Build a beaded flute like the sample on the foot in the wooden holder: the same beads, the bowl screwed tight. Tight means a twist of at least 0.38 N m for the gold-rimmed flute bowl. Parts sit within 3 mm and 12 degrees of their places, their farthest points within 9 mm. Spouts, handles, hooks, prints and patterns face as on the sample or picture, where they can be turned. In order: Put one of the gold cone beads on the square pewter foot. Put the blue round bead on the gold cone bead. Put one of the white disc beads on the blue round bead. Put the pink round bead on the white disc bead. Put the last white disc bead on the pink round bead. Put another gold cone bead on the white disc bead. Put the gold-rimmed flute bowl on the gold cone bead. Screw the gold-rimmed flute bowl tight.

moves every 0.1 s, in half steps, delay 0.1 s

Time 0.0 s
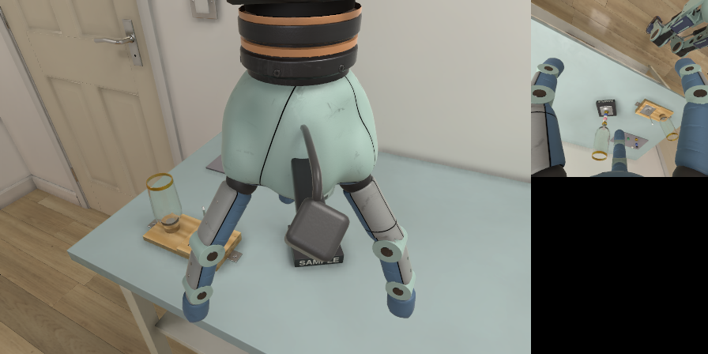C535 R505549293500600500413501550142t500418647i571541647m429541647e427448289

hold
B501498500
B504493501
B508486502
B512480503
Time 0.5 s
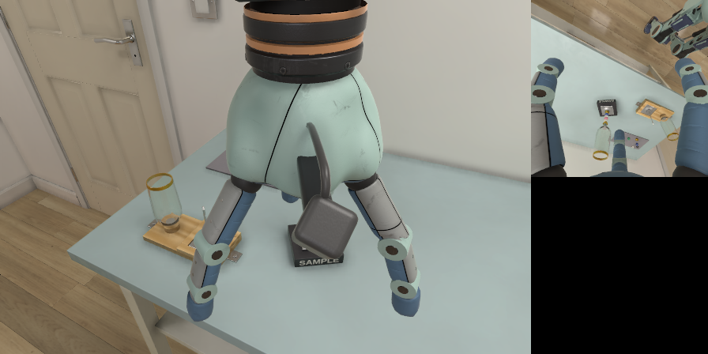C535 R506549293501600500413501549142t500418647i571541647m429541647e428448289

B515475503
B518470503
B519468504
B520467504
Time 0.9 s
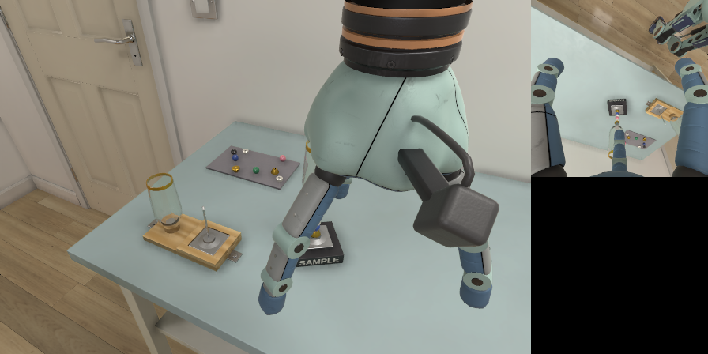C535 R520549295501600500413501549142t500418647i571541647m429541647e441448289

B519467504
B518469504
B517472504
B514477503
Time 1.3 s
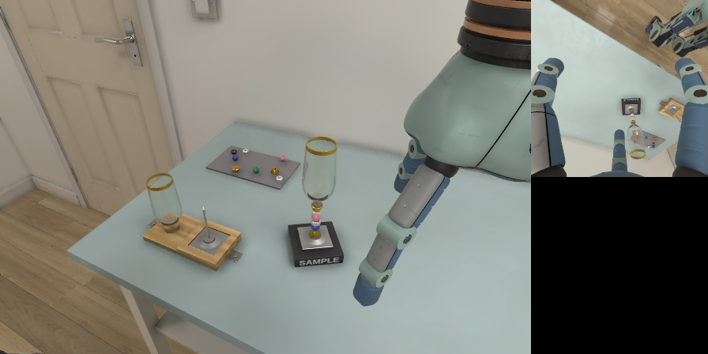C535 R537549297500600500412500547142t500418647i571541647m429541647e457448290

B510482502
B506489501
B503495501
hold
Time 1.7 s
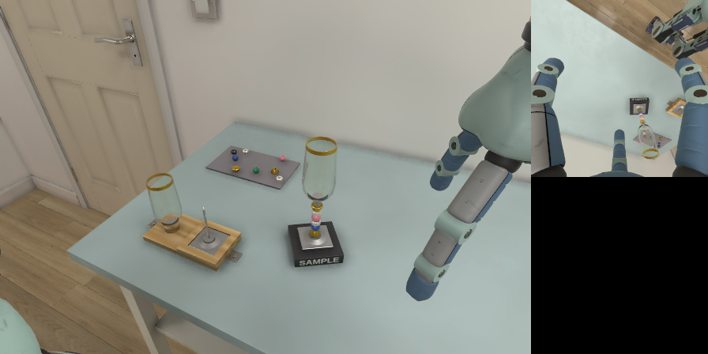C535 R545549298500600500412500547142t500418647i571541647m429541647e467448291

hold
hold
hold
hold
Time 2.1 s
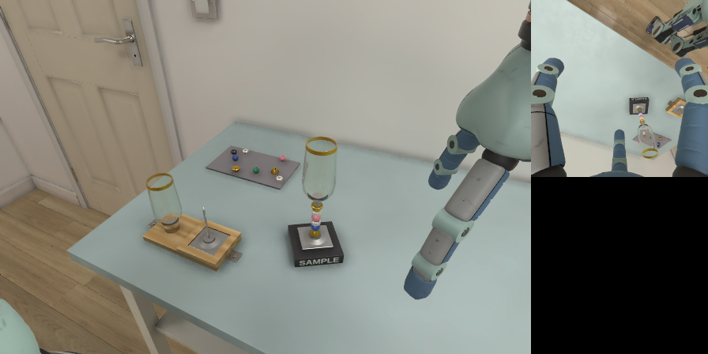C535 R544549298500600500412500547142t500418647i571541647m429541647e467448291

hold
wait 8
R500484504t500511500i491495500m509495500
R497468512t500512500i490494500m510494500
R486454535t500510499i491495499m509495499
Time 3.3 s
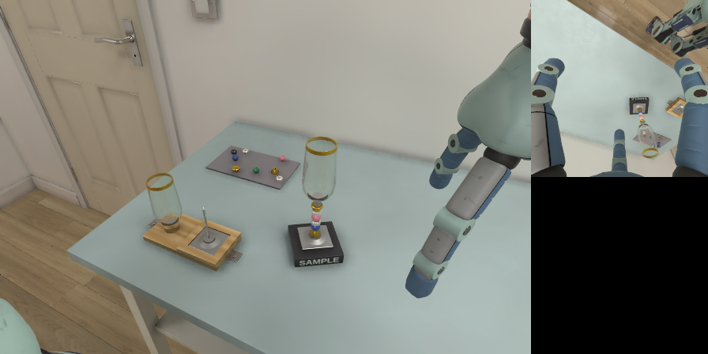C535 R545548298500600500412500547142t500421647i568539647m432539647e467448291

R478450562t500507499i491495499m509495499
R469460585t500506500i490494500m510495500
R466476595t500506500i489494500m511494500
R464488599t500506500i489494500m511494500
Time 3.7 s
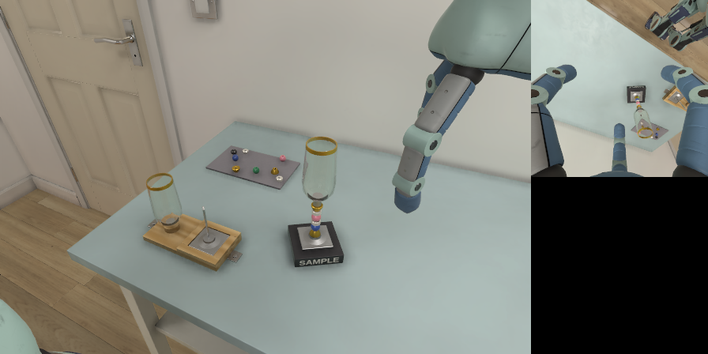C535 R540538310501600499412501547112t500434646i555532646m445532646e461446292

R463496603502498502500t500507500i490494500m510494500
R461498603t500508500i490494499m510494499
R463500603t500508500i490494495m510494495
R464502601t500509500i490494491m510494491
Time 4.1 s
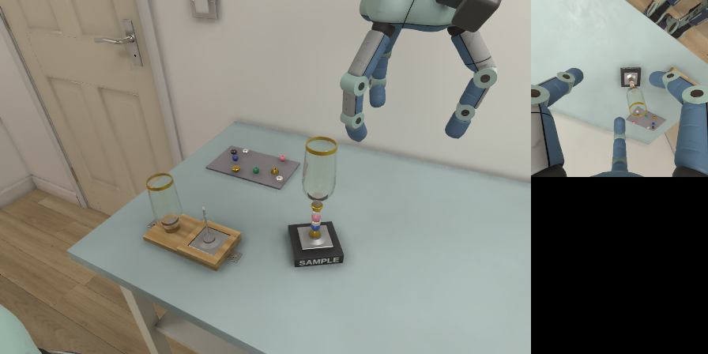C535 R532536333500600499411501546087t500443647i542524646m458525646e459447295

R463502603t500509500i488493488m512493488
R463500603t500511496i489494491m511494491
R464502601t500512492i490494495m510494495
R464502601t500512489i492496498m508495498
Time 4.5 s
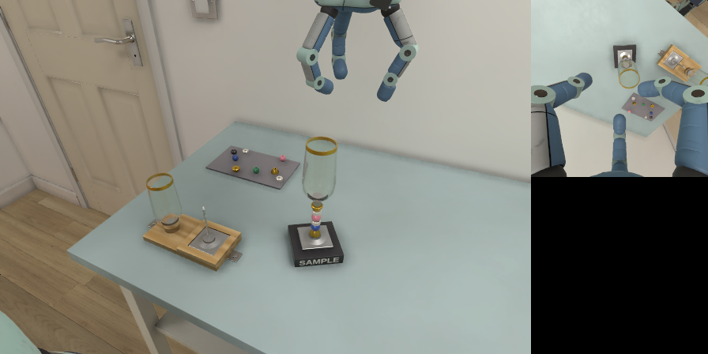C535 R524536355500600499411501546056t500455646i527516634m473516634e461449302

R463500603502498500500t500513490
R461500603t500510494
R464502601t500507497i499499500
R464504601t500505499
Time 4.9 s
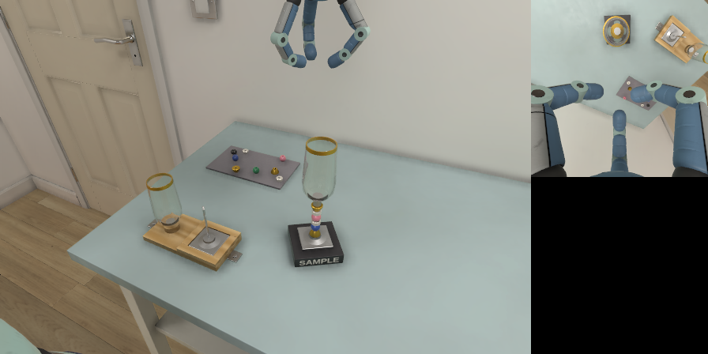C535 R516536378500600499411501546034t500472633i520512632m480511632e464453312

R464506601t500504500
R464518597t500500499i493496496m507496496
R466532595t500501500i500500501m500500501
R469552585i502501501m498501501
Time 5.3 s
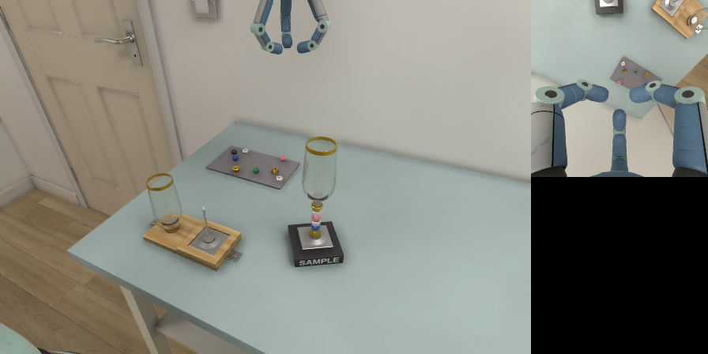C535 R509538400500600499411501546027t500476632i518510632m482510631e466461326

R473572572
R481590552502498500500
R489598531
R494602516
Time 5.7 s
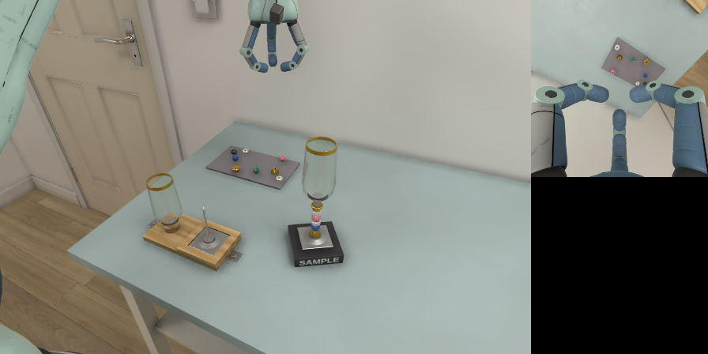C535 R503553416500600500411500545029t500477632i520511633m481511632e468473339

R498604504
R500602500
R500594500500500500500
R500570498
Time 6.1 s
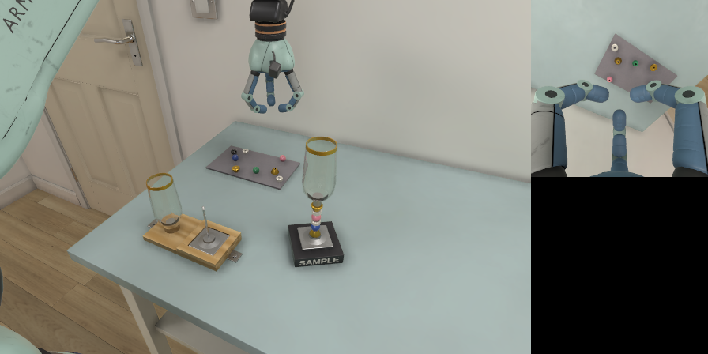C535 R502576418500600500411500545030t500477632i520511633m480511632e470480345

R500546498
R500520498
hold
hold
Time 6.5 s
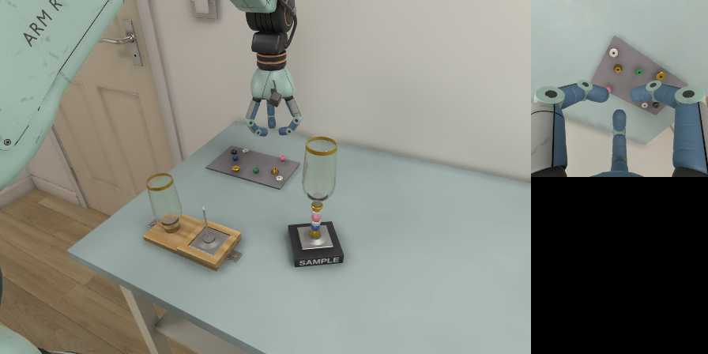C535 R502587418500600500411500545030t500477632i520511633m480511632e471485348

hold
R500514500
R502530500
R502544500
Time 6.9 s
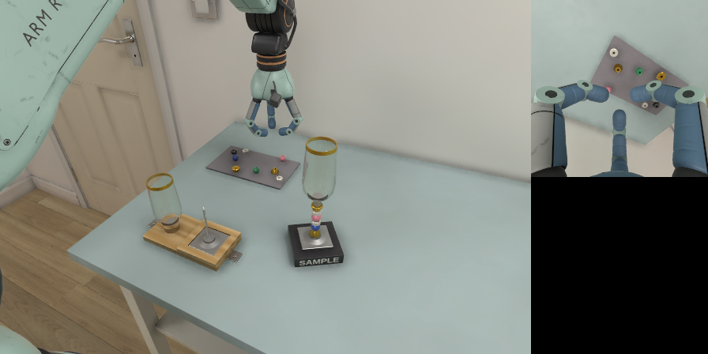C535 R502588418500600500411500545030t500477632i520511633m480511632e471485348

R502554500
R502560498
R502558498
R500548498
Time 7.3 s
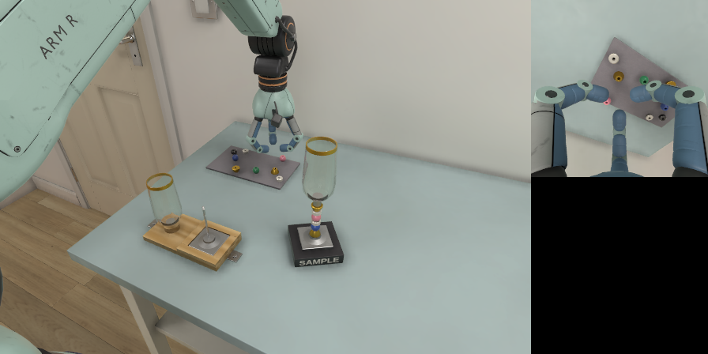C535 R503600418500600500411500545030t500477632i520511633m480511632e473491352

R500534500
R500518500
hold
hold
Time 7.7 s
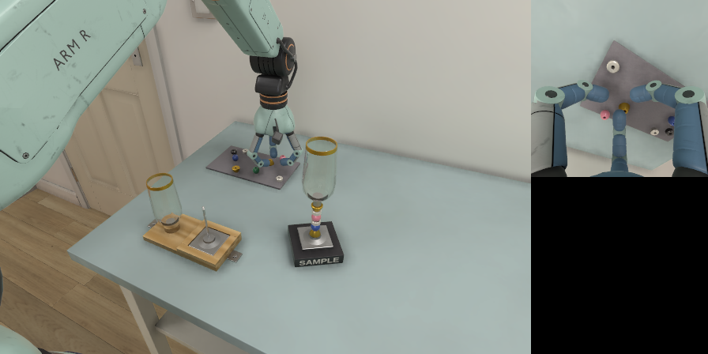C535 R503608418500600500411500545030t500477632i520511633m480511632e474495354

hold
R500500500
R497500508500506500500
R494500521500518500500
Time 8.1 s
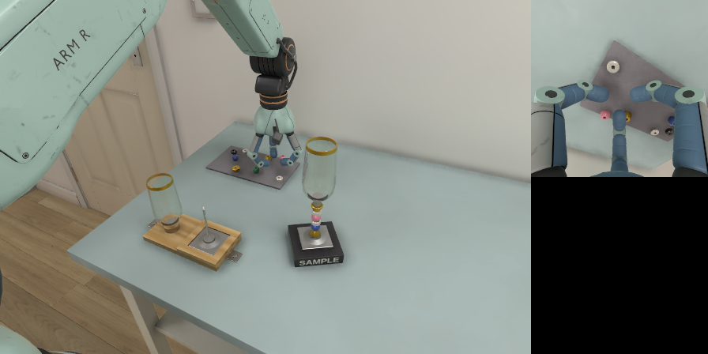C535 R503607418500600500411500545030t500477632i520511633m480511632e474495354

R490500539500528500500
R485500553500532500500
R484500555500532500500
R485500547500530500500
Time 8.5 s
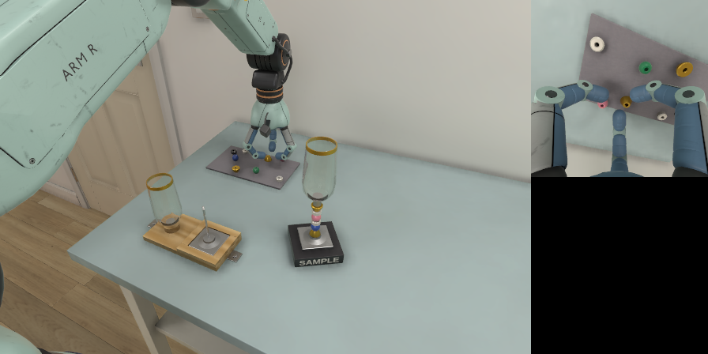C535 R500607427500600500422500563030t500477632i520511633m480511632e472501357

R491500529500522500500
hold
R500500502502502500500
hold
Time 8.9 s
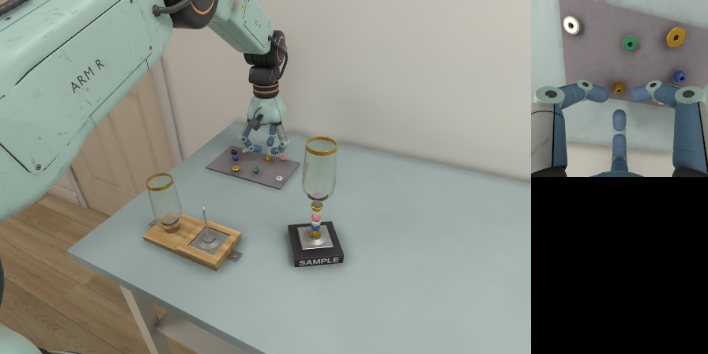C535 R499607432500600499431500572030t500477632i520511633m480511632e471507360

hold
R500512500
R502522500
R502524500
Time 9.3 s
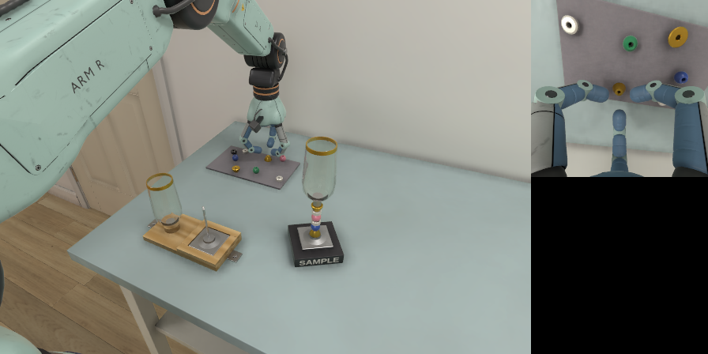C535 R499609432500600500431500572030t500477632i520511633m480511632e471507360

R500524500
R500522500
R500518500
R500510500
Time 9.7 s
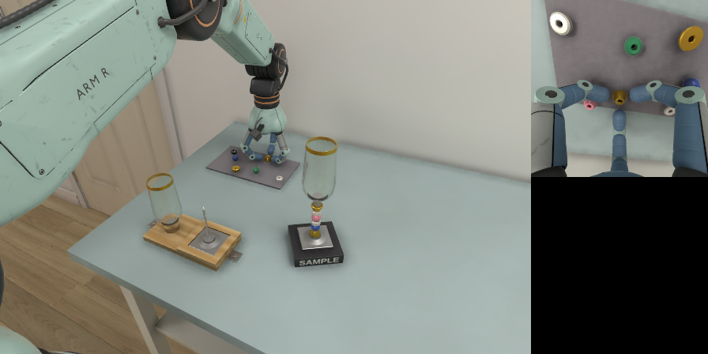C535 R499614433500600500431500572030t500477632i520511633m480511632e471511361

R500504500
hold
hold
Rt500505500i496497500m504498500
hold
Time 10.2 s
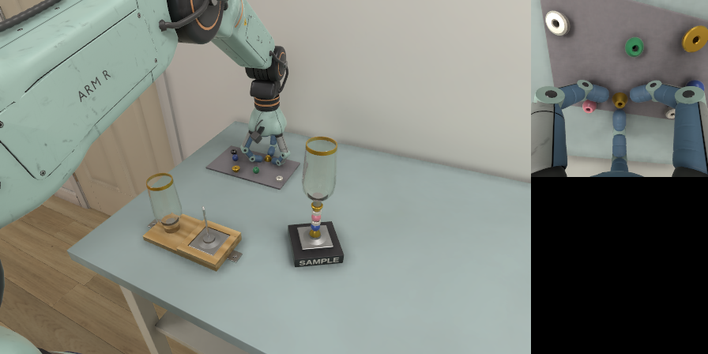C535 R499615433500600500431500572029t500477632i520511633m480511632e472512361

Rt500505500i495498500m504498500
Rt500504500i495498500m504497500
Rt500503500i495498500m504497500
Rt500503500i496497500m504498500
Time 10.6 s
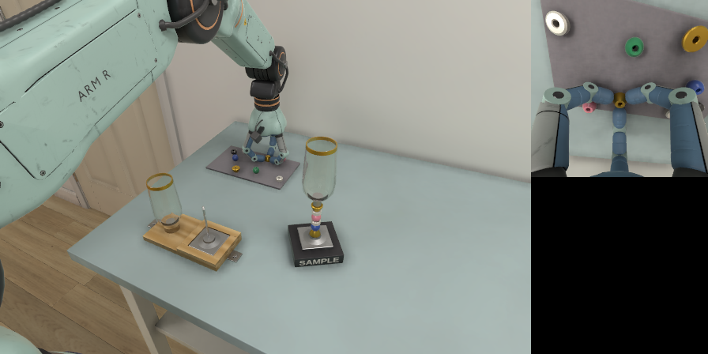C535 R499615433500600500431500572017t500484633i514508633m486508633e472512361

Rt500504500i495497500m505498500
Rt500500499i498499498m502499498
Rt500502497i495497495m504497496
Rm505497496
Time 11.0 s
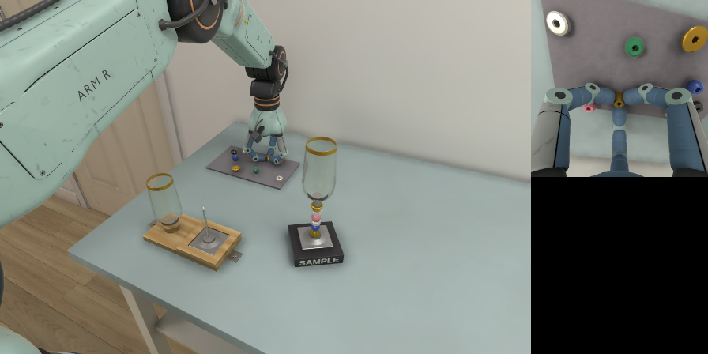C535 R499615432500600500431500572014t500484633i512507633m487507633e472511361

R500498500i495497497
R500490500i496498497
R500480500
R498466498t500503499i496498498m504498498
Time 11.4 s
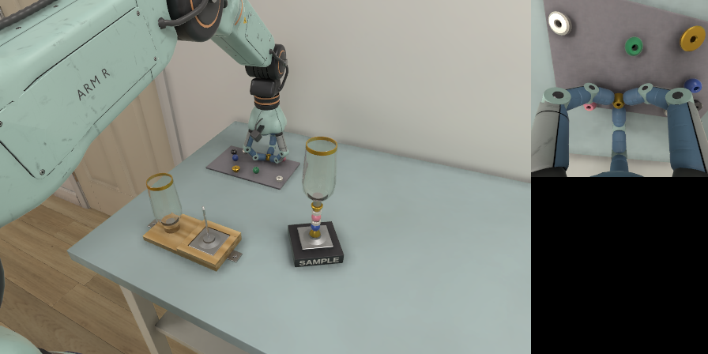C535 R499613433500600500431500572014t500484632i512507633m487507633e472511361

R495452489t500502499i497499498m503499498
R487436469500496500500
R480434442500492500500
R472444423498490500500i497498498m503498498
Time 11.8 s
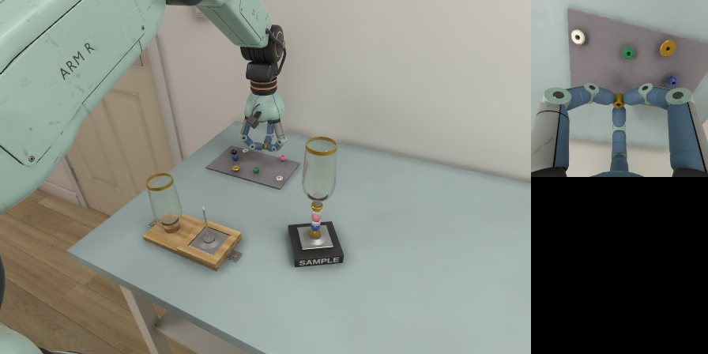C535 R497602428500600501429500571014t500484632i512507633m487507633e470500358

R467456412498488500500i496498498m504498498
R465466408498486500500t500503498i496498497m504498497
R465468406498486502500
R466468404498488502500
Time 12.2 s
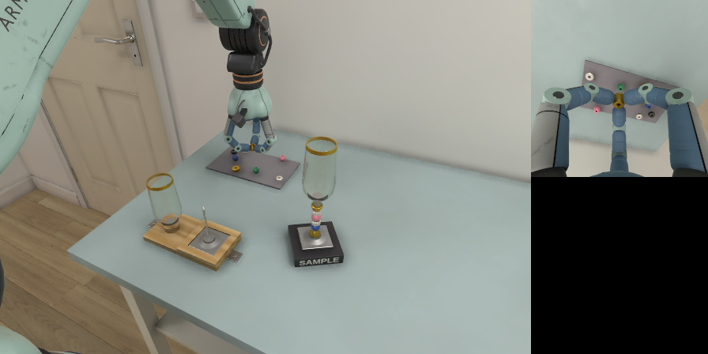C535 R489593408500600500423500564014t500484632i512507633m487507632e466479346

R466470404498488500500m504497497
R465474406498486500500
R463478406498486502500
R464482404498486502500
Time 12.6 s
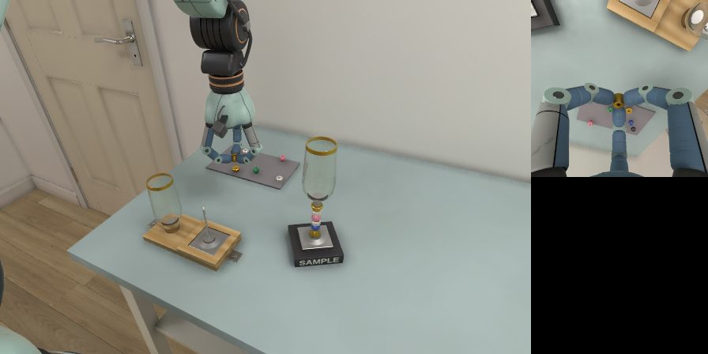C535 R481587387500600500417500556014t500484632i512507632m487507632e461464332

R464486402500486500500
R465490408500488500500
R468494416498490502500t500502499i496498498m504498498
R476498435498492502500t500503499
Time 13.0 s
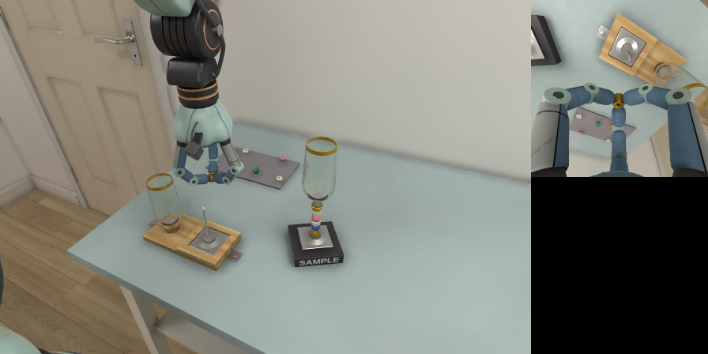C535 R473584367500600501412500547014t500484632i512507632m487507632e456454318

R486500460498496500500t500503498m505498497
R494500481498498500500
hold
R500500500
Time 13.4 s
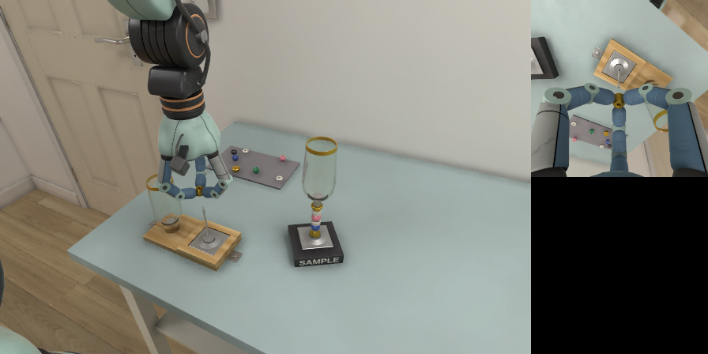C535 R470584359500600500411500545014t500484632i512507633m487507633e454451312

hold
R500502500
R500514500
R500526500
R500530500
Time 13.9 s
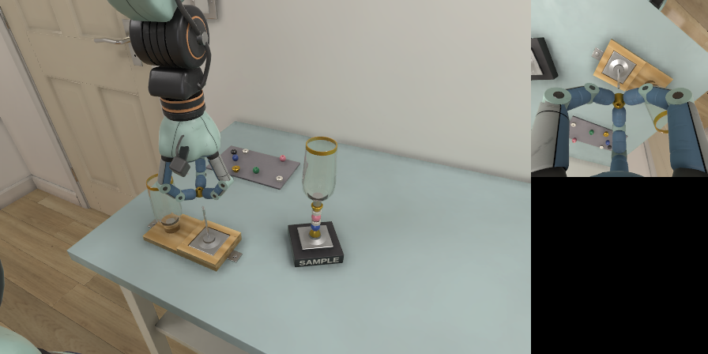C535 R470585359500600500411500545014t500484632i512507633m487507633e454451313

R500528500
R500524500
R500520500
R500524500
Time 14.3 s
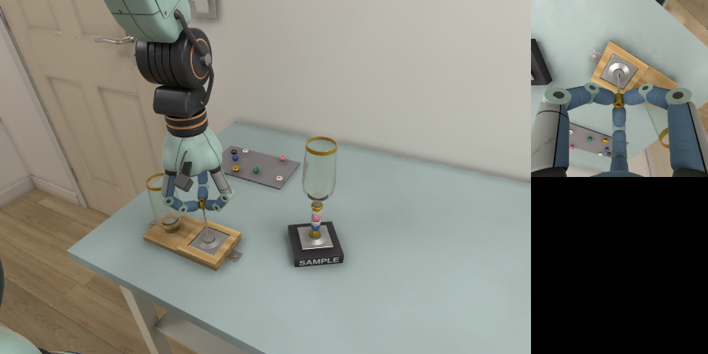C535 R470591359500600500411500545014t500484632i512507633m487507633e456454318

R500534500
R500544500
R500552500
R500552500
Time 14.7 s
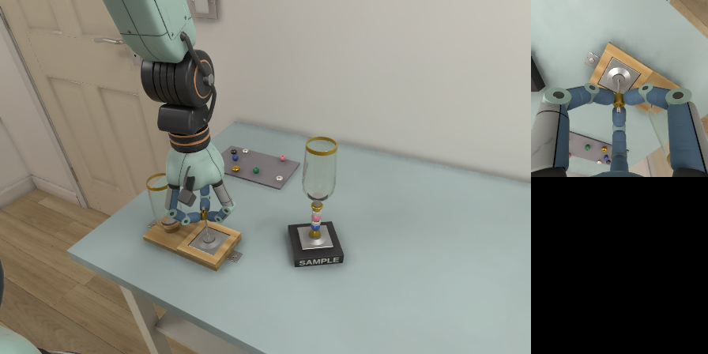C535 R470599359500600500411500545014t500484632i512507633m487507633e458458324

R500548500
R500538498
R500522498
R500510500t500502499i497498498m503498498
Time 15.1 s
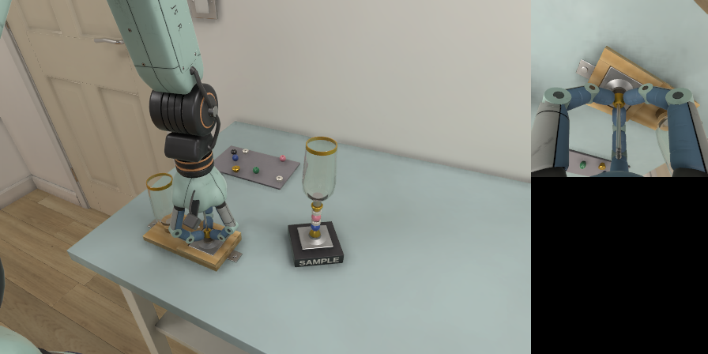C535 R471609359500600500411500545014t500484632i512507633m487507632e462465333

hold
hold
R500498500t500501499i498499498m502498498
R500492500i499500500m501499500
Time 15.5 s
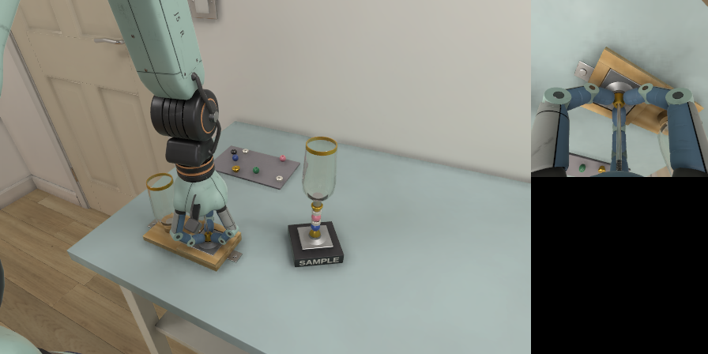C535 R471610359500600500411500545014t500484632i512507633m487507632e462466334

R500482500t500499500i501501500m499501500
R500468500t500497500i503502500m497502500
R500444500t500494500i505503500m495503500
R500422502i506503500m495504500
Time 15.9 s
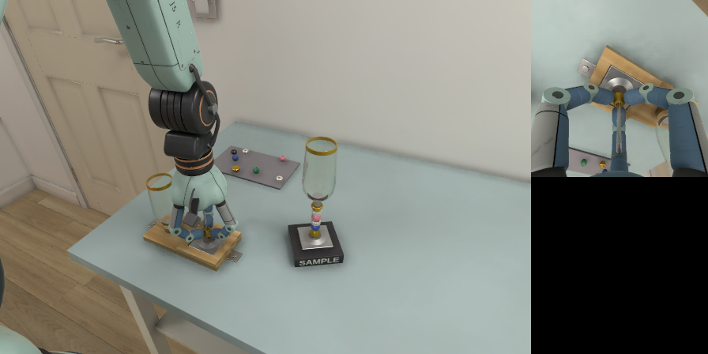C535 R471606359500600500411500545017t500483632i513508633m486507633e461463330

R499412510
R501412526500498500500
R504438557500494500500i501501500
R507470587500488500500
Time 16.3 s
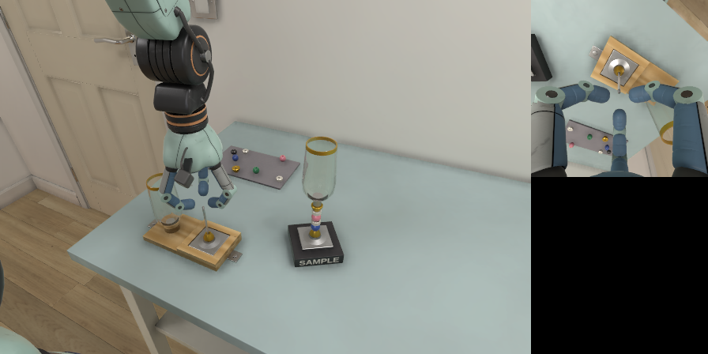C535 R471588361500600500410500544028t500478632i519511633m481511633e455453317

R510496602498482500500
R510510604500478500500
R508518601502474500500
R508522601502474500500
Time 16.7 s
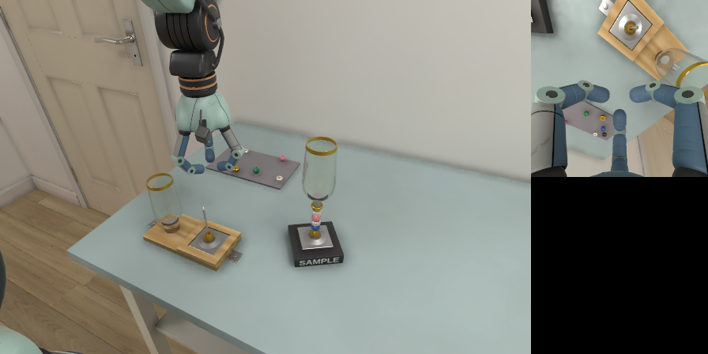C535 R473585382500600499406500533029t500478632i519511633m481511633e456458326

R508526599500474500500
R508530601502472500500
R508534601502472500500
R508534599502472500500
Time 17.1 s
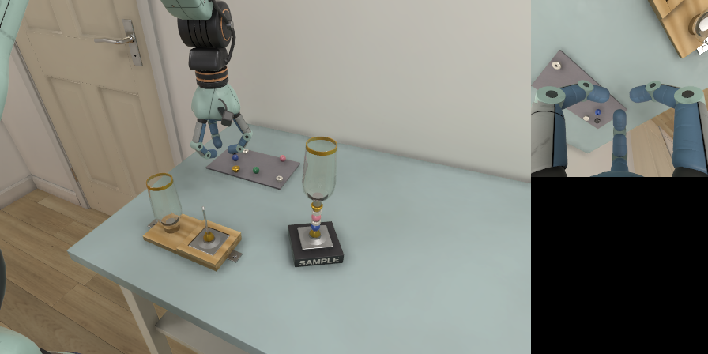C535 R475590404500600499401500513029t500478632i519511633m481511633e458471341

R508536597502474500500
R507538591502474500500
R506542575502476500500
R504546557502480500500
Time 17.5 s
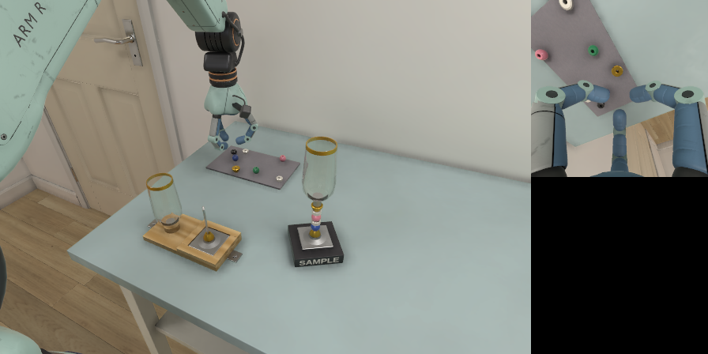C535 R476598425500600499400500492029t500478632i519511633m481511633e460489355

R503542532502486500500
R501534514502490498500
R500520504
hold
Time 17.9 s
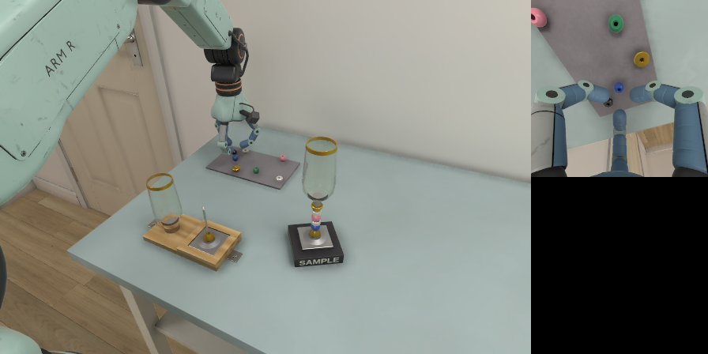C535 R477607433500600499402500480029t500478632i519511633m481511633e460501361

R500500500502500500500
R502500500
hold
R500502500
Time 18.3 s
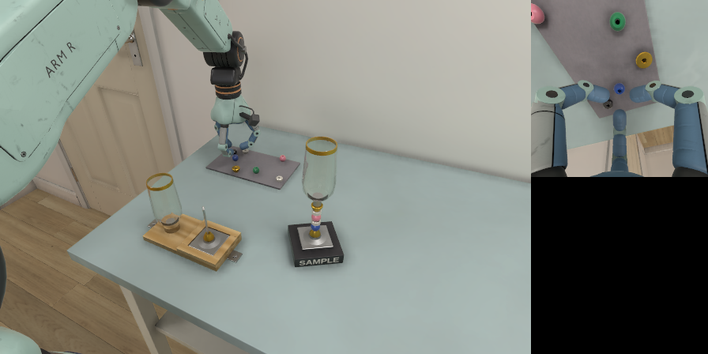C535 R477607434500600500402500480029t500478632i519511633m481511633e460501361

R500510500
R500520498
R502524498
R502524500
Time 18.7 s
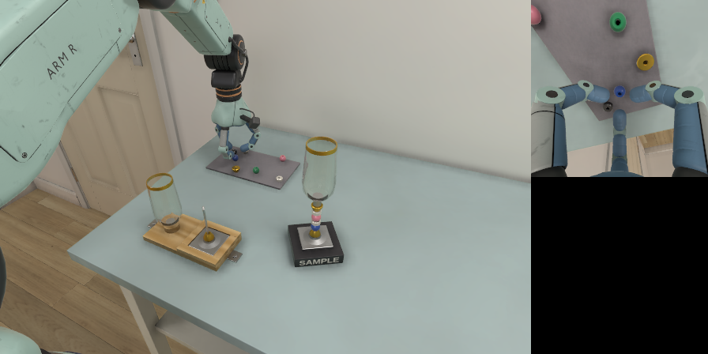C535 R477610433500600500402500480029t500478632i519511633m481511633e461502361

R500522500
R500518500
R500510500
R500504500
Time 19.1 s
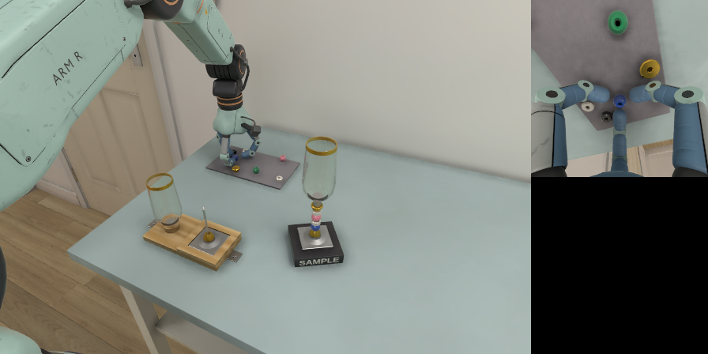C535 R478614433500600500402500480029t500478632i519511633m481511633e461505362

hold
hold
Rt500505500i496497500m504497500
hold
Rt500504500i495497500m504497500
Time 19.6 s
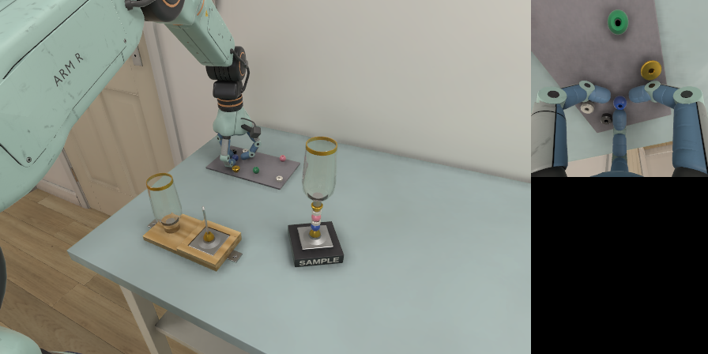C535 R478615433500600500402500480024t500480632i518510633m483510633e461505362

Rt500503501i495498500m505498500
Rt500503501i495498500m505498500
Rt500504500i495497500m505498500
Rt500505500i500500499m500500499
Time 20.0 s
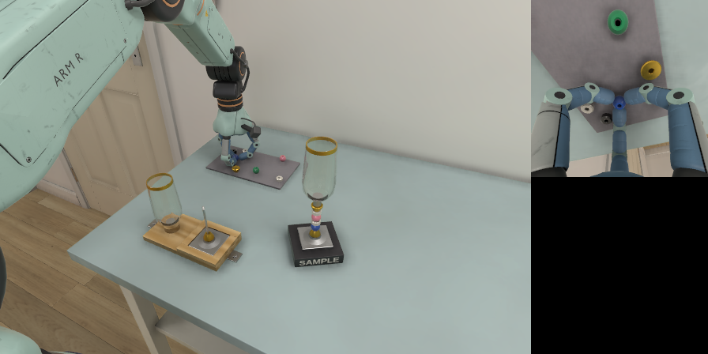C535 R478615433500600500402500480014t500485633i513507633m487507633e461505362

Rt500501499i497499498m503499498
Rt500502497i494497495m506497495
Ri494496496m506496496
R500498500i495497497
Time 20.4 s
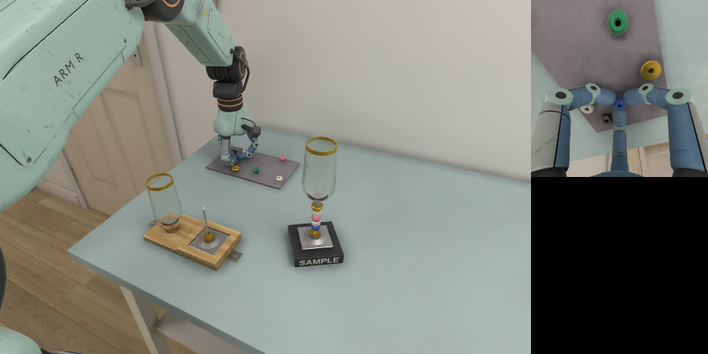C535 R478615433500600500402500480012t500486632i512507632m488507632e461505362

R500492500
R500482500m505498498
R500468498
R499454492500502500500
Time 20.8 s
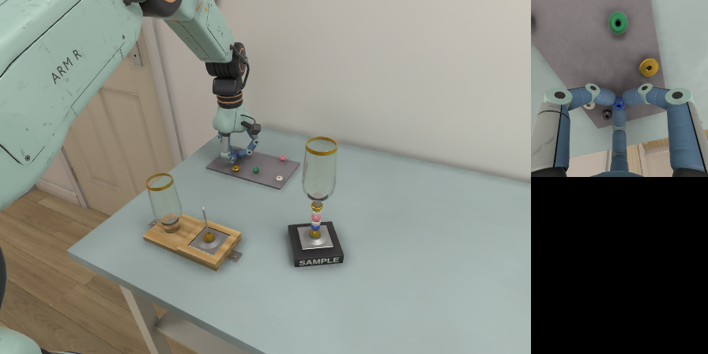C535 R478612433500600500402500480012t500485632i512507632m488507632e461504362

R497440472500508500500
R496434445498516500500
R496444425498520500500
R493456411500522502500
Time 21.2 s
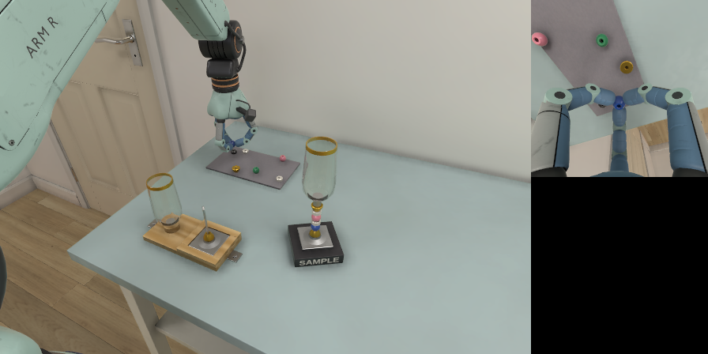C535 R477599425500600500401500488012t500485632i512507632m488507633e460491356

R492464405500524502500
R494468405498524500500
R494470403498526500500
R492472403498526500500
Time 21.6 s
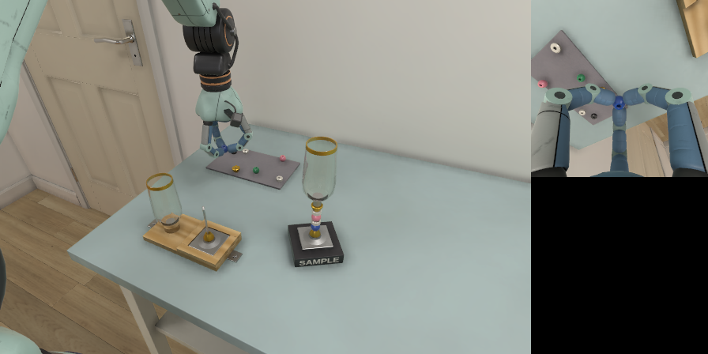C535 R475592404500600501400500506012t500485632i512507632m488507633e459473343

R492476403498526500500
R492480401498526502500
R492484403498526502500
R492486401498526500500
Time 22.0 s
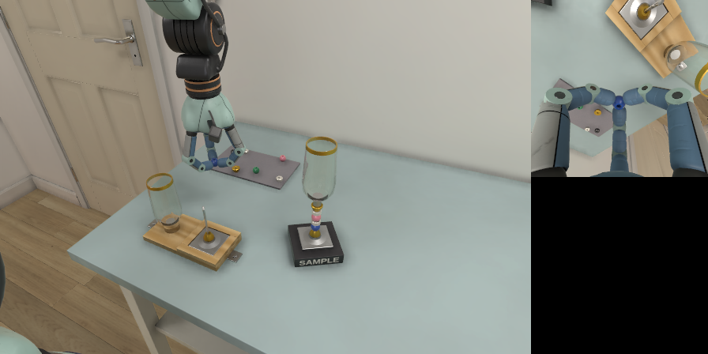C535 R473587383500600501403499526012t500485632i512507632m488507633e457461329

R494492405498522500500
R495496415498520500500
R494498437498516500500
R496498459498510500500
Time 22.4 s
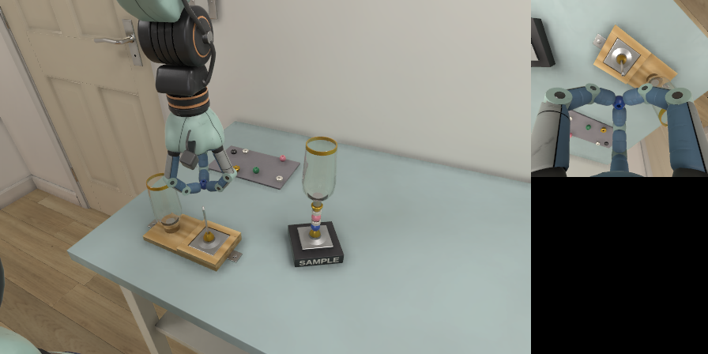C535 R471585363500600501409500542012t500485632i512507632m488507633e455453316

R498500482
R500500496
hold
Rt500502499i495499497m505497496
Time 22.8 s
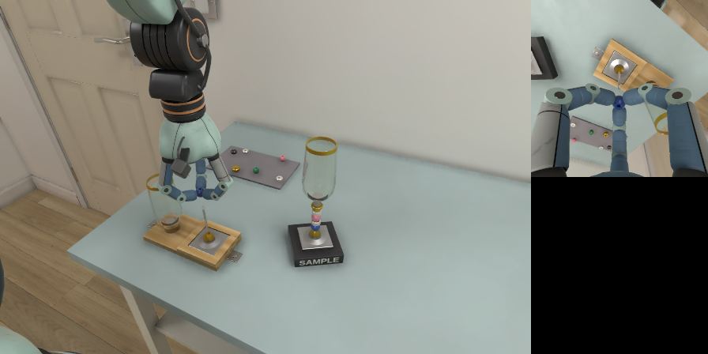C535 R471585359500600500410500544012t500485632i512507632m488507633e454451313

R500502500
R500514500
R500526500
R500528500
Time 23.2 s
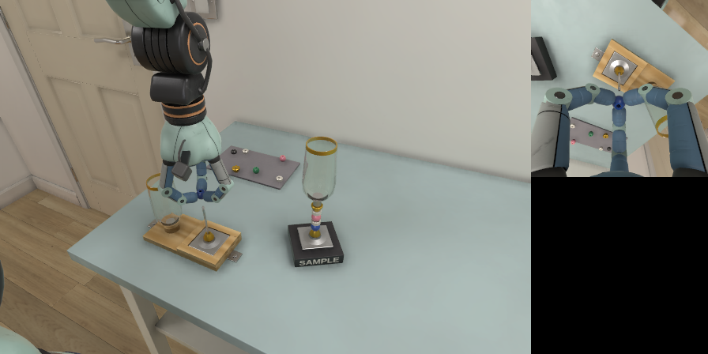C535 R471587359500600500410500544012t500485632i512507632m488506632e455452314

R500524500
R498522498
R500522500
R500534500
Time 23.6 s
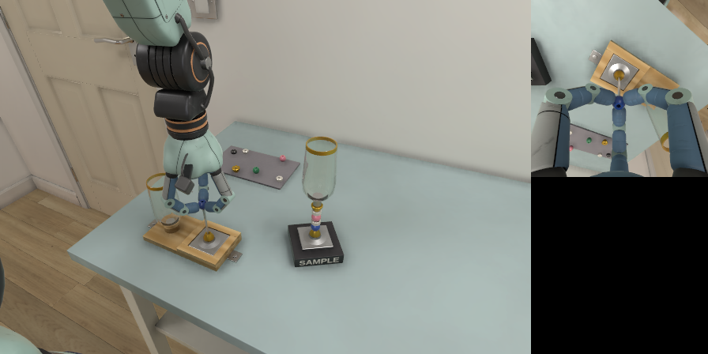C535 R471593359500600500410500544012t500485632i512507632m488506632e456454318

R500546500500502500500
R500552500
R500550500
R500538498
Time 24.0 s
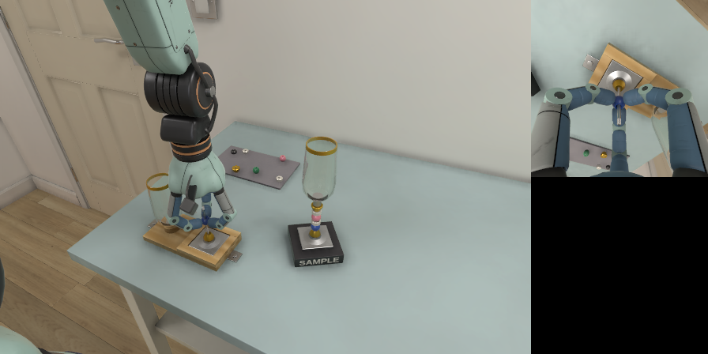C535 R471603359500600500411500545012t500485632i512507632m488506632e459460326

R500526498
R500512500
hold
Ri496498498m504499498
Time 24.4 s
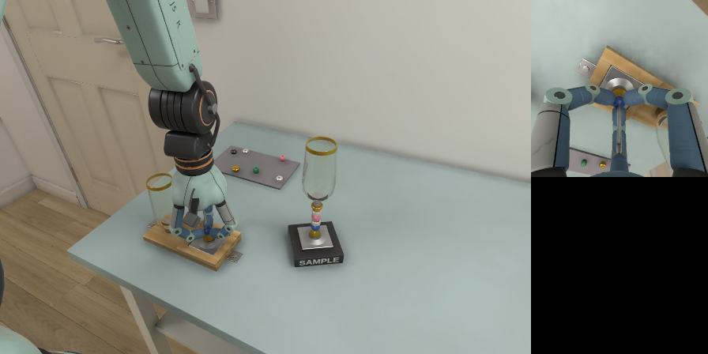C535 R471608359500600500411500545012t500485632i512507632m488506632e461463331

hold
Rt500501499i497498498m503499498
R500496500t500501500i499500499m501499499
R500492500t500499500i501501500m499500500
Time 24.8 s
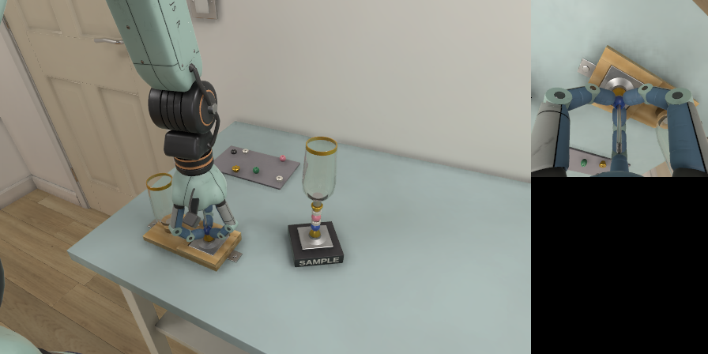C535 R471607359500600500411500545013t500485632i512507633m488507632e461463331

R500484500t500497500i502502500m497501500
R500472500t500495500i504503500m496502500
R500450500t500493500i506504500m494504500
R502428502t500495500
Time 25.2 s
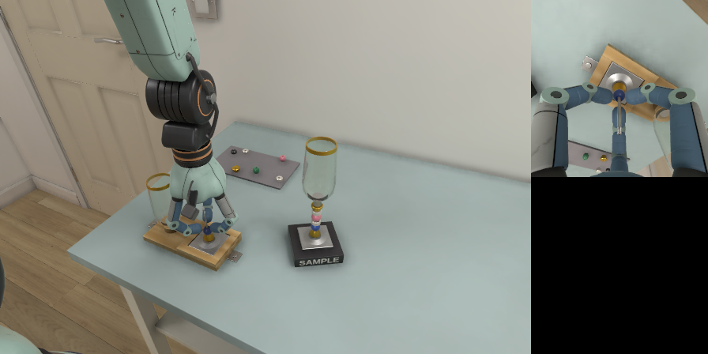C535 R471602359500600500411500545021t500481633i515509633m484508632e460461328

R509418513t500498500
R519420530m499501500
R535446554i501500500
R549478573
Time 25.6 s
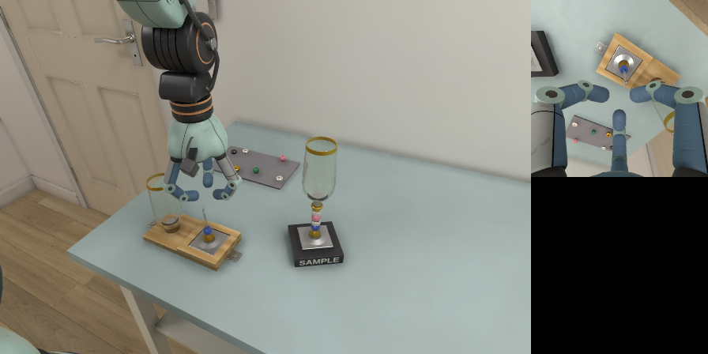C535 R474585364500600500411500545029t500478633i519512633m480511633e456453316

R554502582
R556514584
R554524580
R554530580
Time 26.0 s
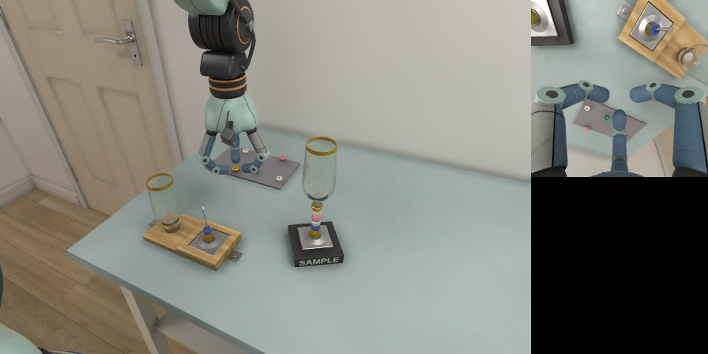C535 R486586381500600499411500545029t500478633i520511633m481511633e461459325

R552536578
R550540578
R551544576
R547546569
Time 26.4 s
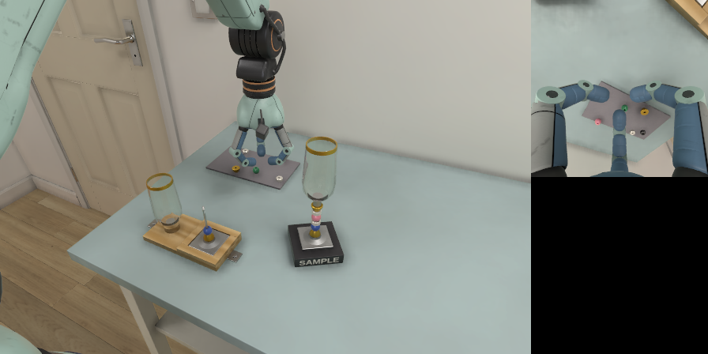C535 R497594398500600499411500545029t500478633i520511633m481511633e468472338

R538550556
R526548541
R514542524
R505534509
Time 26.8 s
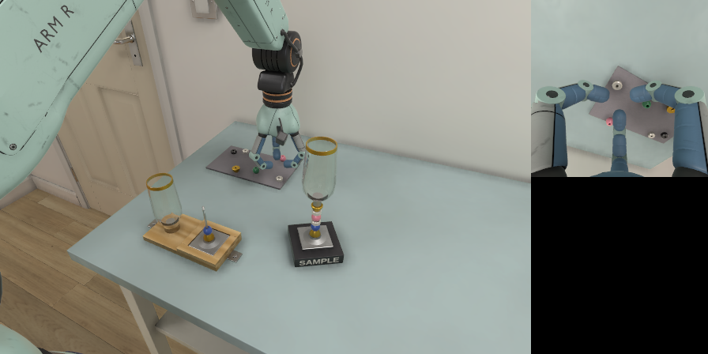C535 R505604409500600499411500545029t500478633i520511633m481511633e474487348

R502520502
hold
hold
hold
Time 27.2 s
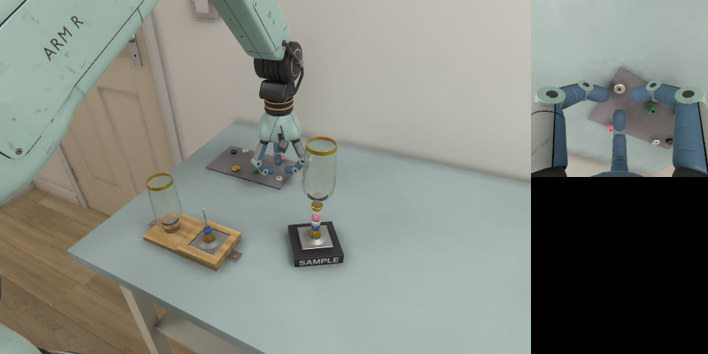C535 R505607410500600500411500545029t500478633i520511633m481511633e475490350

hold
R500510500
R500522500
R500526500
R500524500
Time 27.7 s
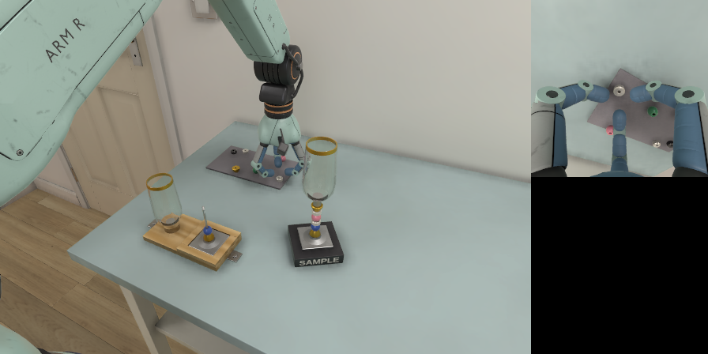C535 R505610410500600500411500545029t500478633i520511633m481511633e475492351

R500522500
R500518500
R500512500
hold
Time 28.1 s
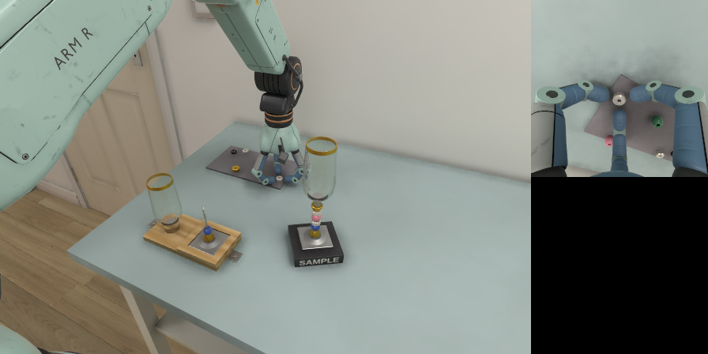C535 R505614410500600500411500545029t500478633i520511633m481511633e476495352

hold
hold
Rt500505500i496497500m504498500
hold
Rt500504500i495497500m504498500
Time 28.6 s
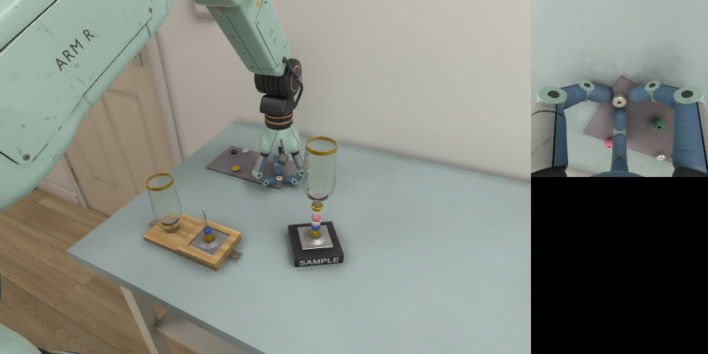C535 R505615410500600500411500545025t500480633i518510633m482510633e476495352

Rt500504500i495498500m504497500
Ri495498500m504497500
Rt500504500i495497500m504497500
Rt500504500i495497500m505498500
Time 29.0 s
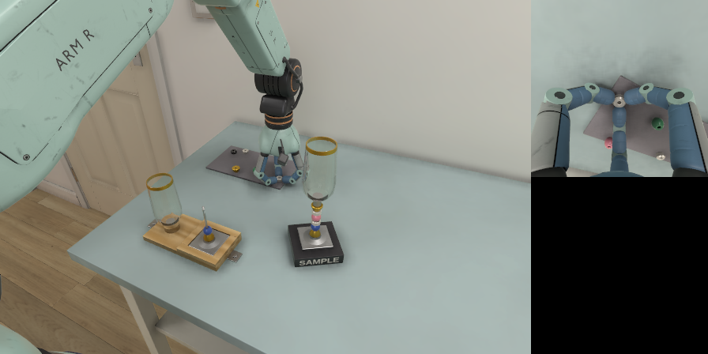C535 R505615410500600500411500545014t500485633i513507633m487507633e476495352

Rt500500499i498499498m502499498
Rt500502497i495497495m505498495
Rm504498496
R500496500i496498497
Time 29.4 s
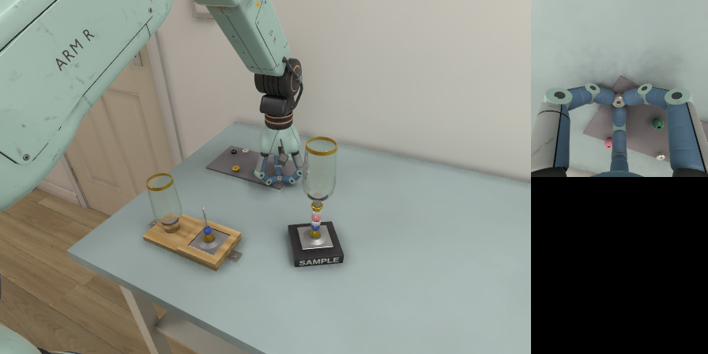C535 R505615410500600500411500545012t500485632i511507632m488507632e476495352

R500488500i497498498
R500474498
R498462498
R491448487
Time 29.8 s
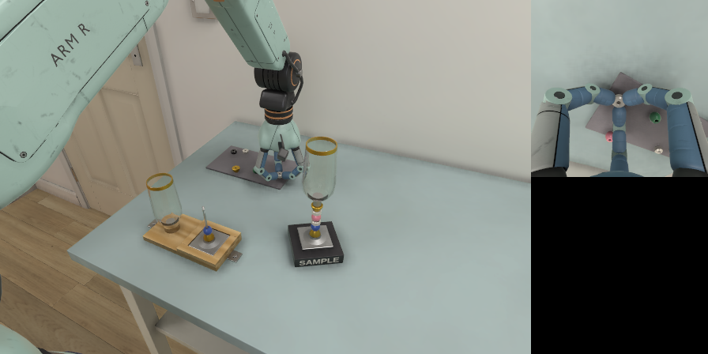C535 R505611409500600500411500545012t500485632i511506632m488507632e476493351

R479436470
R467432452
R458440435
R453452427
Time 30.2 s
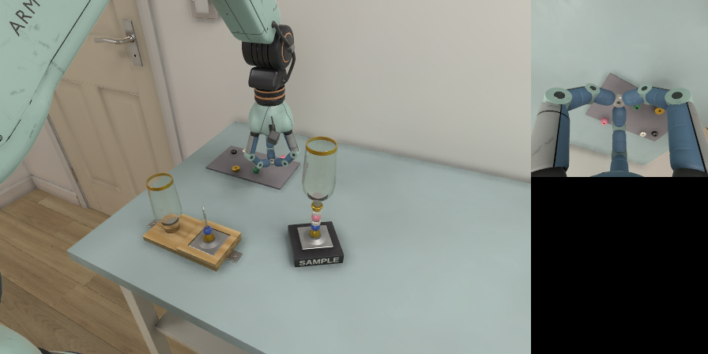C535 R500597402500600500411500545012t500485632i511506632m488507632e472480344

R449462424
R446466420
R446470418
R446476420
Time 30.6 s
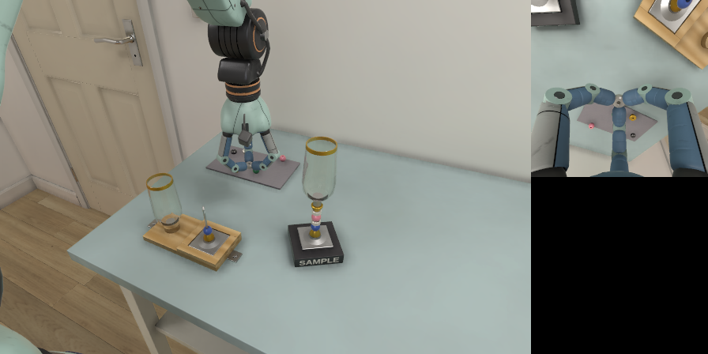C535 R488589385501600501411500545012t500485632i511506632m488507632e465465332

R446480418
R448486420
R451492427
R458496439
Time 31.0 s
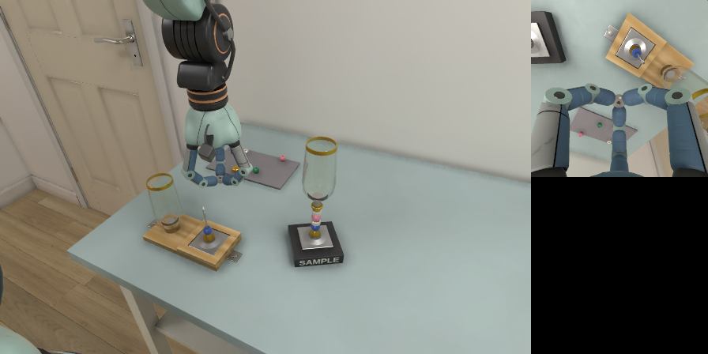C535 R476585367501600501411500545012t500485632i511506632m488507632e458455319

R470498457
R484500476
Rm503498499
hold
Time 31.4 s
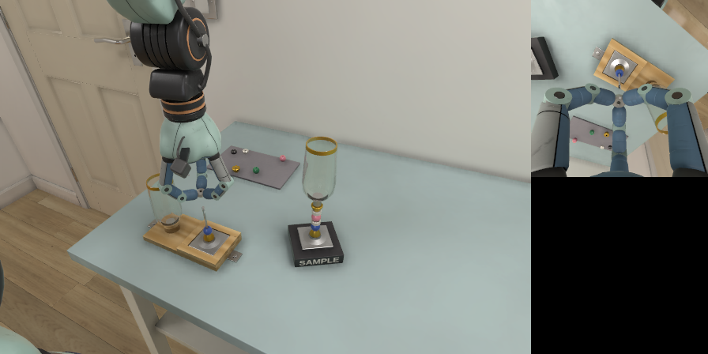C535 R471585359500600500411500545012t500485632i511506632m488507632e454451313

hold
R500500500
R500506500
R498518500
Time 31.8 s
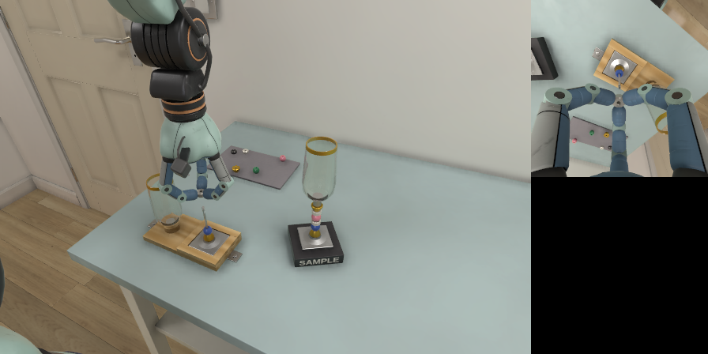C535 R471585359500600500411500545012t500485632i511506632m488506632e454451313

R498526500
R498528500
R500524500
R500518500
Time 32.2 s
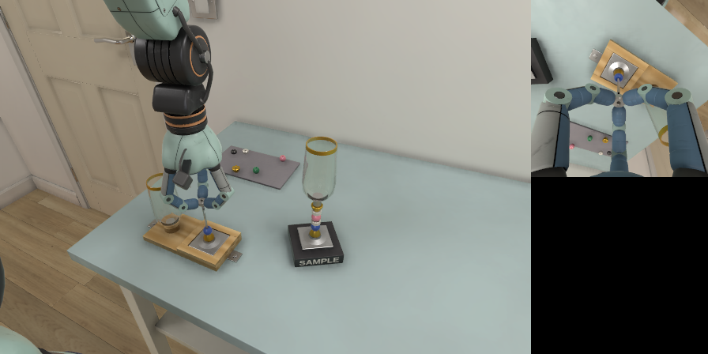C535 R470591359500600500411500545012t500485632i511506632m488506632e456453317

R500520500
R500528500
R500536500
R500544500
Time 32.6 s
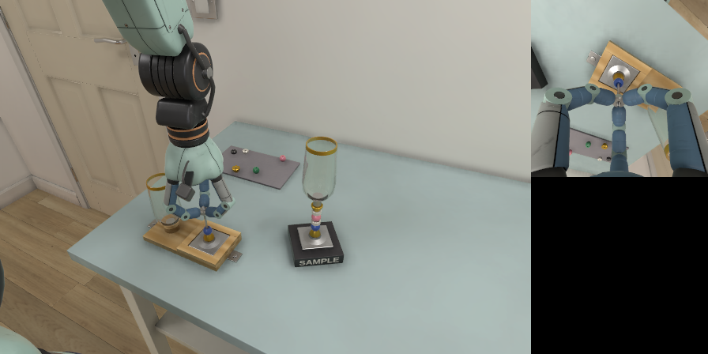C535 R470596359500600500411500545012t500485632i511506632m488506632e457456321

R500542500
R500528500
R500514500
Rm503498497
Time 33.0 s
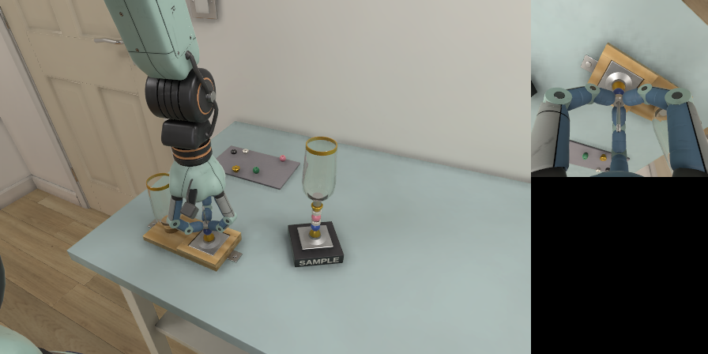C535 R470604359500600500411500545012t500485632i511506632m488506632e460461328

hold
hold
R500496500t500502499i498498498m503498498
R500492500t500501500i499499500m501499500
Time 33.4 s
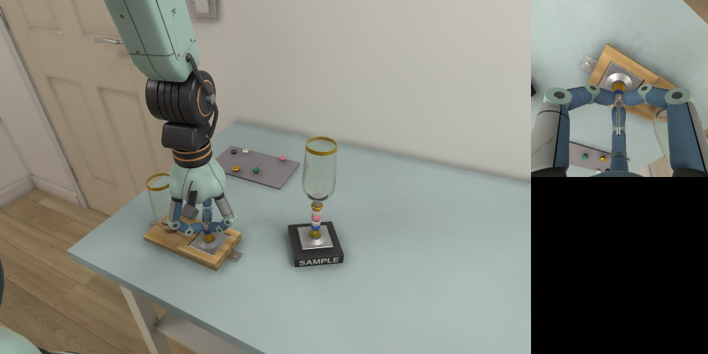C535 R470604359500600500411500545012t500485632i511506632m488506632e460461329

R500482500t500499500i501501500m499501500
R500470500t500497500i503502500m497502500
R500446500t500495500i504503500m496503500
R504426504t500493500i507504500m494504500
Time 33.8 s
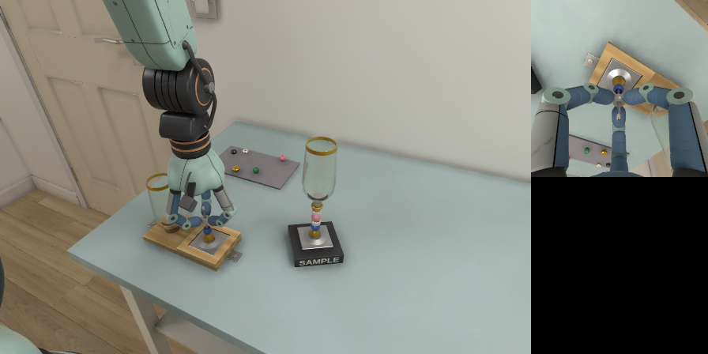C535 R470599359500600500411500545017t500483632i514508632m486507632e459459325

R515426530t500496500i505503500
R528442557t500498500
R540468580
R545494589
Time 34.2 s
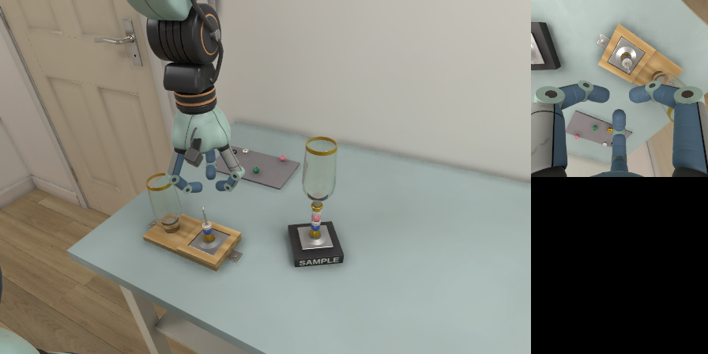C535 R475584368500600500411500545028t500478632i519511632m481511632e456453317

R547510593
R547516593
R545522589
R547526591
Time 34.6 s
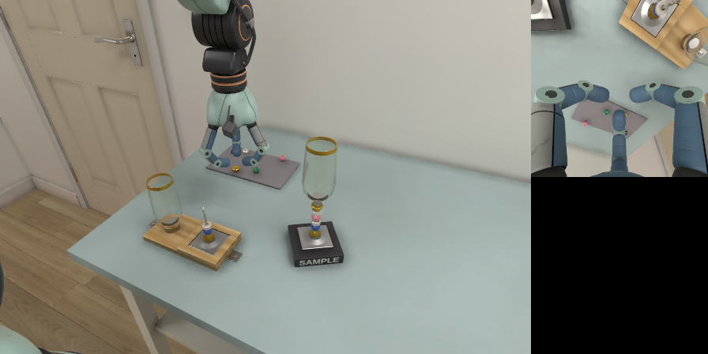C535 R485586388500600499411500545029t500477632i519511632m480511632e461462329

R547528589
R545528589
R545530589
R545530589
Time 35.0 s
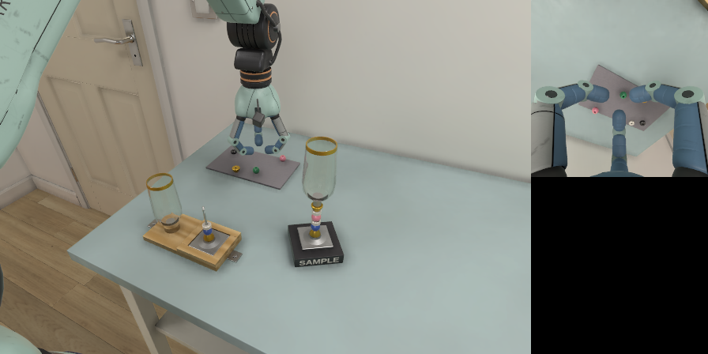C535 R496592407500600499411500545029t500477632i519511632m480511632e468476342

R543532587
R542536583
R535540568
R525542551
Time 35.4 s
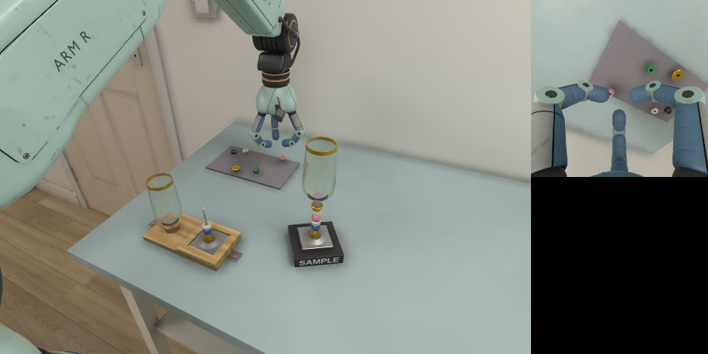C535 R505599426500600499411500545029t500477632i519511632m480511632e473496354

R515540530
R509534515
R504520504
hold
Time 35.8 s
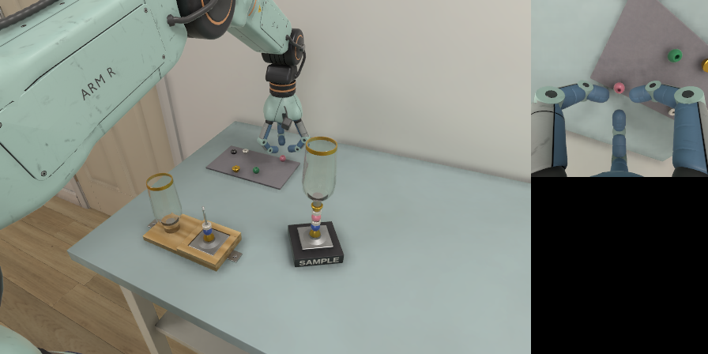C535 R508607431500600499411500545029t500477632i519511632m480511632e475510359

hold
hold
R500512500
R500522500
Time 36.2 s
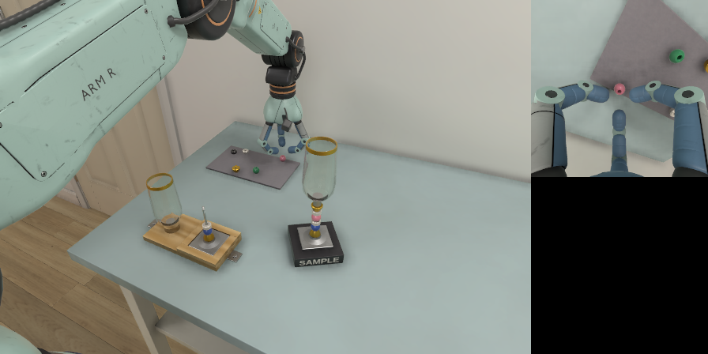C535 R508607431500600500411500545029t500477632i519511632m480511632e476510359

R498524498
R500522498
R500522500
R500518500
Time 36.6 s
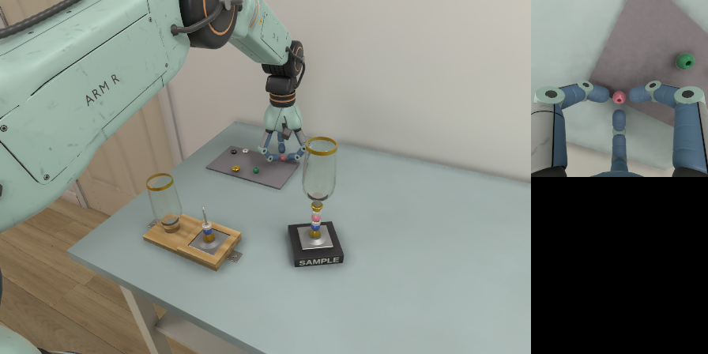C535 R508613431500600500411500545029t500477632i519511632m480511632e476513360

R500510500
hold
R500500500
hold
Rt500506500i496498500m504498500
hold
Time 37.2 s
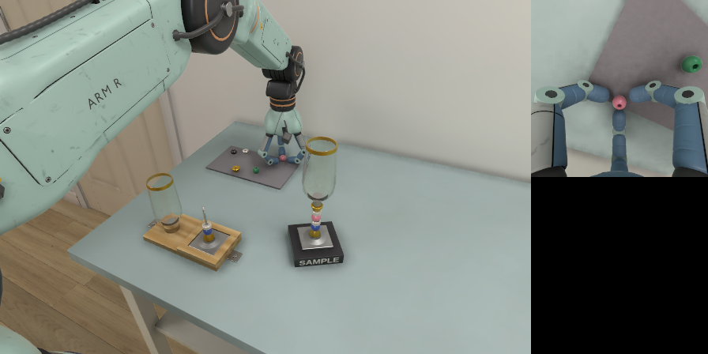C535 R508615431500600500411500545029t500477632i519511632m480511632e476514360

Rt500505500i496498500m504498500
Rt500504500i496497500m504498500
Ri496497500m504498500
Rt500503500i496497500m504498500
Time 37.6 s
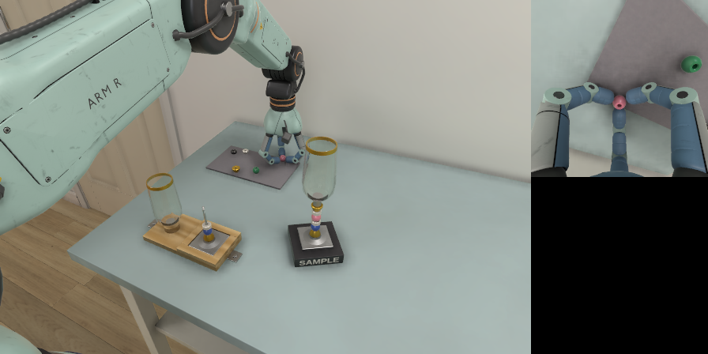C535 R508615431500600500411500545018t500484632i515509633m485508632e476514360

Rt500501500i499500500m504498500
Rt500501499i498499498m502499499
Rt500503497i495498496m504498496
Rt500502498i496498497m503499497
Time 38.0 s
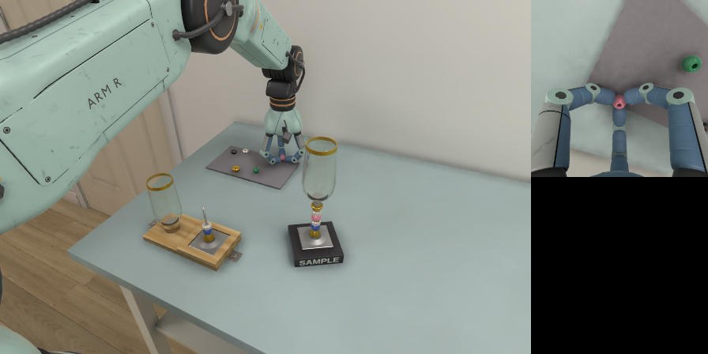C535 R508615431500600500411500545014t500485633i513507633m487507633e476514360

Rt500501499i497499498m502499498
R500492500
R500480500
R498464498i498498499
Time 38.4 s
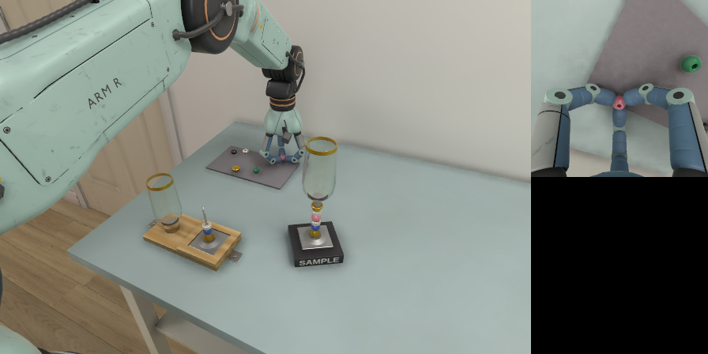C535 R508614431500600500411500545013t500486632i512507632m487507632e476514360

R495450489
R483436468
R470436441
R460446422t500502499i497498498
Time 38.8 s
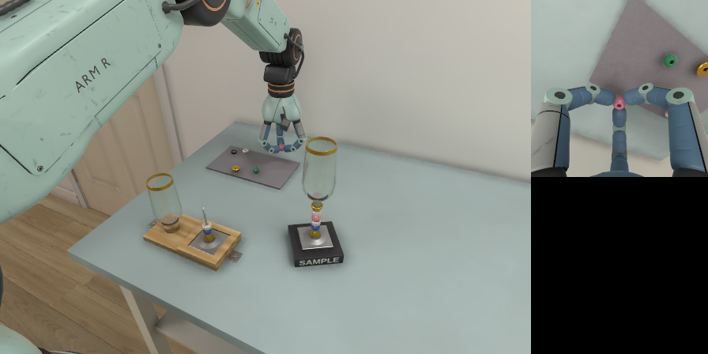C535 R507604428500600500411500545013t500486632i513507632m487507632e475503357

R457460413i496498498m503498498
R455468409
R455470409
R453470407
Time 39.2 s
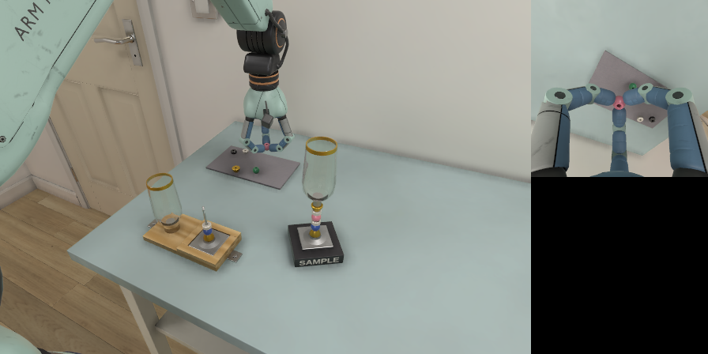C535 R497594410501600501411500545013t500486632i512507632m487507632e469480345

R451472407
R453476409
R453480409
R453484407
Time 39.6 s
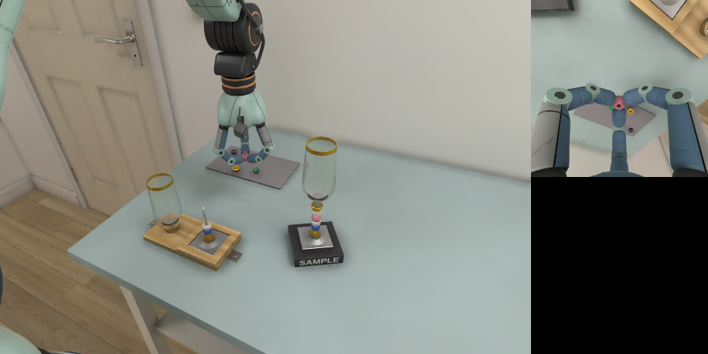C535 R486588389501600501411500545013t500486632i512507632m487507632e463465332

R453488407
R453492409
R458494419
R470496441
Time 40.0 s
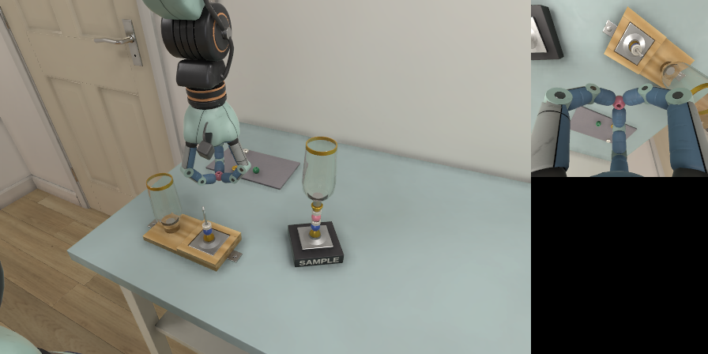C535 R476586369501600501411500545013t500486632i512507632m487507632e457455319

R480500462
R490500481
hold
hold
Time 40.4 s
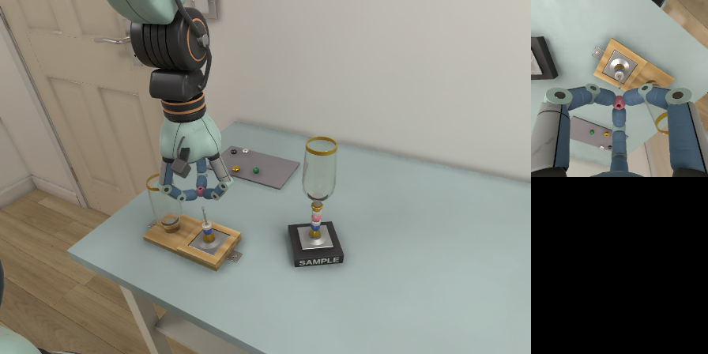C535 R471585359500600500411500545013t500486632i512507632m487507632e454451313

hold
R500514500
R500528500
R500530500
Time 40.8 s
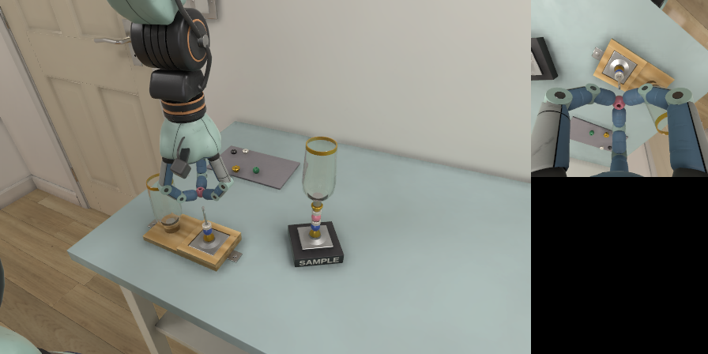C535 R471586359500600500411500545013t500486632i512507632m487507632e455452314

R500524500
R500522498
R500522498
R500534500
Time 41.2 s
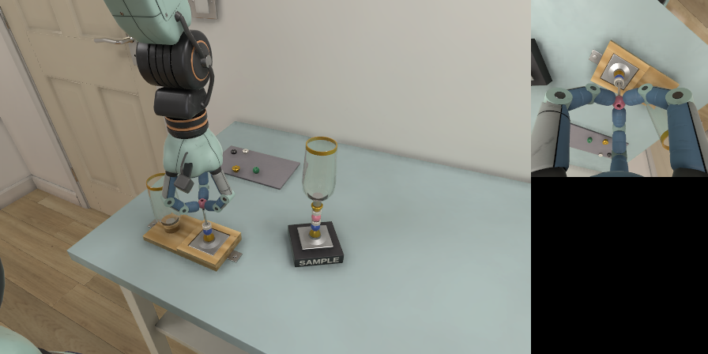C535 R471592359500600500411500545013t500486632i512507632m487507632e456454319

R500544500
R500538500
R500524500
R500512500
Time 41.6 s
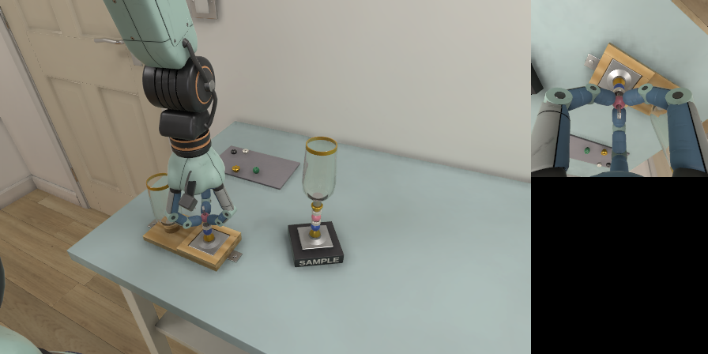C535 R471600359500600500411500545013t500486632i512507632m487507632e459459325

Ri497497498
hold
hold
R500496500t500501499i498499499m501499499
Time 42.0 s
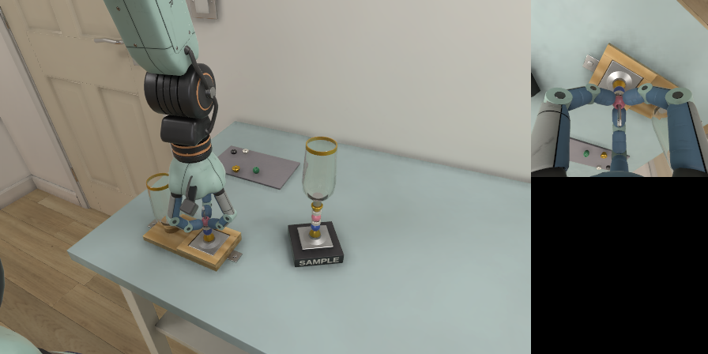C535 R471602359500600500411500545013t500486632i512506632m487507632e459460327

R500492500t500500499i500501500m500500501
R500482500t500498500i502501500m498501500
R500470500t500496500i504502500m496502500
R500446504t500493501i507504500m494504500
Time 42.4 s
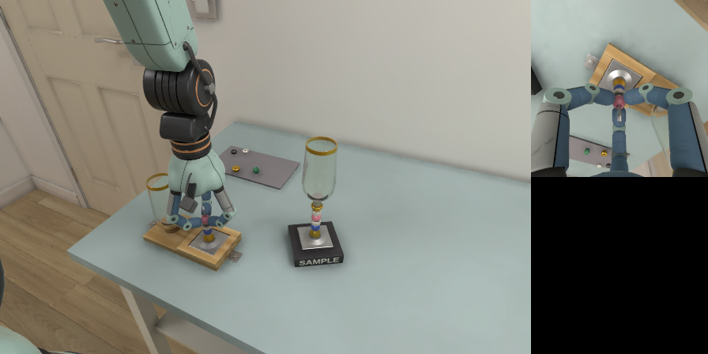C535 R471600359500600500411500545015t500485632i513507632m486507632e459458325

R501426512
R506436543i503503500
R512460578t500499500i501501500m499501500
R514484598500498502500
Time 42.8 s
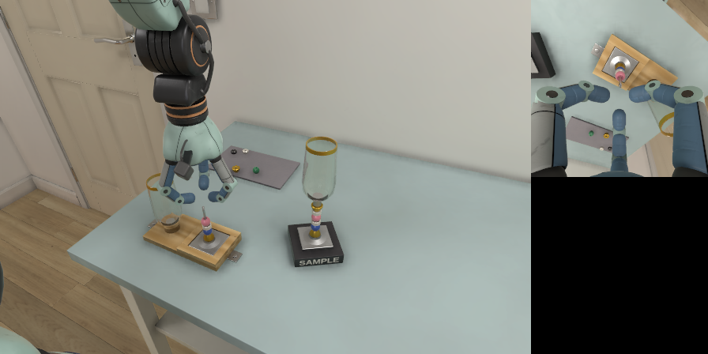C535 R471586363500600500411500545028t500478633i519511632m481511632e455453316

R514500602500494500500
R514512604500494500500
R514518600502494500500
R516522602502492500500
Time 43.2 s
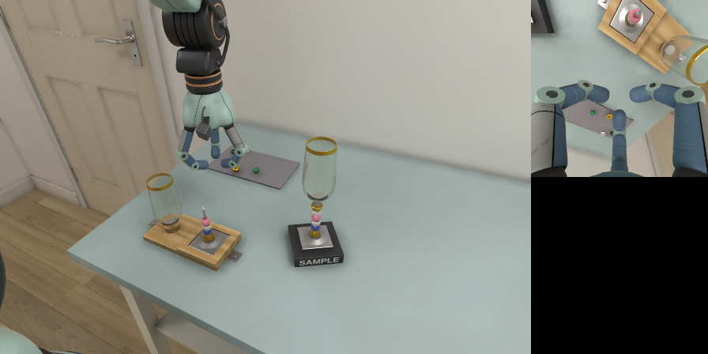C535 R474585385500600499409500542029t500478633i519511632m481511632e457460328

R516524602502492500500
R514528598502492500500
R514528598502490500500
R514528598502490500500
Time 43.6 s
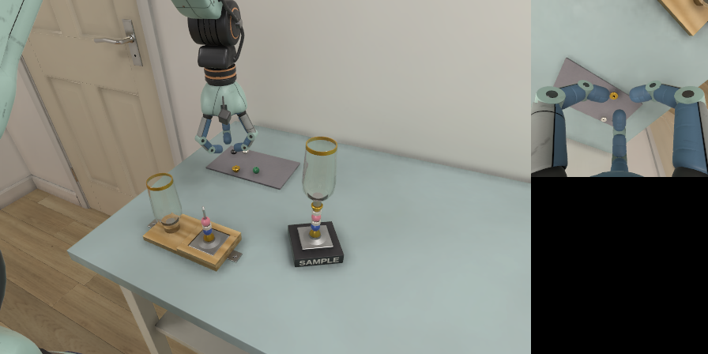C535 R478590407500600499407500537029t500478633i519511632m481511632e460473343

R514530598502492498500
R514532596502492498500
R513532592502492500500
R510538577502492500500
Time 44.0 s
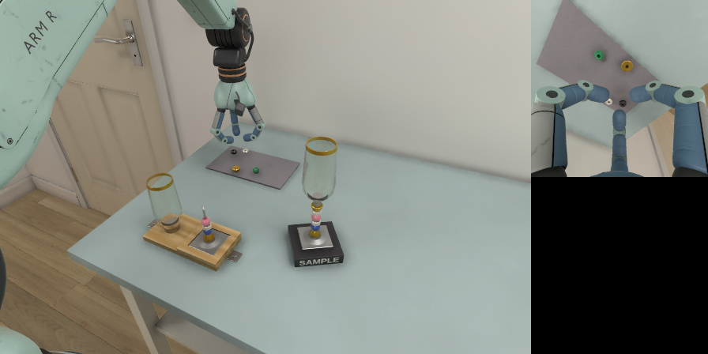C535 R481596429500600499405500530029t500478633i519511632m481511632e462492356

R508544559502494500500
R505542535502496500500
R502534516
R501518506502498498500
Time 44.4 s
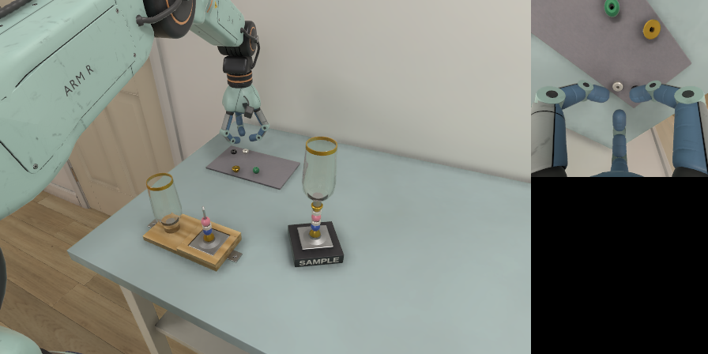C535 R483605442499600499403500526029t500478633i519511632m481511632e463512364

hold
hold
hold
R502510498
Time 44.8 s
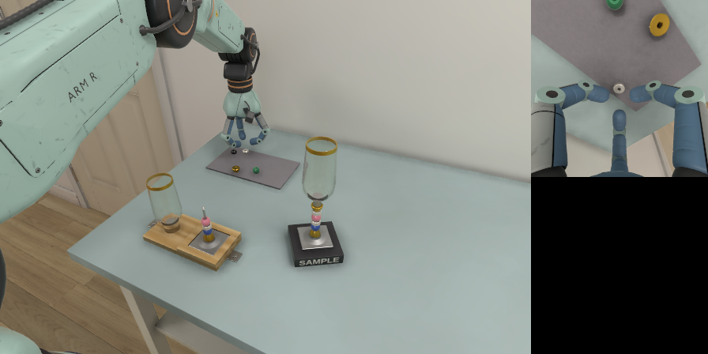C535 R483607443500600500403500525029t500478633i519511632m481511632e463514365

R502522498
R500526498
R500522500
R500520500
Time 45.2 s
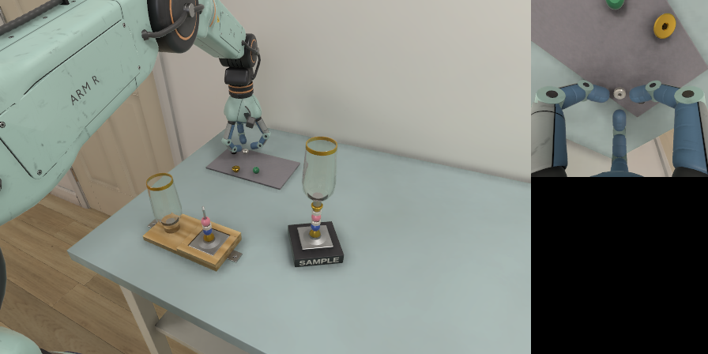C535 R484611442500600500403500525029t500478633i519511632m481511632e463515365

R500518500
R500510500
hold
R500500500
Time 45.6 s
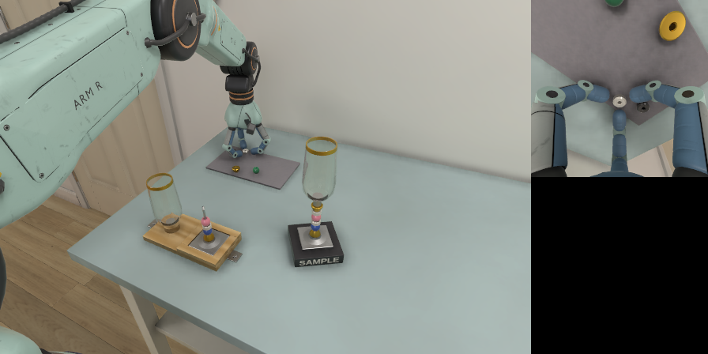C535 R484615442500600500403500525029t500478633i519511632m481511632e463518365

hold
Rt500506500i496498500m504498500
hold
Ri496498500m504498500
Rt500504500i496498500m504498500
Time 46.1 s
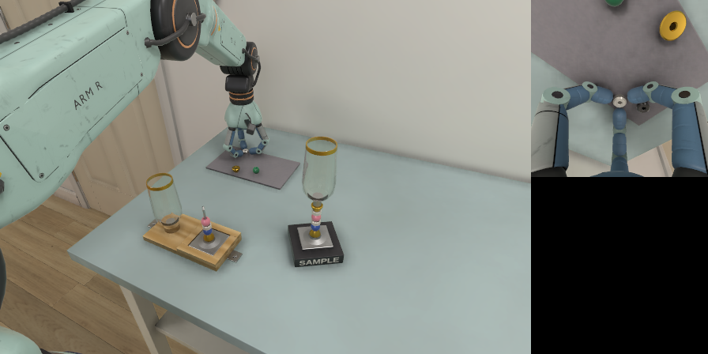C535 R484615442500600500403500525021t500483633i516509633m484510632e463518365

Ri496498500m504498500
Rt500504500i496497500m504497500
Rt500504500i496497500m504497500
Rt500500499i499499499m501499499
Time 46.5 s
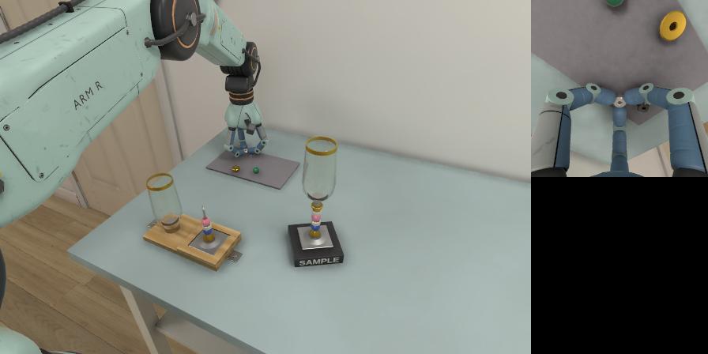C535 R484615442500600500403500525013t500486633i513507633m487507633e463518365

Rt500502498i496498497m504498497
Rt500502497i496498496m505498496
Rm504498497
R500492500
R500482500
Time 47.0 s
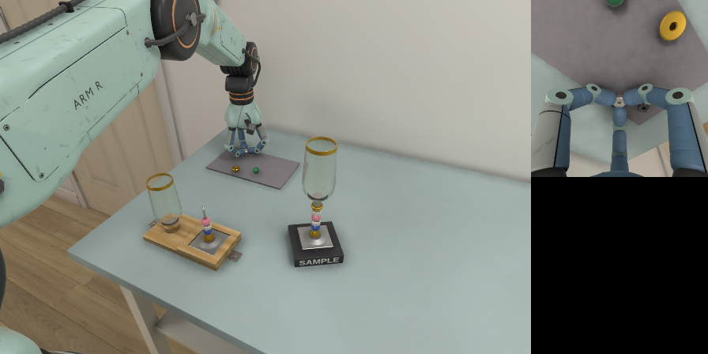C535 R484615442500600500403500525012t500486632i512507632m488507632e463518365

R500468498t500502499
R499456492
R497444472500502500500
R493438449500504500500
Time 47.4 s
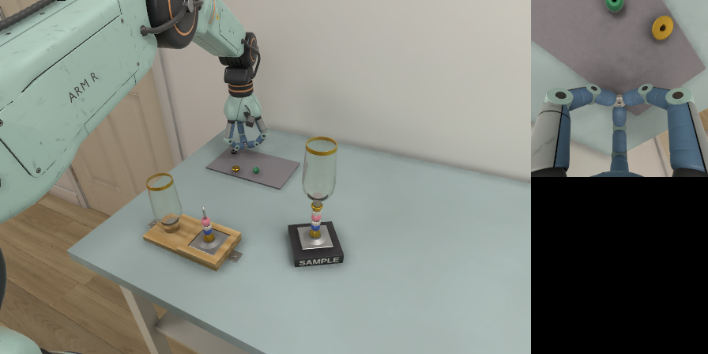C535 R484608441500600500403500525012t500486632i512507632m488507632e463512364

R489444427500506500500
R487458410498506500500
R487470406498506502500
R485474406498506502500
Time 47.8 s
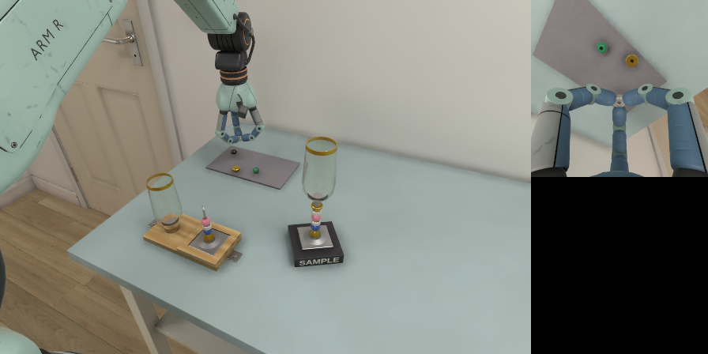C535 R481597427500600501404500528012t500486632i512507632m488507632e462490355

R485474406498508500500
R485474406498508500500
R486476404498508500500
R488478404498508500500
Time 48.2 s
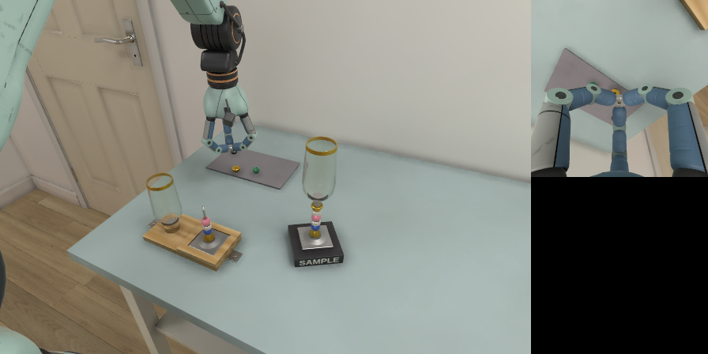C535 R478591406500600501406500534012t500486632i512507632m488507632e460472342

R488480404498506502500
R486482402498506502500
R486486404498508500500
R486490404498508500500
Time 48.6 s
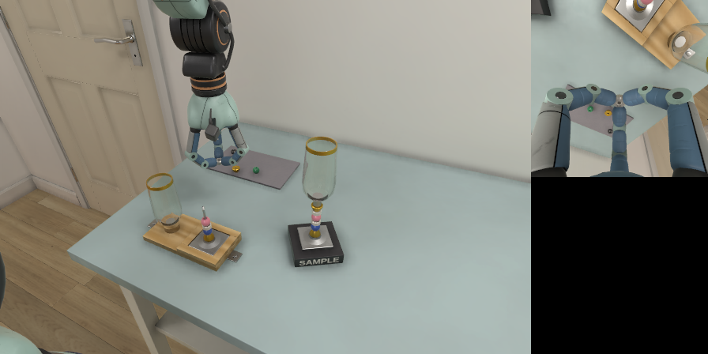C535 R475587384500600501408500539012t500486632i512507632m488507632e458460328

R487494410498506500500
R488496416498506500500
R490498437
R494498463
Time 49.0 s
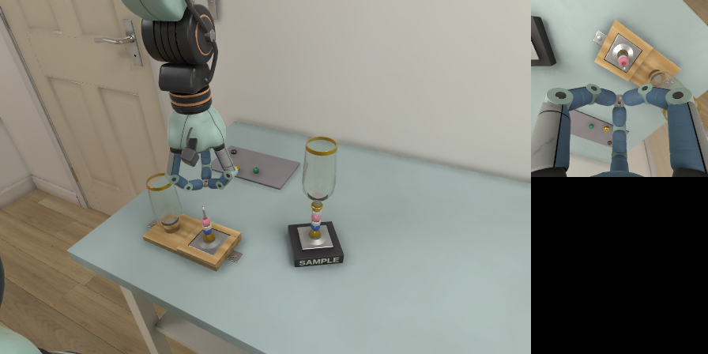C535 R471585364500600501410500544012t500486632i512507632m488507632e455453316

R498500484
R500500496
hold
R500500500500502500500
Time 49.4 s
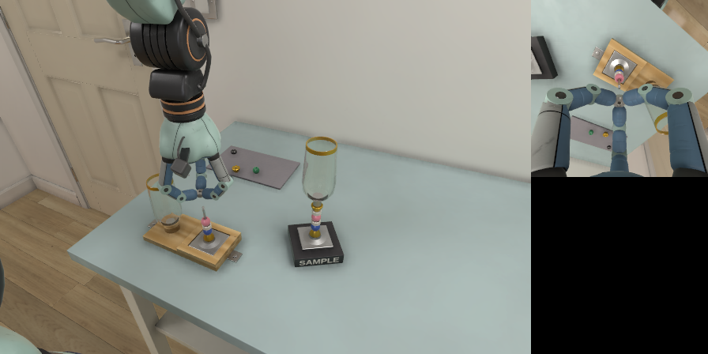C535 R471585359500600500410500544012t500486632i512507632m488507632e454451313

Ri497499499m504497497
hold
R500502500
R500512500
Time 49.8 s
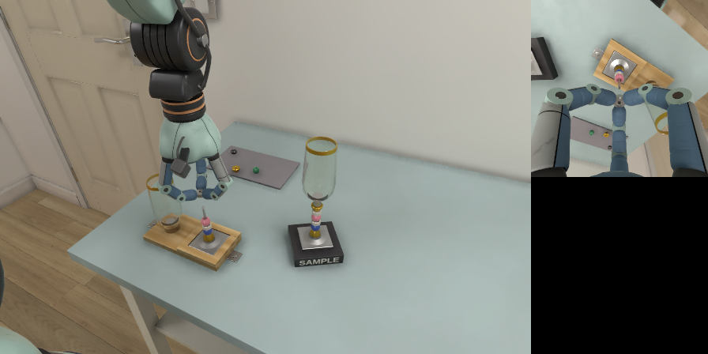C535 R471585359500600500411500545012t500486632i512507632m488506632e454451313

R500522500
R500526500
R500524498
R500520498
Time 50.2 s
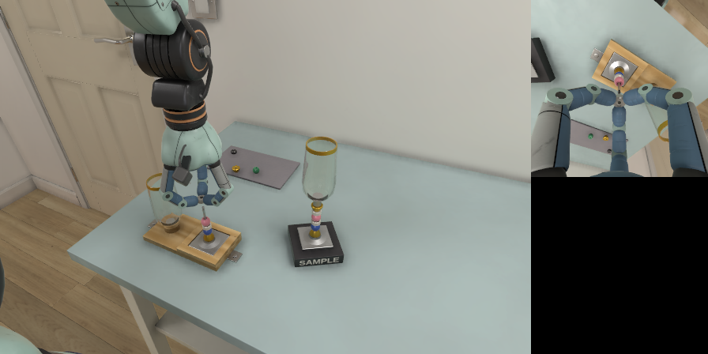C535 R471589359500600500411500545012t500486632i512507632m488506632e455453316

R500518500
R500522500
R500528500
R500526500i497498498m504498497
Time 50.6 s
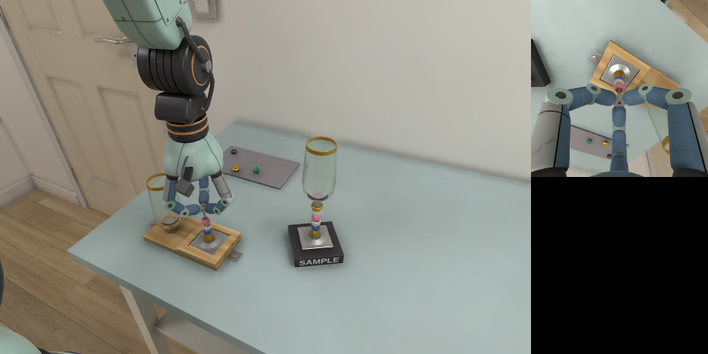C535 R471594359500600500411500545012t500486632i512507632m488506632e457455320

R500518500
R500510500
hold
hold
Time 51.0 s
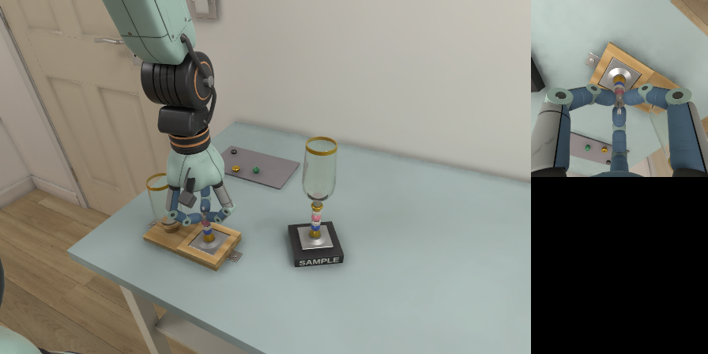C535 R471598359500600500411500545012t500486632i512507632m488506632e458457324

hold
hold
R500498500t500501500i498499499m502499499
R500492500i499500500m501500500
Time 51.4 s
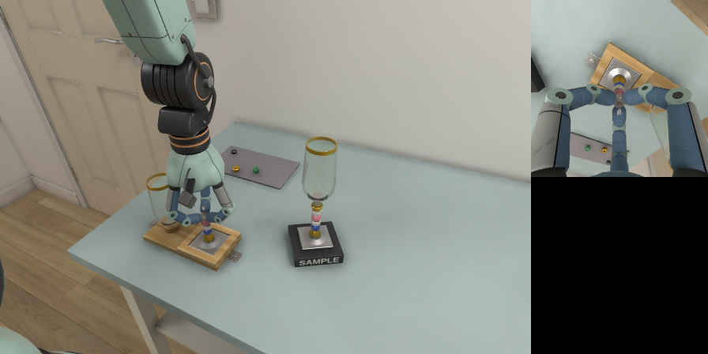C535 R471598359500600500411500545012t500486632i512507632m488506632e458457324

R500482500t500499500i501501500m499501500
R500470502t500496500i503502500m497502500
R501450512t500493500i506503500m494503500
R503438528t500493500i506504500m494503500
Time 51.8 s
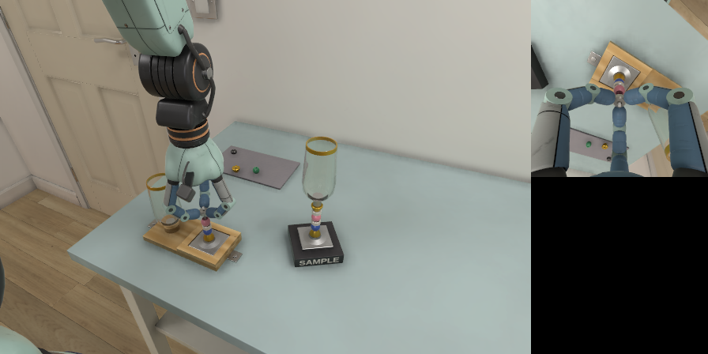C535 R471594359500600500411500545015t500484632i513508632m487508632e457455320

R508452559
R511476588500502502500
R512498602500506502500
R512512602500508500500
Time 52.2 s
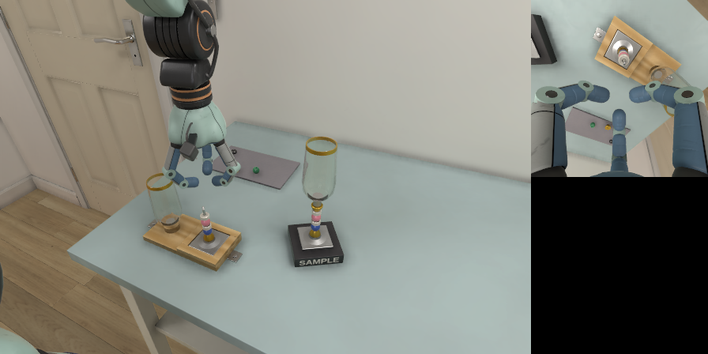C535 R472584371500600500411500545028t500478632i519511633m481510632e456454319

R512522598500510500500
R512530596500510500500
R510536598502510500500m500501500
R510540596502510498500
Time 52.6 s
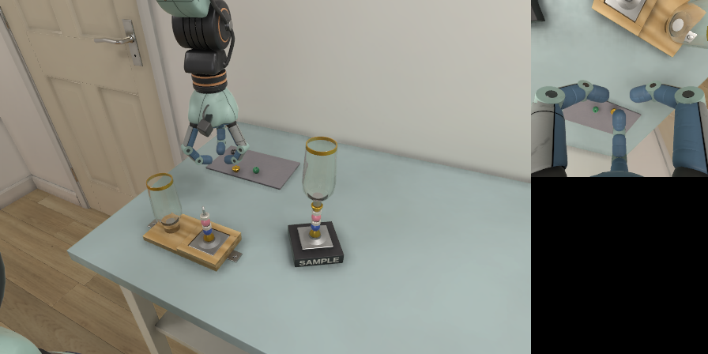C535 R475588393500600499414500551029t500477632i519511633m481511632e458465334

R511542590502510498500
R511546586502510500500
R509550569502510500500
R505548551502508500500
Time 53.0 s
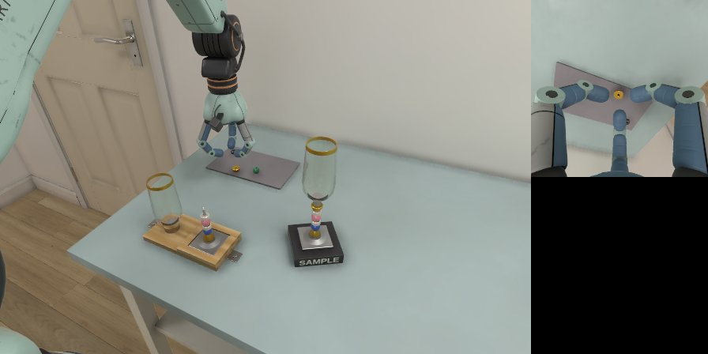C535 R478597413500600499418500558029t500477632i519511633m481511632e461480349

R503542530502506500500
R501536512502504498500
R502520502502502498500
hold
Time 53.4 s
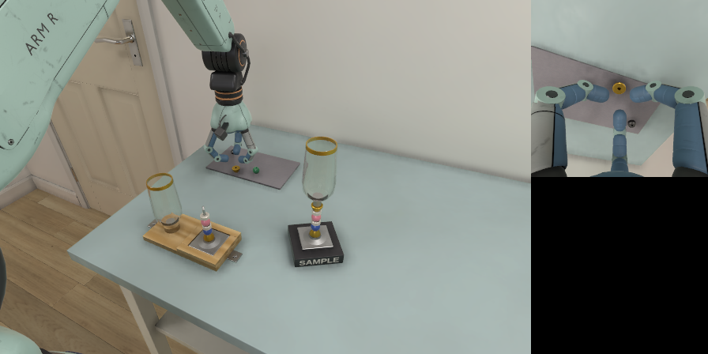C535 R479607420500600499421500562029t500477632i519511633m481511632e462490355

R500500500
hold
hold
hold
R500510498
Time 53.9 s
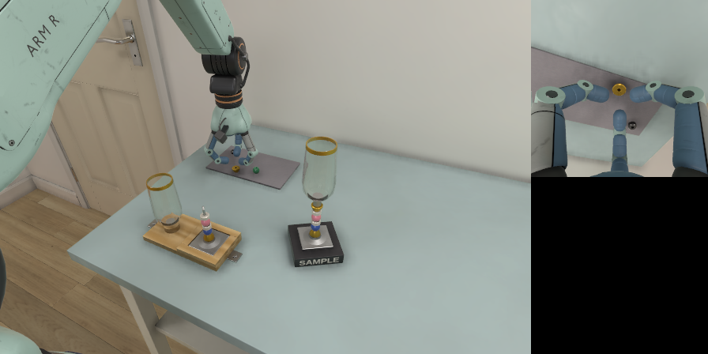C535 R479607421500600500422500562029t500477632i519511633m481511632e462491355

R500522498
R500526500
R500524500
R500520500
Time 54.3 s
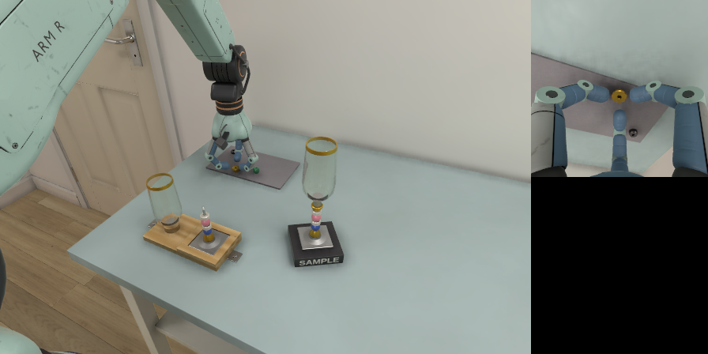C535 R479612420500600500421500562029t500477632i519511633m481512632e462493356

R500518500
R500512500
hold
hold
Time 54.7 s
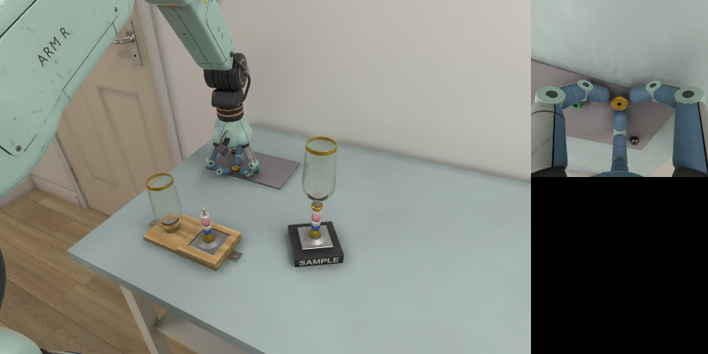C535 R479615420500600500421500562029t500477632i519511633m481512632e462495358

hold
Rt500505500i496497500m504497500
hold
Rt500505500i496497500
Rt500504500i496498500m504498500
Rt500503500i496498500m504498500
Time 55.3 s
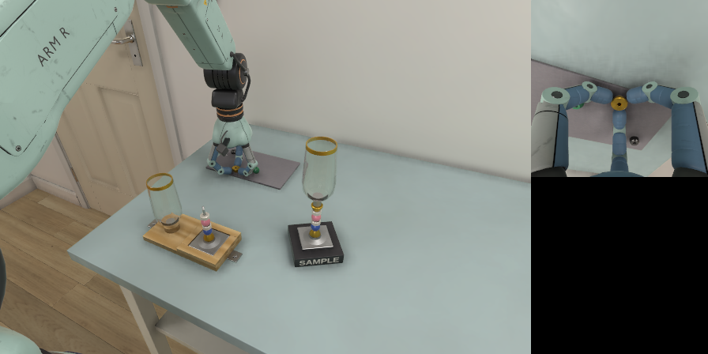C535 R479615420500600500421500562020t500482632i516509633m484509632e462495358

Rt500499500i498499500m500500501
Rt500501499i497499498m502499498
Rt500503497i495497496m504498496
R500496500t500503498i496498497
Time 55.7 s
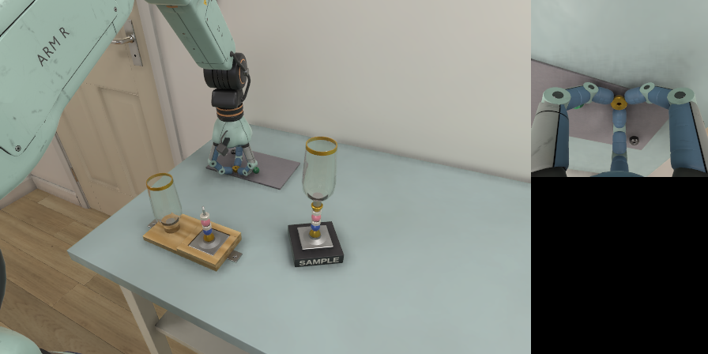C535 R479615420500600500421500562017t500483632i514508633m486508632e462495358

R500488500t500503499i496497498m504497498
R500474500t500503499
R500460498
R502446484500498500500m504498498
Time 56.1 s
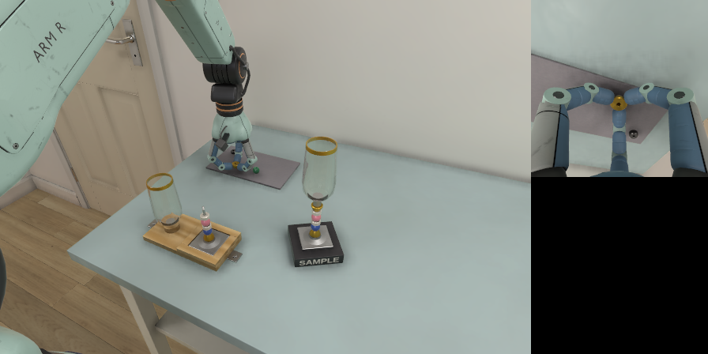C535 R479611420500600500422500562016t500484632i513507632m486508632e462493357

R502434460500496500500
R500434438500494502500
R500444422498492502500
R501454412498490500500
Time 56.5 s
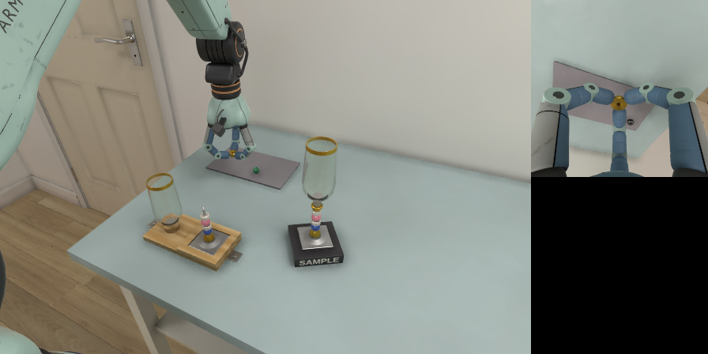C535 R479597410500600501419499559016t500484632i513507633m486508632e461480348

R499462407498490500500
R496466405498492500500
R492470403498492500500
R488476404498490500500
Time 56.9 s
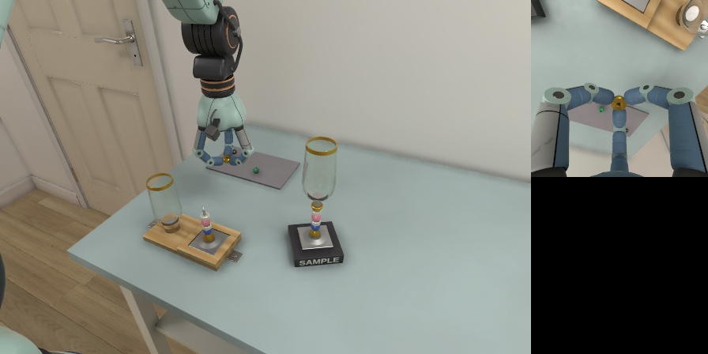C535 R478589390500600501415500553016t500484632i513507633m486508632e460465334

R482482402498490500500
R479488405498492500500
R477492411498492502500
R479496430500494502500
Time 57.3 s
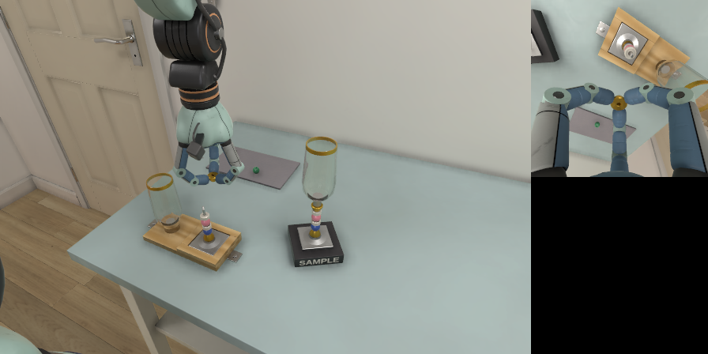C535 R474586369500600500412500547016t500484632i513507633m486508632e456455320

R485498450500496500500
R491500471498496500500
R497500490
hold
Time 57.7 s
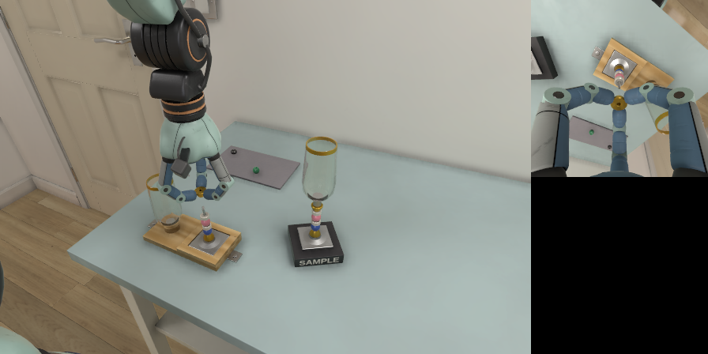C535 R471585359500600500410500544016t500484632i513507633m486508632e454451313

R500500500
Ri496497497m503497498
R500506500
R500516500
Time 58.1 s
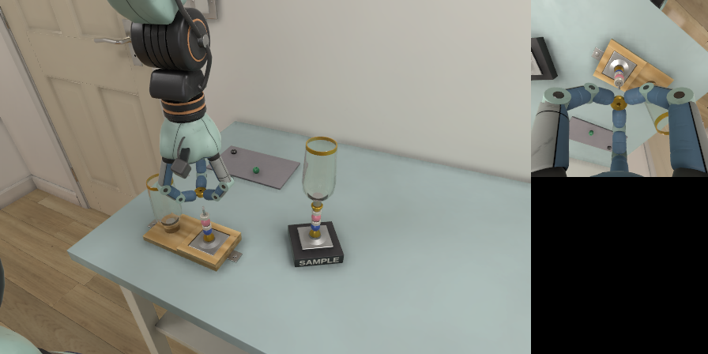C535 R471585359500600500410500544016t500484632i513507632m486508632e454451313

R500524500
R498526500
R498522500
R500516500
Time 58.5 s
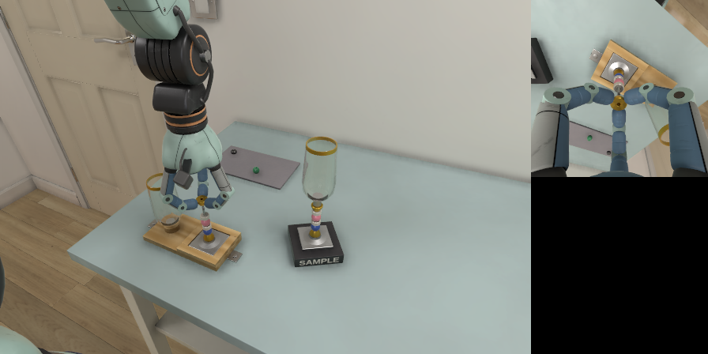C535 R470591359500600500410500544016t500484632i513507632m486507632e456453317

R500514500
R500518500
R500518500
R500516500
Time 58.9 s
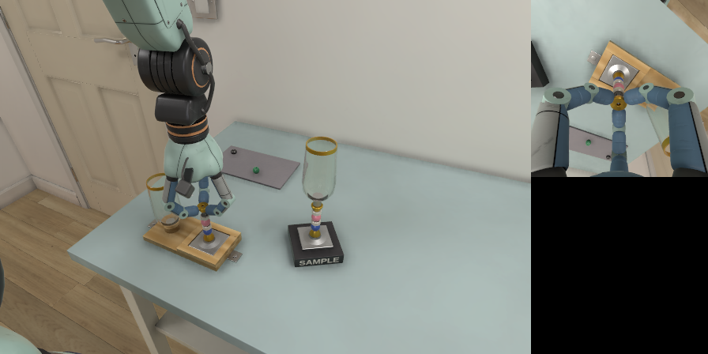C535 R470594359500600500410500544016t500484632i513507632m486507632e457455320

R500512500
hold
hold
Ri497497499m503498499
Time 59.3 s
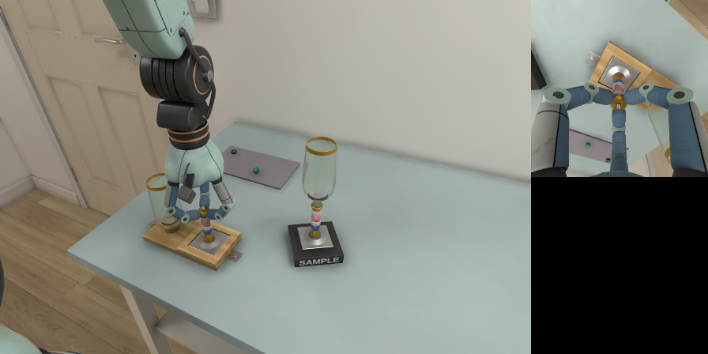C535 R470596359500600500410500544015t500484632i513507632m486507632e458456322

Rt500496504i503501504m496502505
Rt500475515i522512516m478512516
Rt500453517i540524517m461523517
Rt500447509i550530508m451529508
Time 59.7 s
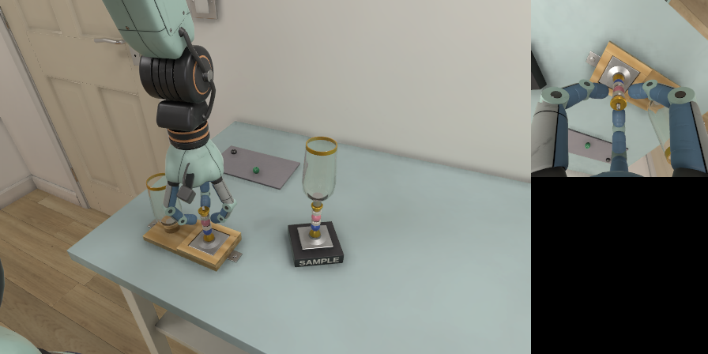C535 R470596359500600500410500544045t500468644i526514644m473514644e458456322

Rt500461500i534521500m466521500
Rt500479496i519511496m482511496
Ri508505497m492505497
hold
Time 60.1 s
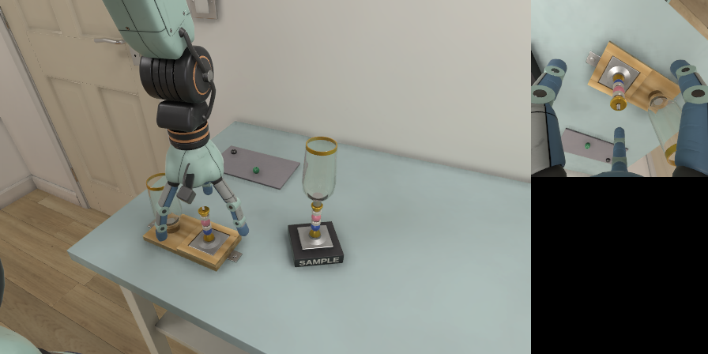C535 R470596359500600500410500544142t500420647i568539648m432539648e458456322

hold
hold
R500486500t500507500i494496500m506497500
R500468500t500513500i490494500m511494500
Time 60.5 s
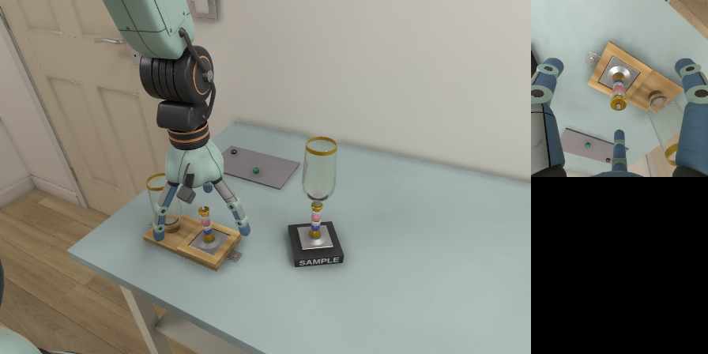C535 R470596359500600500410500544142t500418646i570541647m429541647e458456322

R500454500500492500500t500512500i490494500m510494500
R498444502500482500500t500509500i491495500m509495500
R489442507500476500500t500506500i490494500m510494500
R477444512500470500500t500504500i490494500m510494500
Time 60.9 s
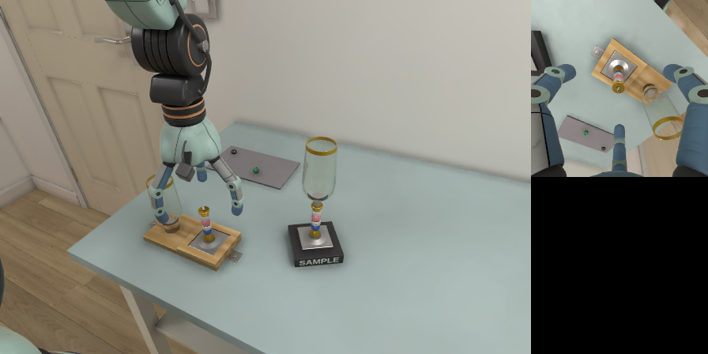C535 R470585359500600500407500536117t500433647i557533647m442533647e455452314

R462458518500468500500t500505500i490494500m509495500
R451472525500466500500t500506500i490494500m510494500
R447488529500464502500t500508500i490494500m510494500
R447496529500464502500t500509500i490494500m510494500
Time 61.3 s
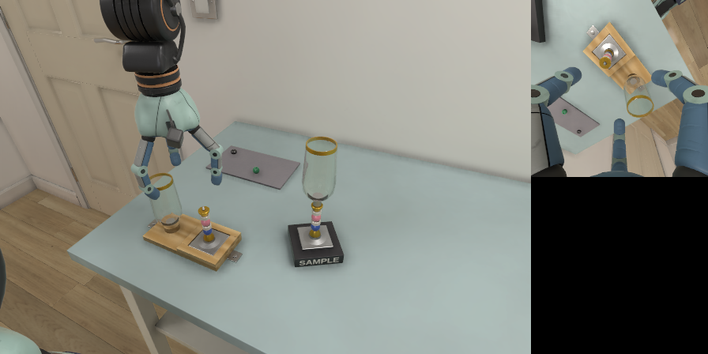C535 R461577364500600500401500512093t500440647i545526647m455526647e450449308

R453500525500466500500t500509500i496498500m504498500
R462500520500466500500t500509500i496498500m504498500
R474500513500470502500t500509500
R483500508500474502500t500501500i495497499m505497499
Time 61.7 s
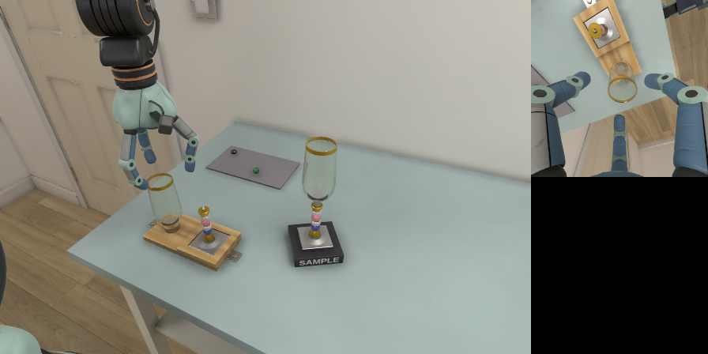C535 R452577369500600500401500486075t500452647i538522647m462522647e448450311

R492500503500484500500t500504499i491495498m510494498
Rt500502500i498499500m502499500
Rt500508499i495497499m505497499
Rt500502500i505503501m495503501
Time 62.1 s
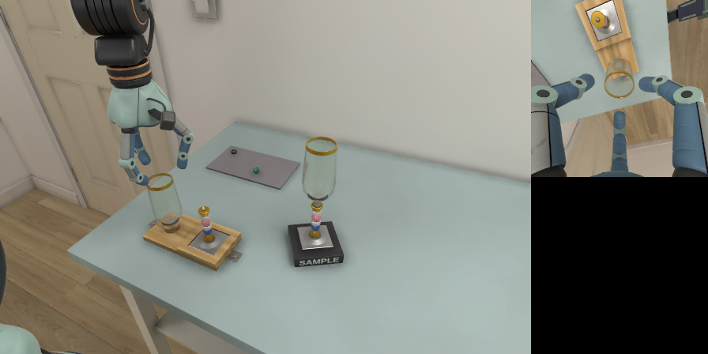C535 R450577370500600500403500476062t500457646i532518646m468519646e447450312

R500504500
R502516500
R502530498
R500544498
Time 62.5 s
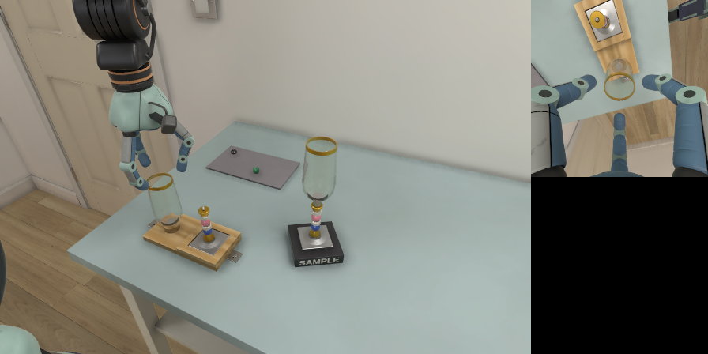C535 R450579370500600500403500476067t500458646i536521647m464521647e447450313

R500552500
R500554500
R500554500
R500546500
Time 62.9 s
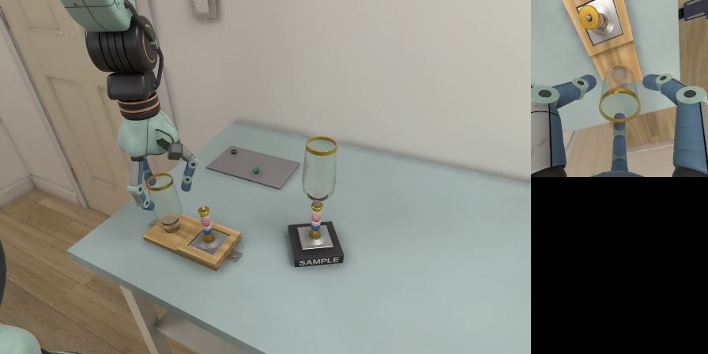C535 R450590370500600499403500476068t500458646i536521647m464521647e448455322

R500536498
R500520498
hold
hold
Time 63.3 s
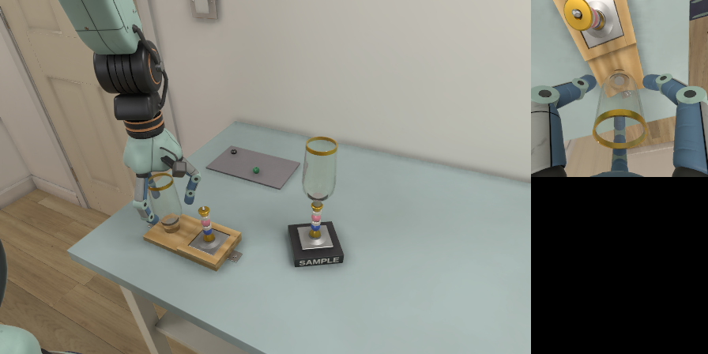C535 R451597370500600500403500476068t500458646i536521647m464521647e449458328

hold
Rt500505500i496497500m505497500
hold
Ri495497500
Rt500504500i495498500m505497500
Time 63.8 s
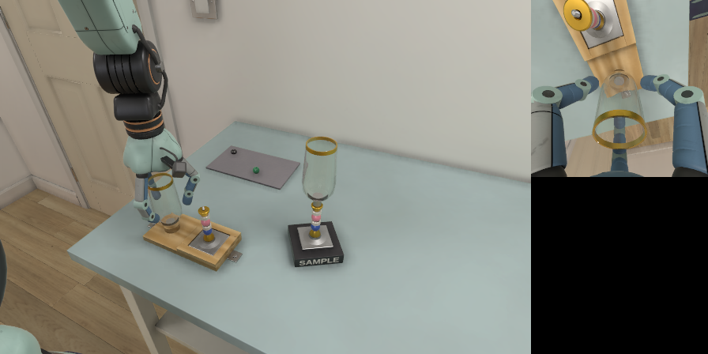C535 R451597370500600500403500476060t500462646i533519647m467519647e449458328

Rt500504500i495498500m505497500
Rt500504500i495497500m505497500
Rt500504500i495497500m505497500
Rt500504500i498499500m501500500
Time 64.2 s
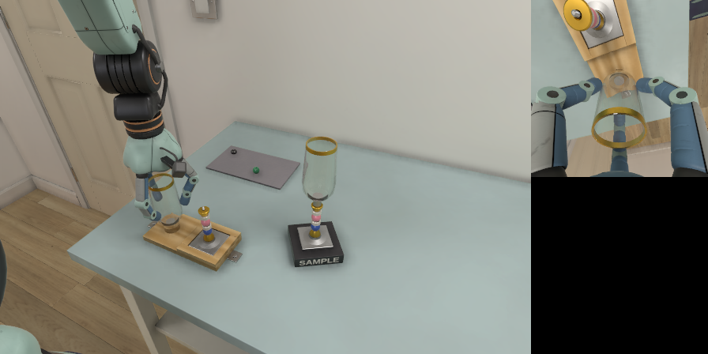C535 R450597370500600500403500476049t500467646i528516647m472516647e449458328

Rt500502499i496498498m504498498
Rt500506498i491494496m510494496
Rt500510497i486491494m515491494
Rt500511497i486492495
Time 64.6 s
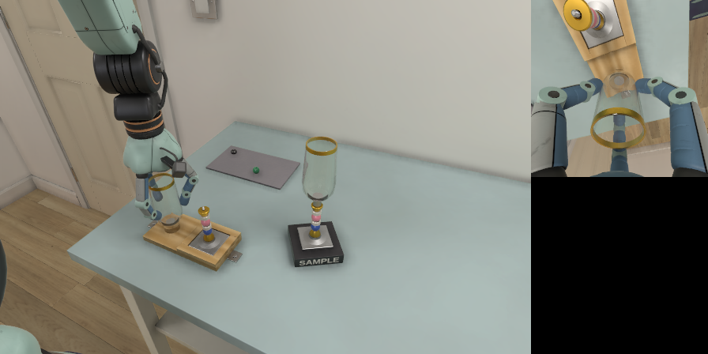C535 R451597370500600500403500476047t500468646i527515646m473515646e449459328

R500494500
R500484500
R500476500500496500500
R500474500500492500500
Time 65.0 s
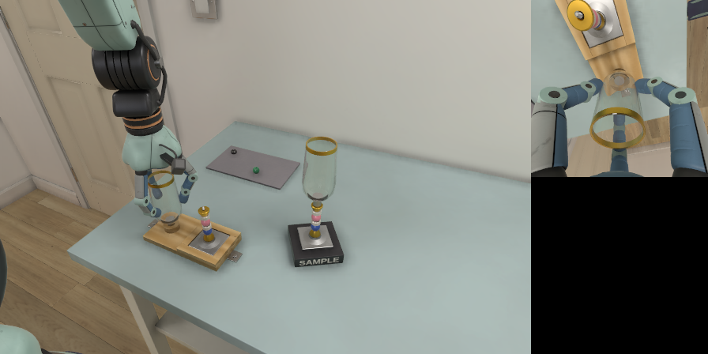C535 R451595369500600500403500476046t500468646i527515646m474515646e449458327

R500466500500484500500
R500454502500476500500
R500442500500472500500
R502428500500470500500
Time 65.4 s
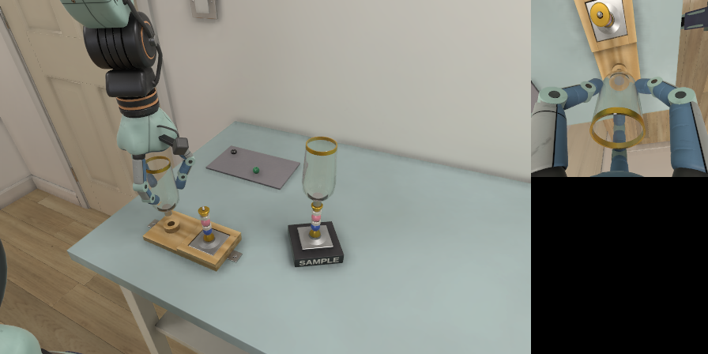C535 R450586370500600500407500463046t500468646i527515646m474515646e448454320

R515428493500468500500
R532440485500466502500
R546458479500466502500
R555480473500468500500
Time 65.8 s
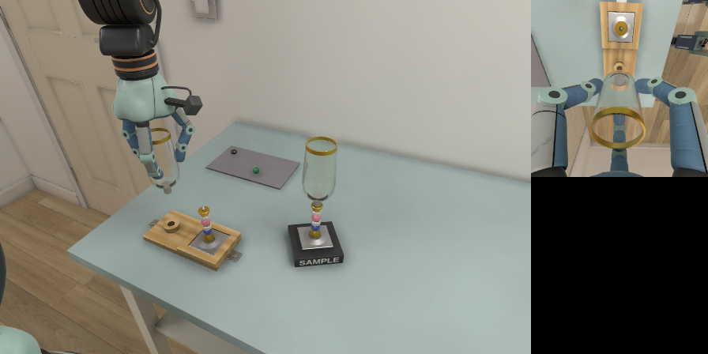C535 R455572367499600500419500441046t500468646i527515646m474515646e448448308

R557496472500468498500
R555502473500468498500
R547504477498470500500
R534504483498474500500
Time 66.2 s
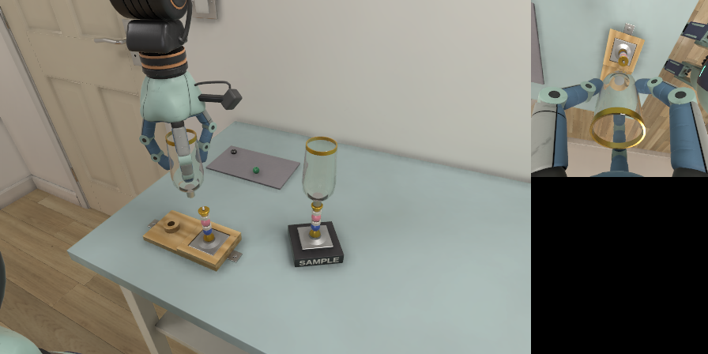C535 R467571361500600500436500423046t500468646i527515646m474515646e449447303

R519502492500480498500
R506500497
hold
hold
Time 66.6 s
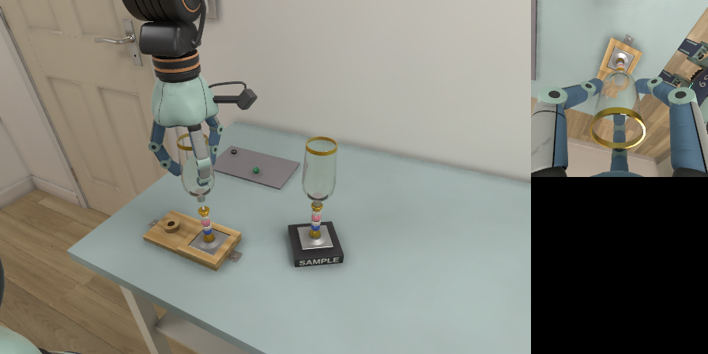C535 R471571359500600500445500416046t500468646i527515646m474515646e450447302

R500508500
R502516498
R502516498
R500512500
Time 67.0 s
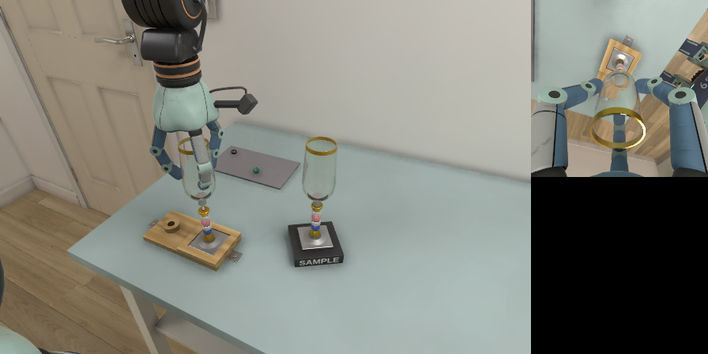C535 R471573359500600500445500416046t500468646i527515646m474515646e451447303

R500510500
R500510500
hold
hold
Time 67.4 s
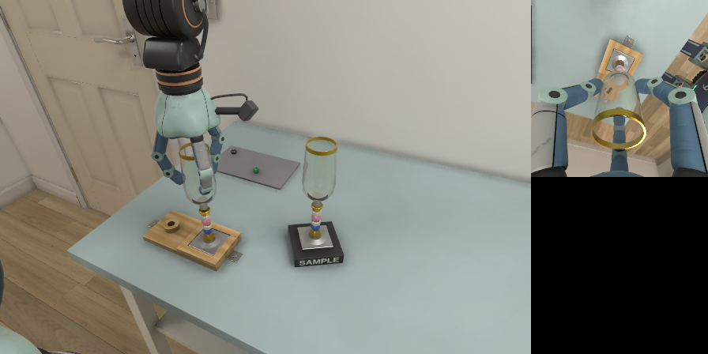C535 R471575359500600500445500417046t500468646i526515646m474515646e451448305

hold
R500502500500532500500t500510497i488493496m513493496
R500502500500564500500t500509497i489493496m512494496
R500502500500586502500i489494497
R500502500500602502500t500508497m511493496
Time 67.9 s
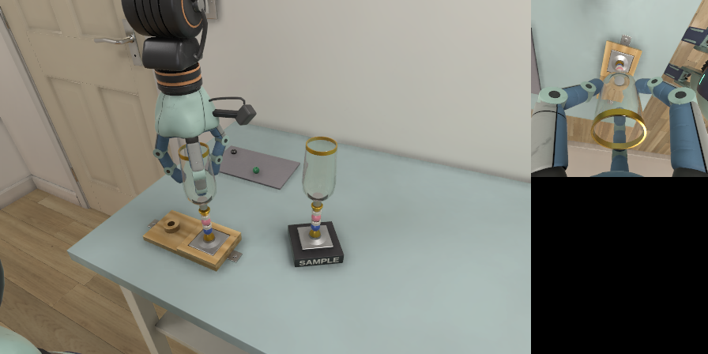C535 R471575359500600500428500431046t500469646i527515646m474516646e451448305

R500502500500604500500
R500502500498606500500t500507498
R500502502498606500500
R502502502500608500500i489494497
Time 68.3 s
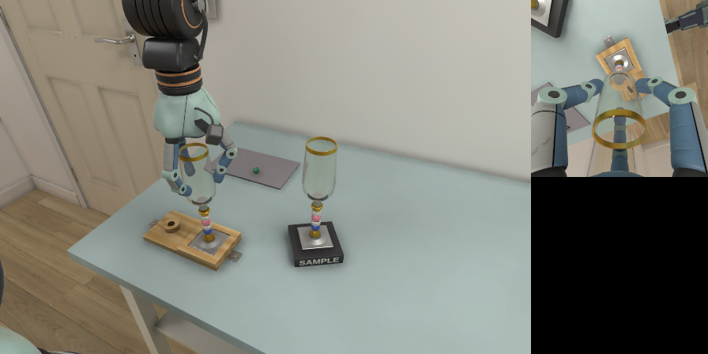C535 R471576359500600500400500502046t500469646i527516646m474516646e452448305

R502502500500606500500i489495497m510493497
R500502500500606500500
R500502500500606500500
R500502500500604500500
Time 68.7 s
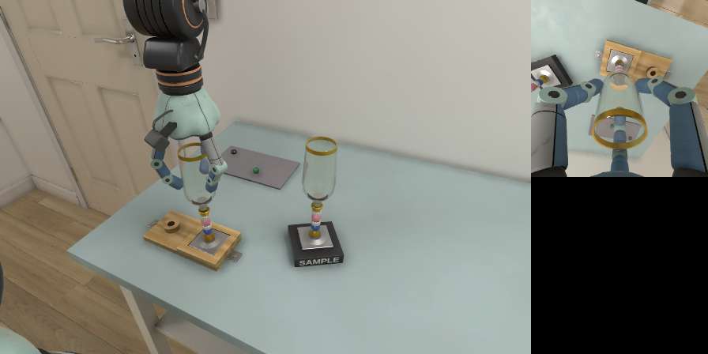C535 R471576359500600500433500574046t500469646i527516647m474516647e452448305

R500502500500604500500
R500502500500606500500
R500502500500606500500
R500502500498606500500
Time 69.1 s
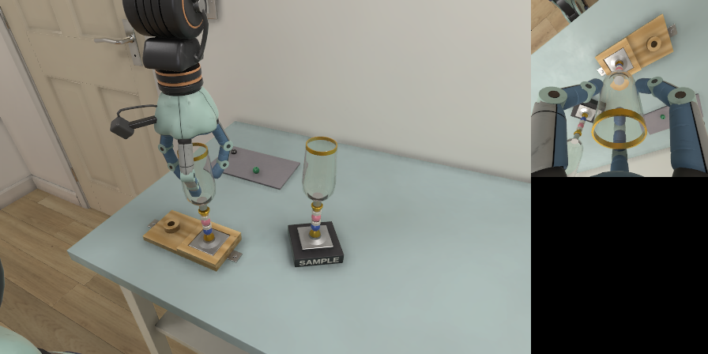C535 R471576359500600500506500600046t500468646i527515646m474515647e452448305

R500502500498608500500
R500502500500606500500
R500502500500606500500
R500502500500606500500
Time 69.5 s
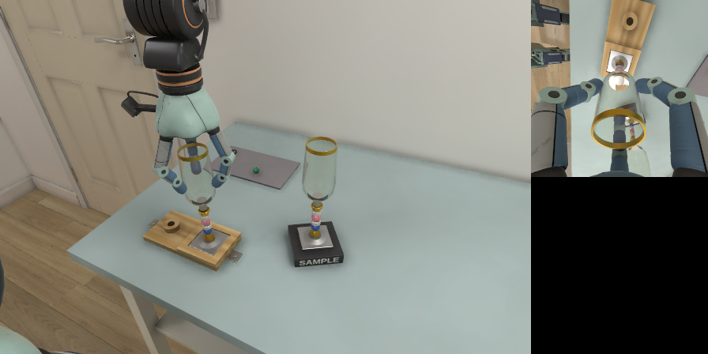C535 R471576359500600500576500565046t500468646i527515646m474515647e452448305

R500502500500604500500
R500502502500604500500
R500502502498608500500
R500502500498608500500
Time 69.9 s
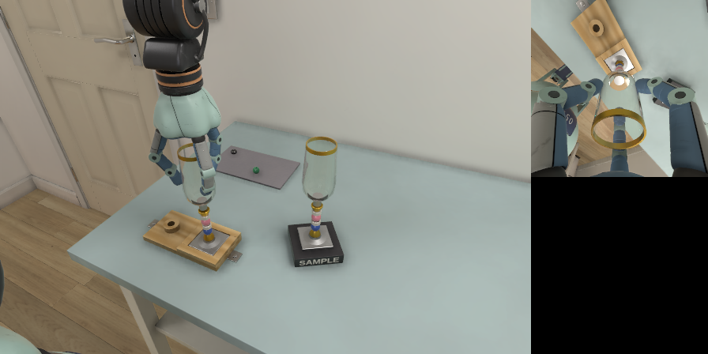C535 R471576359500600500600500491046t500468646i527516646m473515647e452448305

R500502500500604500500
R500502500500606500500
R500502500500606500500
R500502502500604500500
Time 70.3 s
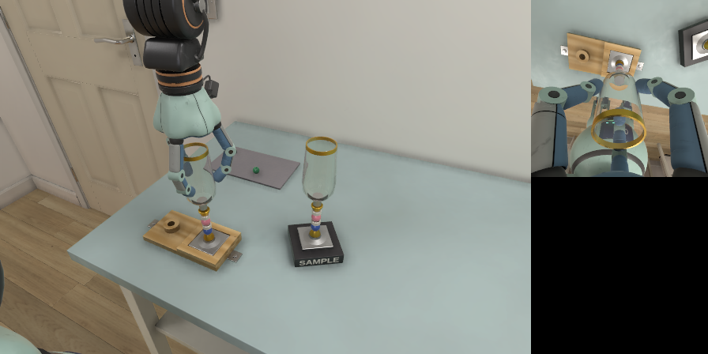C535 R471576359500600500562500422046t500468646i527516646m473515647e452448305

R500502502498594500500
R500502500498574500500
R500502500500544500500
R500502500500514500500
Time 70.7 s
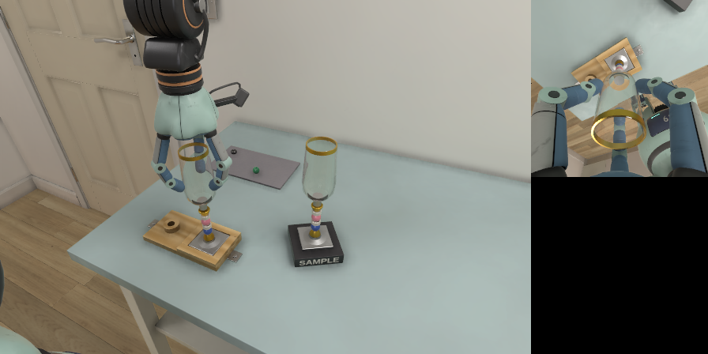C535 R471576359500600500498500400046t500468646i527516646m473515647e452448306

hold
R500502502500500500500
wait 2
Rt500505499i492496498m508495497
Rt500502499i497499499m503498499
Rt500499500i501501500m499501500
Rt500497500i503501500m497501500
Rt500495500i504502500m496502500
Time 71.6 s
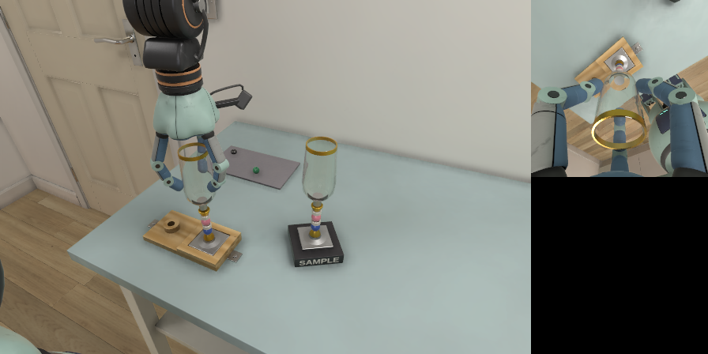C535 R471576359500600500491500400048t500468646i528517647m472516647e452448306

Rt500494501i505502500m494503500
Rt500497501m496502500
Rt500499500i502501500
R500500500500494500500
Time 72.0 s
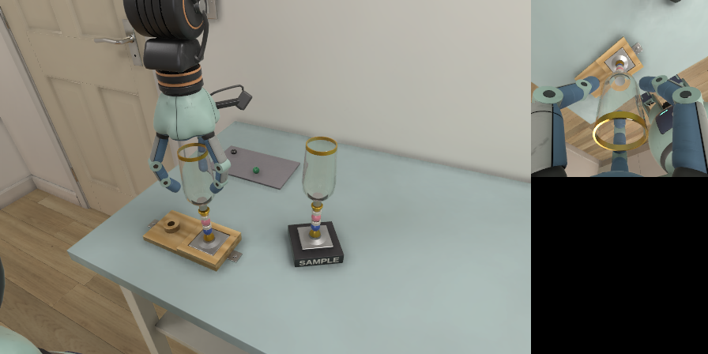C535 R471576359500600500491500400060t500462647i532519647m467519647e452448306

R500500500500468500500
R500500500500440500500
R500500500502414500500
R500500500502400500500
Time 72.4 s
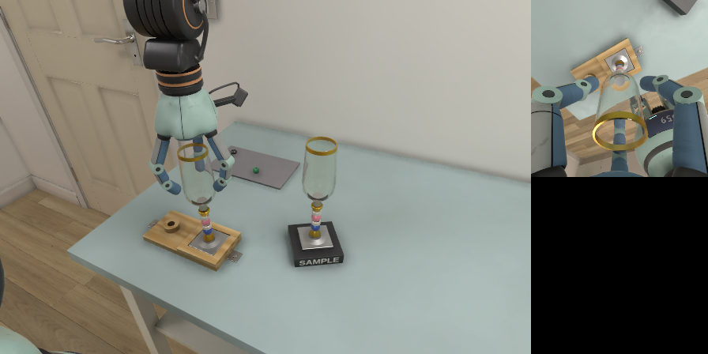C535 R471576359500600500515500401060t500462646i533519647m467519647e452448306

R500500498500394500500
R500500500500392500500
R500500500500396500500
R500500500500394500500
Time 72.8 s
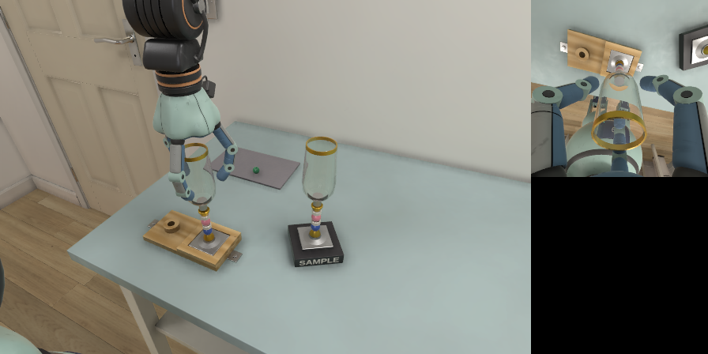C535 R471576359500600500580500440060t500462646i533519647m467519647e452448306

R500500500500394500500
R500500500500396500500
R500500500500396502500
R500500500500394502500
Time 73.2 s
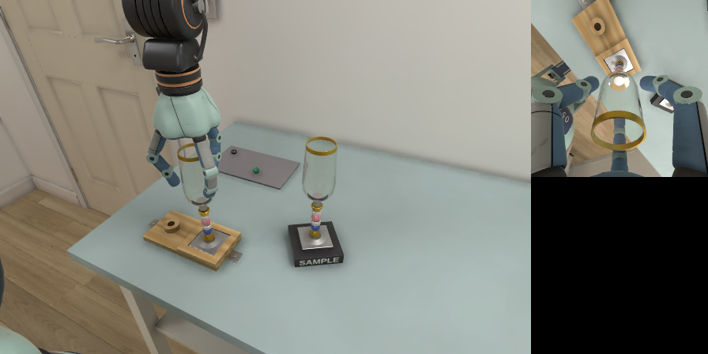C535 R471576359500600500599500516060t500462646i533519647m467519647e451448306

R502500500502394500500
R500500500502394500500
R500500500500392500500
R500500500500394500500
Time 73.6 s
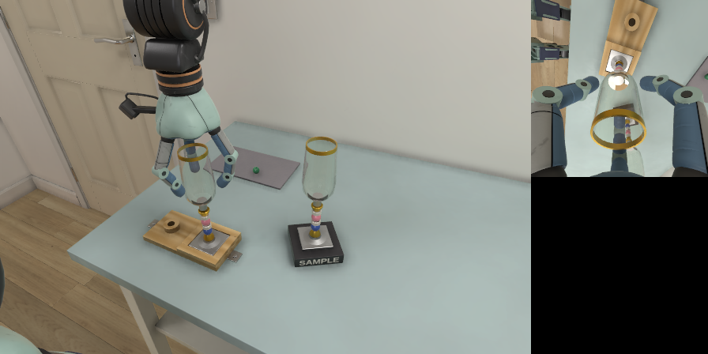C535 R471576359500600500557500582060t500462646i533519647m467519647e452448305

R500500500500394500500
R500500500500394500500
R500500500500394500500
R500500500500392500500
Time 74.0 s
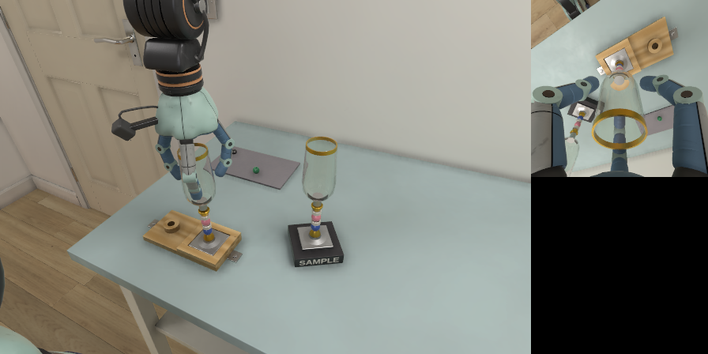C535 R471576359500600500481500598060t500462646i533519647m467519647e452448306

R500500500500392500500
R500500500500394500500
R500500500502396500500
R500498500502394500500
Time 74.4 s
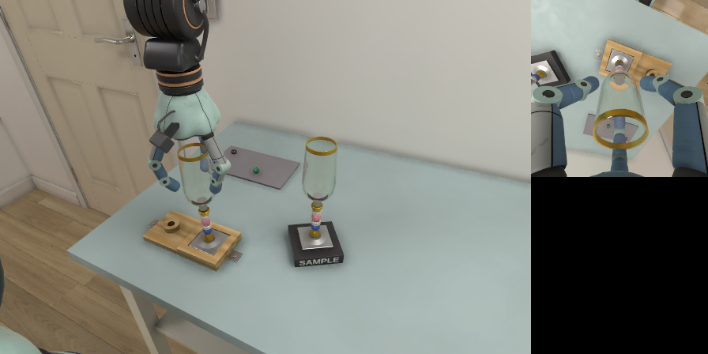C535 R471576359500600500415500553060t500462646i533519647m467519647e452448306

R500498500500392500500
R500500500500394500500
R500500500500394500500
R500500500500396500500
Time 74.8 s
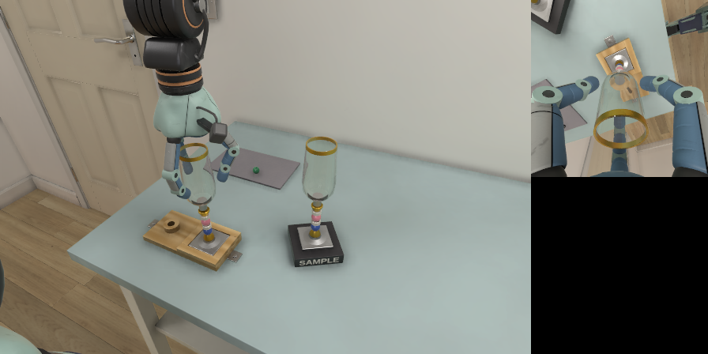C535 R471576359500600500403500477060t500462646i533519647m467519647e452448305

R500500500500410500500
R500500500502426500500
R500500500502456500500
hold
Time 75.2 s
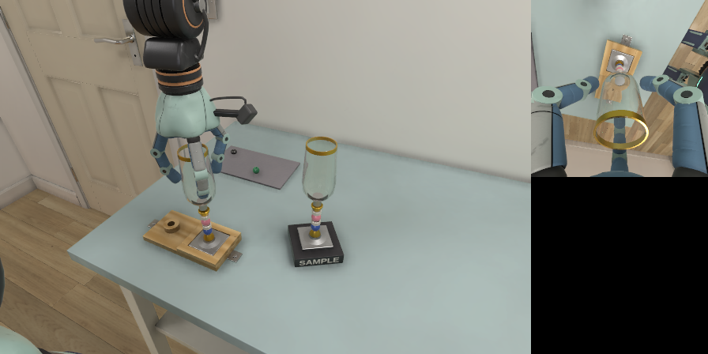C535 R471576359500600500440500420060t500462646i533519647m467519647e452448305

hold
hold
Rt500504500i496497500m505497499
hold
Rt500504500i496497500m505497500
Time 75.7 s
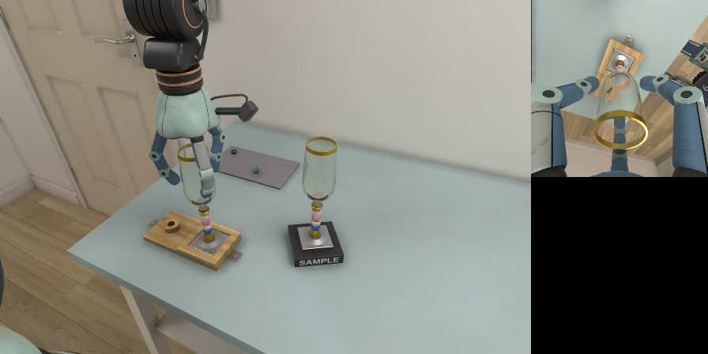C535 R471576359500600500446500416058t500463646i532519647m468519647e452448305

Rt500504500i495498500m504498500
Rt500504500i495498500m504498500
Rt500504500i499500500m499500500
Rt500501500i497499499m502499499
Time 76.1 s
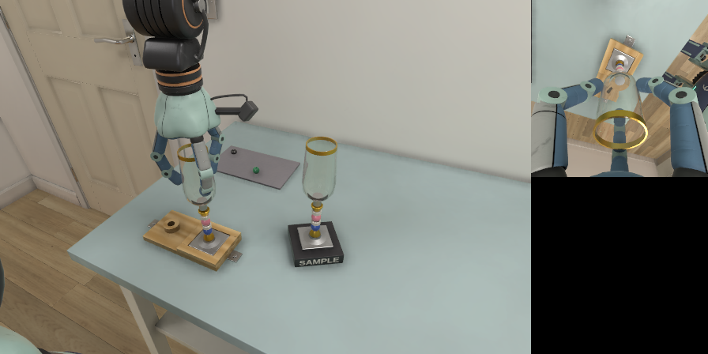C535 R471576359500600500445500416048t500469646i528516647m472516647e451448305

Rt500503499i493496498m507496498
Rt500507498i489493496m512493496
Ri488493496m512493496
R500500500500516500500t500507498
R500500500498546500500i489495496
R500500500498574500500
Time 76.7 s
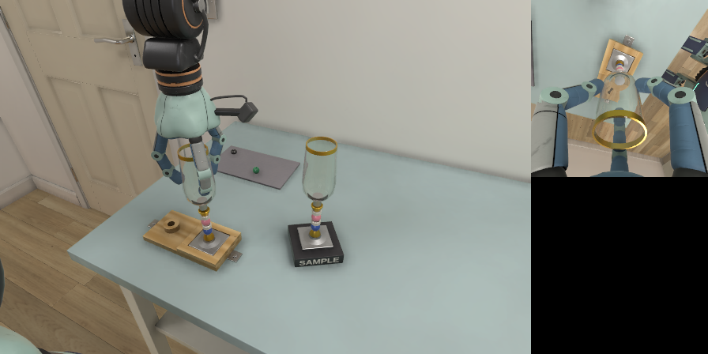C535 R471576359500600500438500422046t500469646i527515647m473516646e451448305

R500500500500594500500
R500500500500604500500
R500500500500606500500
R500500500500606500500
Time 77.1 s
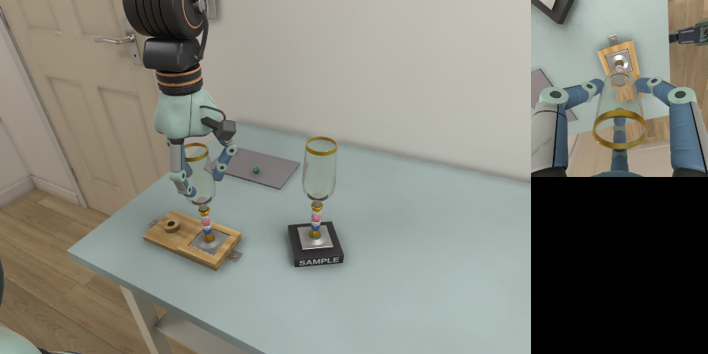C535 R471576359500600500402500482046t500469646i527515647m473516646e452448305

R500500500500606500500
R500500502498606500500
R500500502498606500500
R500500500500606500500
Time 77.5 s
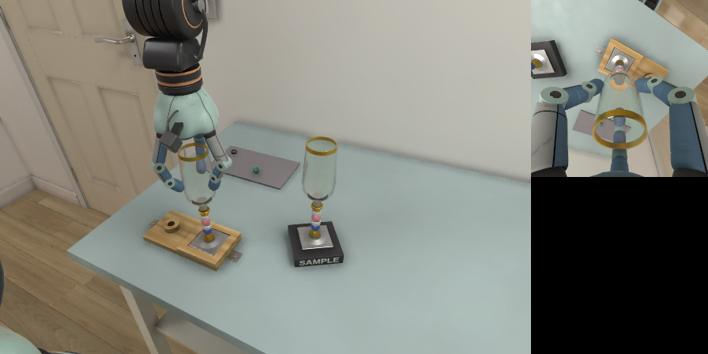C535 R471576359500600500419500558046t500469646i528515647m473516646e451448305

R500500500500606500500
R500500500500608500500
R500500500500606500500
R500500500500606500500
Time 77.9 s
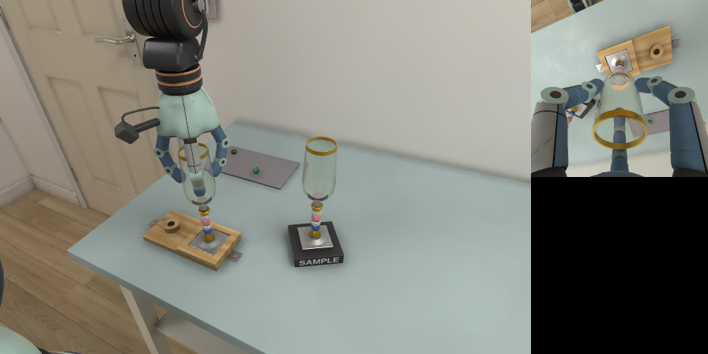C535 R471576359500600500486500599046t500469646i527515647m473516646e451448306

R500500500500606500500
R500500500500604500500
R500500500500608500500t500508497i488496496m510494497
R500500500500606500500
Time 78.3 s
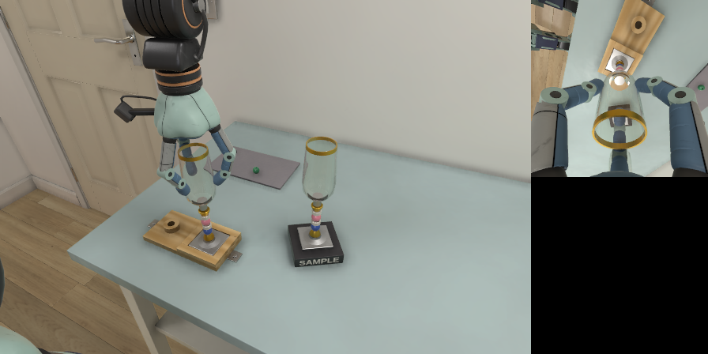C535 R471576359500600500562500579046t500469646i527515647m473516646e452448306

R502500500500606500500
R502500500500608500500
R500502500500606500500
R500502500500604500500
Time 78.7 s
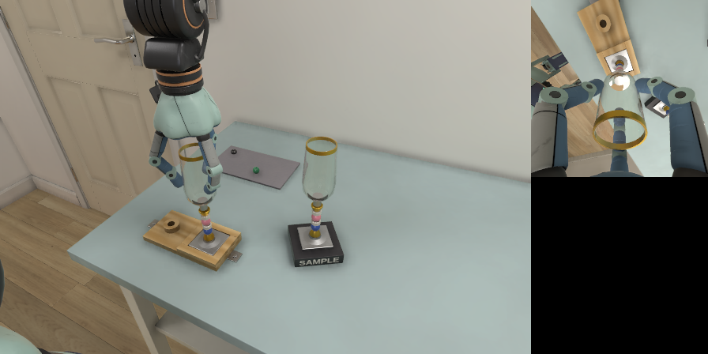C535 R471576359500600500600500510046t500469646i527515646m473516646e452448306

R500500500500606500500
R500500500500608500500
R500502500500608500500
R500500500500606500500
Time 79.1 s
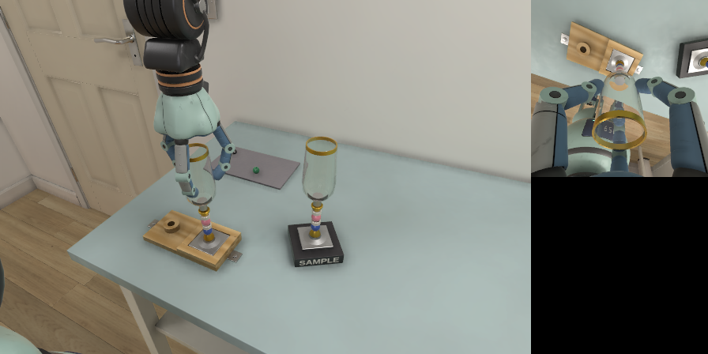C535 R471576359500600500576500435046t500469646i527515646m472515646e452448305

R500500500498608500500
R500502500498600500500
R500500500500584498500
R500500500500560498500
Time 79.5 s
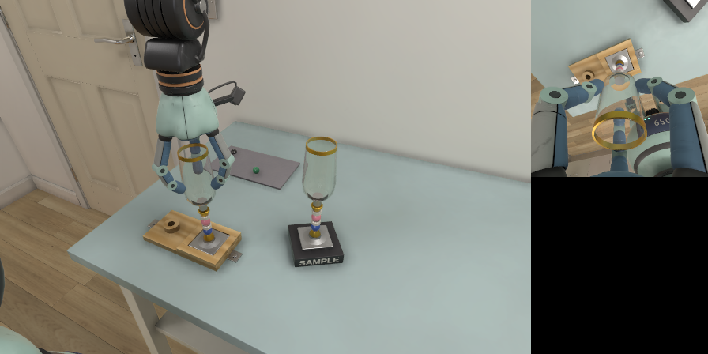C535 R471576359500600500510500400046t500469646i527515646m472516646e452448306

R500502500500528500500
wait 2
R500500500t500504499i494498498m506497498
Rt500499500i500499500m501500500
Rt500498500i502501500m498501500
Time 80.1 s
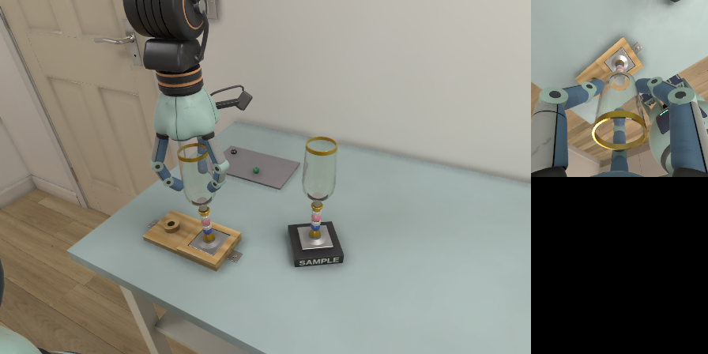C535 R471576359500600500490500400048t500469646i528516646m472516647e452448306

Rt500496500i503502500m497502500
Rt500495500i505503500m495503500
hold
Rt500497500m498501500
Ri501501500
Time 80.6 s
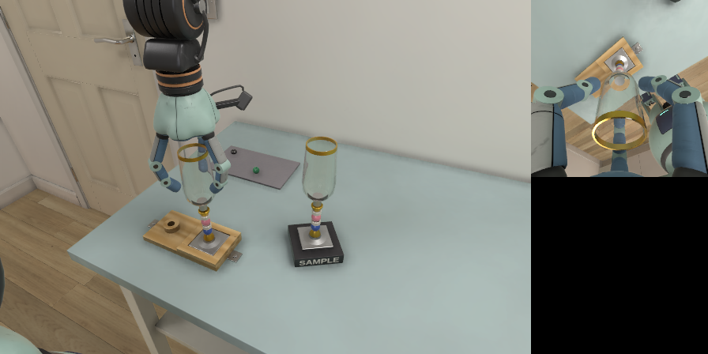C535 R471576359500600500490500400058t500464646i532518647m467518647e452448306

R500500500500484500500
R500500500500454500500
R500500500500426500500
R500500500500406500500
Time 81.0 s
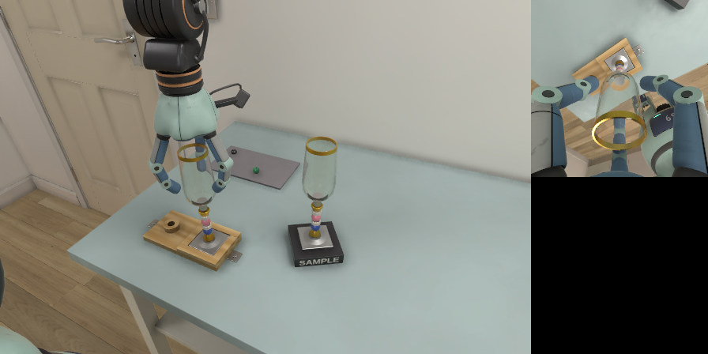C535 R471576359500600500506500400060t500462646i533519647m467519647e452448306

R500500500500398500500
R500500500502394500500
R500500500502394502500
R500500500500394500500
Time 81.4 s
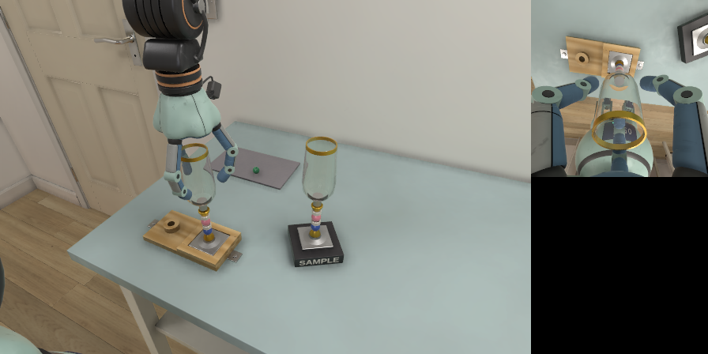C535 R471576359500600500573500432060t500462646i533519647m467519647e452448305

R500500500500392500500
R500500500500394500500
R500500500500396500500
R500500500500392500500
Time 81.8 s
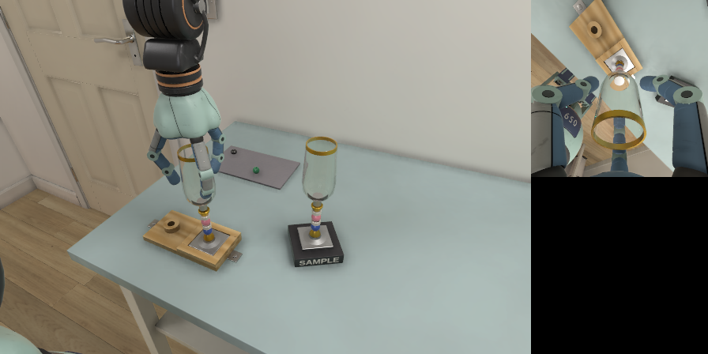C535 R471576359500600500600500505060t500462646i533519647m467519647e452448306

R500500500500396500500
R500500500500394500500
R500500500500394502500
R500500500500392502500
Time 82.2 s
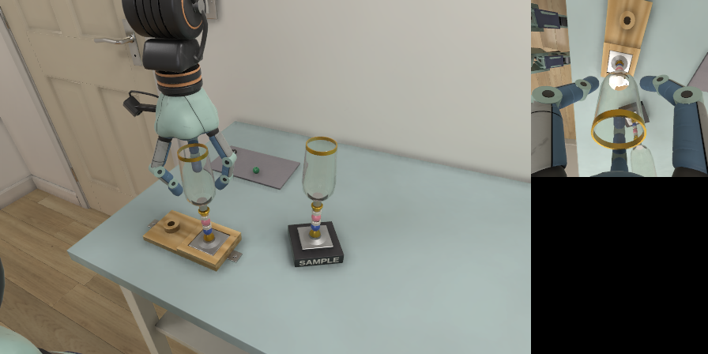C535 R471576359500600500566500575060t500462646i533519647m467519647e451448306

R500500500500394500500
R500500500502394500500
R500500500502394500500
R500500500500392500500
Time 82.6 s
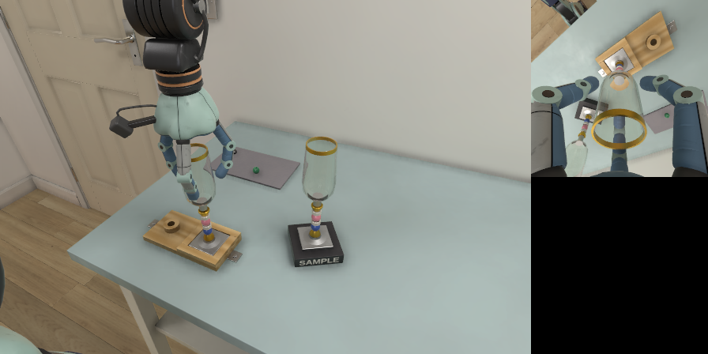C535 R471576359500600500492500600060t500462646i533519647m467519647e452448306

R500500500500394500500
R500500500500392500500
R500500500500394500500
R500500500500392500500
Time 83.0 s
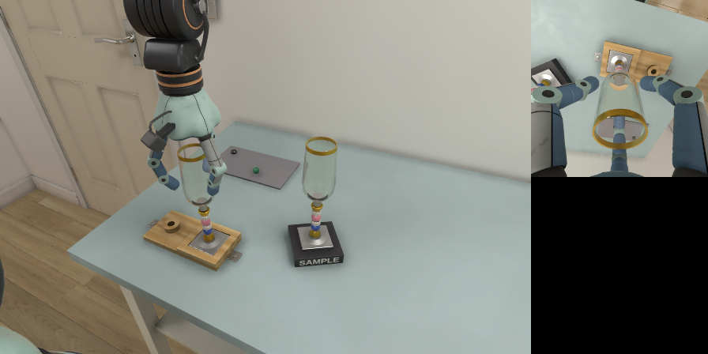C535 R471576359500600500423500563060t500462646i533519647m467519647e452448306

R500500500502394500500
R498500500502396500500
R498500500500394500500
R500500500500394500500
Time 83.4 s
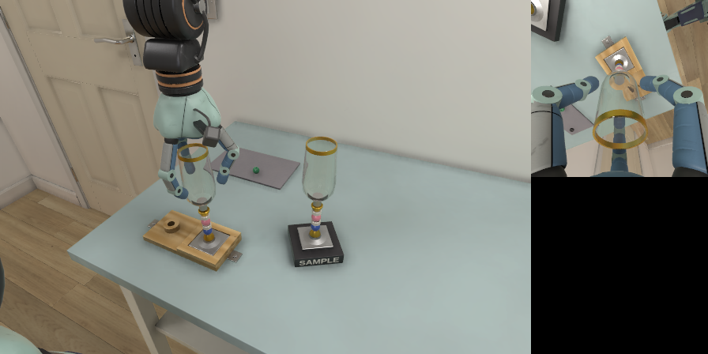C535 R471576359500600500401500487060t500462646i533519647m467519647e452448305

R502500500500402500500
R500500500500414500500
R500500500502440500500
R500500500502472500500
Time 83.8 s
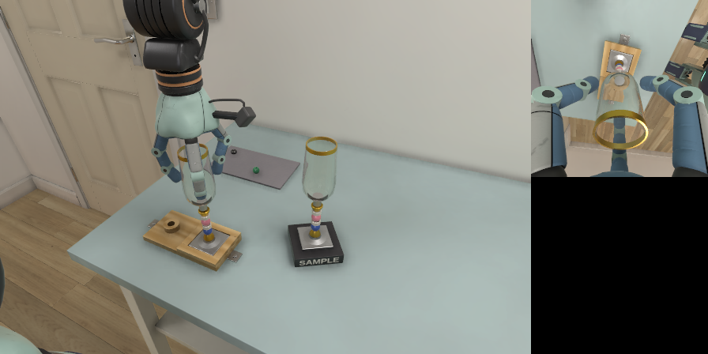C535 R471576359500600499435500424060t500462646i533519647m467519647e452448306

R500500500500494500500
hold
hold
Rt500504500i496497500m505498500
hold
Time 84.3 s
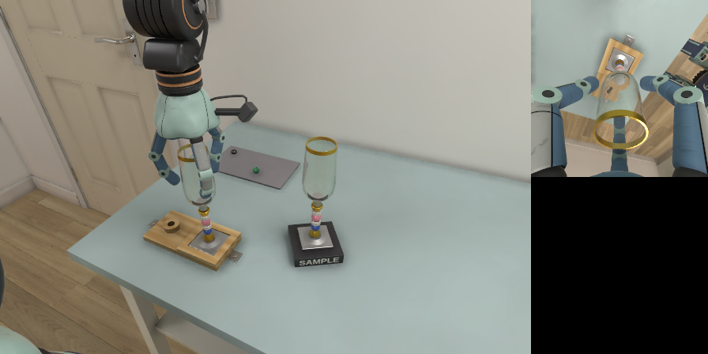C535 R471576359500600500445500417060t500462646i533519647m467519647e452448306

Rt500504500i496498500m505498500
Rt500504500i496498500m504497500
Rt500504500i495498500m504497500
Rt500504501i499500500m500499500
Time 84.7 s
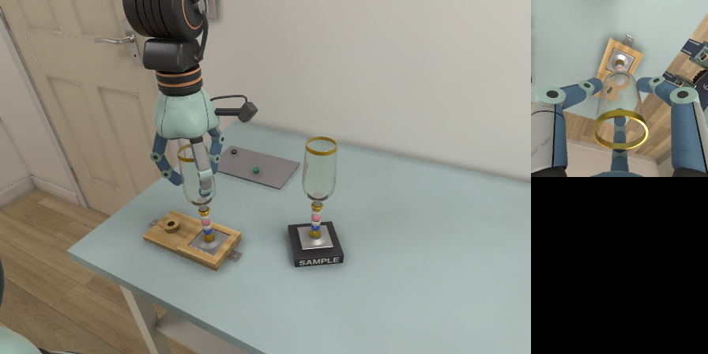C535 R471576359500600500445500417050t500467646i529517647m472516647e452448306

Rt500501500i497498499m503498499
Rt500504498i492496497m508495497
Rt500507497i488493496m512493496
hold
R500500500500516500500m511494496
R500500500500546500500
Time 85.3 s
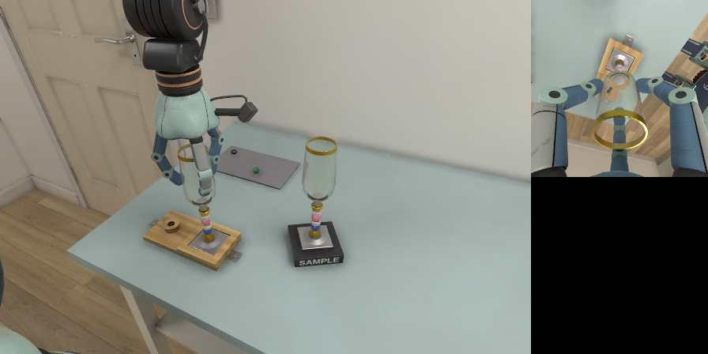C535 R471576359500600500443500418046t500469646i528515646m474515647e452448306

R500500500500574500500
R500500500500594500500i489495496
R500500500498604500500
R500500500498606500500
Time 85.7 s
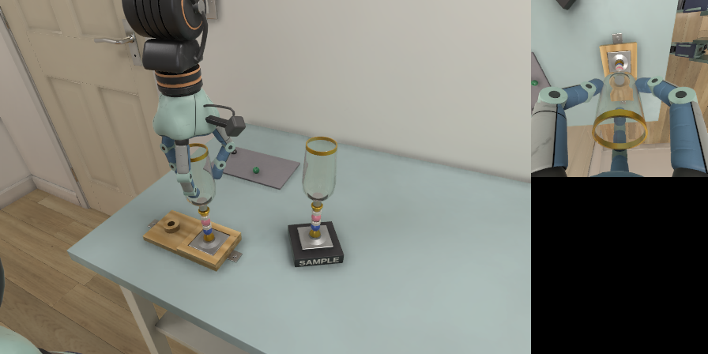C535 R471576359500600500407500463046t500469646i528515646m474515646e452448305

R500500500500608500500
R500500500500608500500
R500500500500606500500
R500500500498606500500
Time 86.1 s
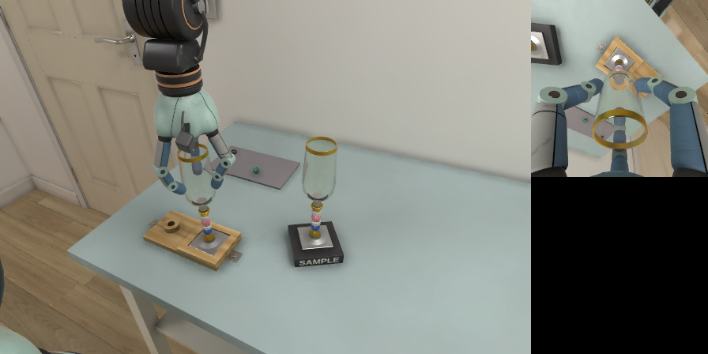C535 R471576359500600500409500542046t500469646i528515646m474515646e452448306

R500500500498606500500
R500500500500608500500
R498500500500606500500
R498500500500606500500
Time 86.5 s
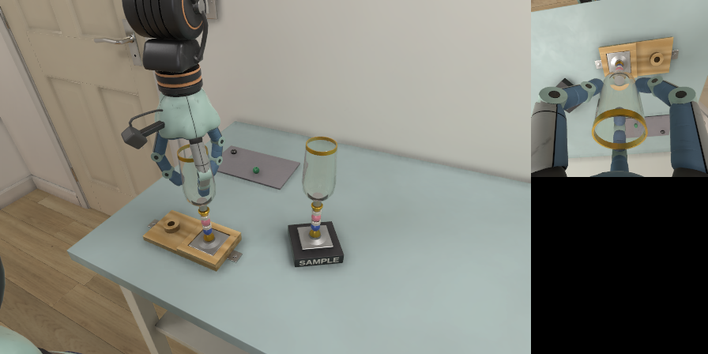C535 R471576359500600500467500594046t500469646i528515646m474515646e452448306

R500500500500606500500
R500500500500608500500
R500500500500606500500
R500500500500604500500
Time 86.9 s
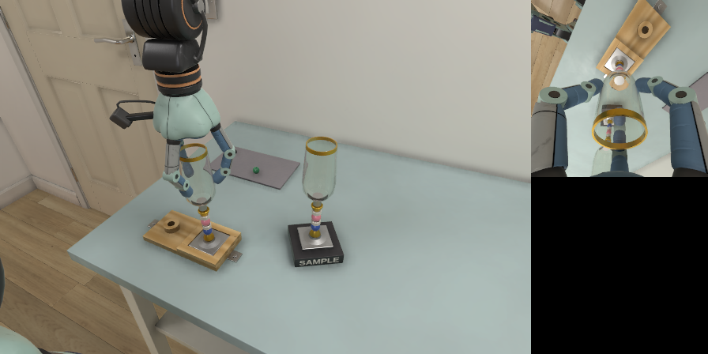C535 R471576359500600500546500589046t500469646i528515646m474515646e451448306

R500500500500606500500t500508498i489496497m509494497
R500500500500608500500
R500500502500606500500
R500500502500604500500
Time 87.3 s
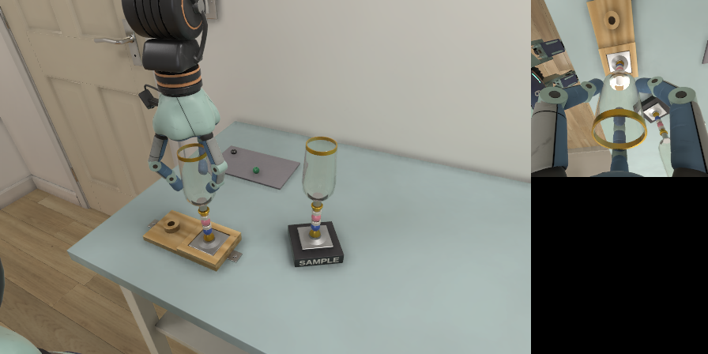C535 R471576359500600500596500529046t500469646i527515646m474515646e452448306

R500500500500606500500
R500502500500608500500
R500502500500604500500
R500500500500606500500
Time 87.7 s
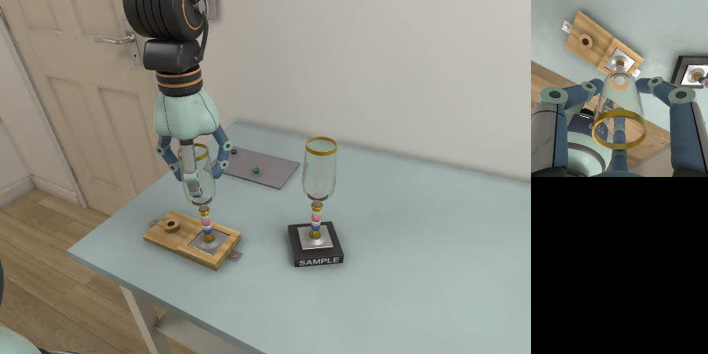C535 R471576359500600500588500452046t500469646i527516646m473515646e452448306

R500500500500608500500
R500500502500608500500
R500500502500600500500
R500500500500586500500
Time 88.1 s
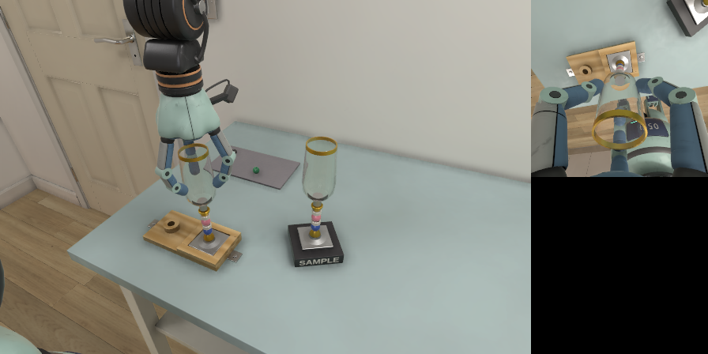C535 R471576359500600500526500403046t500469646i527516646m473515646e452448306

R500500500498560500500
R500502500498526500500
R500500500500506500500
R500500500
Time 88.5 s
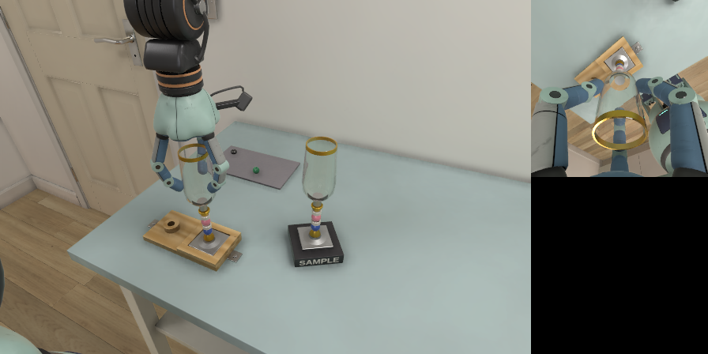C535 R471576359500600500490500400046t500469646i527516646m473515647e452448306

hold
Rt500504499i495497499m505497499
Rt500499500i500500501m501500500
Rt500498500i502501500m498501500
Rt500496500i503502500m497502500
Rt500494500i505503499m495503499
Rt500496500
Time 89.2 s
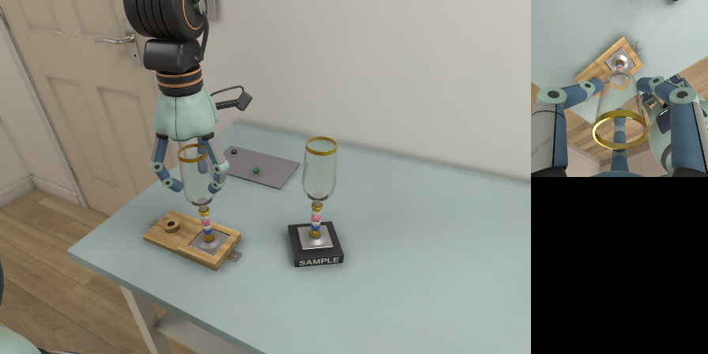C535 R471576359500600500490500401051t500467646i529517647m471517647e452448306

Ri502501500m497501500
hold
R500500500500484500500
R500500500500454500500
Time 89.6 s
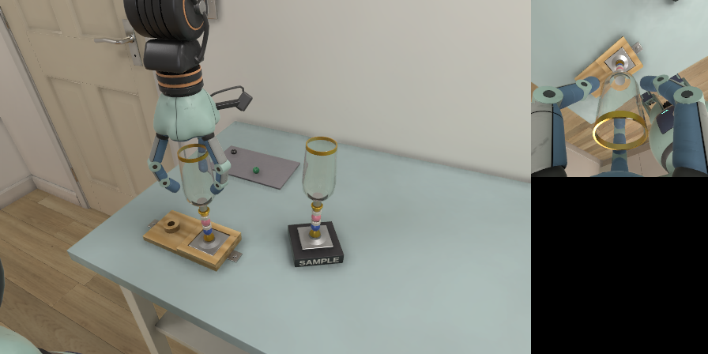C535 R471576359499600500490500401060t500463646i533519647m467519647e452448306

R500500500500424500500t500499500
R500500500502404500500
R500500500502398500500
R500500500500396500500
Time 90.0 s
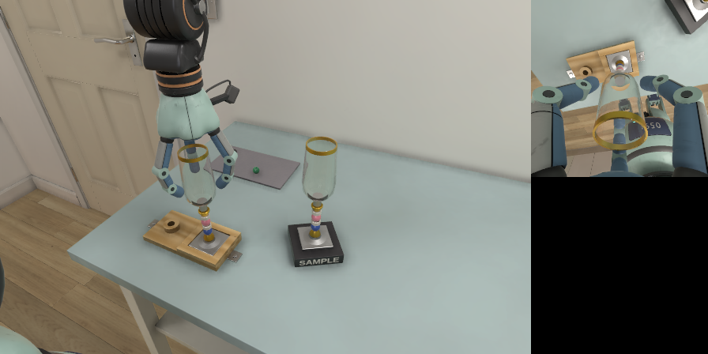C535 R471576359500600500541500409060t500462646i533519647m467519647e452448306

R500500500500394500500
R500500500500392500500
R500500500502394500500
R500500500502394500500
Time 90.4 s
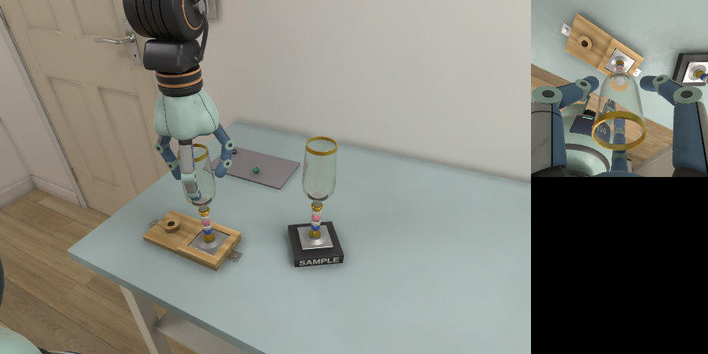C535 R471576359500600500594500466060t500462646i533519647m467519647e452448306

R500500500500394500500
R500500500500396500500
R500500500500394500500
R500500500500396500500
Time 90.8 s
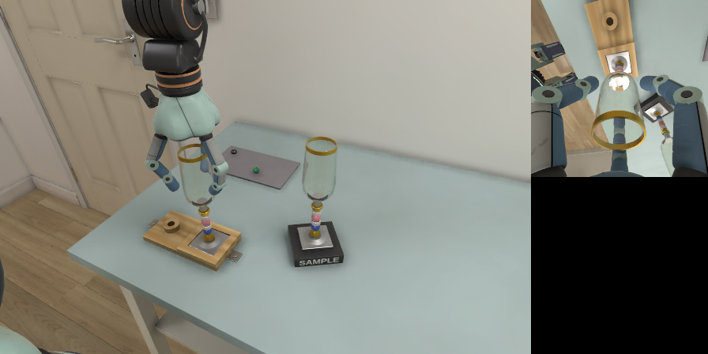C535 R471576359500600500590500544060t500462646i533519647m467519647e452448306

R500500500500396500500
R500500500500392500500
R500500500500394500500
R500500500500394500500
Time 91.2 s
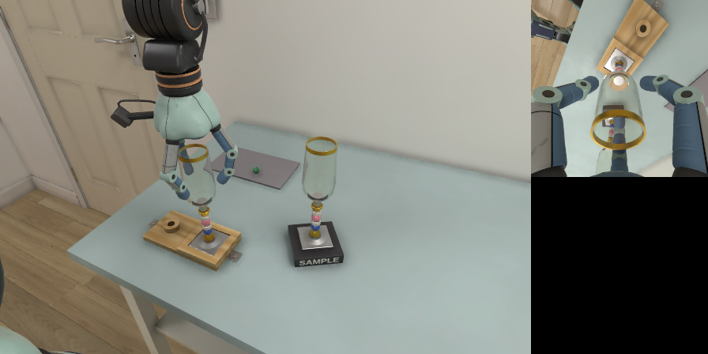C535 R471576359500600500531500595060t500462646i533519647m467519647e452448306

R500500500500394500500
R500500500500394500500
R500500500500392500500
R500500500500392500500
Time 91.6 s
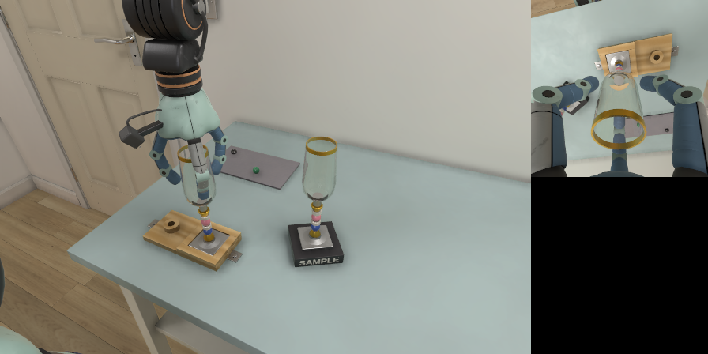C535 R471576359500600500454500589060t500462646i533519647m467519647e452448306

R500500500500394500500
R500500500500396500500
R500500500500394500500
R500500500500394500500
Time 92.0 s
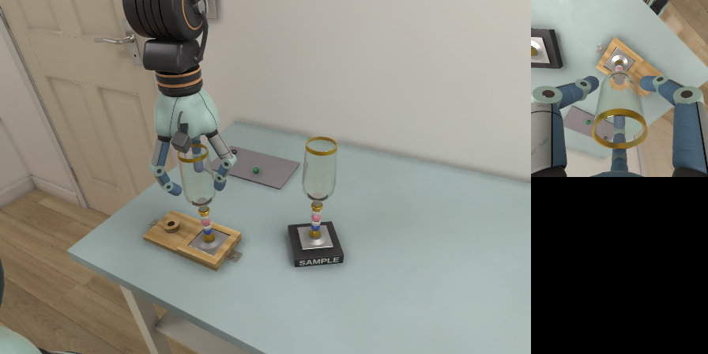C535 R471576359500600500404500528060t500462646i533519647m467519647e452448306

R500498500500394500500
R500498500502394500500
R500500500502402500500
R500500500500414500500
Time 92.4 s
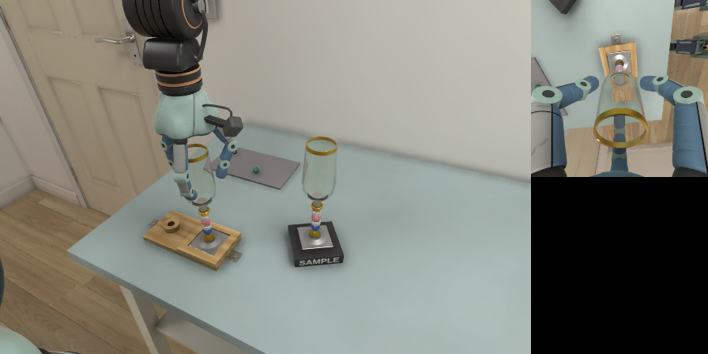C535 R471576359500600500413500450060t500462646i533519647m467519647e452448305

R500500500500440500500
R500500500500472500500
hold
hold
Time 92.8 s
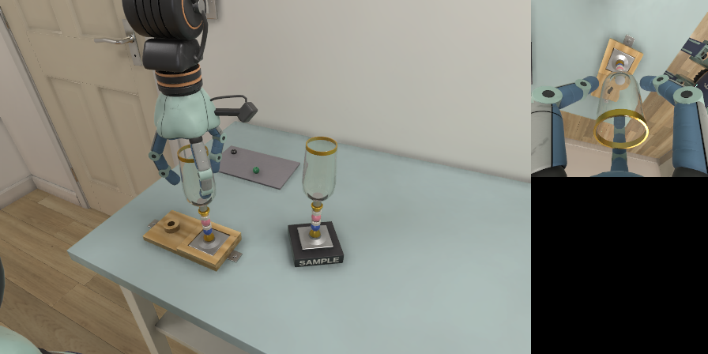C535 R471576359500600500444500417060t500462646i533519647m467519647e452448305

R500500500500500500500t500505500i495497500m505498500
hold
Rt500504500i495497500m505498500
Rt500504500i495497500m504497500
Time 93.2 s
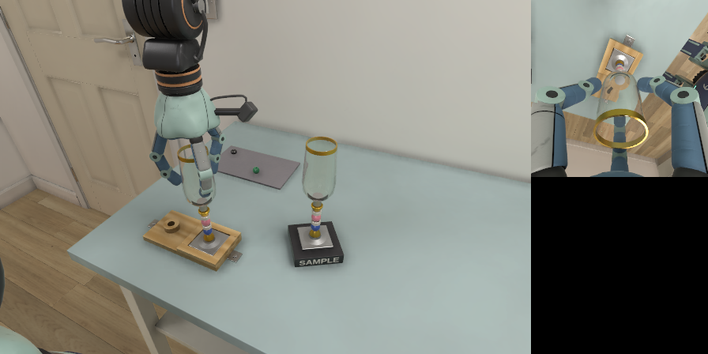C535 R471576359500600500445500417052t500466646i529517647m471517647e452448305

Rt500504500i499500500m504497500
Rt500504500m500499500
Rt500502499i495497498m504498498
Rt500505498i490494497m508495497
R500502500500506500500t500507498i487492496m512493496
R500500500500532500500i488493496
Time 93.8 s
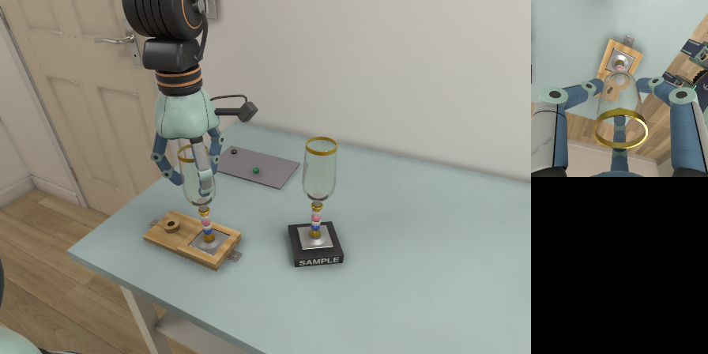C535 R471576359500600500445500417047t500469646i528516647m473516646e452448305

R500500500500560500500
R500500500500584500500t500508498i488495496m510494497
R500500500500600500500
R500500500500606500500
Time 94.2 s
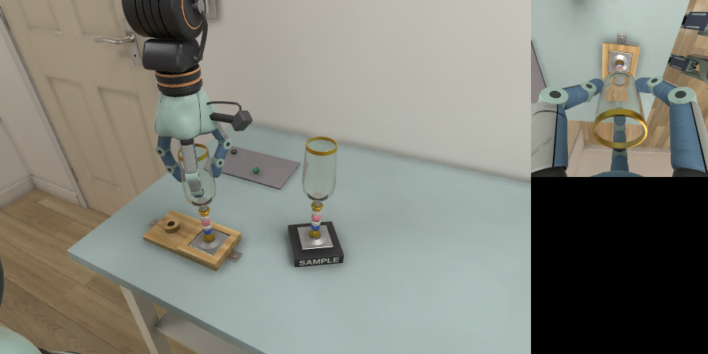C535 R471576359500600500416500446046t500469646i528515647m474515646e451448305

R500500500498606500500
R500500500498608500500
R500500500500606500500
R500500500500608500500
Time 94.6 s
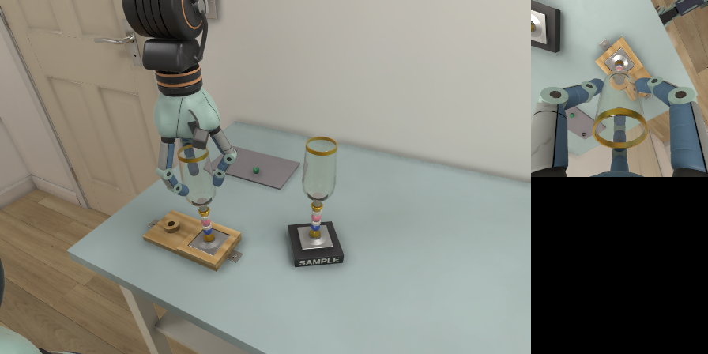C535 R471576359500600500402500522046t500469646i528515647m474515647e452448306

R500500500500606500500
R498500502500604500500
R498500502500606500500
R500500500500606502500
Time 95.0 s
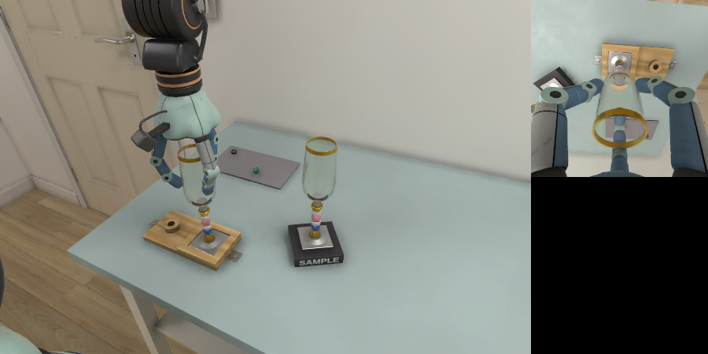C535 R471576359500600500448500586046t500469646i528515647m474515647e451448305

R500502500500608502500
R500502500500608500500
R500500500500604500500
R500500500500606500500
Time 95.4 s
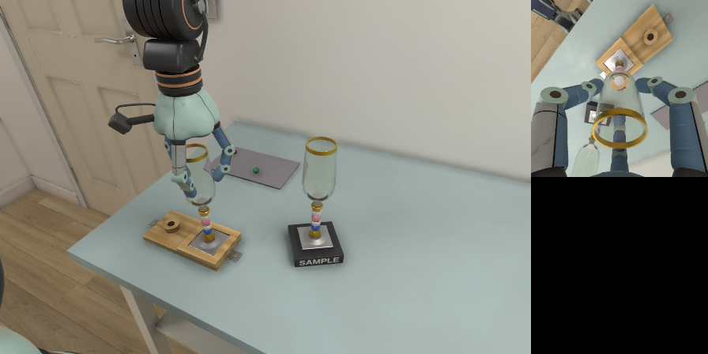C535 R471576359500600500526500596046t500469646i527515647m474515646e452448306

R500500502500606500500
R500500502500606500500
R500502500500606500500
R500502500500606500500
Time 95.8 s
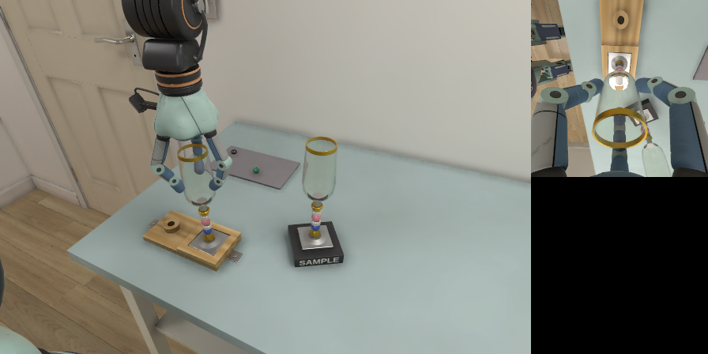C535 R471576359500600500588500548046t500469646i527515647m474515647e451448306

R500500500500606500500
R500500502500606500500
R500502502500608500500
R500502500500604500500
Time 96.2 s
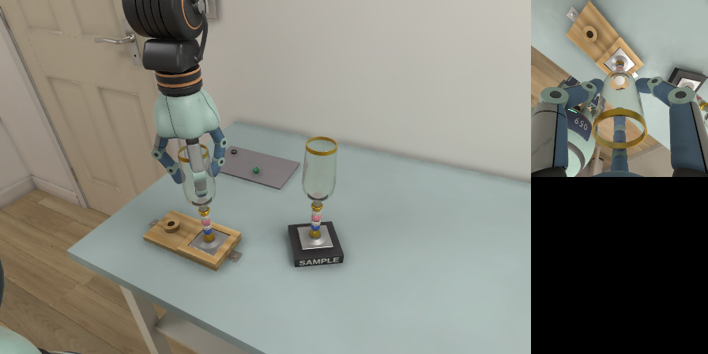C535 R471576359500600500595500470046t500469646i527515647m473515647e452448306

R500500500500606500500
R500500500500606500500
R500502500500604500500
R500502500500592500500
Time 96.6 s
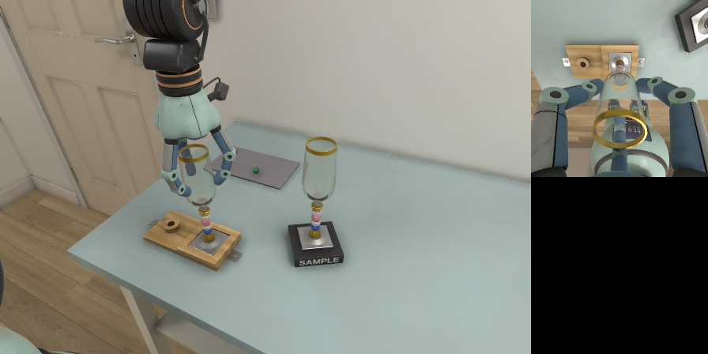C535 R471576359500600500545500411046t500469646i527515647m473516647e452448306

R500500500498574500500
R500500502498544500500
hold
hold
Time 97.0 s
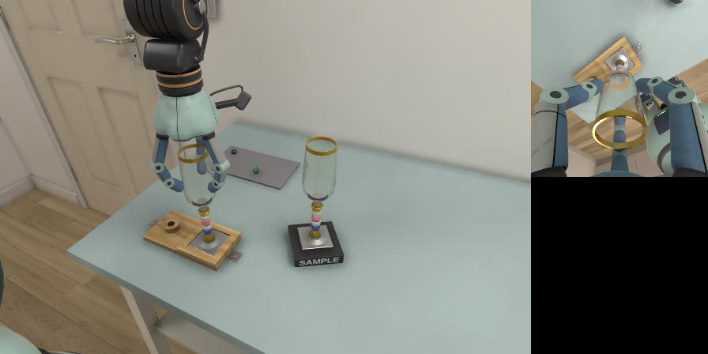C535 R471576359500600500492500400046t500469646i527516647m473516647e452448306

hold
Rt500504499i494498499m505497499
Rt500499500i500499500m501500500
Rt500498500i502501500m498501500
Rt500496500i503502500m496502500
R500502500t500494500i505503500m494503500
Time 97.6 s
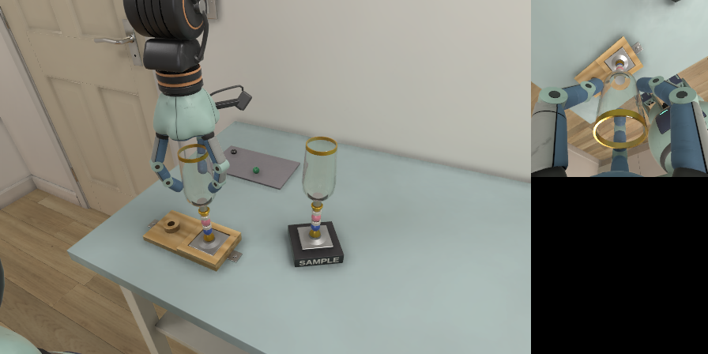C535 R471576359500600500491500400050t500467647i529517647m472517647e452448306

hold
Ri502501500m498501500
hold
R500500500500484500500
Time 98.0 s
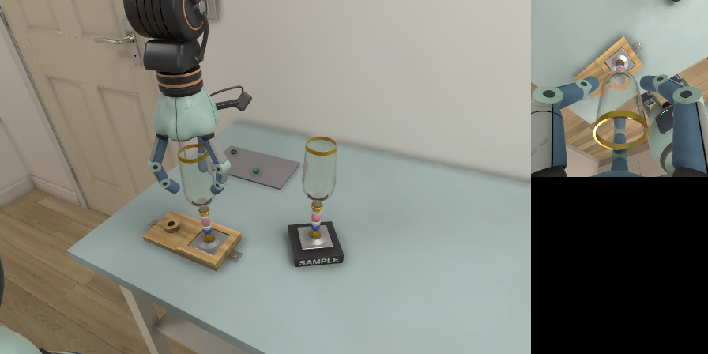C535 R471576359500600500491500400060t500462647i533519647m467519647e452448306

R500500500502454500500
R500500500502426500500
R500500500500406500500
R500500500500396500500
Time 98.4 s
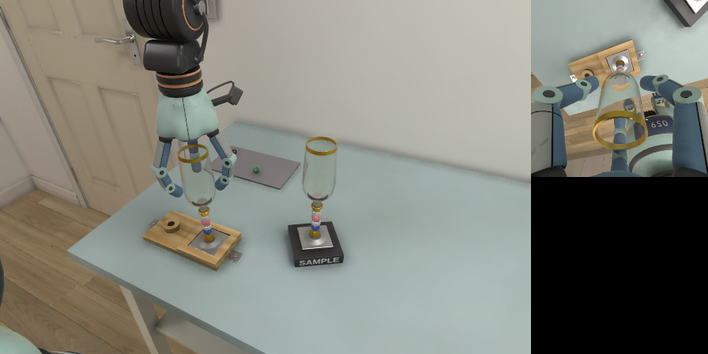C535 R471576359500600500531500405060t500462647i533519647m467519647e452448306

R500500500500394500500
R500500500500394500500
R500500500502396500500
R500500500502394500500
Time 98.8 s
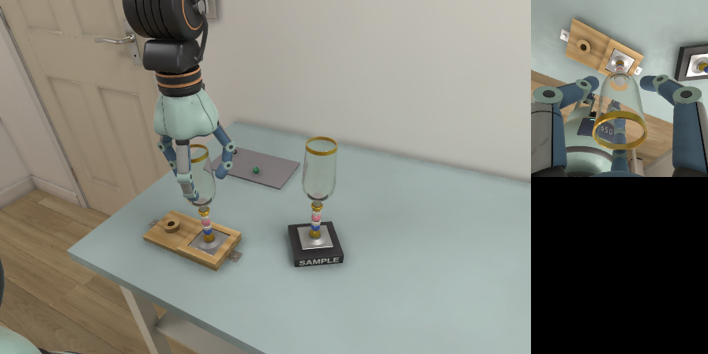C535 R471576359500600500590500456060t500462647i533519647m467519647e452448306

R500500498500392500500
R500500500500392500500
R500500500500396500500
R500500500500396500500
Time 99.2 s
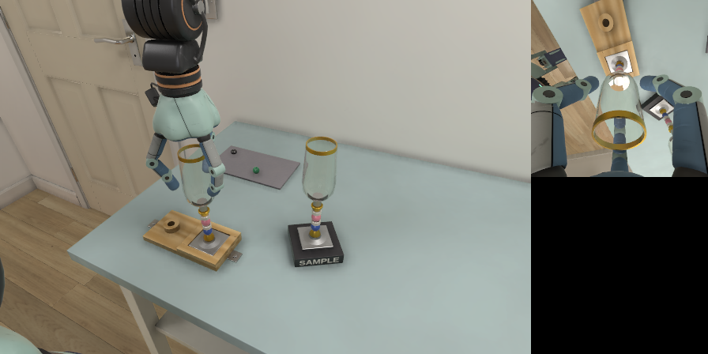C535 R471576359500600500594500535060t500462647i533519647m467519647e452448306

R500500500500394500500
R500500500500394500500
R500500500500394502500
R500500500500394502500
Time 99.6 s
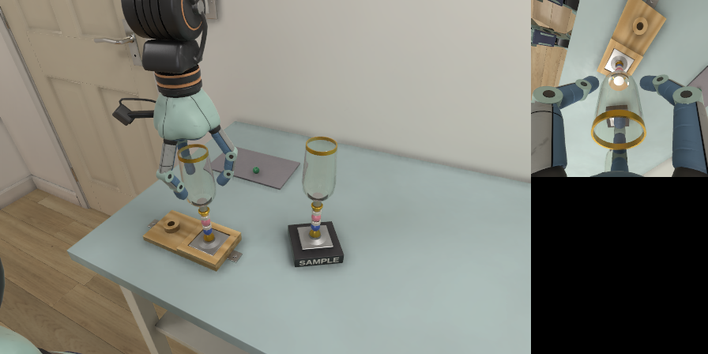C535 R471576359500600500541500591060t500462647i533519647m467519647e452448306

R500500500500392500500
R500500500500392500500
R500500500500396500500
R500500500502392500500
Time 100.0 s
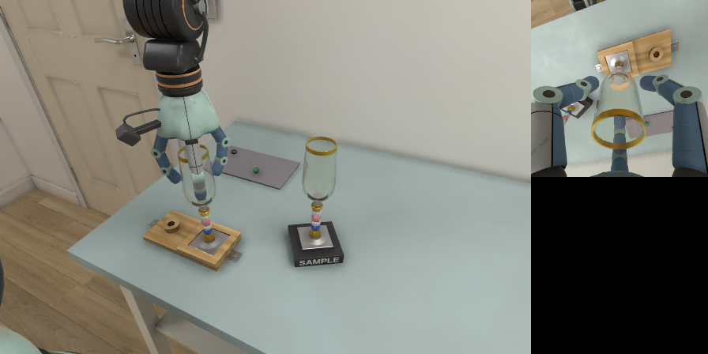C535 R471576359500600500462500593060t500462647i533519647m467519647e452448306

R500500500502392500500
R500500500500394500500
R500500500500394500500
R500500500500392500500
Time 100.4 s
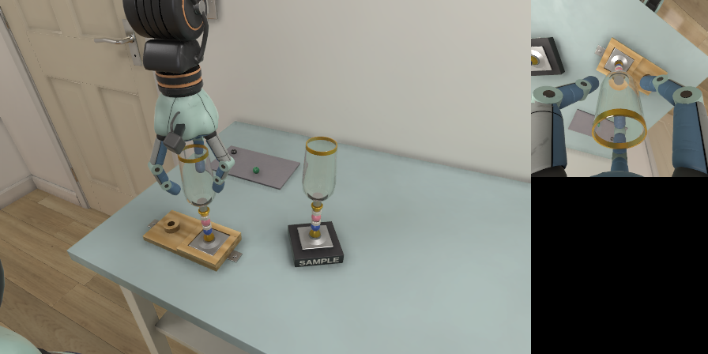C535 R471576359500600500407500536060t500462647i533519647m467519647e452448306

R500500500502394500500
R500500500502396500500
R500500500500394500500
R500500500500400500500
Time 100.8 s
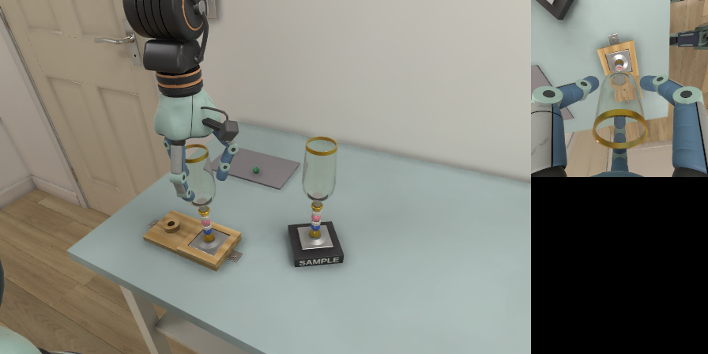C535 R471576359500600500409500458060t500462647i533519647m467519647e452448306

R500500500500414500500
R500500500502440500500
R500500500502474500500
R500500500500494500500
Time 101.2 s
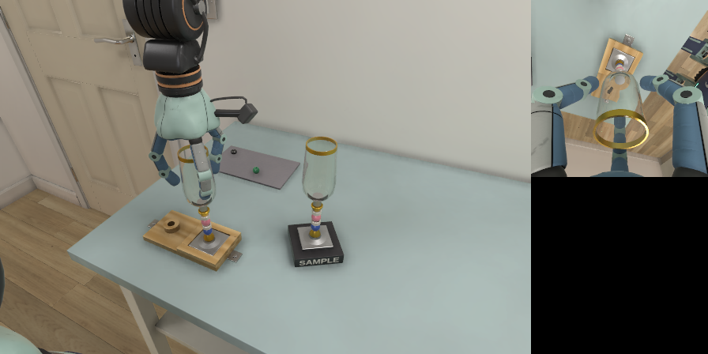C535 R471576359500600500444500417060t500462647i533519647m467519647e452448306

hold
R500500500
Rt500505500i495497500m505497500
hold
Rt500505500i495497500m505497500
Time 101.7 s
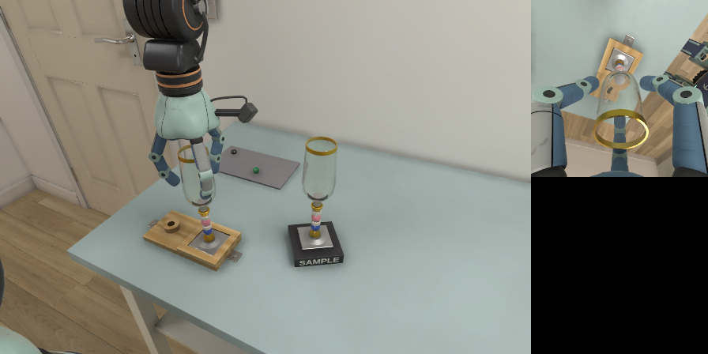C535 R471576359500600500445500417058t500463647i532518647m468519647e452448306

Rt500505500i495497500m505497500
Rt500505500i499500500m505497500
Rt500502500i496498499m503498499
Rt500504498i492495497m507496497
Rt500508497i487493495m511493495
R500500500500516500500
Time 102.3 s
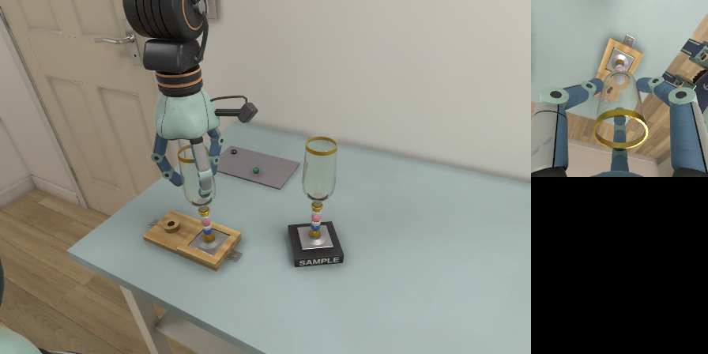C535 R471576359500600500445500417048t500468647i528516647m473516647e452448306

R500500500500546500500
R500500500500574500500
R500500500500594500500
R500500500498604500500
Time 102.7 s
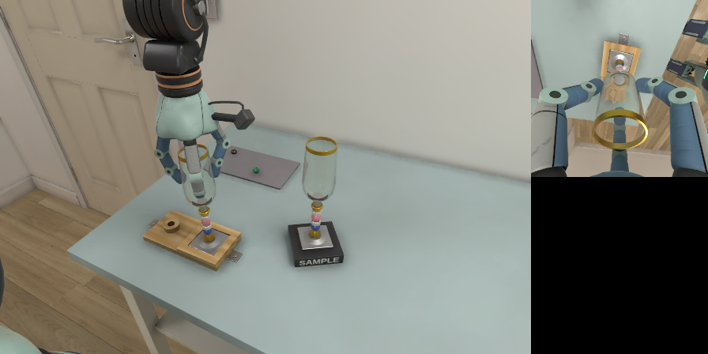C535 R471576359500600500422500438046t500469646i528515647m474515647e452448306

R500500500498608500500
R500500500500608500500
R500500500500606500500
R500500500498608500500
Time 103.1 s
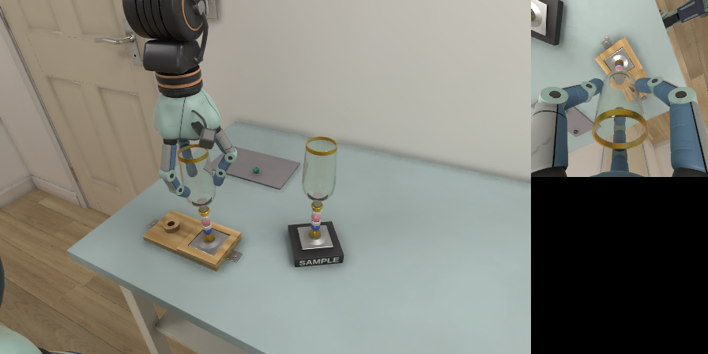C535 R471576359500600500401500512046t500469646i528515647m474515647e452448306

R500500500498608500500
R500500500500606500500
R498500500500606500500
R498500500500606500500
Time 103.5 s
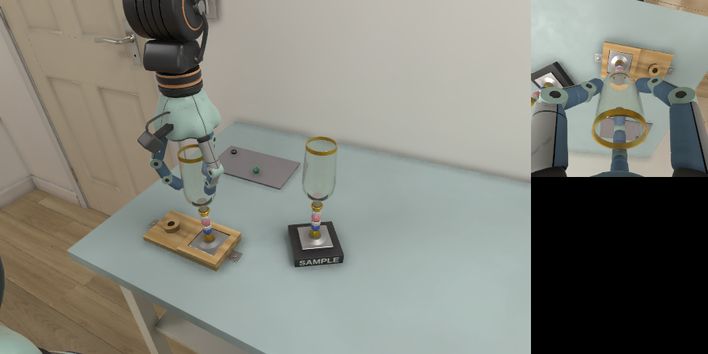C535 R471576359500600500441500580046t500469646i528515647m474515646e452448306

R500500500500606500500
R500500500500606500500
R500500500500606500500
R500500500500606500500
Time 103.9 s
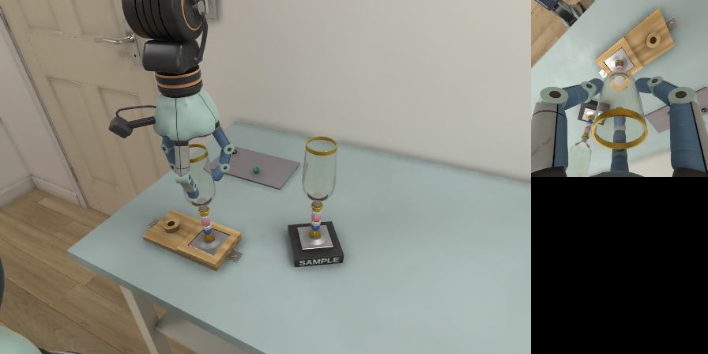C535 R471576359500600500517500599046t500469646i528515647m474515646e452448306

R500500500500608500500
R500500500500606500500
R500500500500608500500
R500500500500606500500
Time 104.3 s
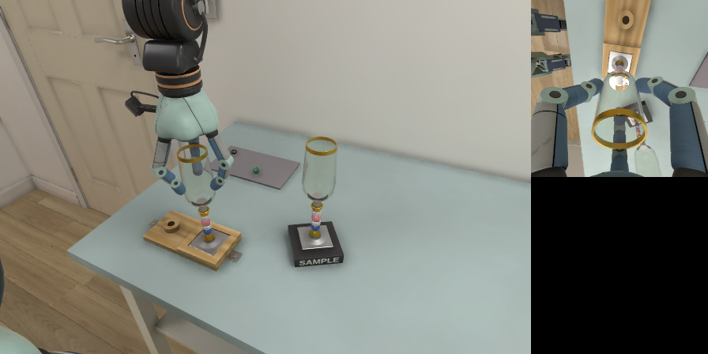C535 R471576359500600500583500556046t500469646i528515647m474515646e452448306

R500500502500606500500
R500500502500606500500
R500500500500606500500
R500500500500606500500
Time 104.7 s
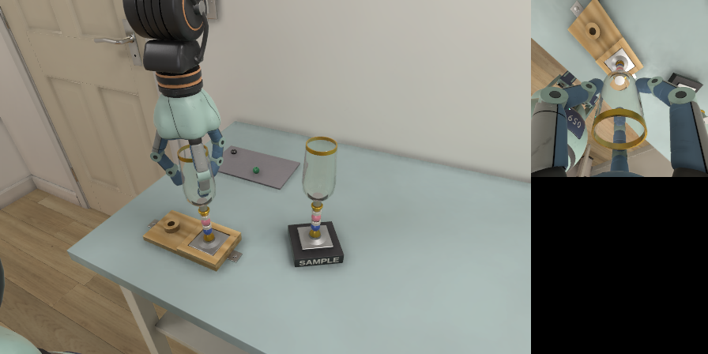C535 R471576359500600500598500479046t500469646i528515646m474515646e452448306

R500500500500608500500
R500500500500604500500
R500500500500606500500
R500500500498600498500
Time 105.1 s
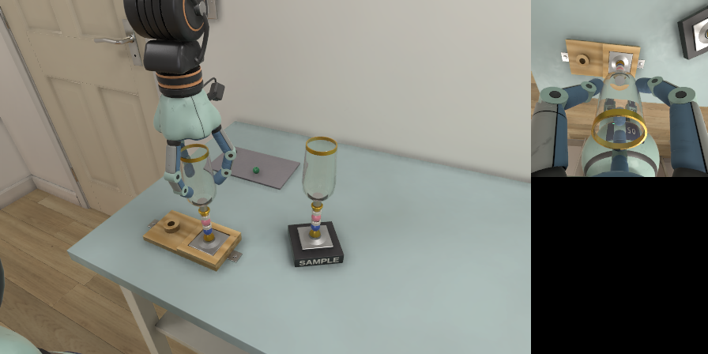C535 R471576359499600500553500415046t500469646i528515646m474515646e452448306

R500500500498588500500
R500500500500562500500
R500500500500528500500
hold
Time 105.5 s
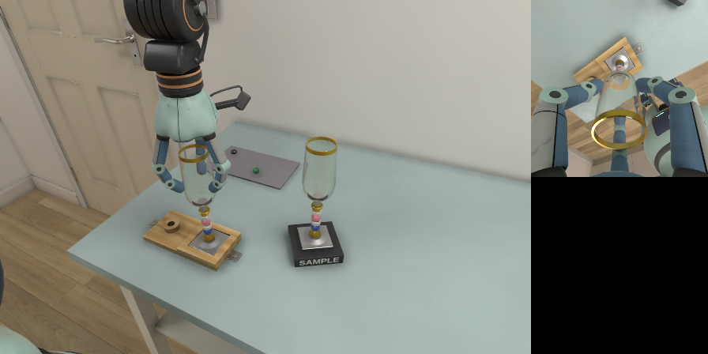C535 R471576359500600500493500400046t500469646i528515646m474515646e452448306

hold
Rt500506498i491496498m507495498
Rt500502499i497499499m503498499
Rt500499500i501500500m499501500
Rt500497500i503501500m497502500
Rt500495500i504502500m496502500
Rt500495500i504503500m494503500
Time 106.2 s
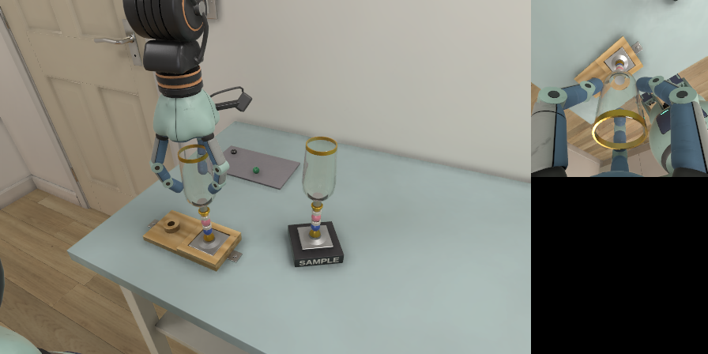C535 R471576359500600500490500401050t500467646i530516647m472517647e452448306

Rm496502500
Ri501501500
R500500500500494500500
R500500500500468500500
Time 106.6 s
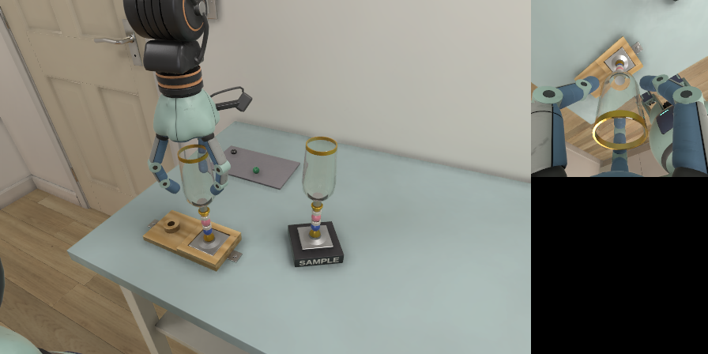C535 R471576359500600500490500401060t500462646i533519647m467519647e452448306

R500500500500440500500
R500500500500416500500
R500500500502400500500
R500500500502394500500
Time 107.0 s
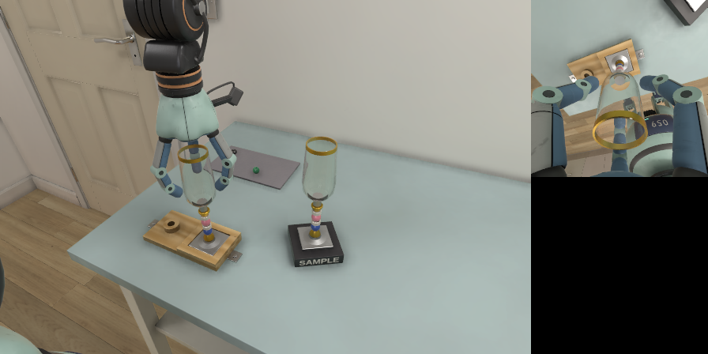C535 R471576359500600499531500405060t500462646i533519647m467519647e452448306

R500500500500394500500
R500500500500394500500
R500500500500394500500
R500500500500396500500
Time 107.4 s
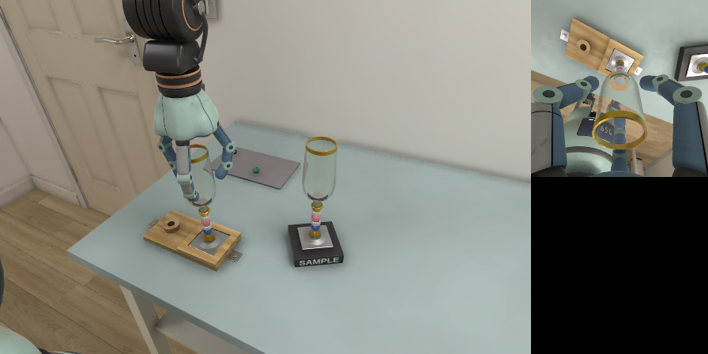C535 R471576359500600500590500457060t500462646i533519647m467519647e452448306

R500500500500396502500
R500500500500394502500
R500500500502392500500
R500500500502392500500
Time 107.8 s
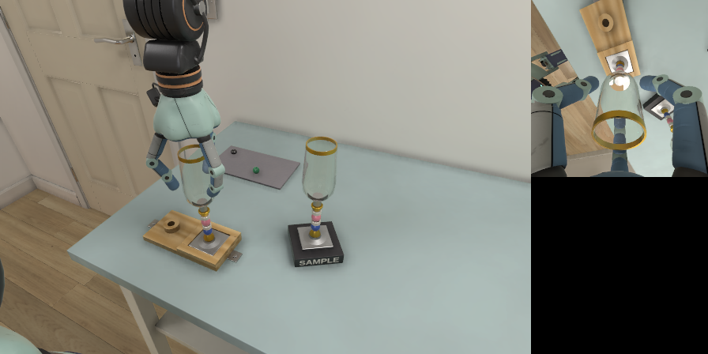C535 R471576359500600500594500534060t500462646i533519647m467519647e452448306

R500500500500392500500
R500500500500394500500
R500500500500396500500
R500500500500394500500
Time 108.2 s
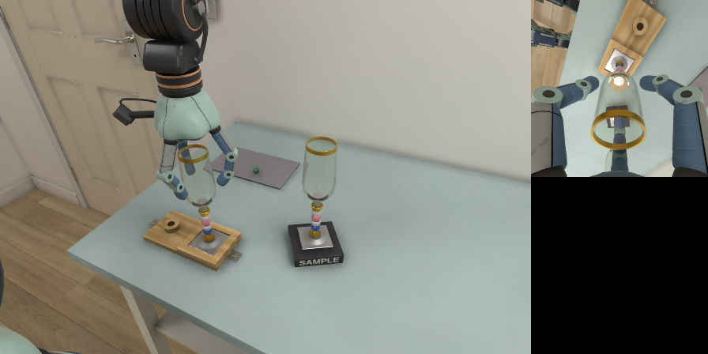C535 R471576359500600500541500591060t500462646i533519647m467519647e452448306

R500500500500394500500
R500500500500394500500
R500500500500392500500
R500500500500394500500
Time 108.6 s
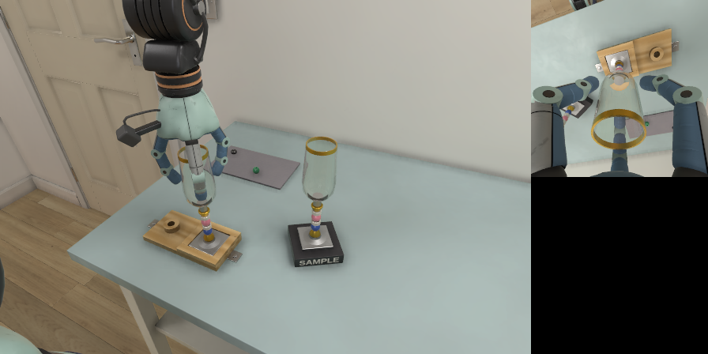C535 R471576359500600500462500592060t500462646i533519647m467519647e452448306

R500500500500396500500
R500500500500396500500
R500500500502392500500
R500500500502392500500
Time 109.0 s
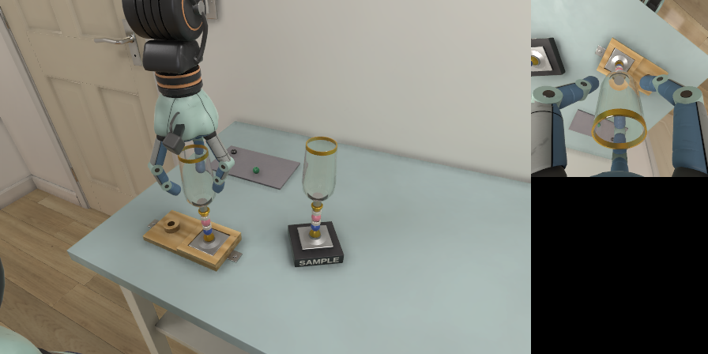C535 R471576359500600500407500537060t500462646i533519647m467519647e452448306

R500500500500396500500
R500500500500394500500
R500500500500396500500
R500500500500408500500
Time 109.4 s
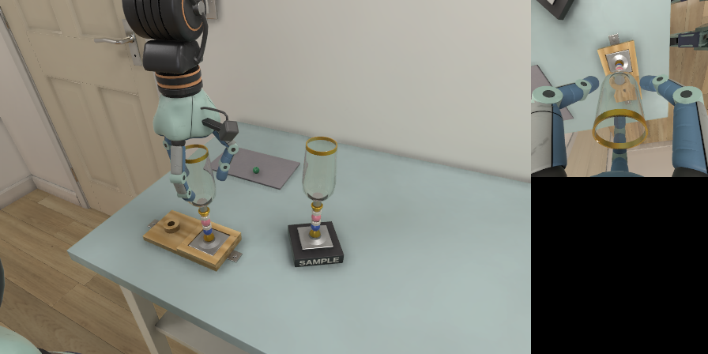C535 R471576359500600500409500458060t500462646i533519647m467519647e452448306

R500500500500426500500
R500500500500458500500
R500498500500486500500
hold
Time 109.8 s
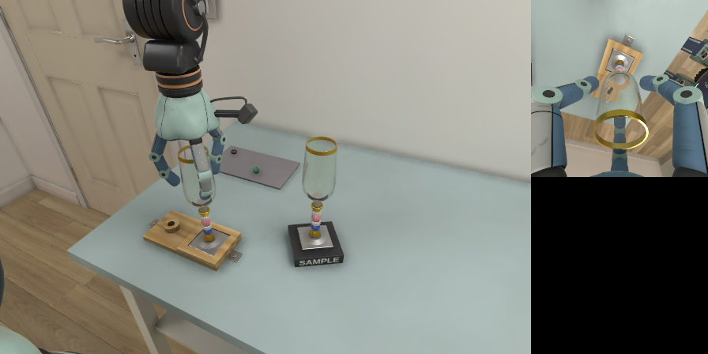C535 R471576359500600500444500417060t500462646i533519647m467519647e452448306

R500500500
Rt500505500i495498500m505497500
hold
Rt500505500i495498500
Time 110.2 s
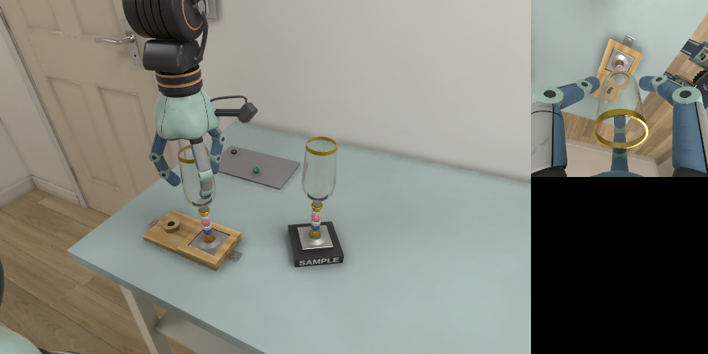C535 R471576359500600500445500417055t500465646i531518647m469518647e452448306

Rt500505500i495497500m505497500
Rt500505500i499499500m505497500
Rt500501500i498499500m501499500
Rt500504498i493496497m506496497
Rt500509497i487492495m511493495
R500500500500504500500t500512496i484491494m514491494
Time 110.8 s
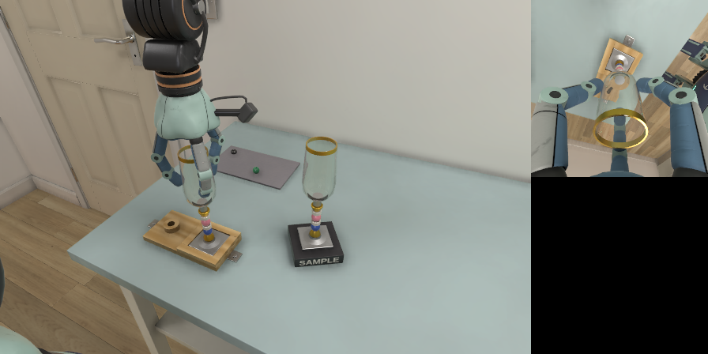C535 R471576359500600500445500417047t500469646i528516647m473516647e452448306

R500500500500528500500m514492495
R500500500500554500500
R500500500500576500500
R500500500500590500500
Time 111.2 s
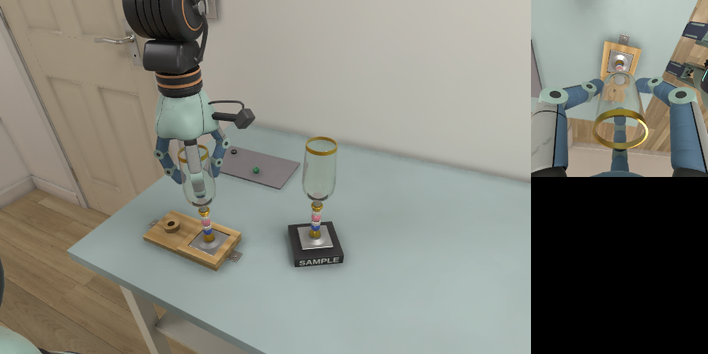C535 R471576359500600500424500435046t500469646i528515646m474516646e452448306

R500500500500594500500
R500500500500592500500
R500500500498584500500
R500500500498568500500
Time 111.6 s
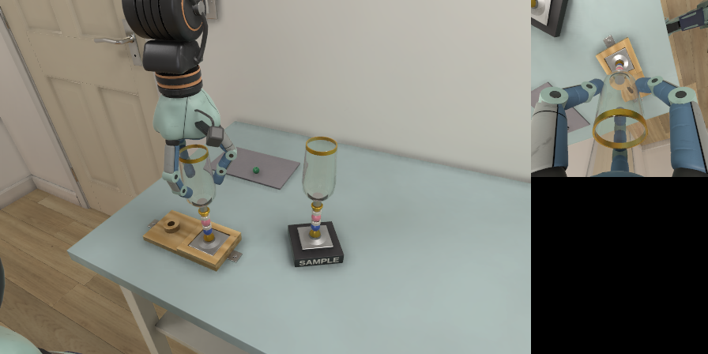C535 R471576359500600500400500499046t500469646i528515646m475516646e452448306

R500500500500538500500
R498500500500514500500i484494494m512491495
hold
R500500500
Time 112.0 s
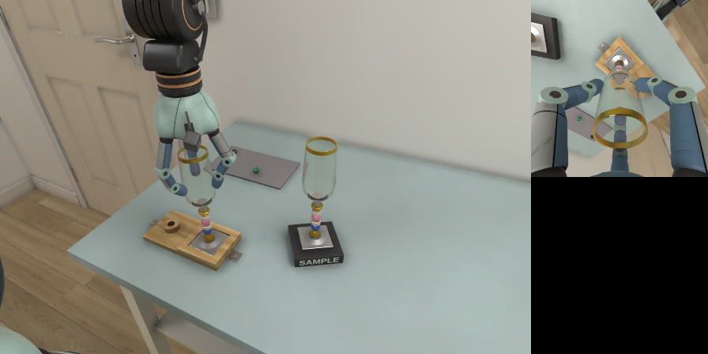C535 R471576359500600500403500523046t500469646i528515646m475516646e452448306

R500500500500504500500
R500500500500528500500t500510497i485495495m510491496
R500500500500556500500t500509497i486495496m509491496
R500500500500578500500i486496496m509492496
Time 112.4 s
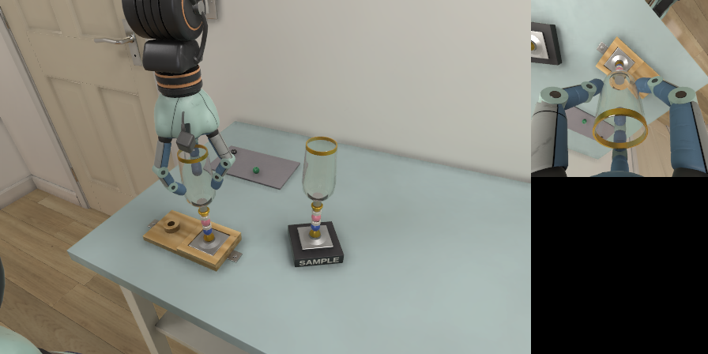C535 R471576359500600500407500537046t500469646i528515646m474516646e452448306

R500500500500588500500i487496496
R500500500500594500500t500509497
R498500500500596500500
R498500500500598500500m508492496
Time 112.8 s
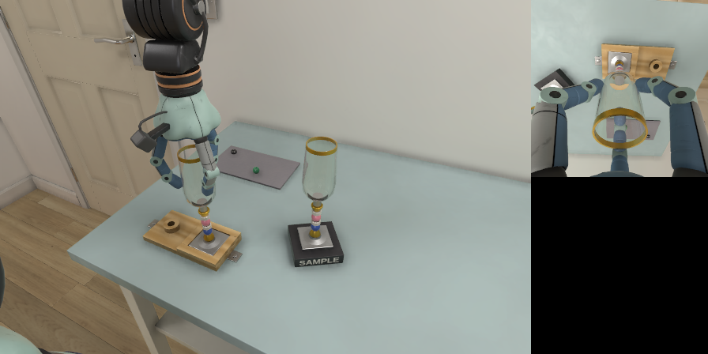C535 R471576359500600500450500587046t500469646i528515647m474516646e452448306

R500500500500594500500t500508497
R500502500500594500500
R500502500500594500500
R500500500500586500500
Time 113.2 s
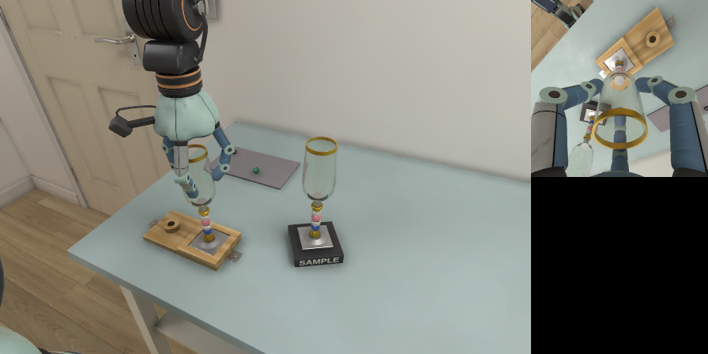C535 R471576359500600500519500598046t500469646i528515646m475516646e452448306

R500500500500570500500i486498496m507491497
R500500500500540500500
hold
hold
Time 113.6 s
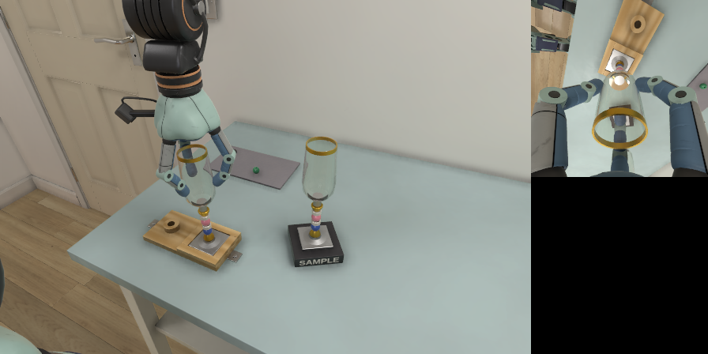C535 R471576359500600500556500583046t500469646i528514646m475516646e452448306

R500500500500526500500t500510497i484498495m508490496
R500500500500548500500t500511497i483497495m509489496
R500500500500556500500
R500500502500554500500i482497495m510488496
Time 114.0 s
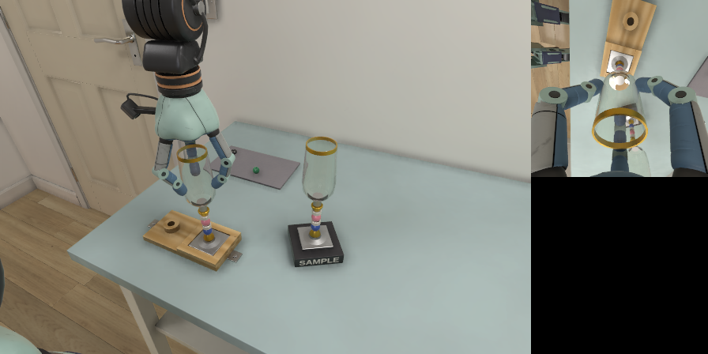C535 R471576359500600500573500569046t500469646i528515646m475516646e452448306

R500500502500534500500
hold
R500502500500504500500
hold
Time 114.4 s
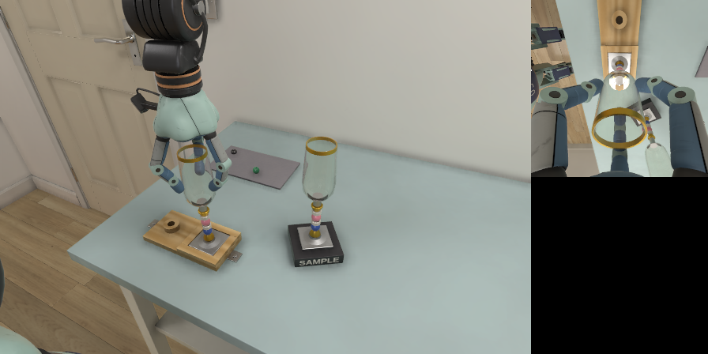C535 R471576359500600500585500553046t500469646i528515647m474516646e452448306

hold
R500502500500526500500t500512496i481497494m511487495
R500502500500548500500m511487494
R500500500500558500500t500513495i480496493
R500500502500556500500t501513496
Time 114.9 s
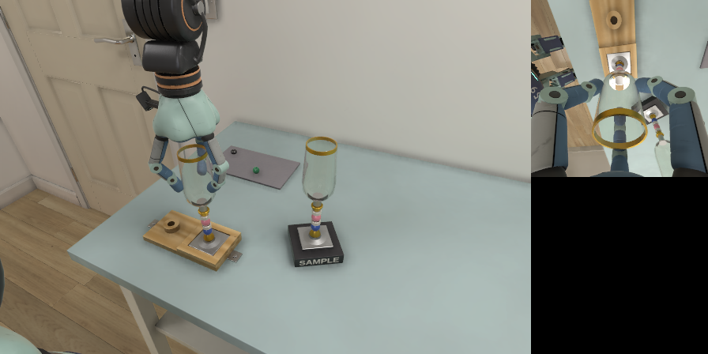C535 R471576359500600500592500539046t500469646i528515647m474515646e452448306

R500502502500536502500
hold
hold
R500500500500526500500t501514495i479496493m512485494
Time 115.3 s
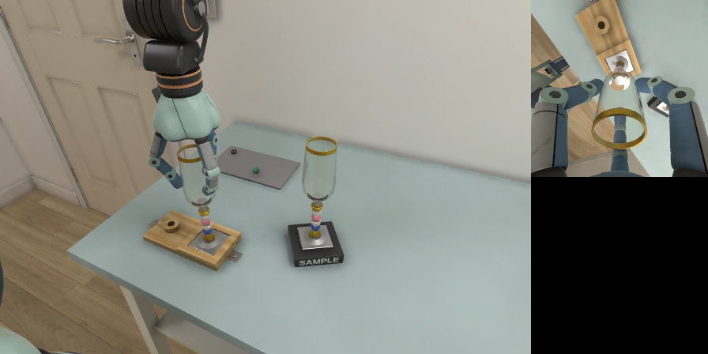C535 R471576359500600500599500514045t500469646i528515646m475516646e452448306

R500500500500548500500i478496492m513485493
R500502500500556500500
R500502502498554500500
R500500502498534500500
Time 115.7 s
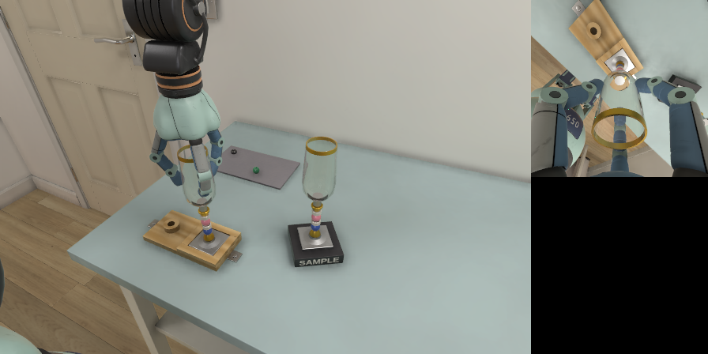C535 R471576359500600500599500487045t500469646i527515646m474516646e452448306

R500500500500514500500
hold
hold
R500502502500526500500t501514495i477497492m512484493
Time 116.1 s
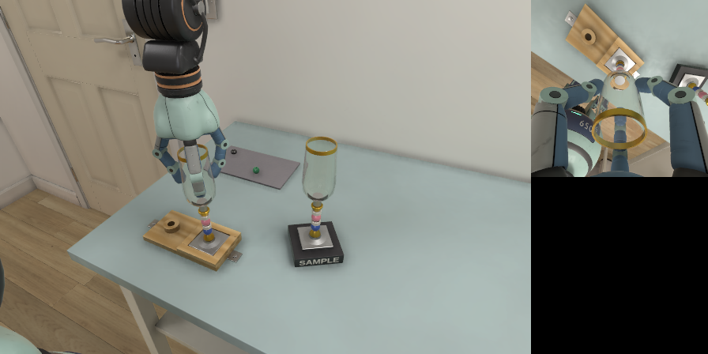C535 R471576359500600500596500473045t500469646i528514646m475516646e452448306

R500502502500550500500
R500500500500558500500
R500500500500554500500
R502500502500536500500t501514495i475500492m509480494
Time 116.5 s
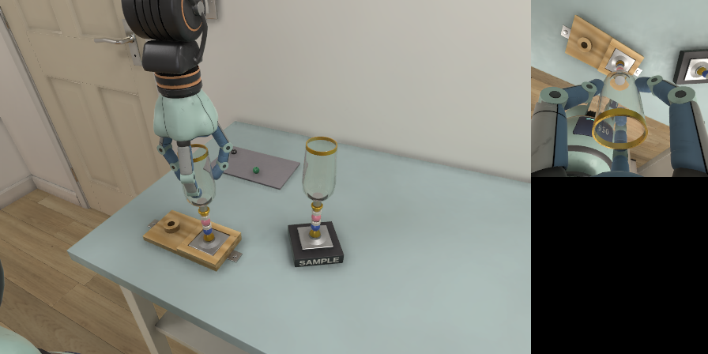C535 R470576359500600500586500448045t500470646i529513646m476518646e452448306

R502500502500518500500t501514495i472503491m506478494
hold
hold
Rt501510497i477500494m506484496
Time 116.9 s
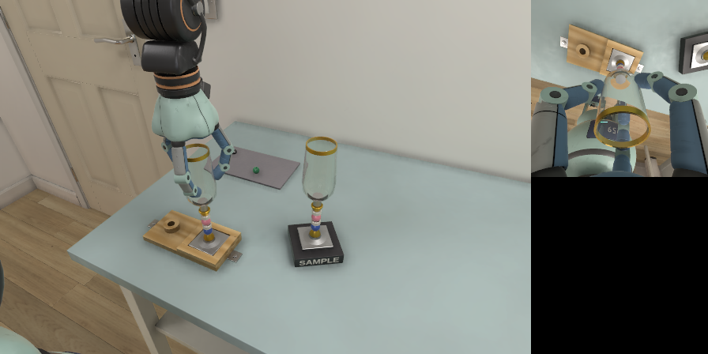C535 R470576359500600500578500438046t500470646i533510646m480520645e452448306

Rt500503499i493500499m502495499
Rt500499500i501501500m499500500
Rt500497500i502502500m496501500
Rt500495500i502504500m494501500
R502502502t500485500i510510500m482506501
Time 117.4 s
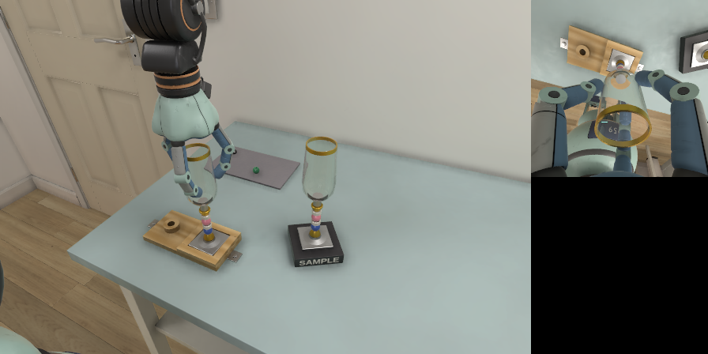C535 R470576359500600500577500436050t500468646i535510646m480522645e452448306

Ri506510500m482506501
R500500500t500492500i502508500m485501500
Rm494498500
Ri499502500m499497500
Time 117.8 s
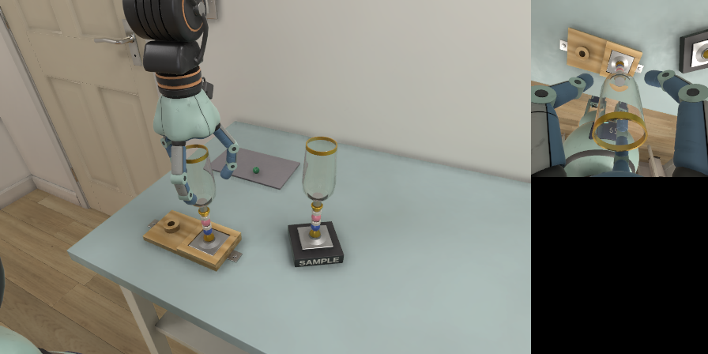C535 R471576359500600500576500435076t500454646i541521647m462526646e452448306

R500498500
R500488500
R500476500m500499500
R500456500
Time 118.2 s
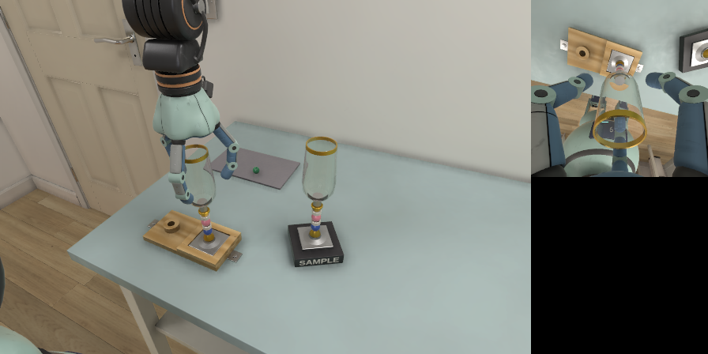C535 R471575359500600500576500435076t500454646i540522647m460524646e451448305

R500440500
R500430500
R500430500
R500432502
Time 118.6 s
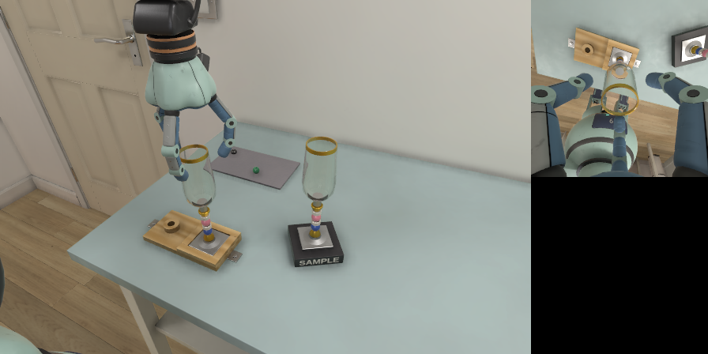C535 R471563359500600500576500435076t500454646i540522647m460523646e448445296

R500438502
R500450500
R500466500
R500484500
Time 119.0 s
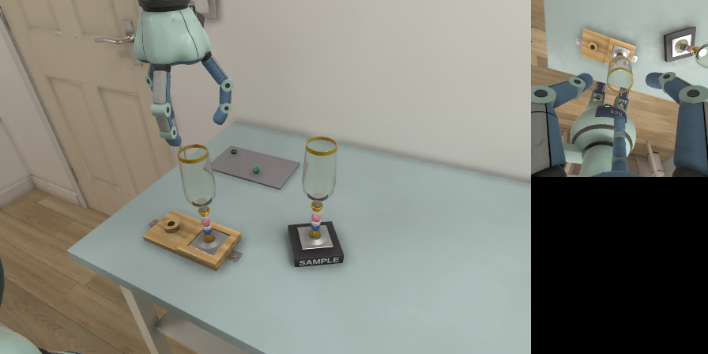C535 R471550359500600500576500435076t500454646i540522647m460523646e445444288

hold
hold
hold
hold
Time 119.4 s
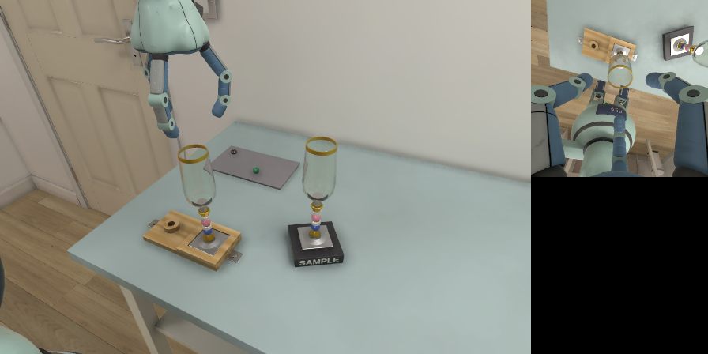C535 R470548359500600500576500435076t500454646i540522647m460523646e445443288

hold
hold
hold
hold
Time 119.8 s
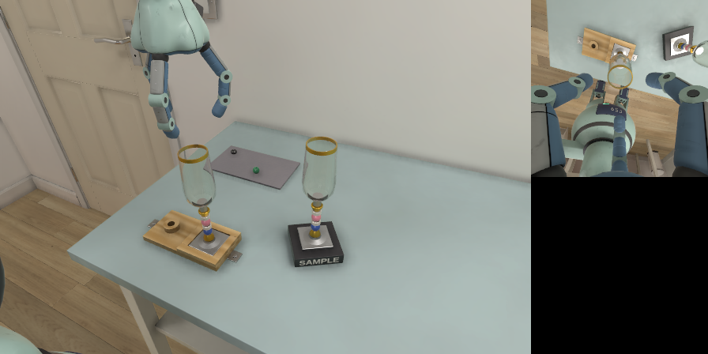C535 R471548359500600500576500435076t500454646i540522647m460523646e445443288

hold
hold
hold
hold
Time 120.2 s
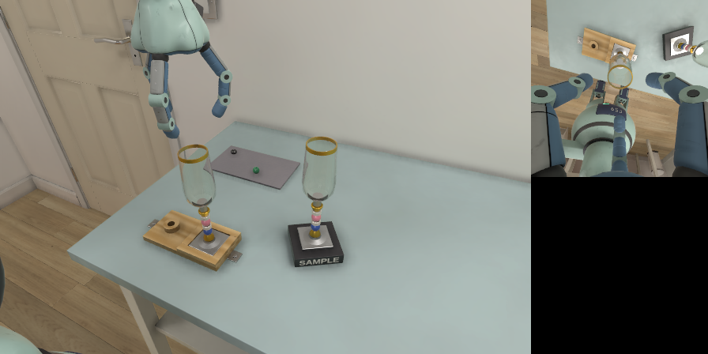C535 R471548359500600500576500435076t500454646i540522647m460523646e445443288

done
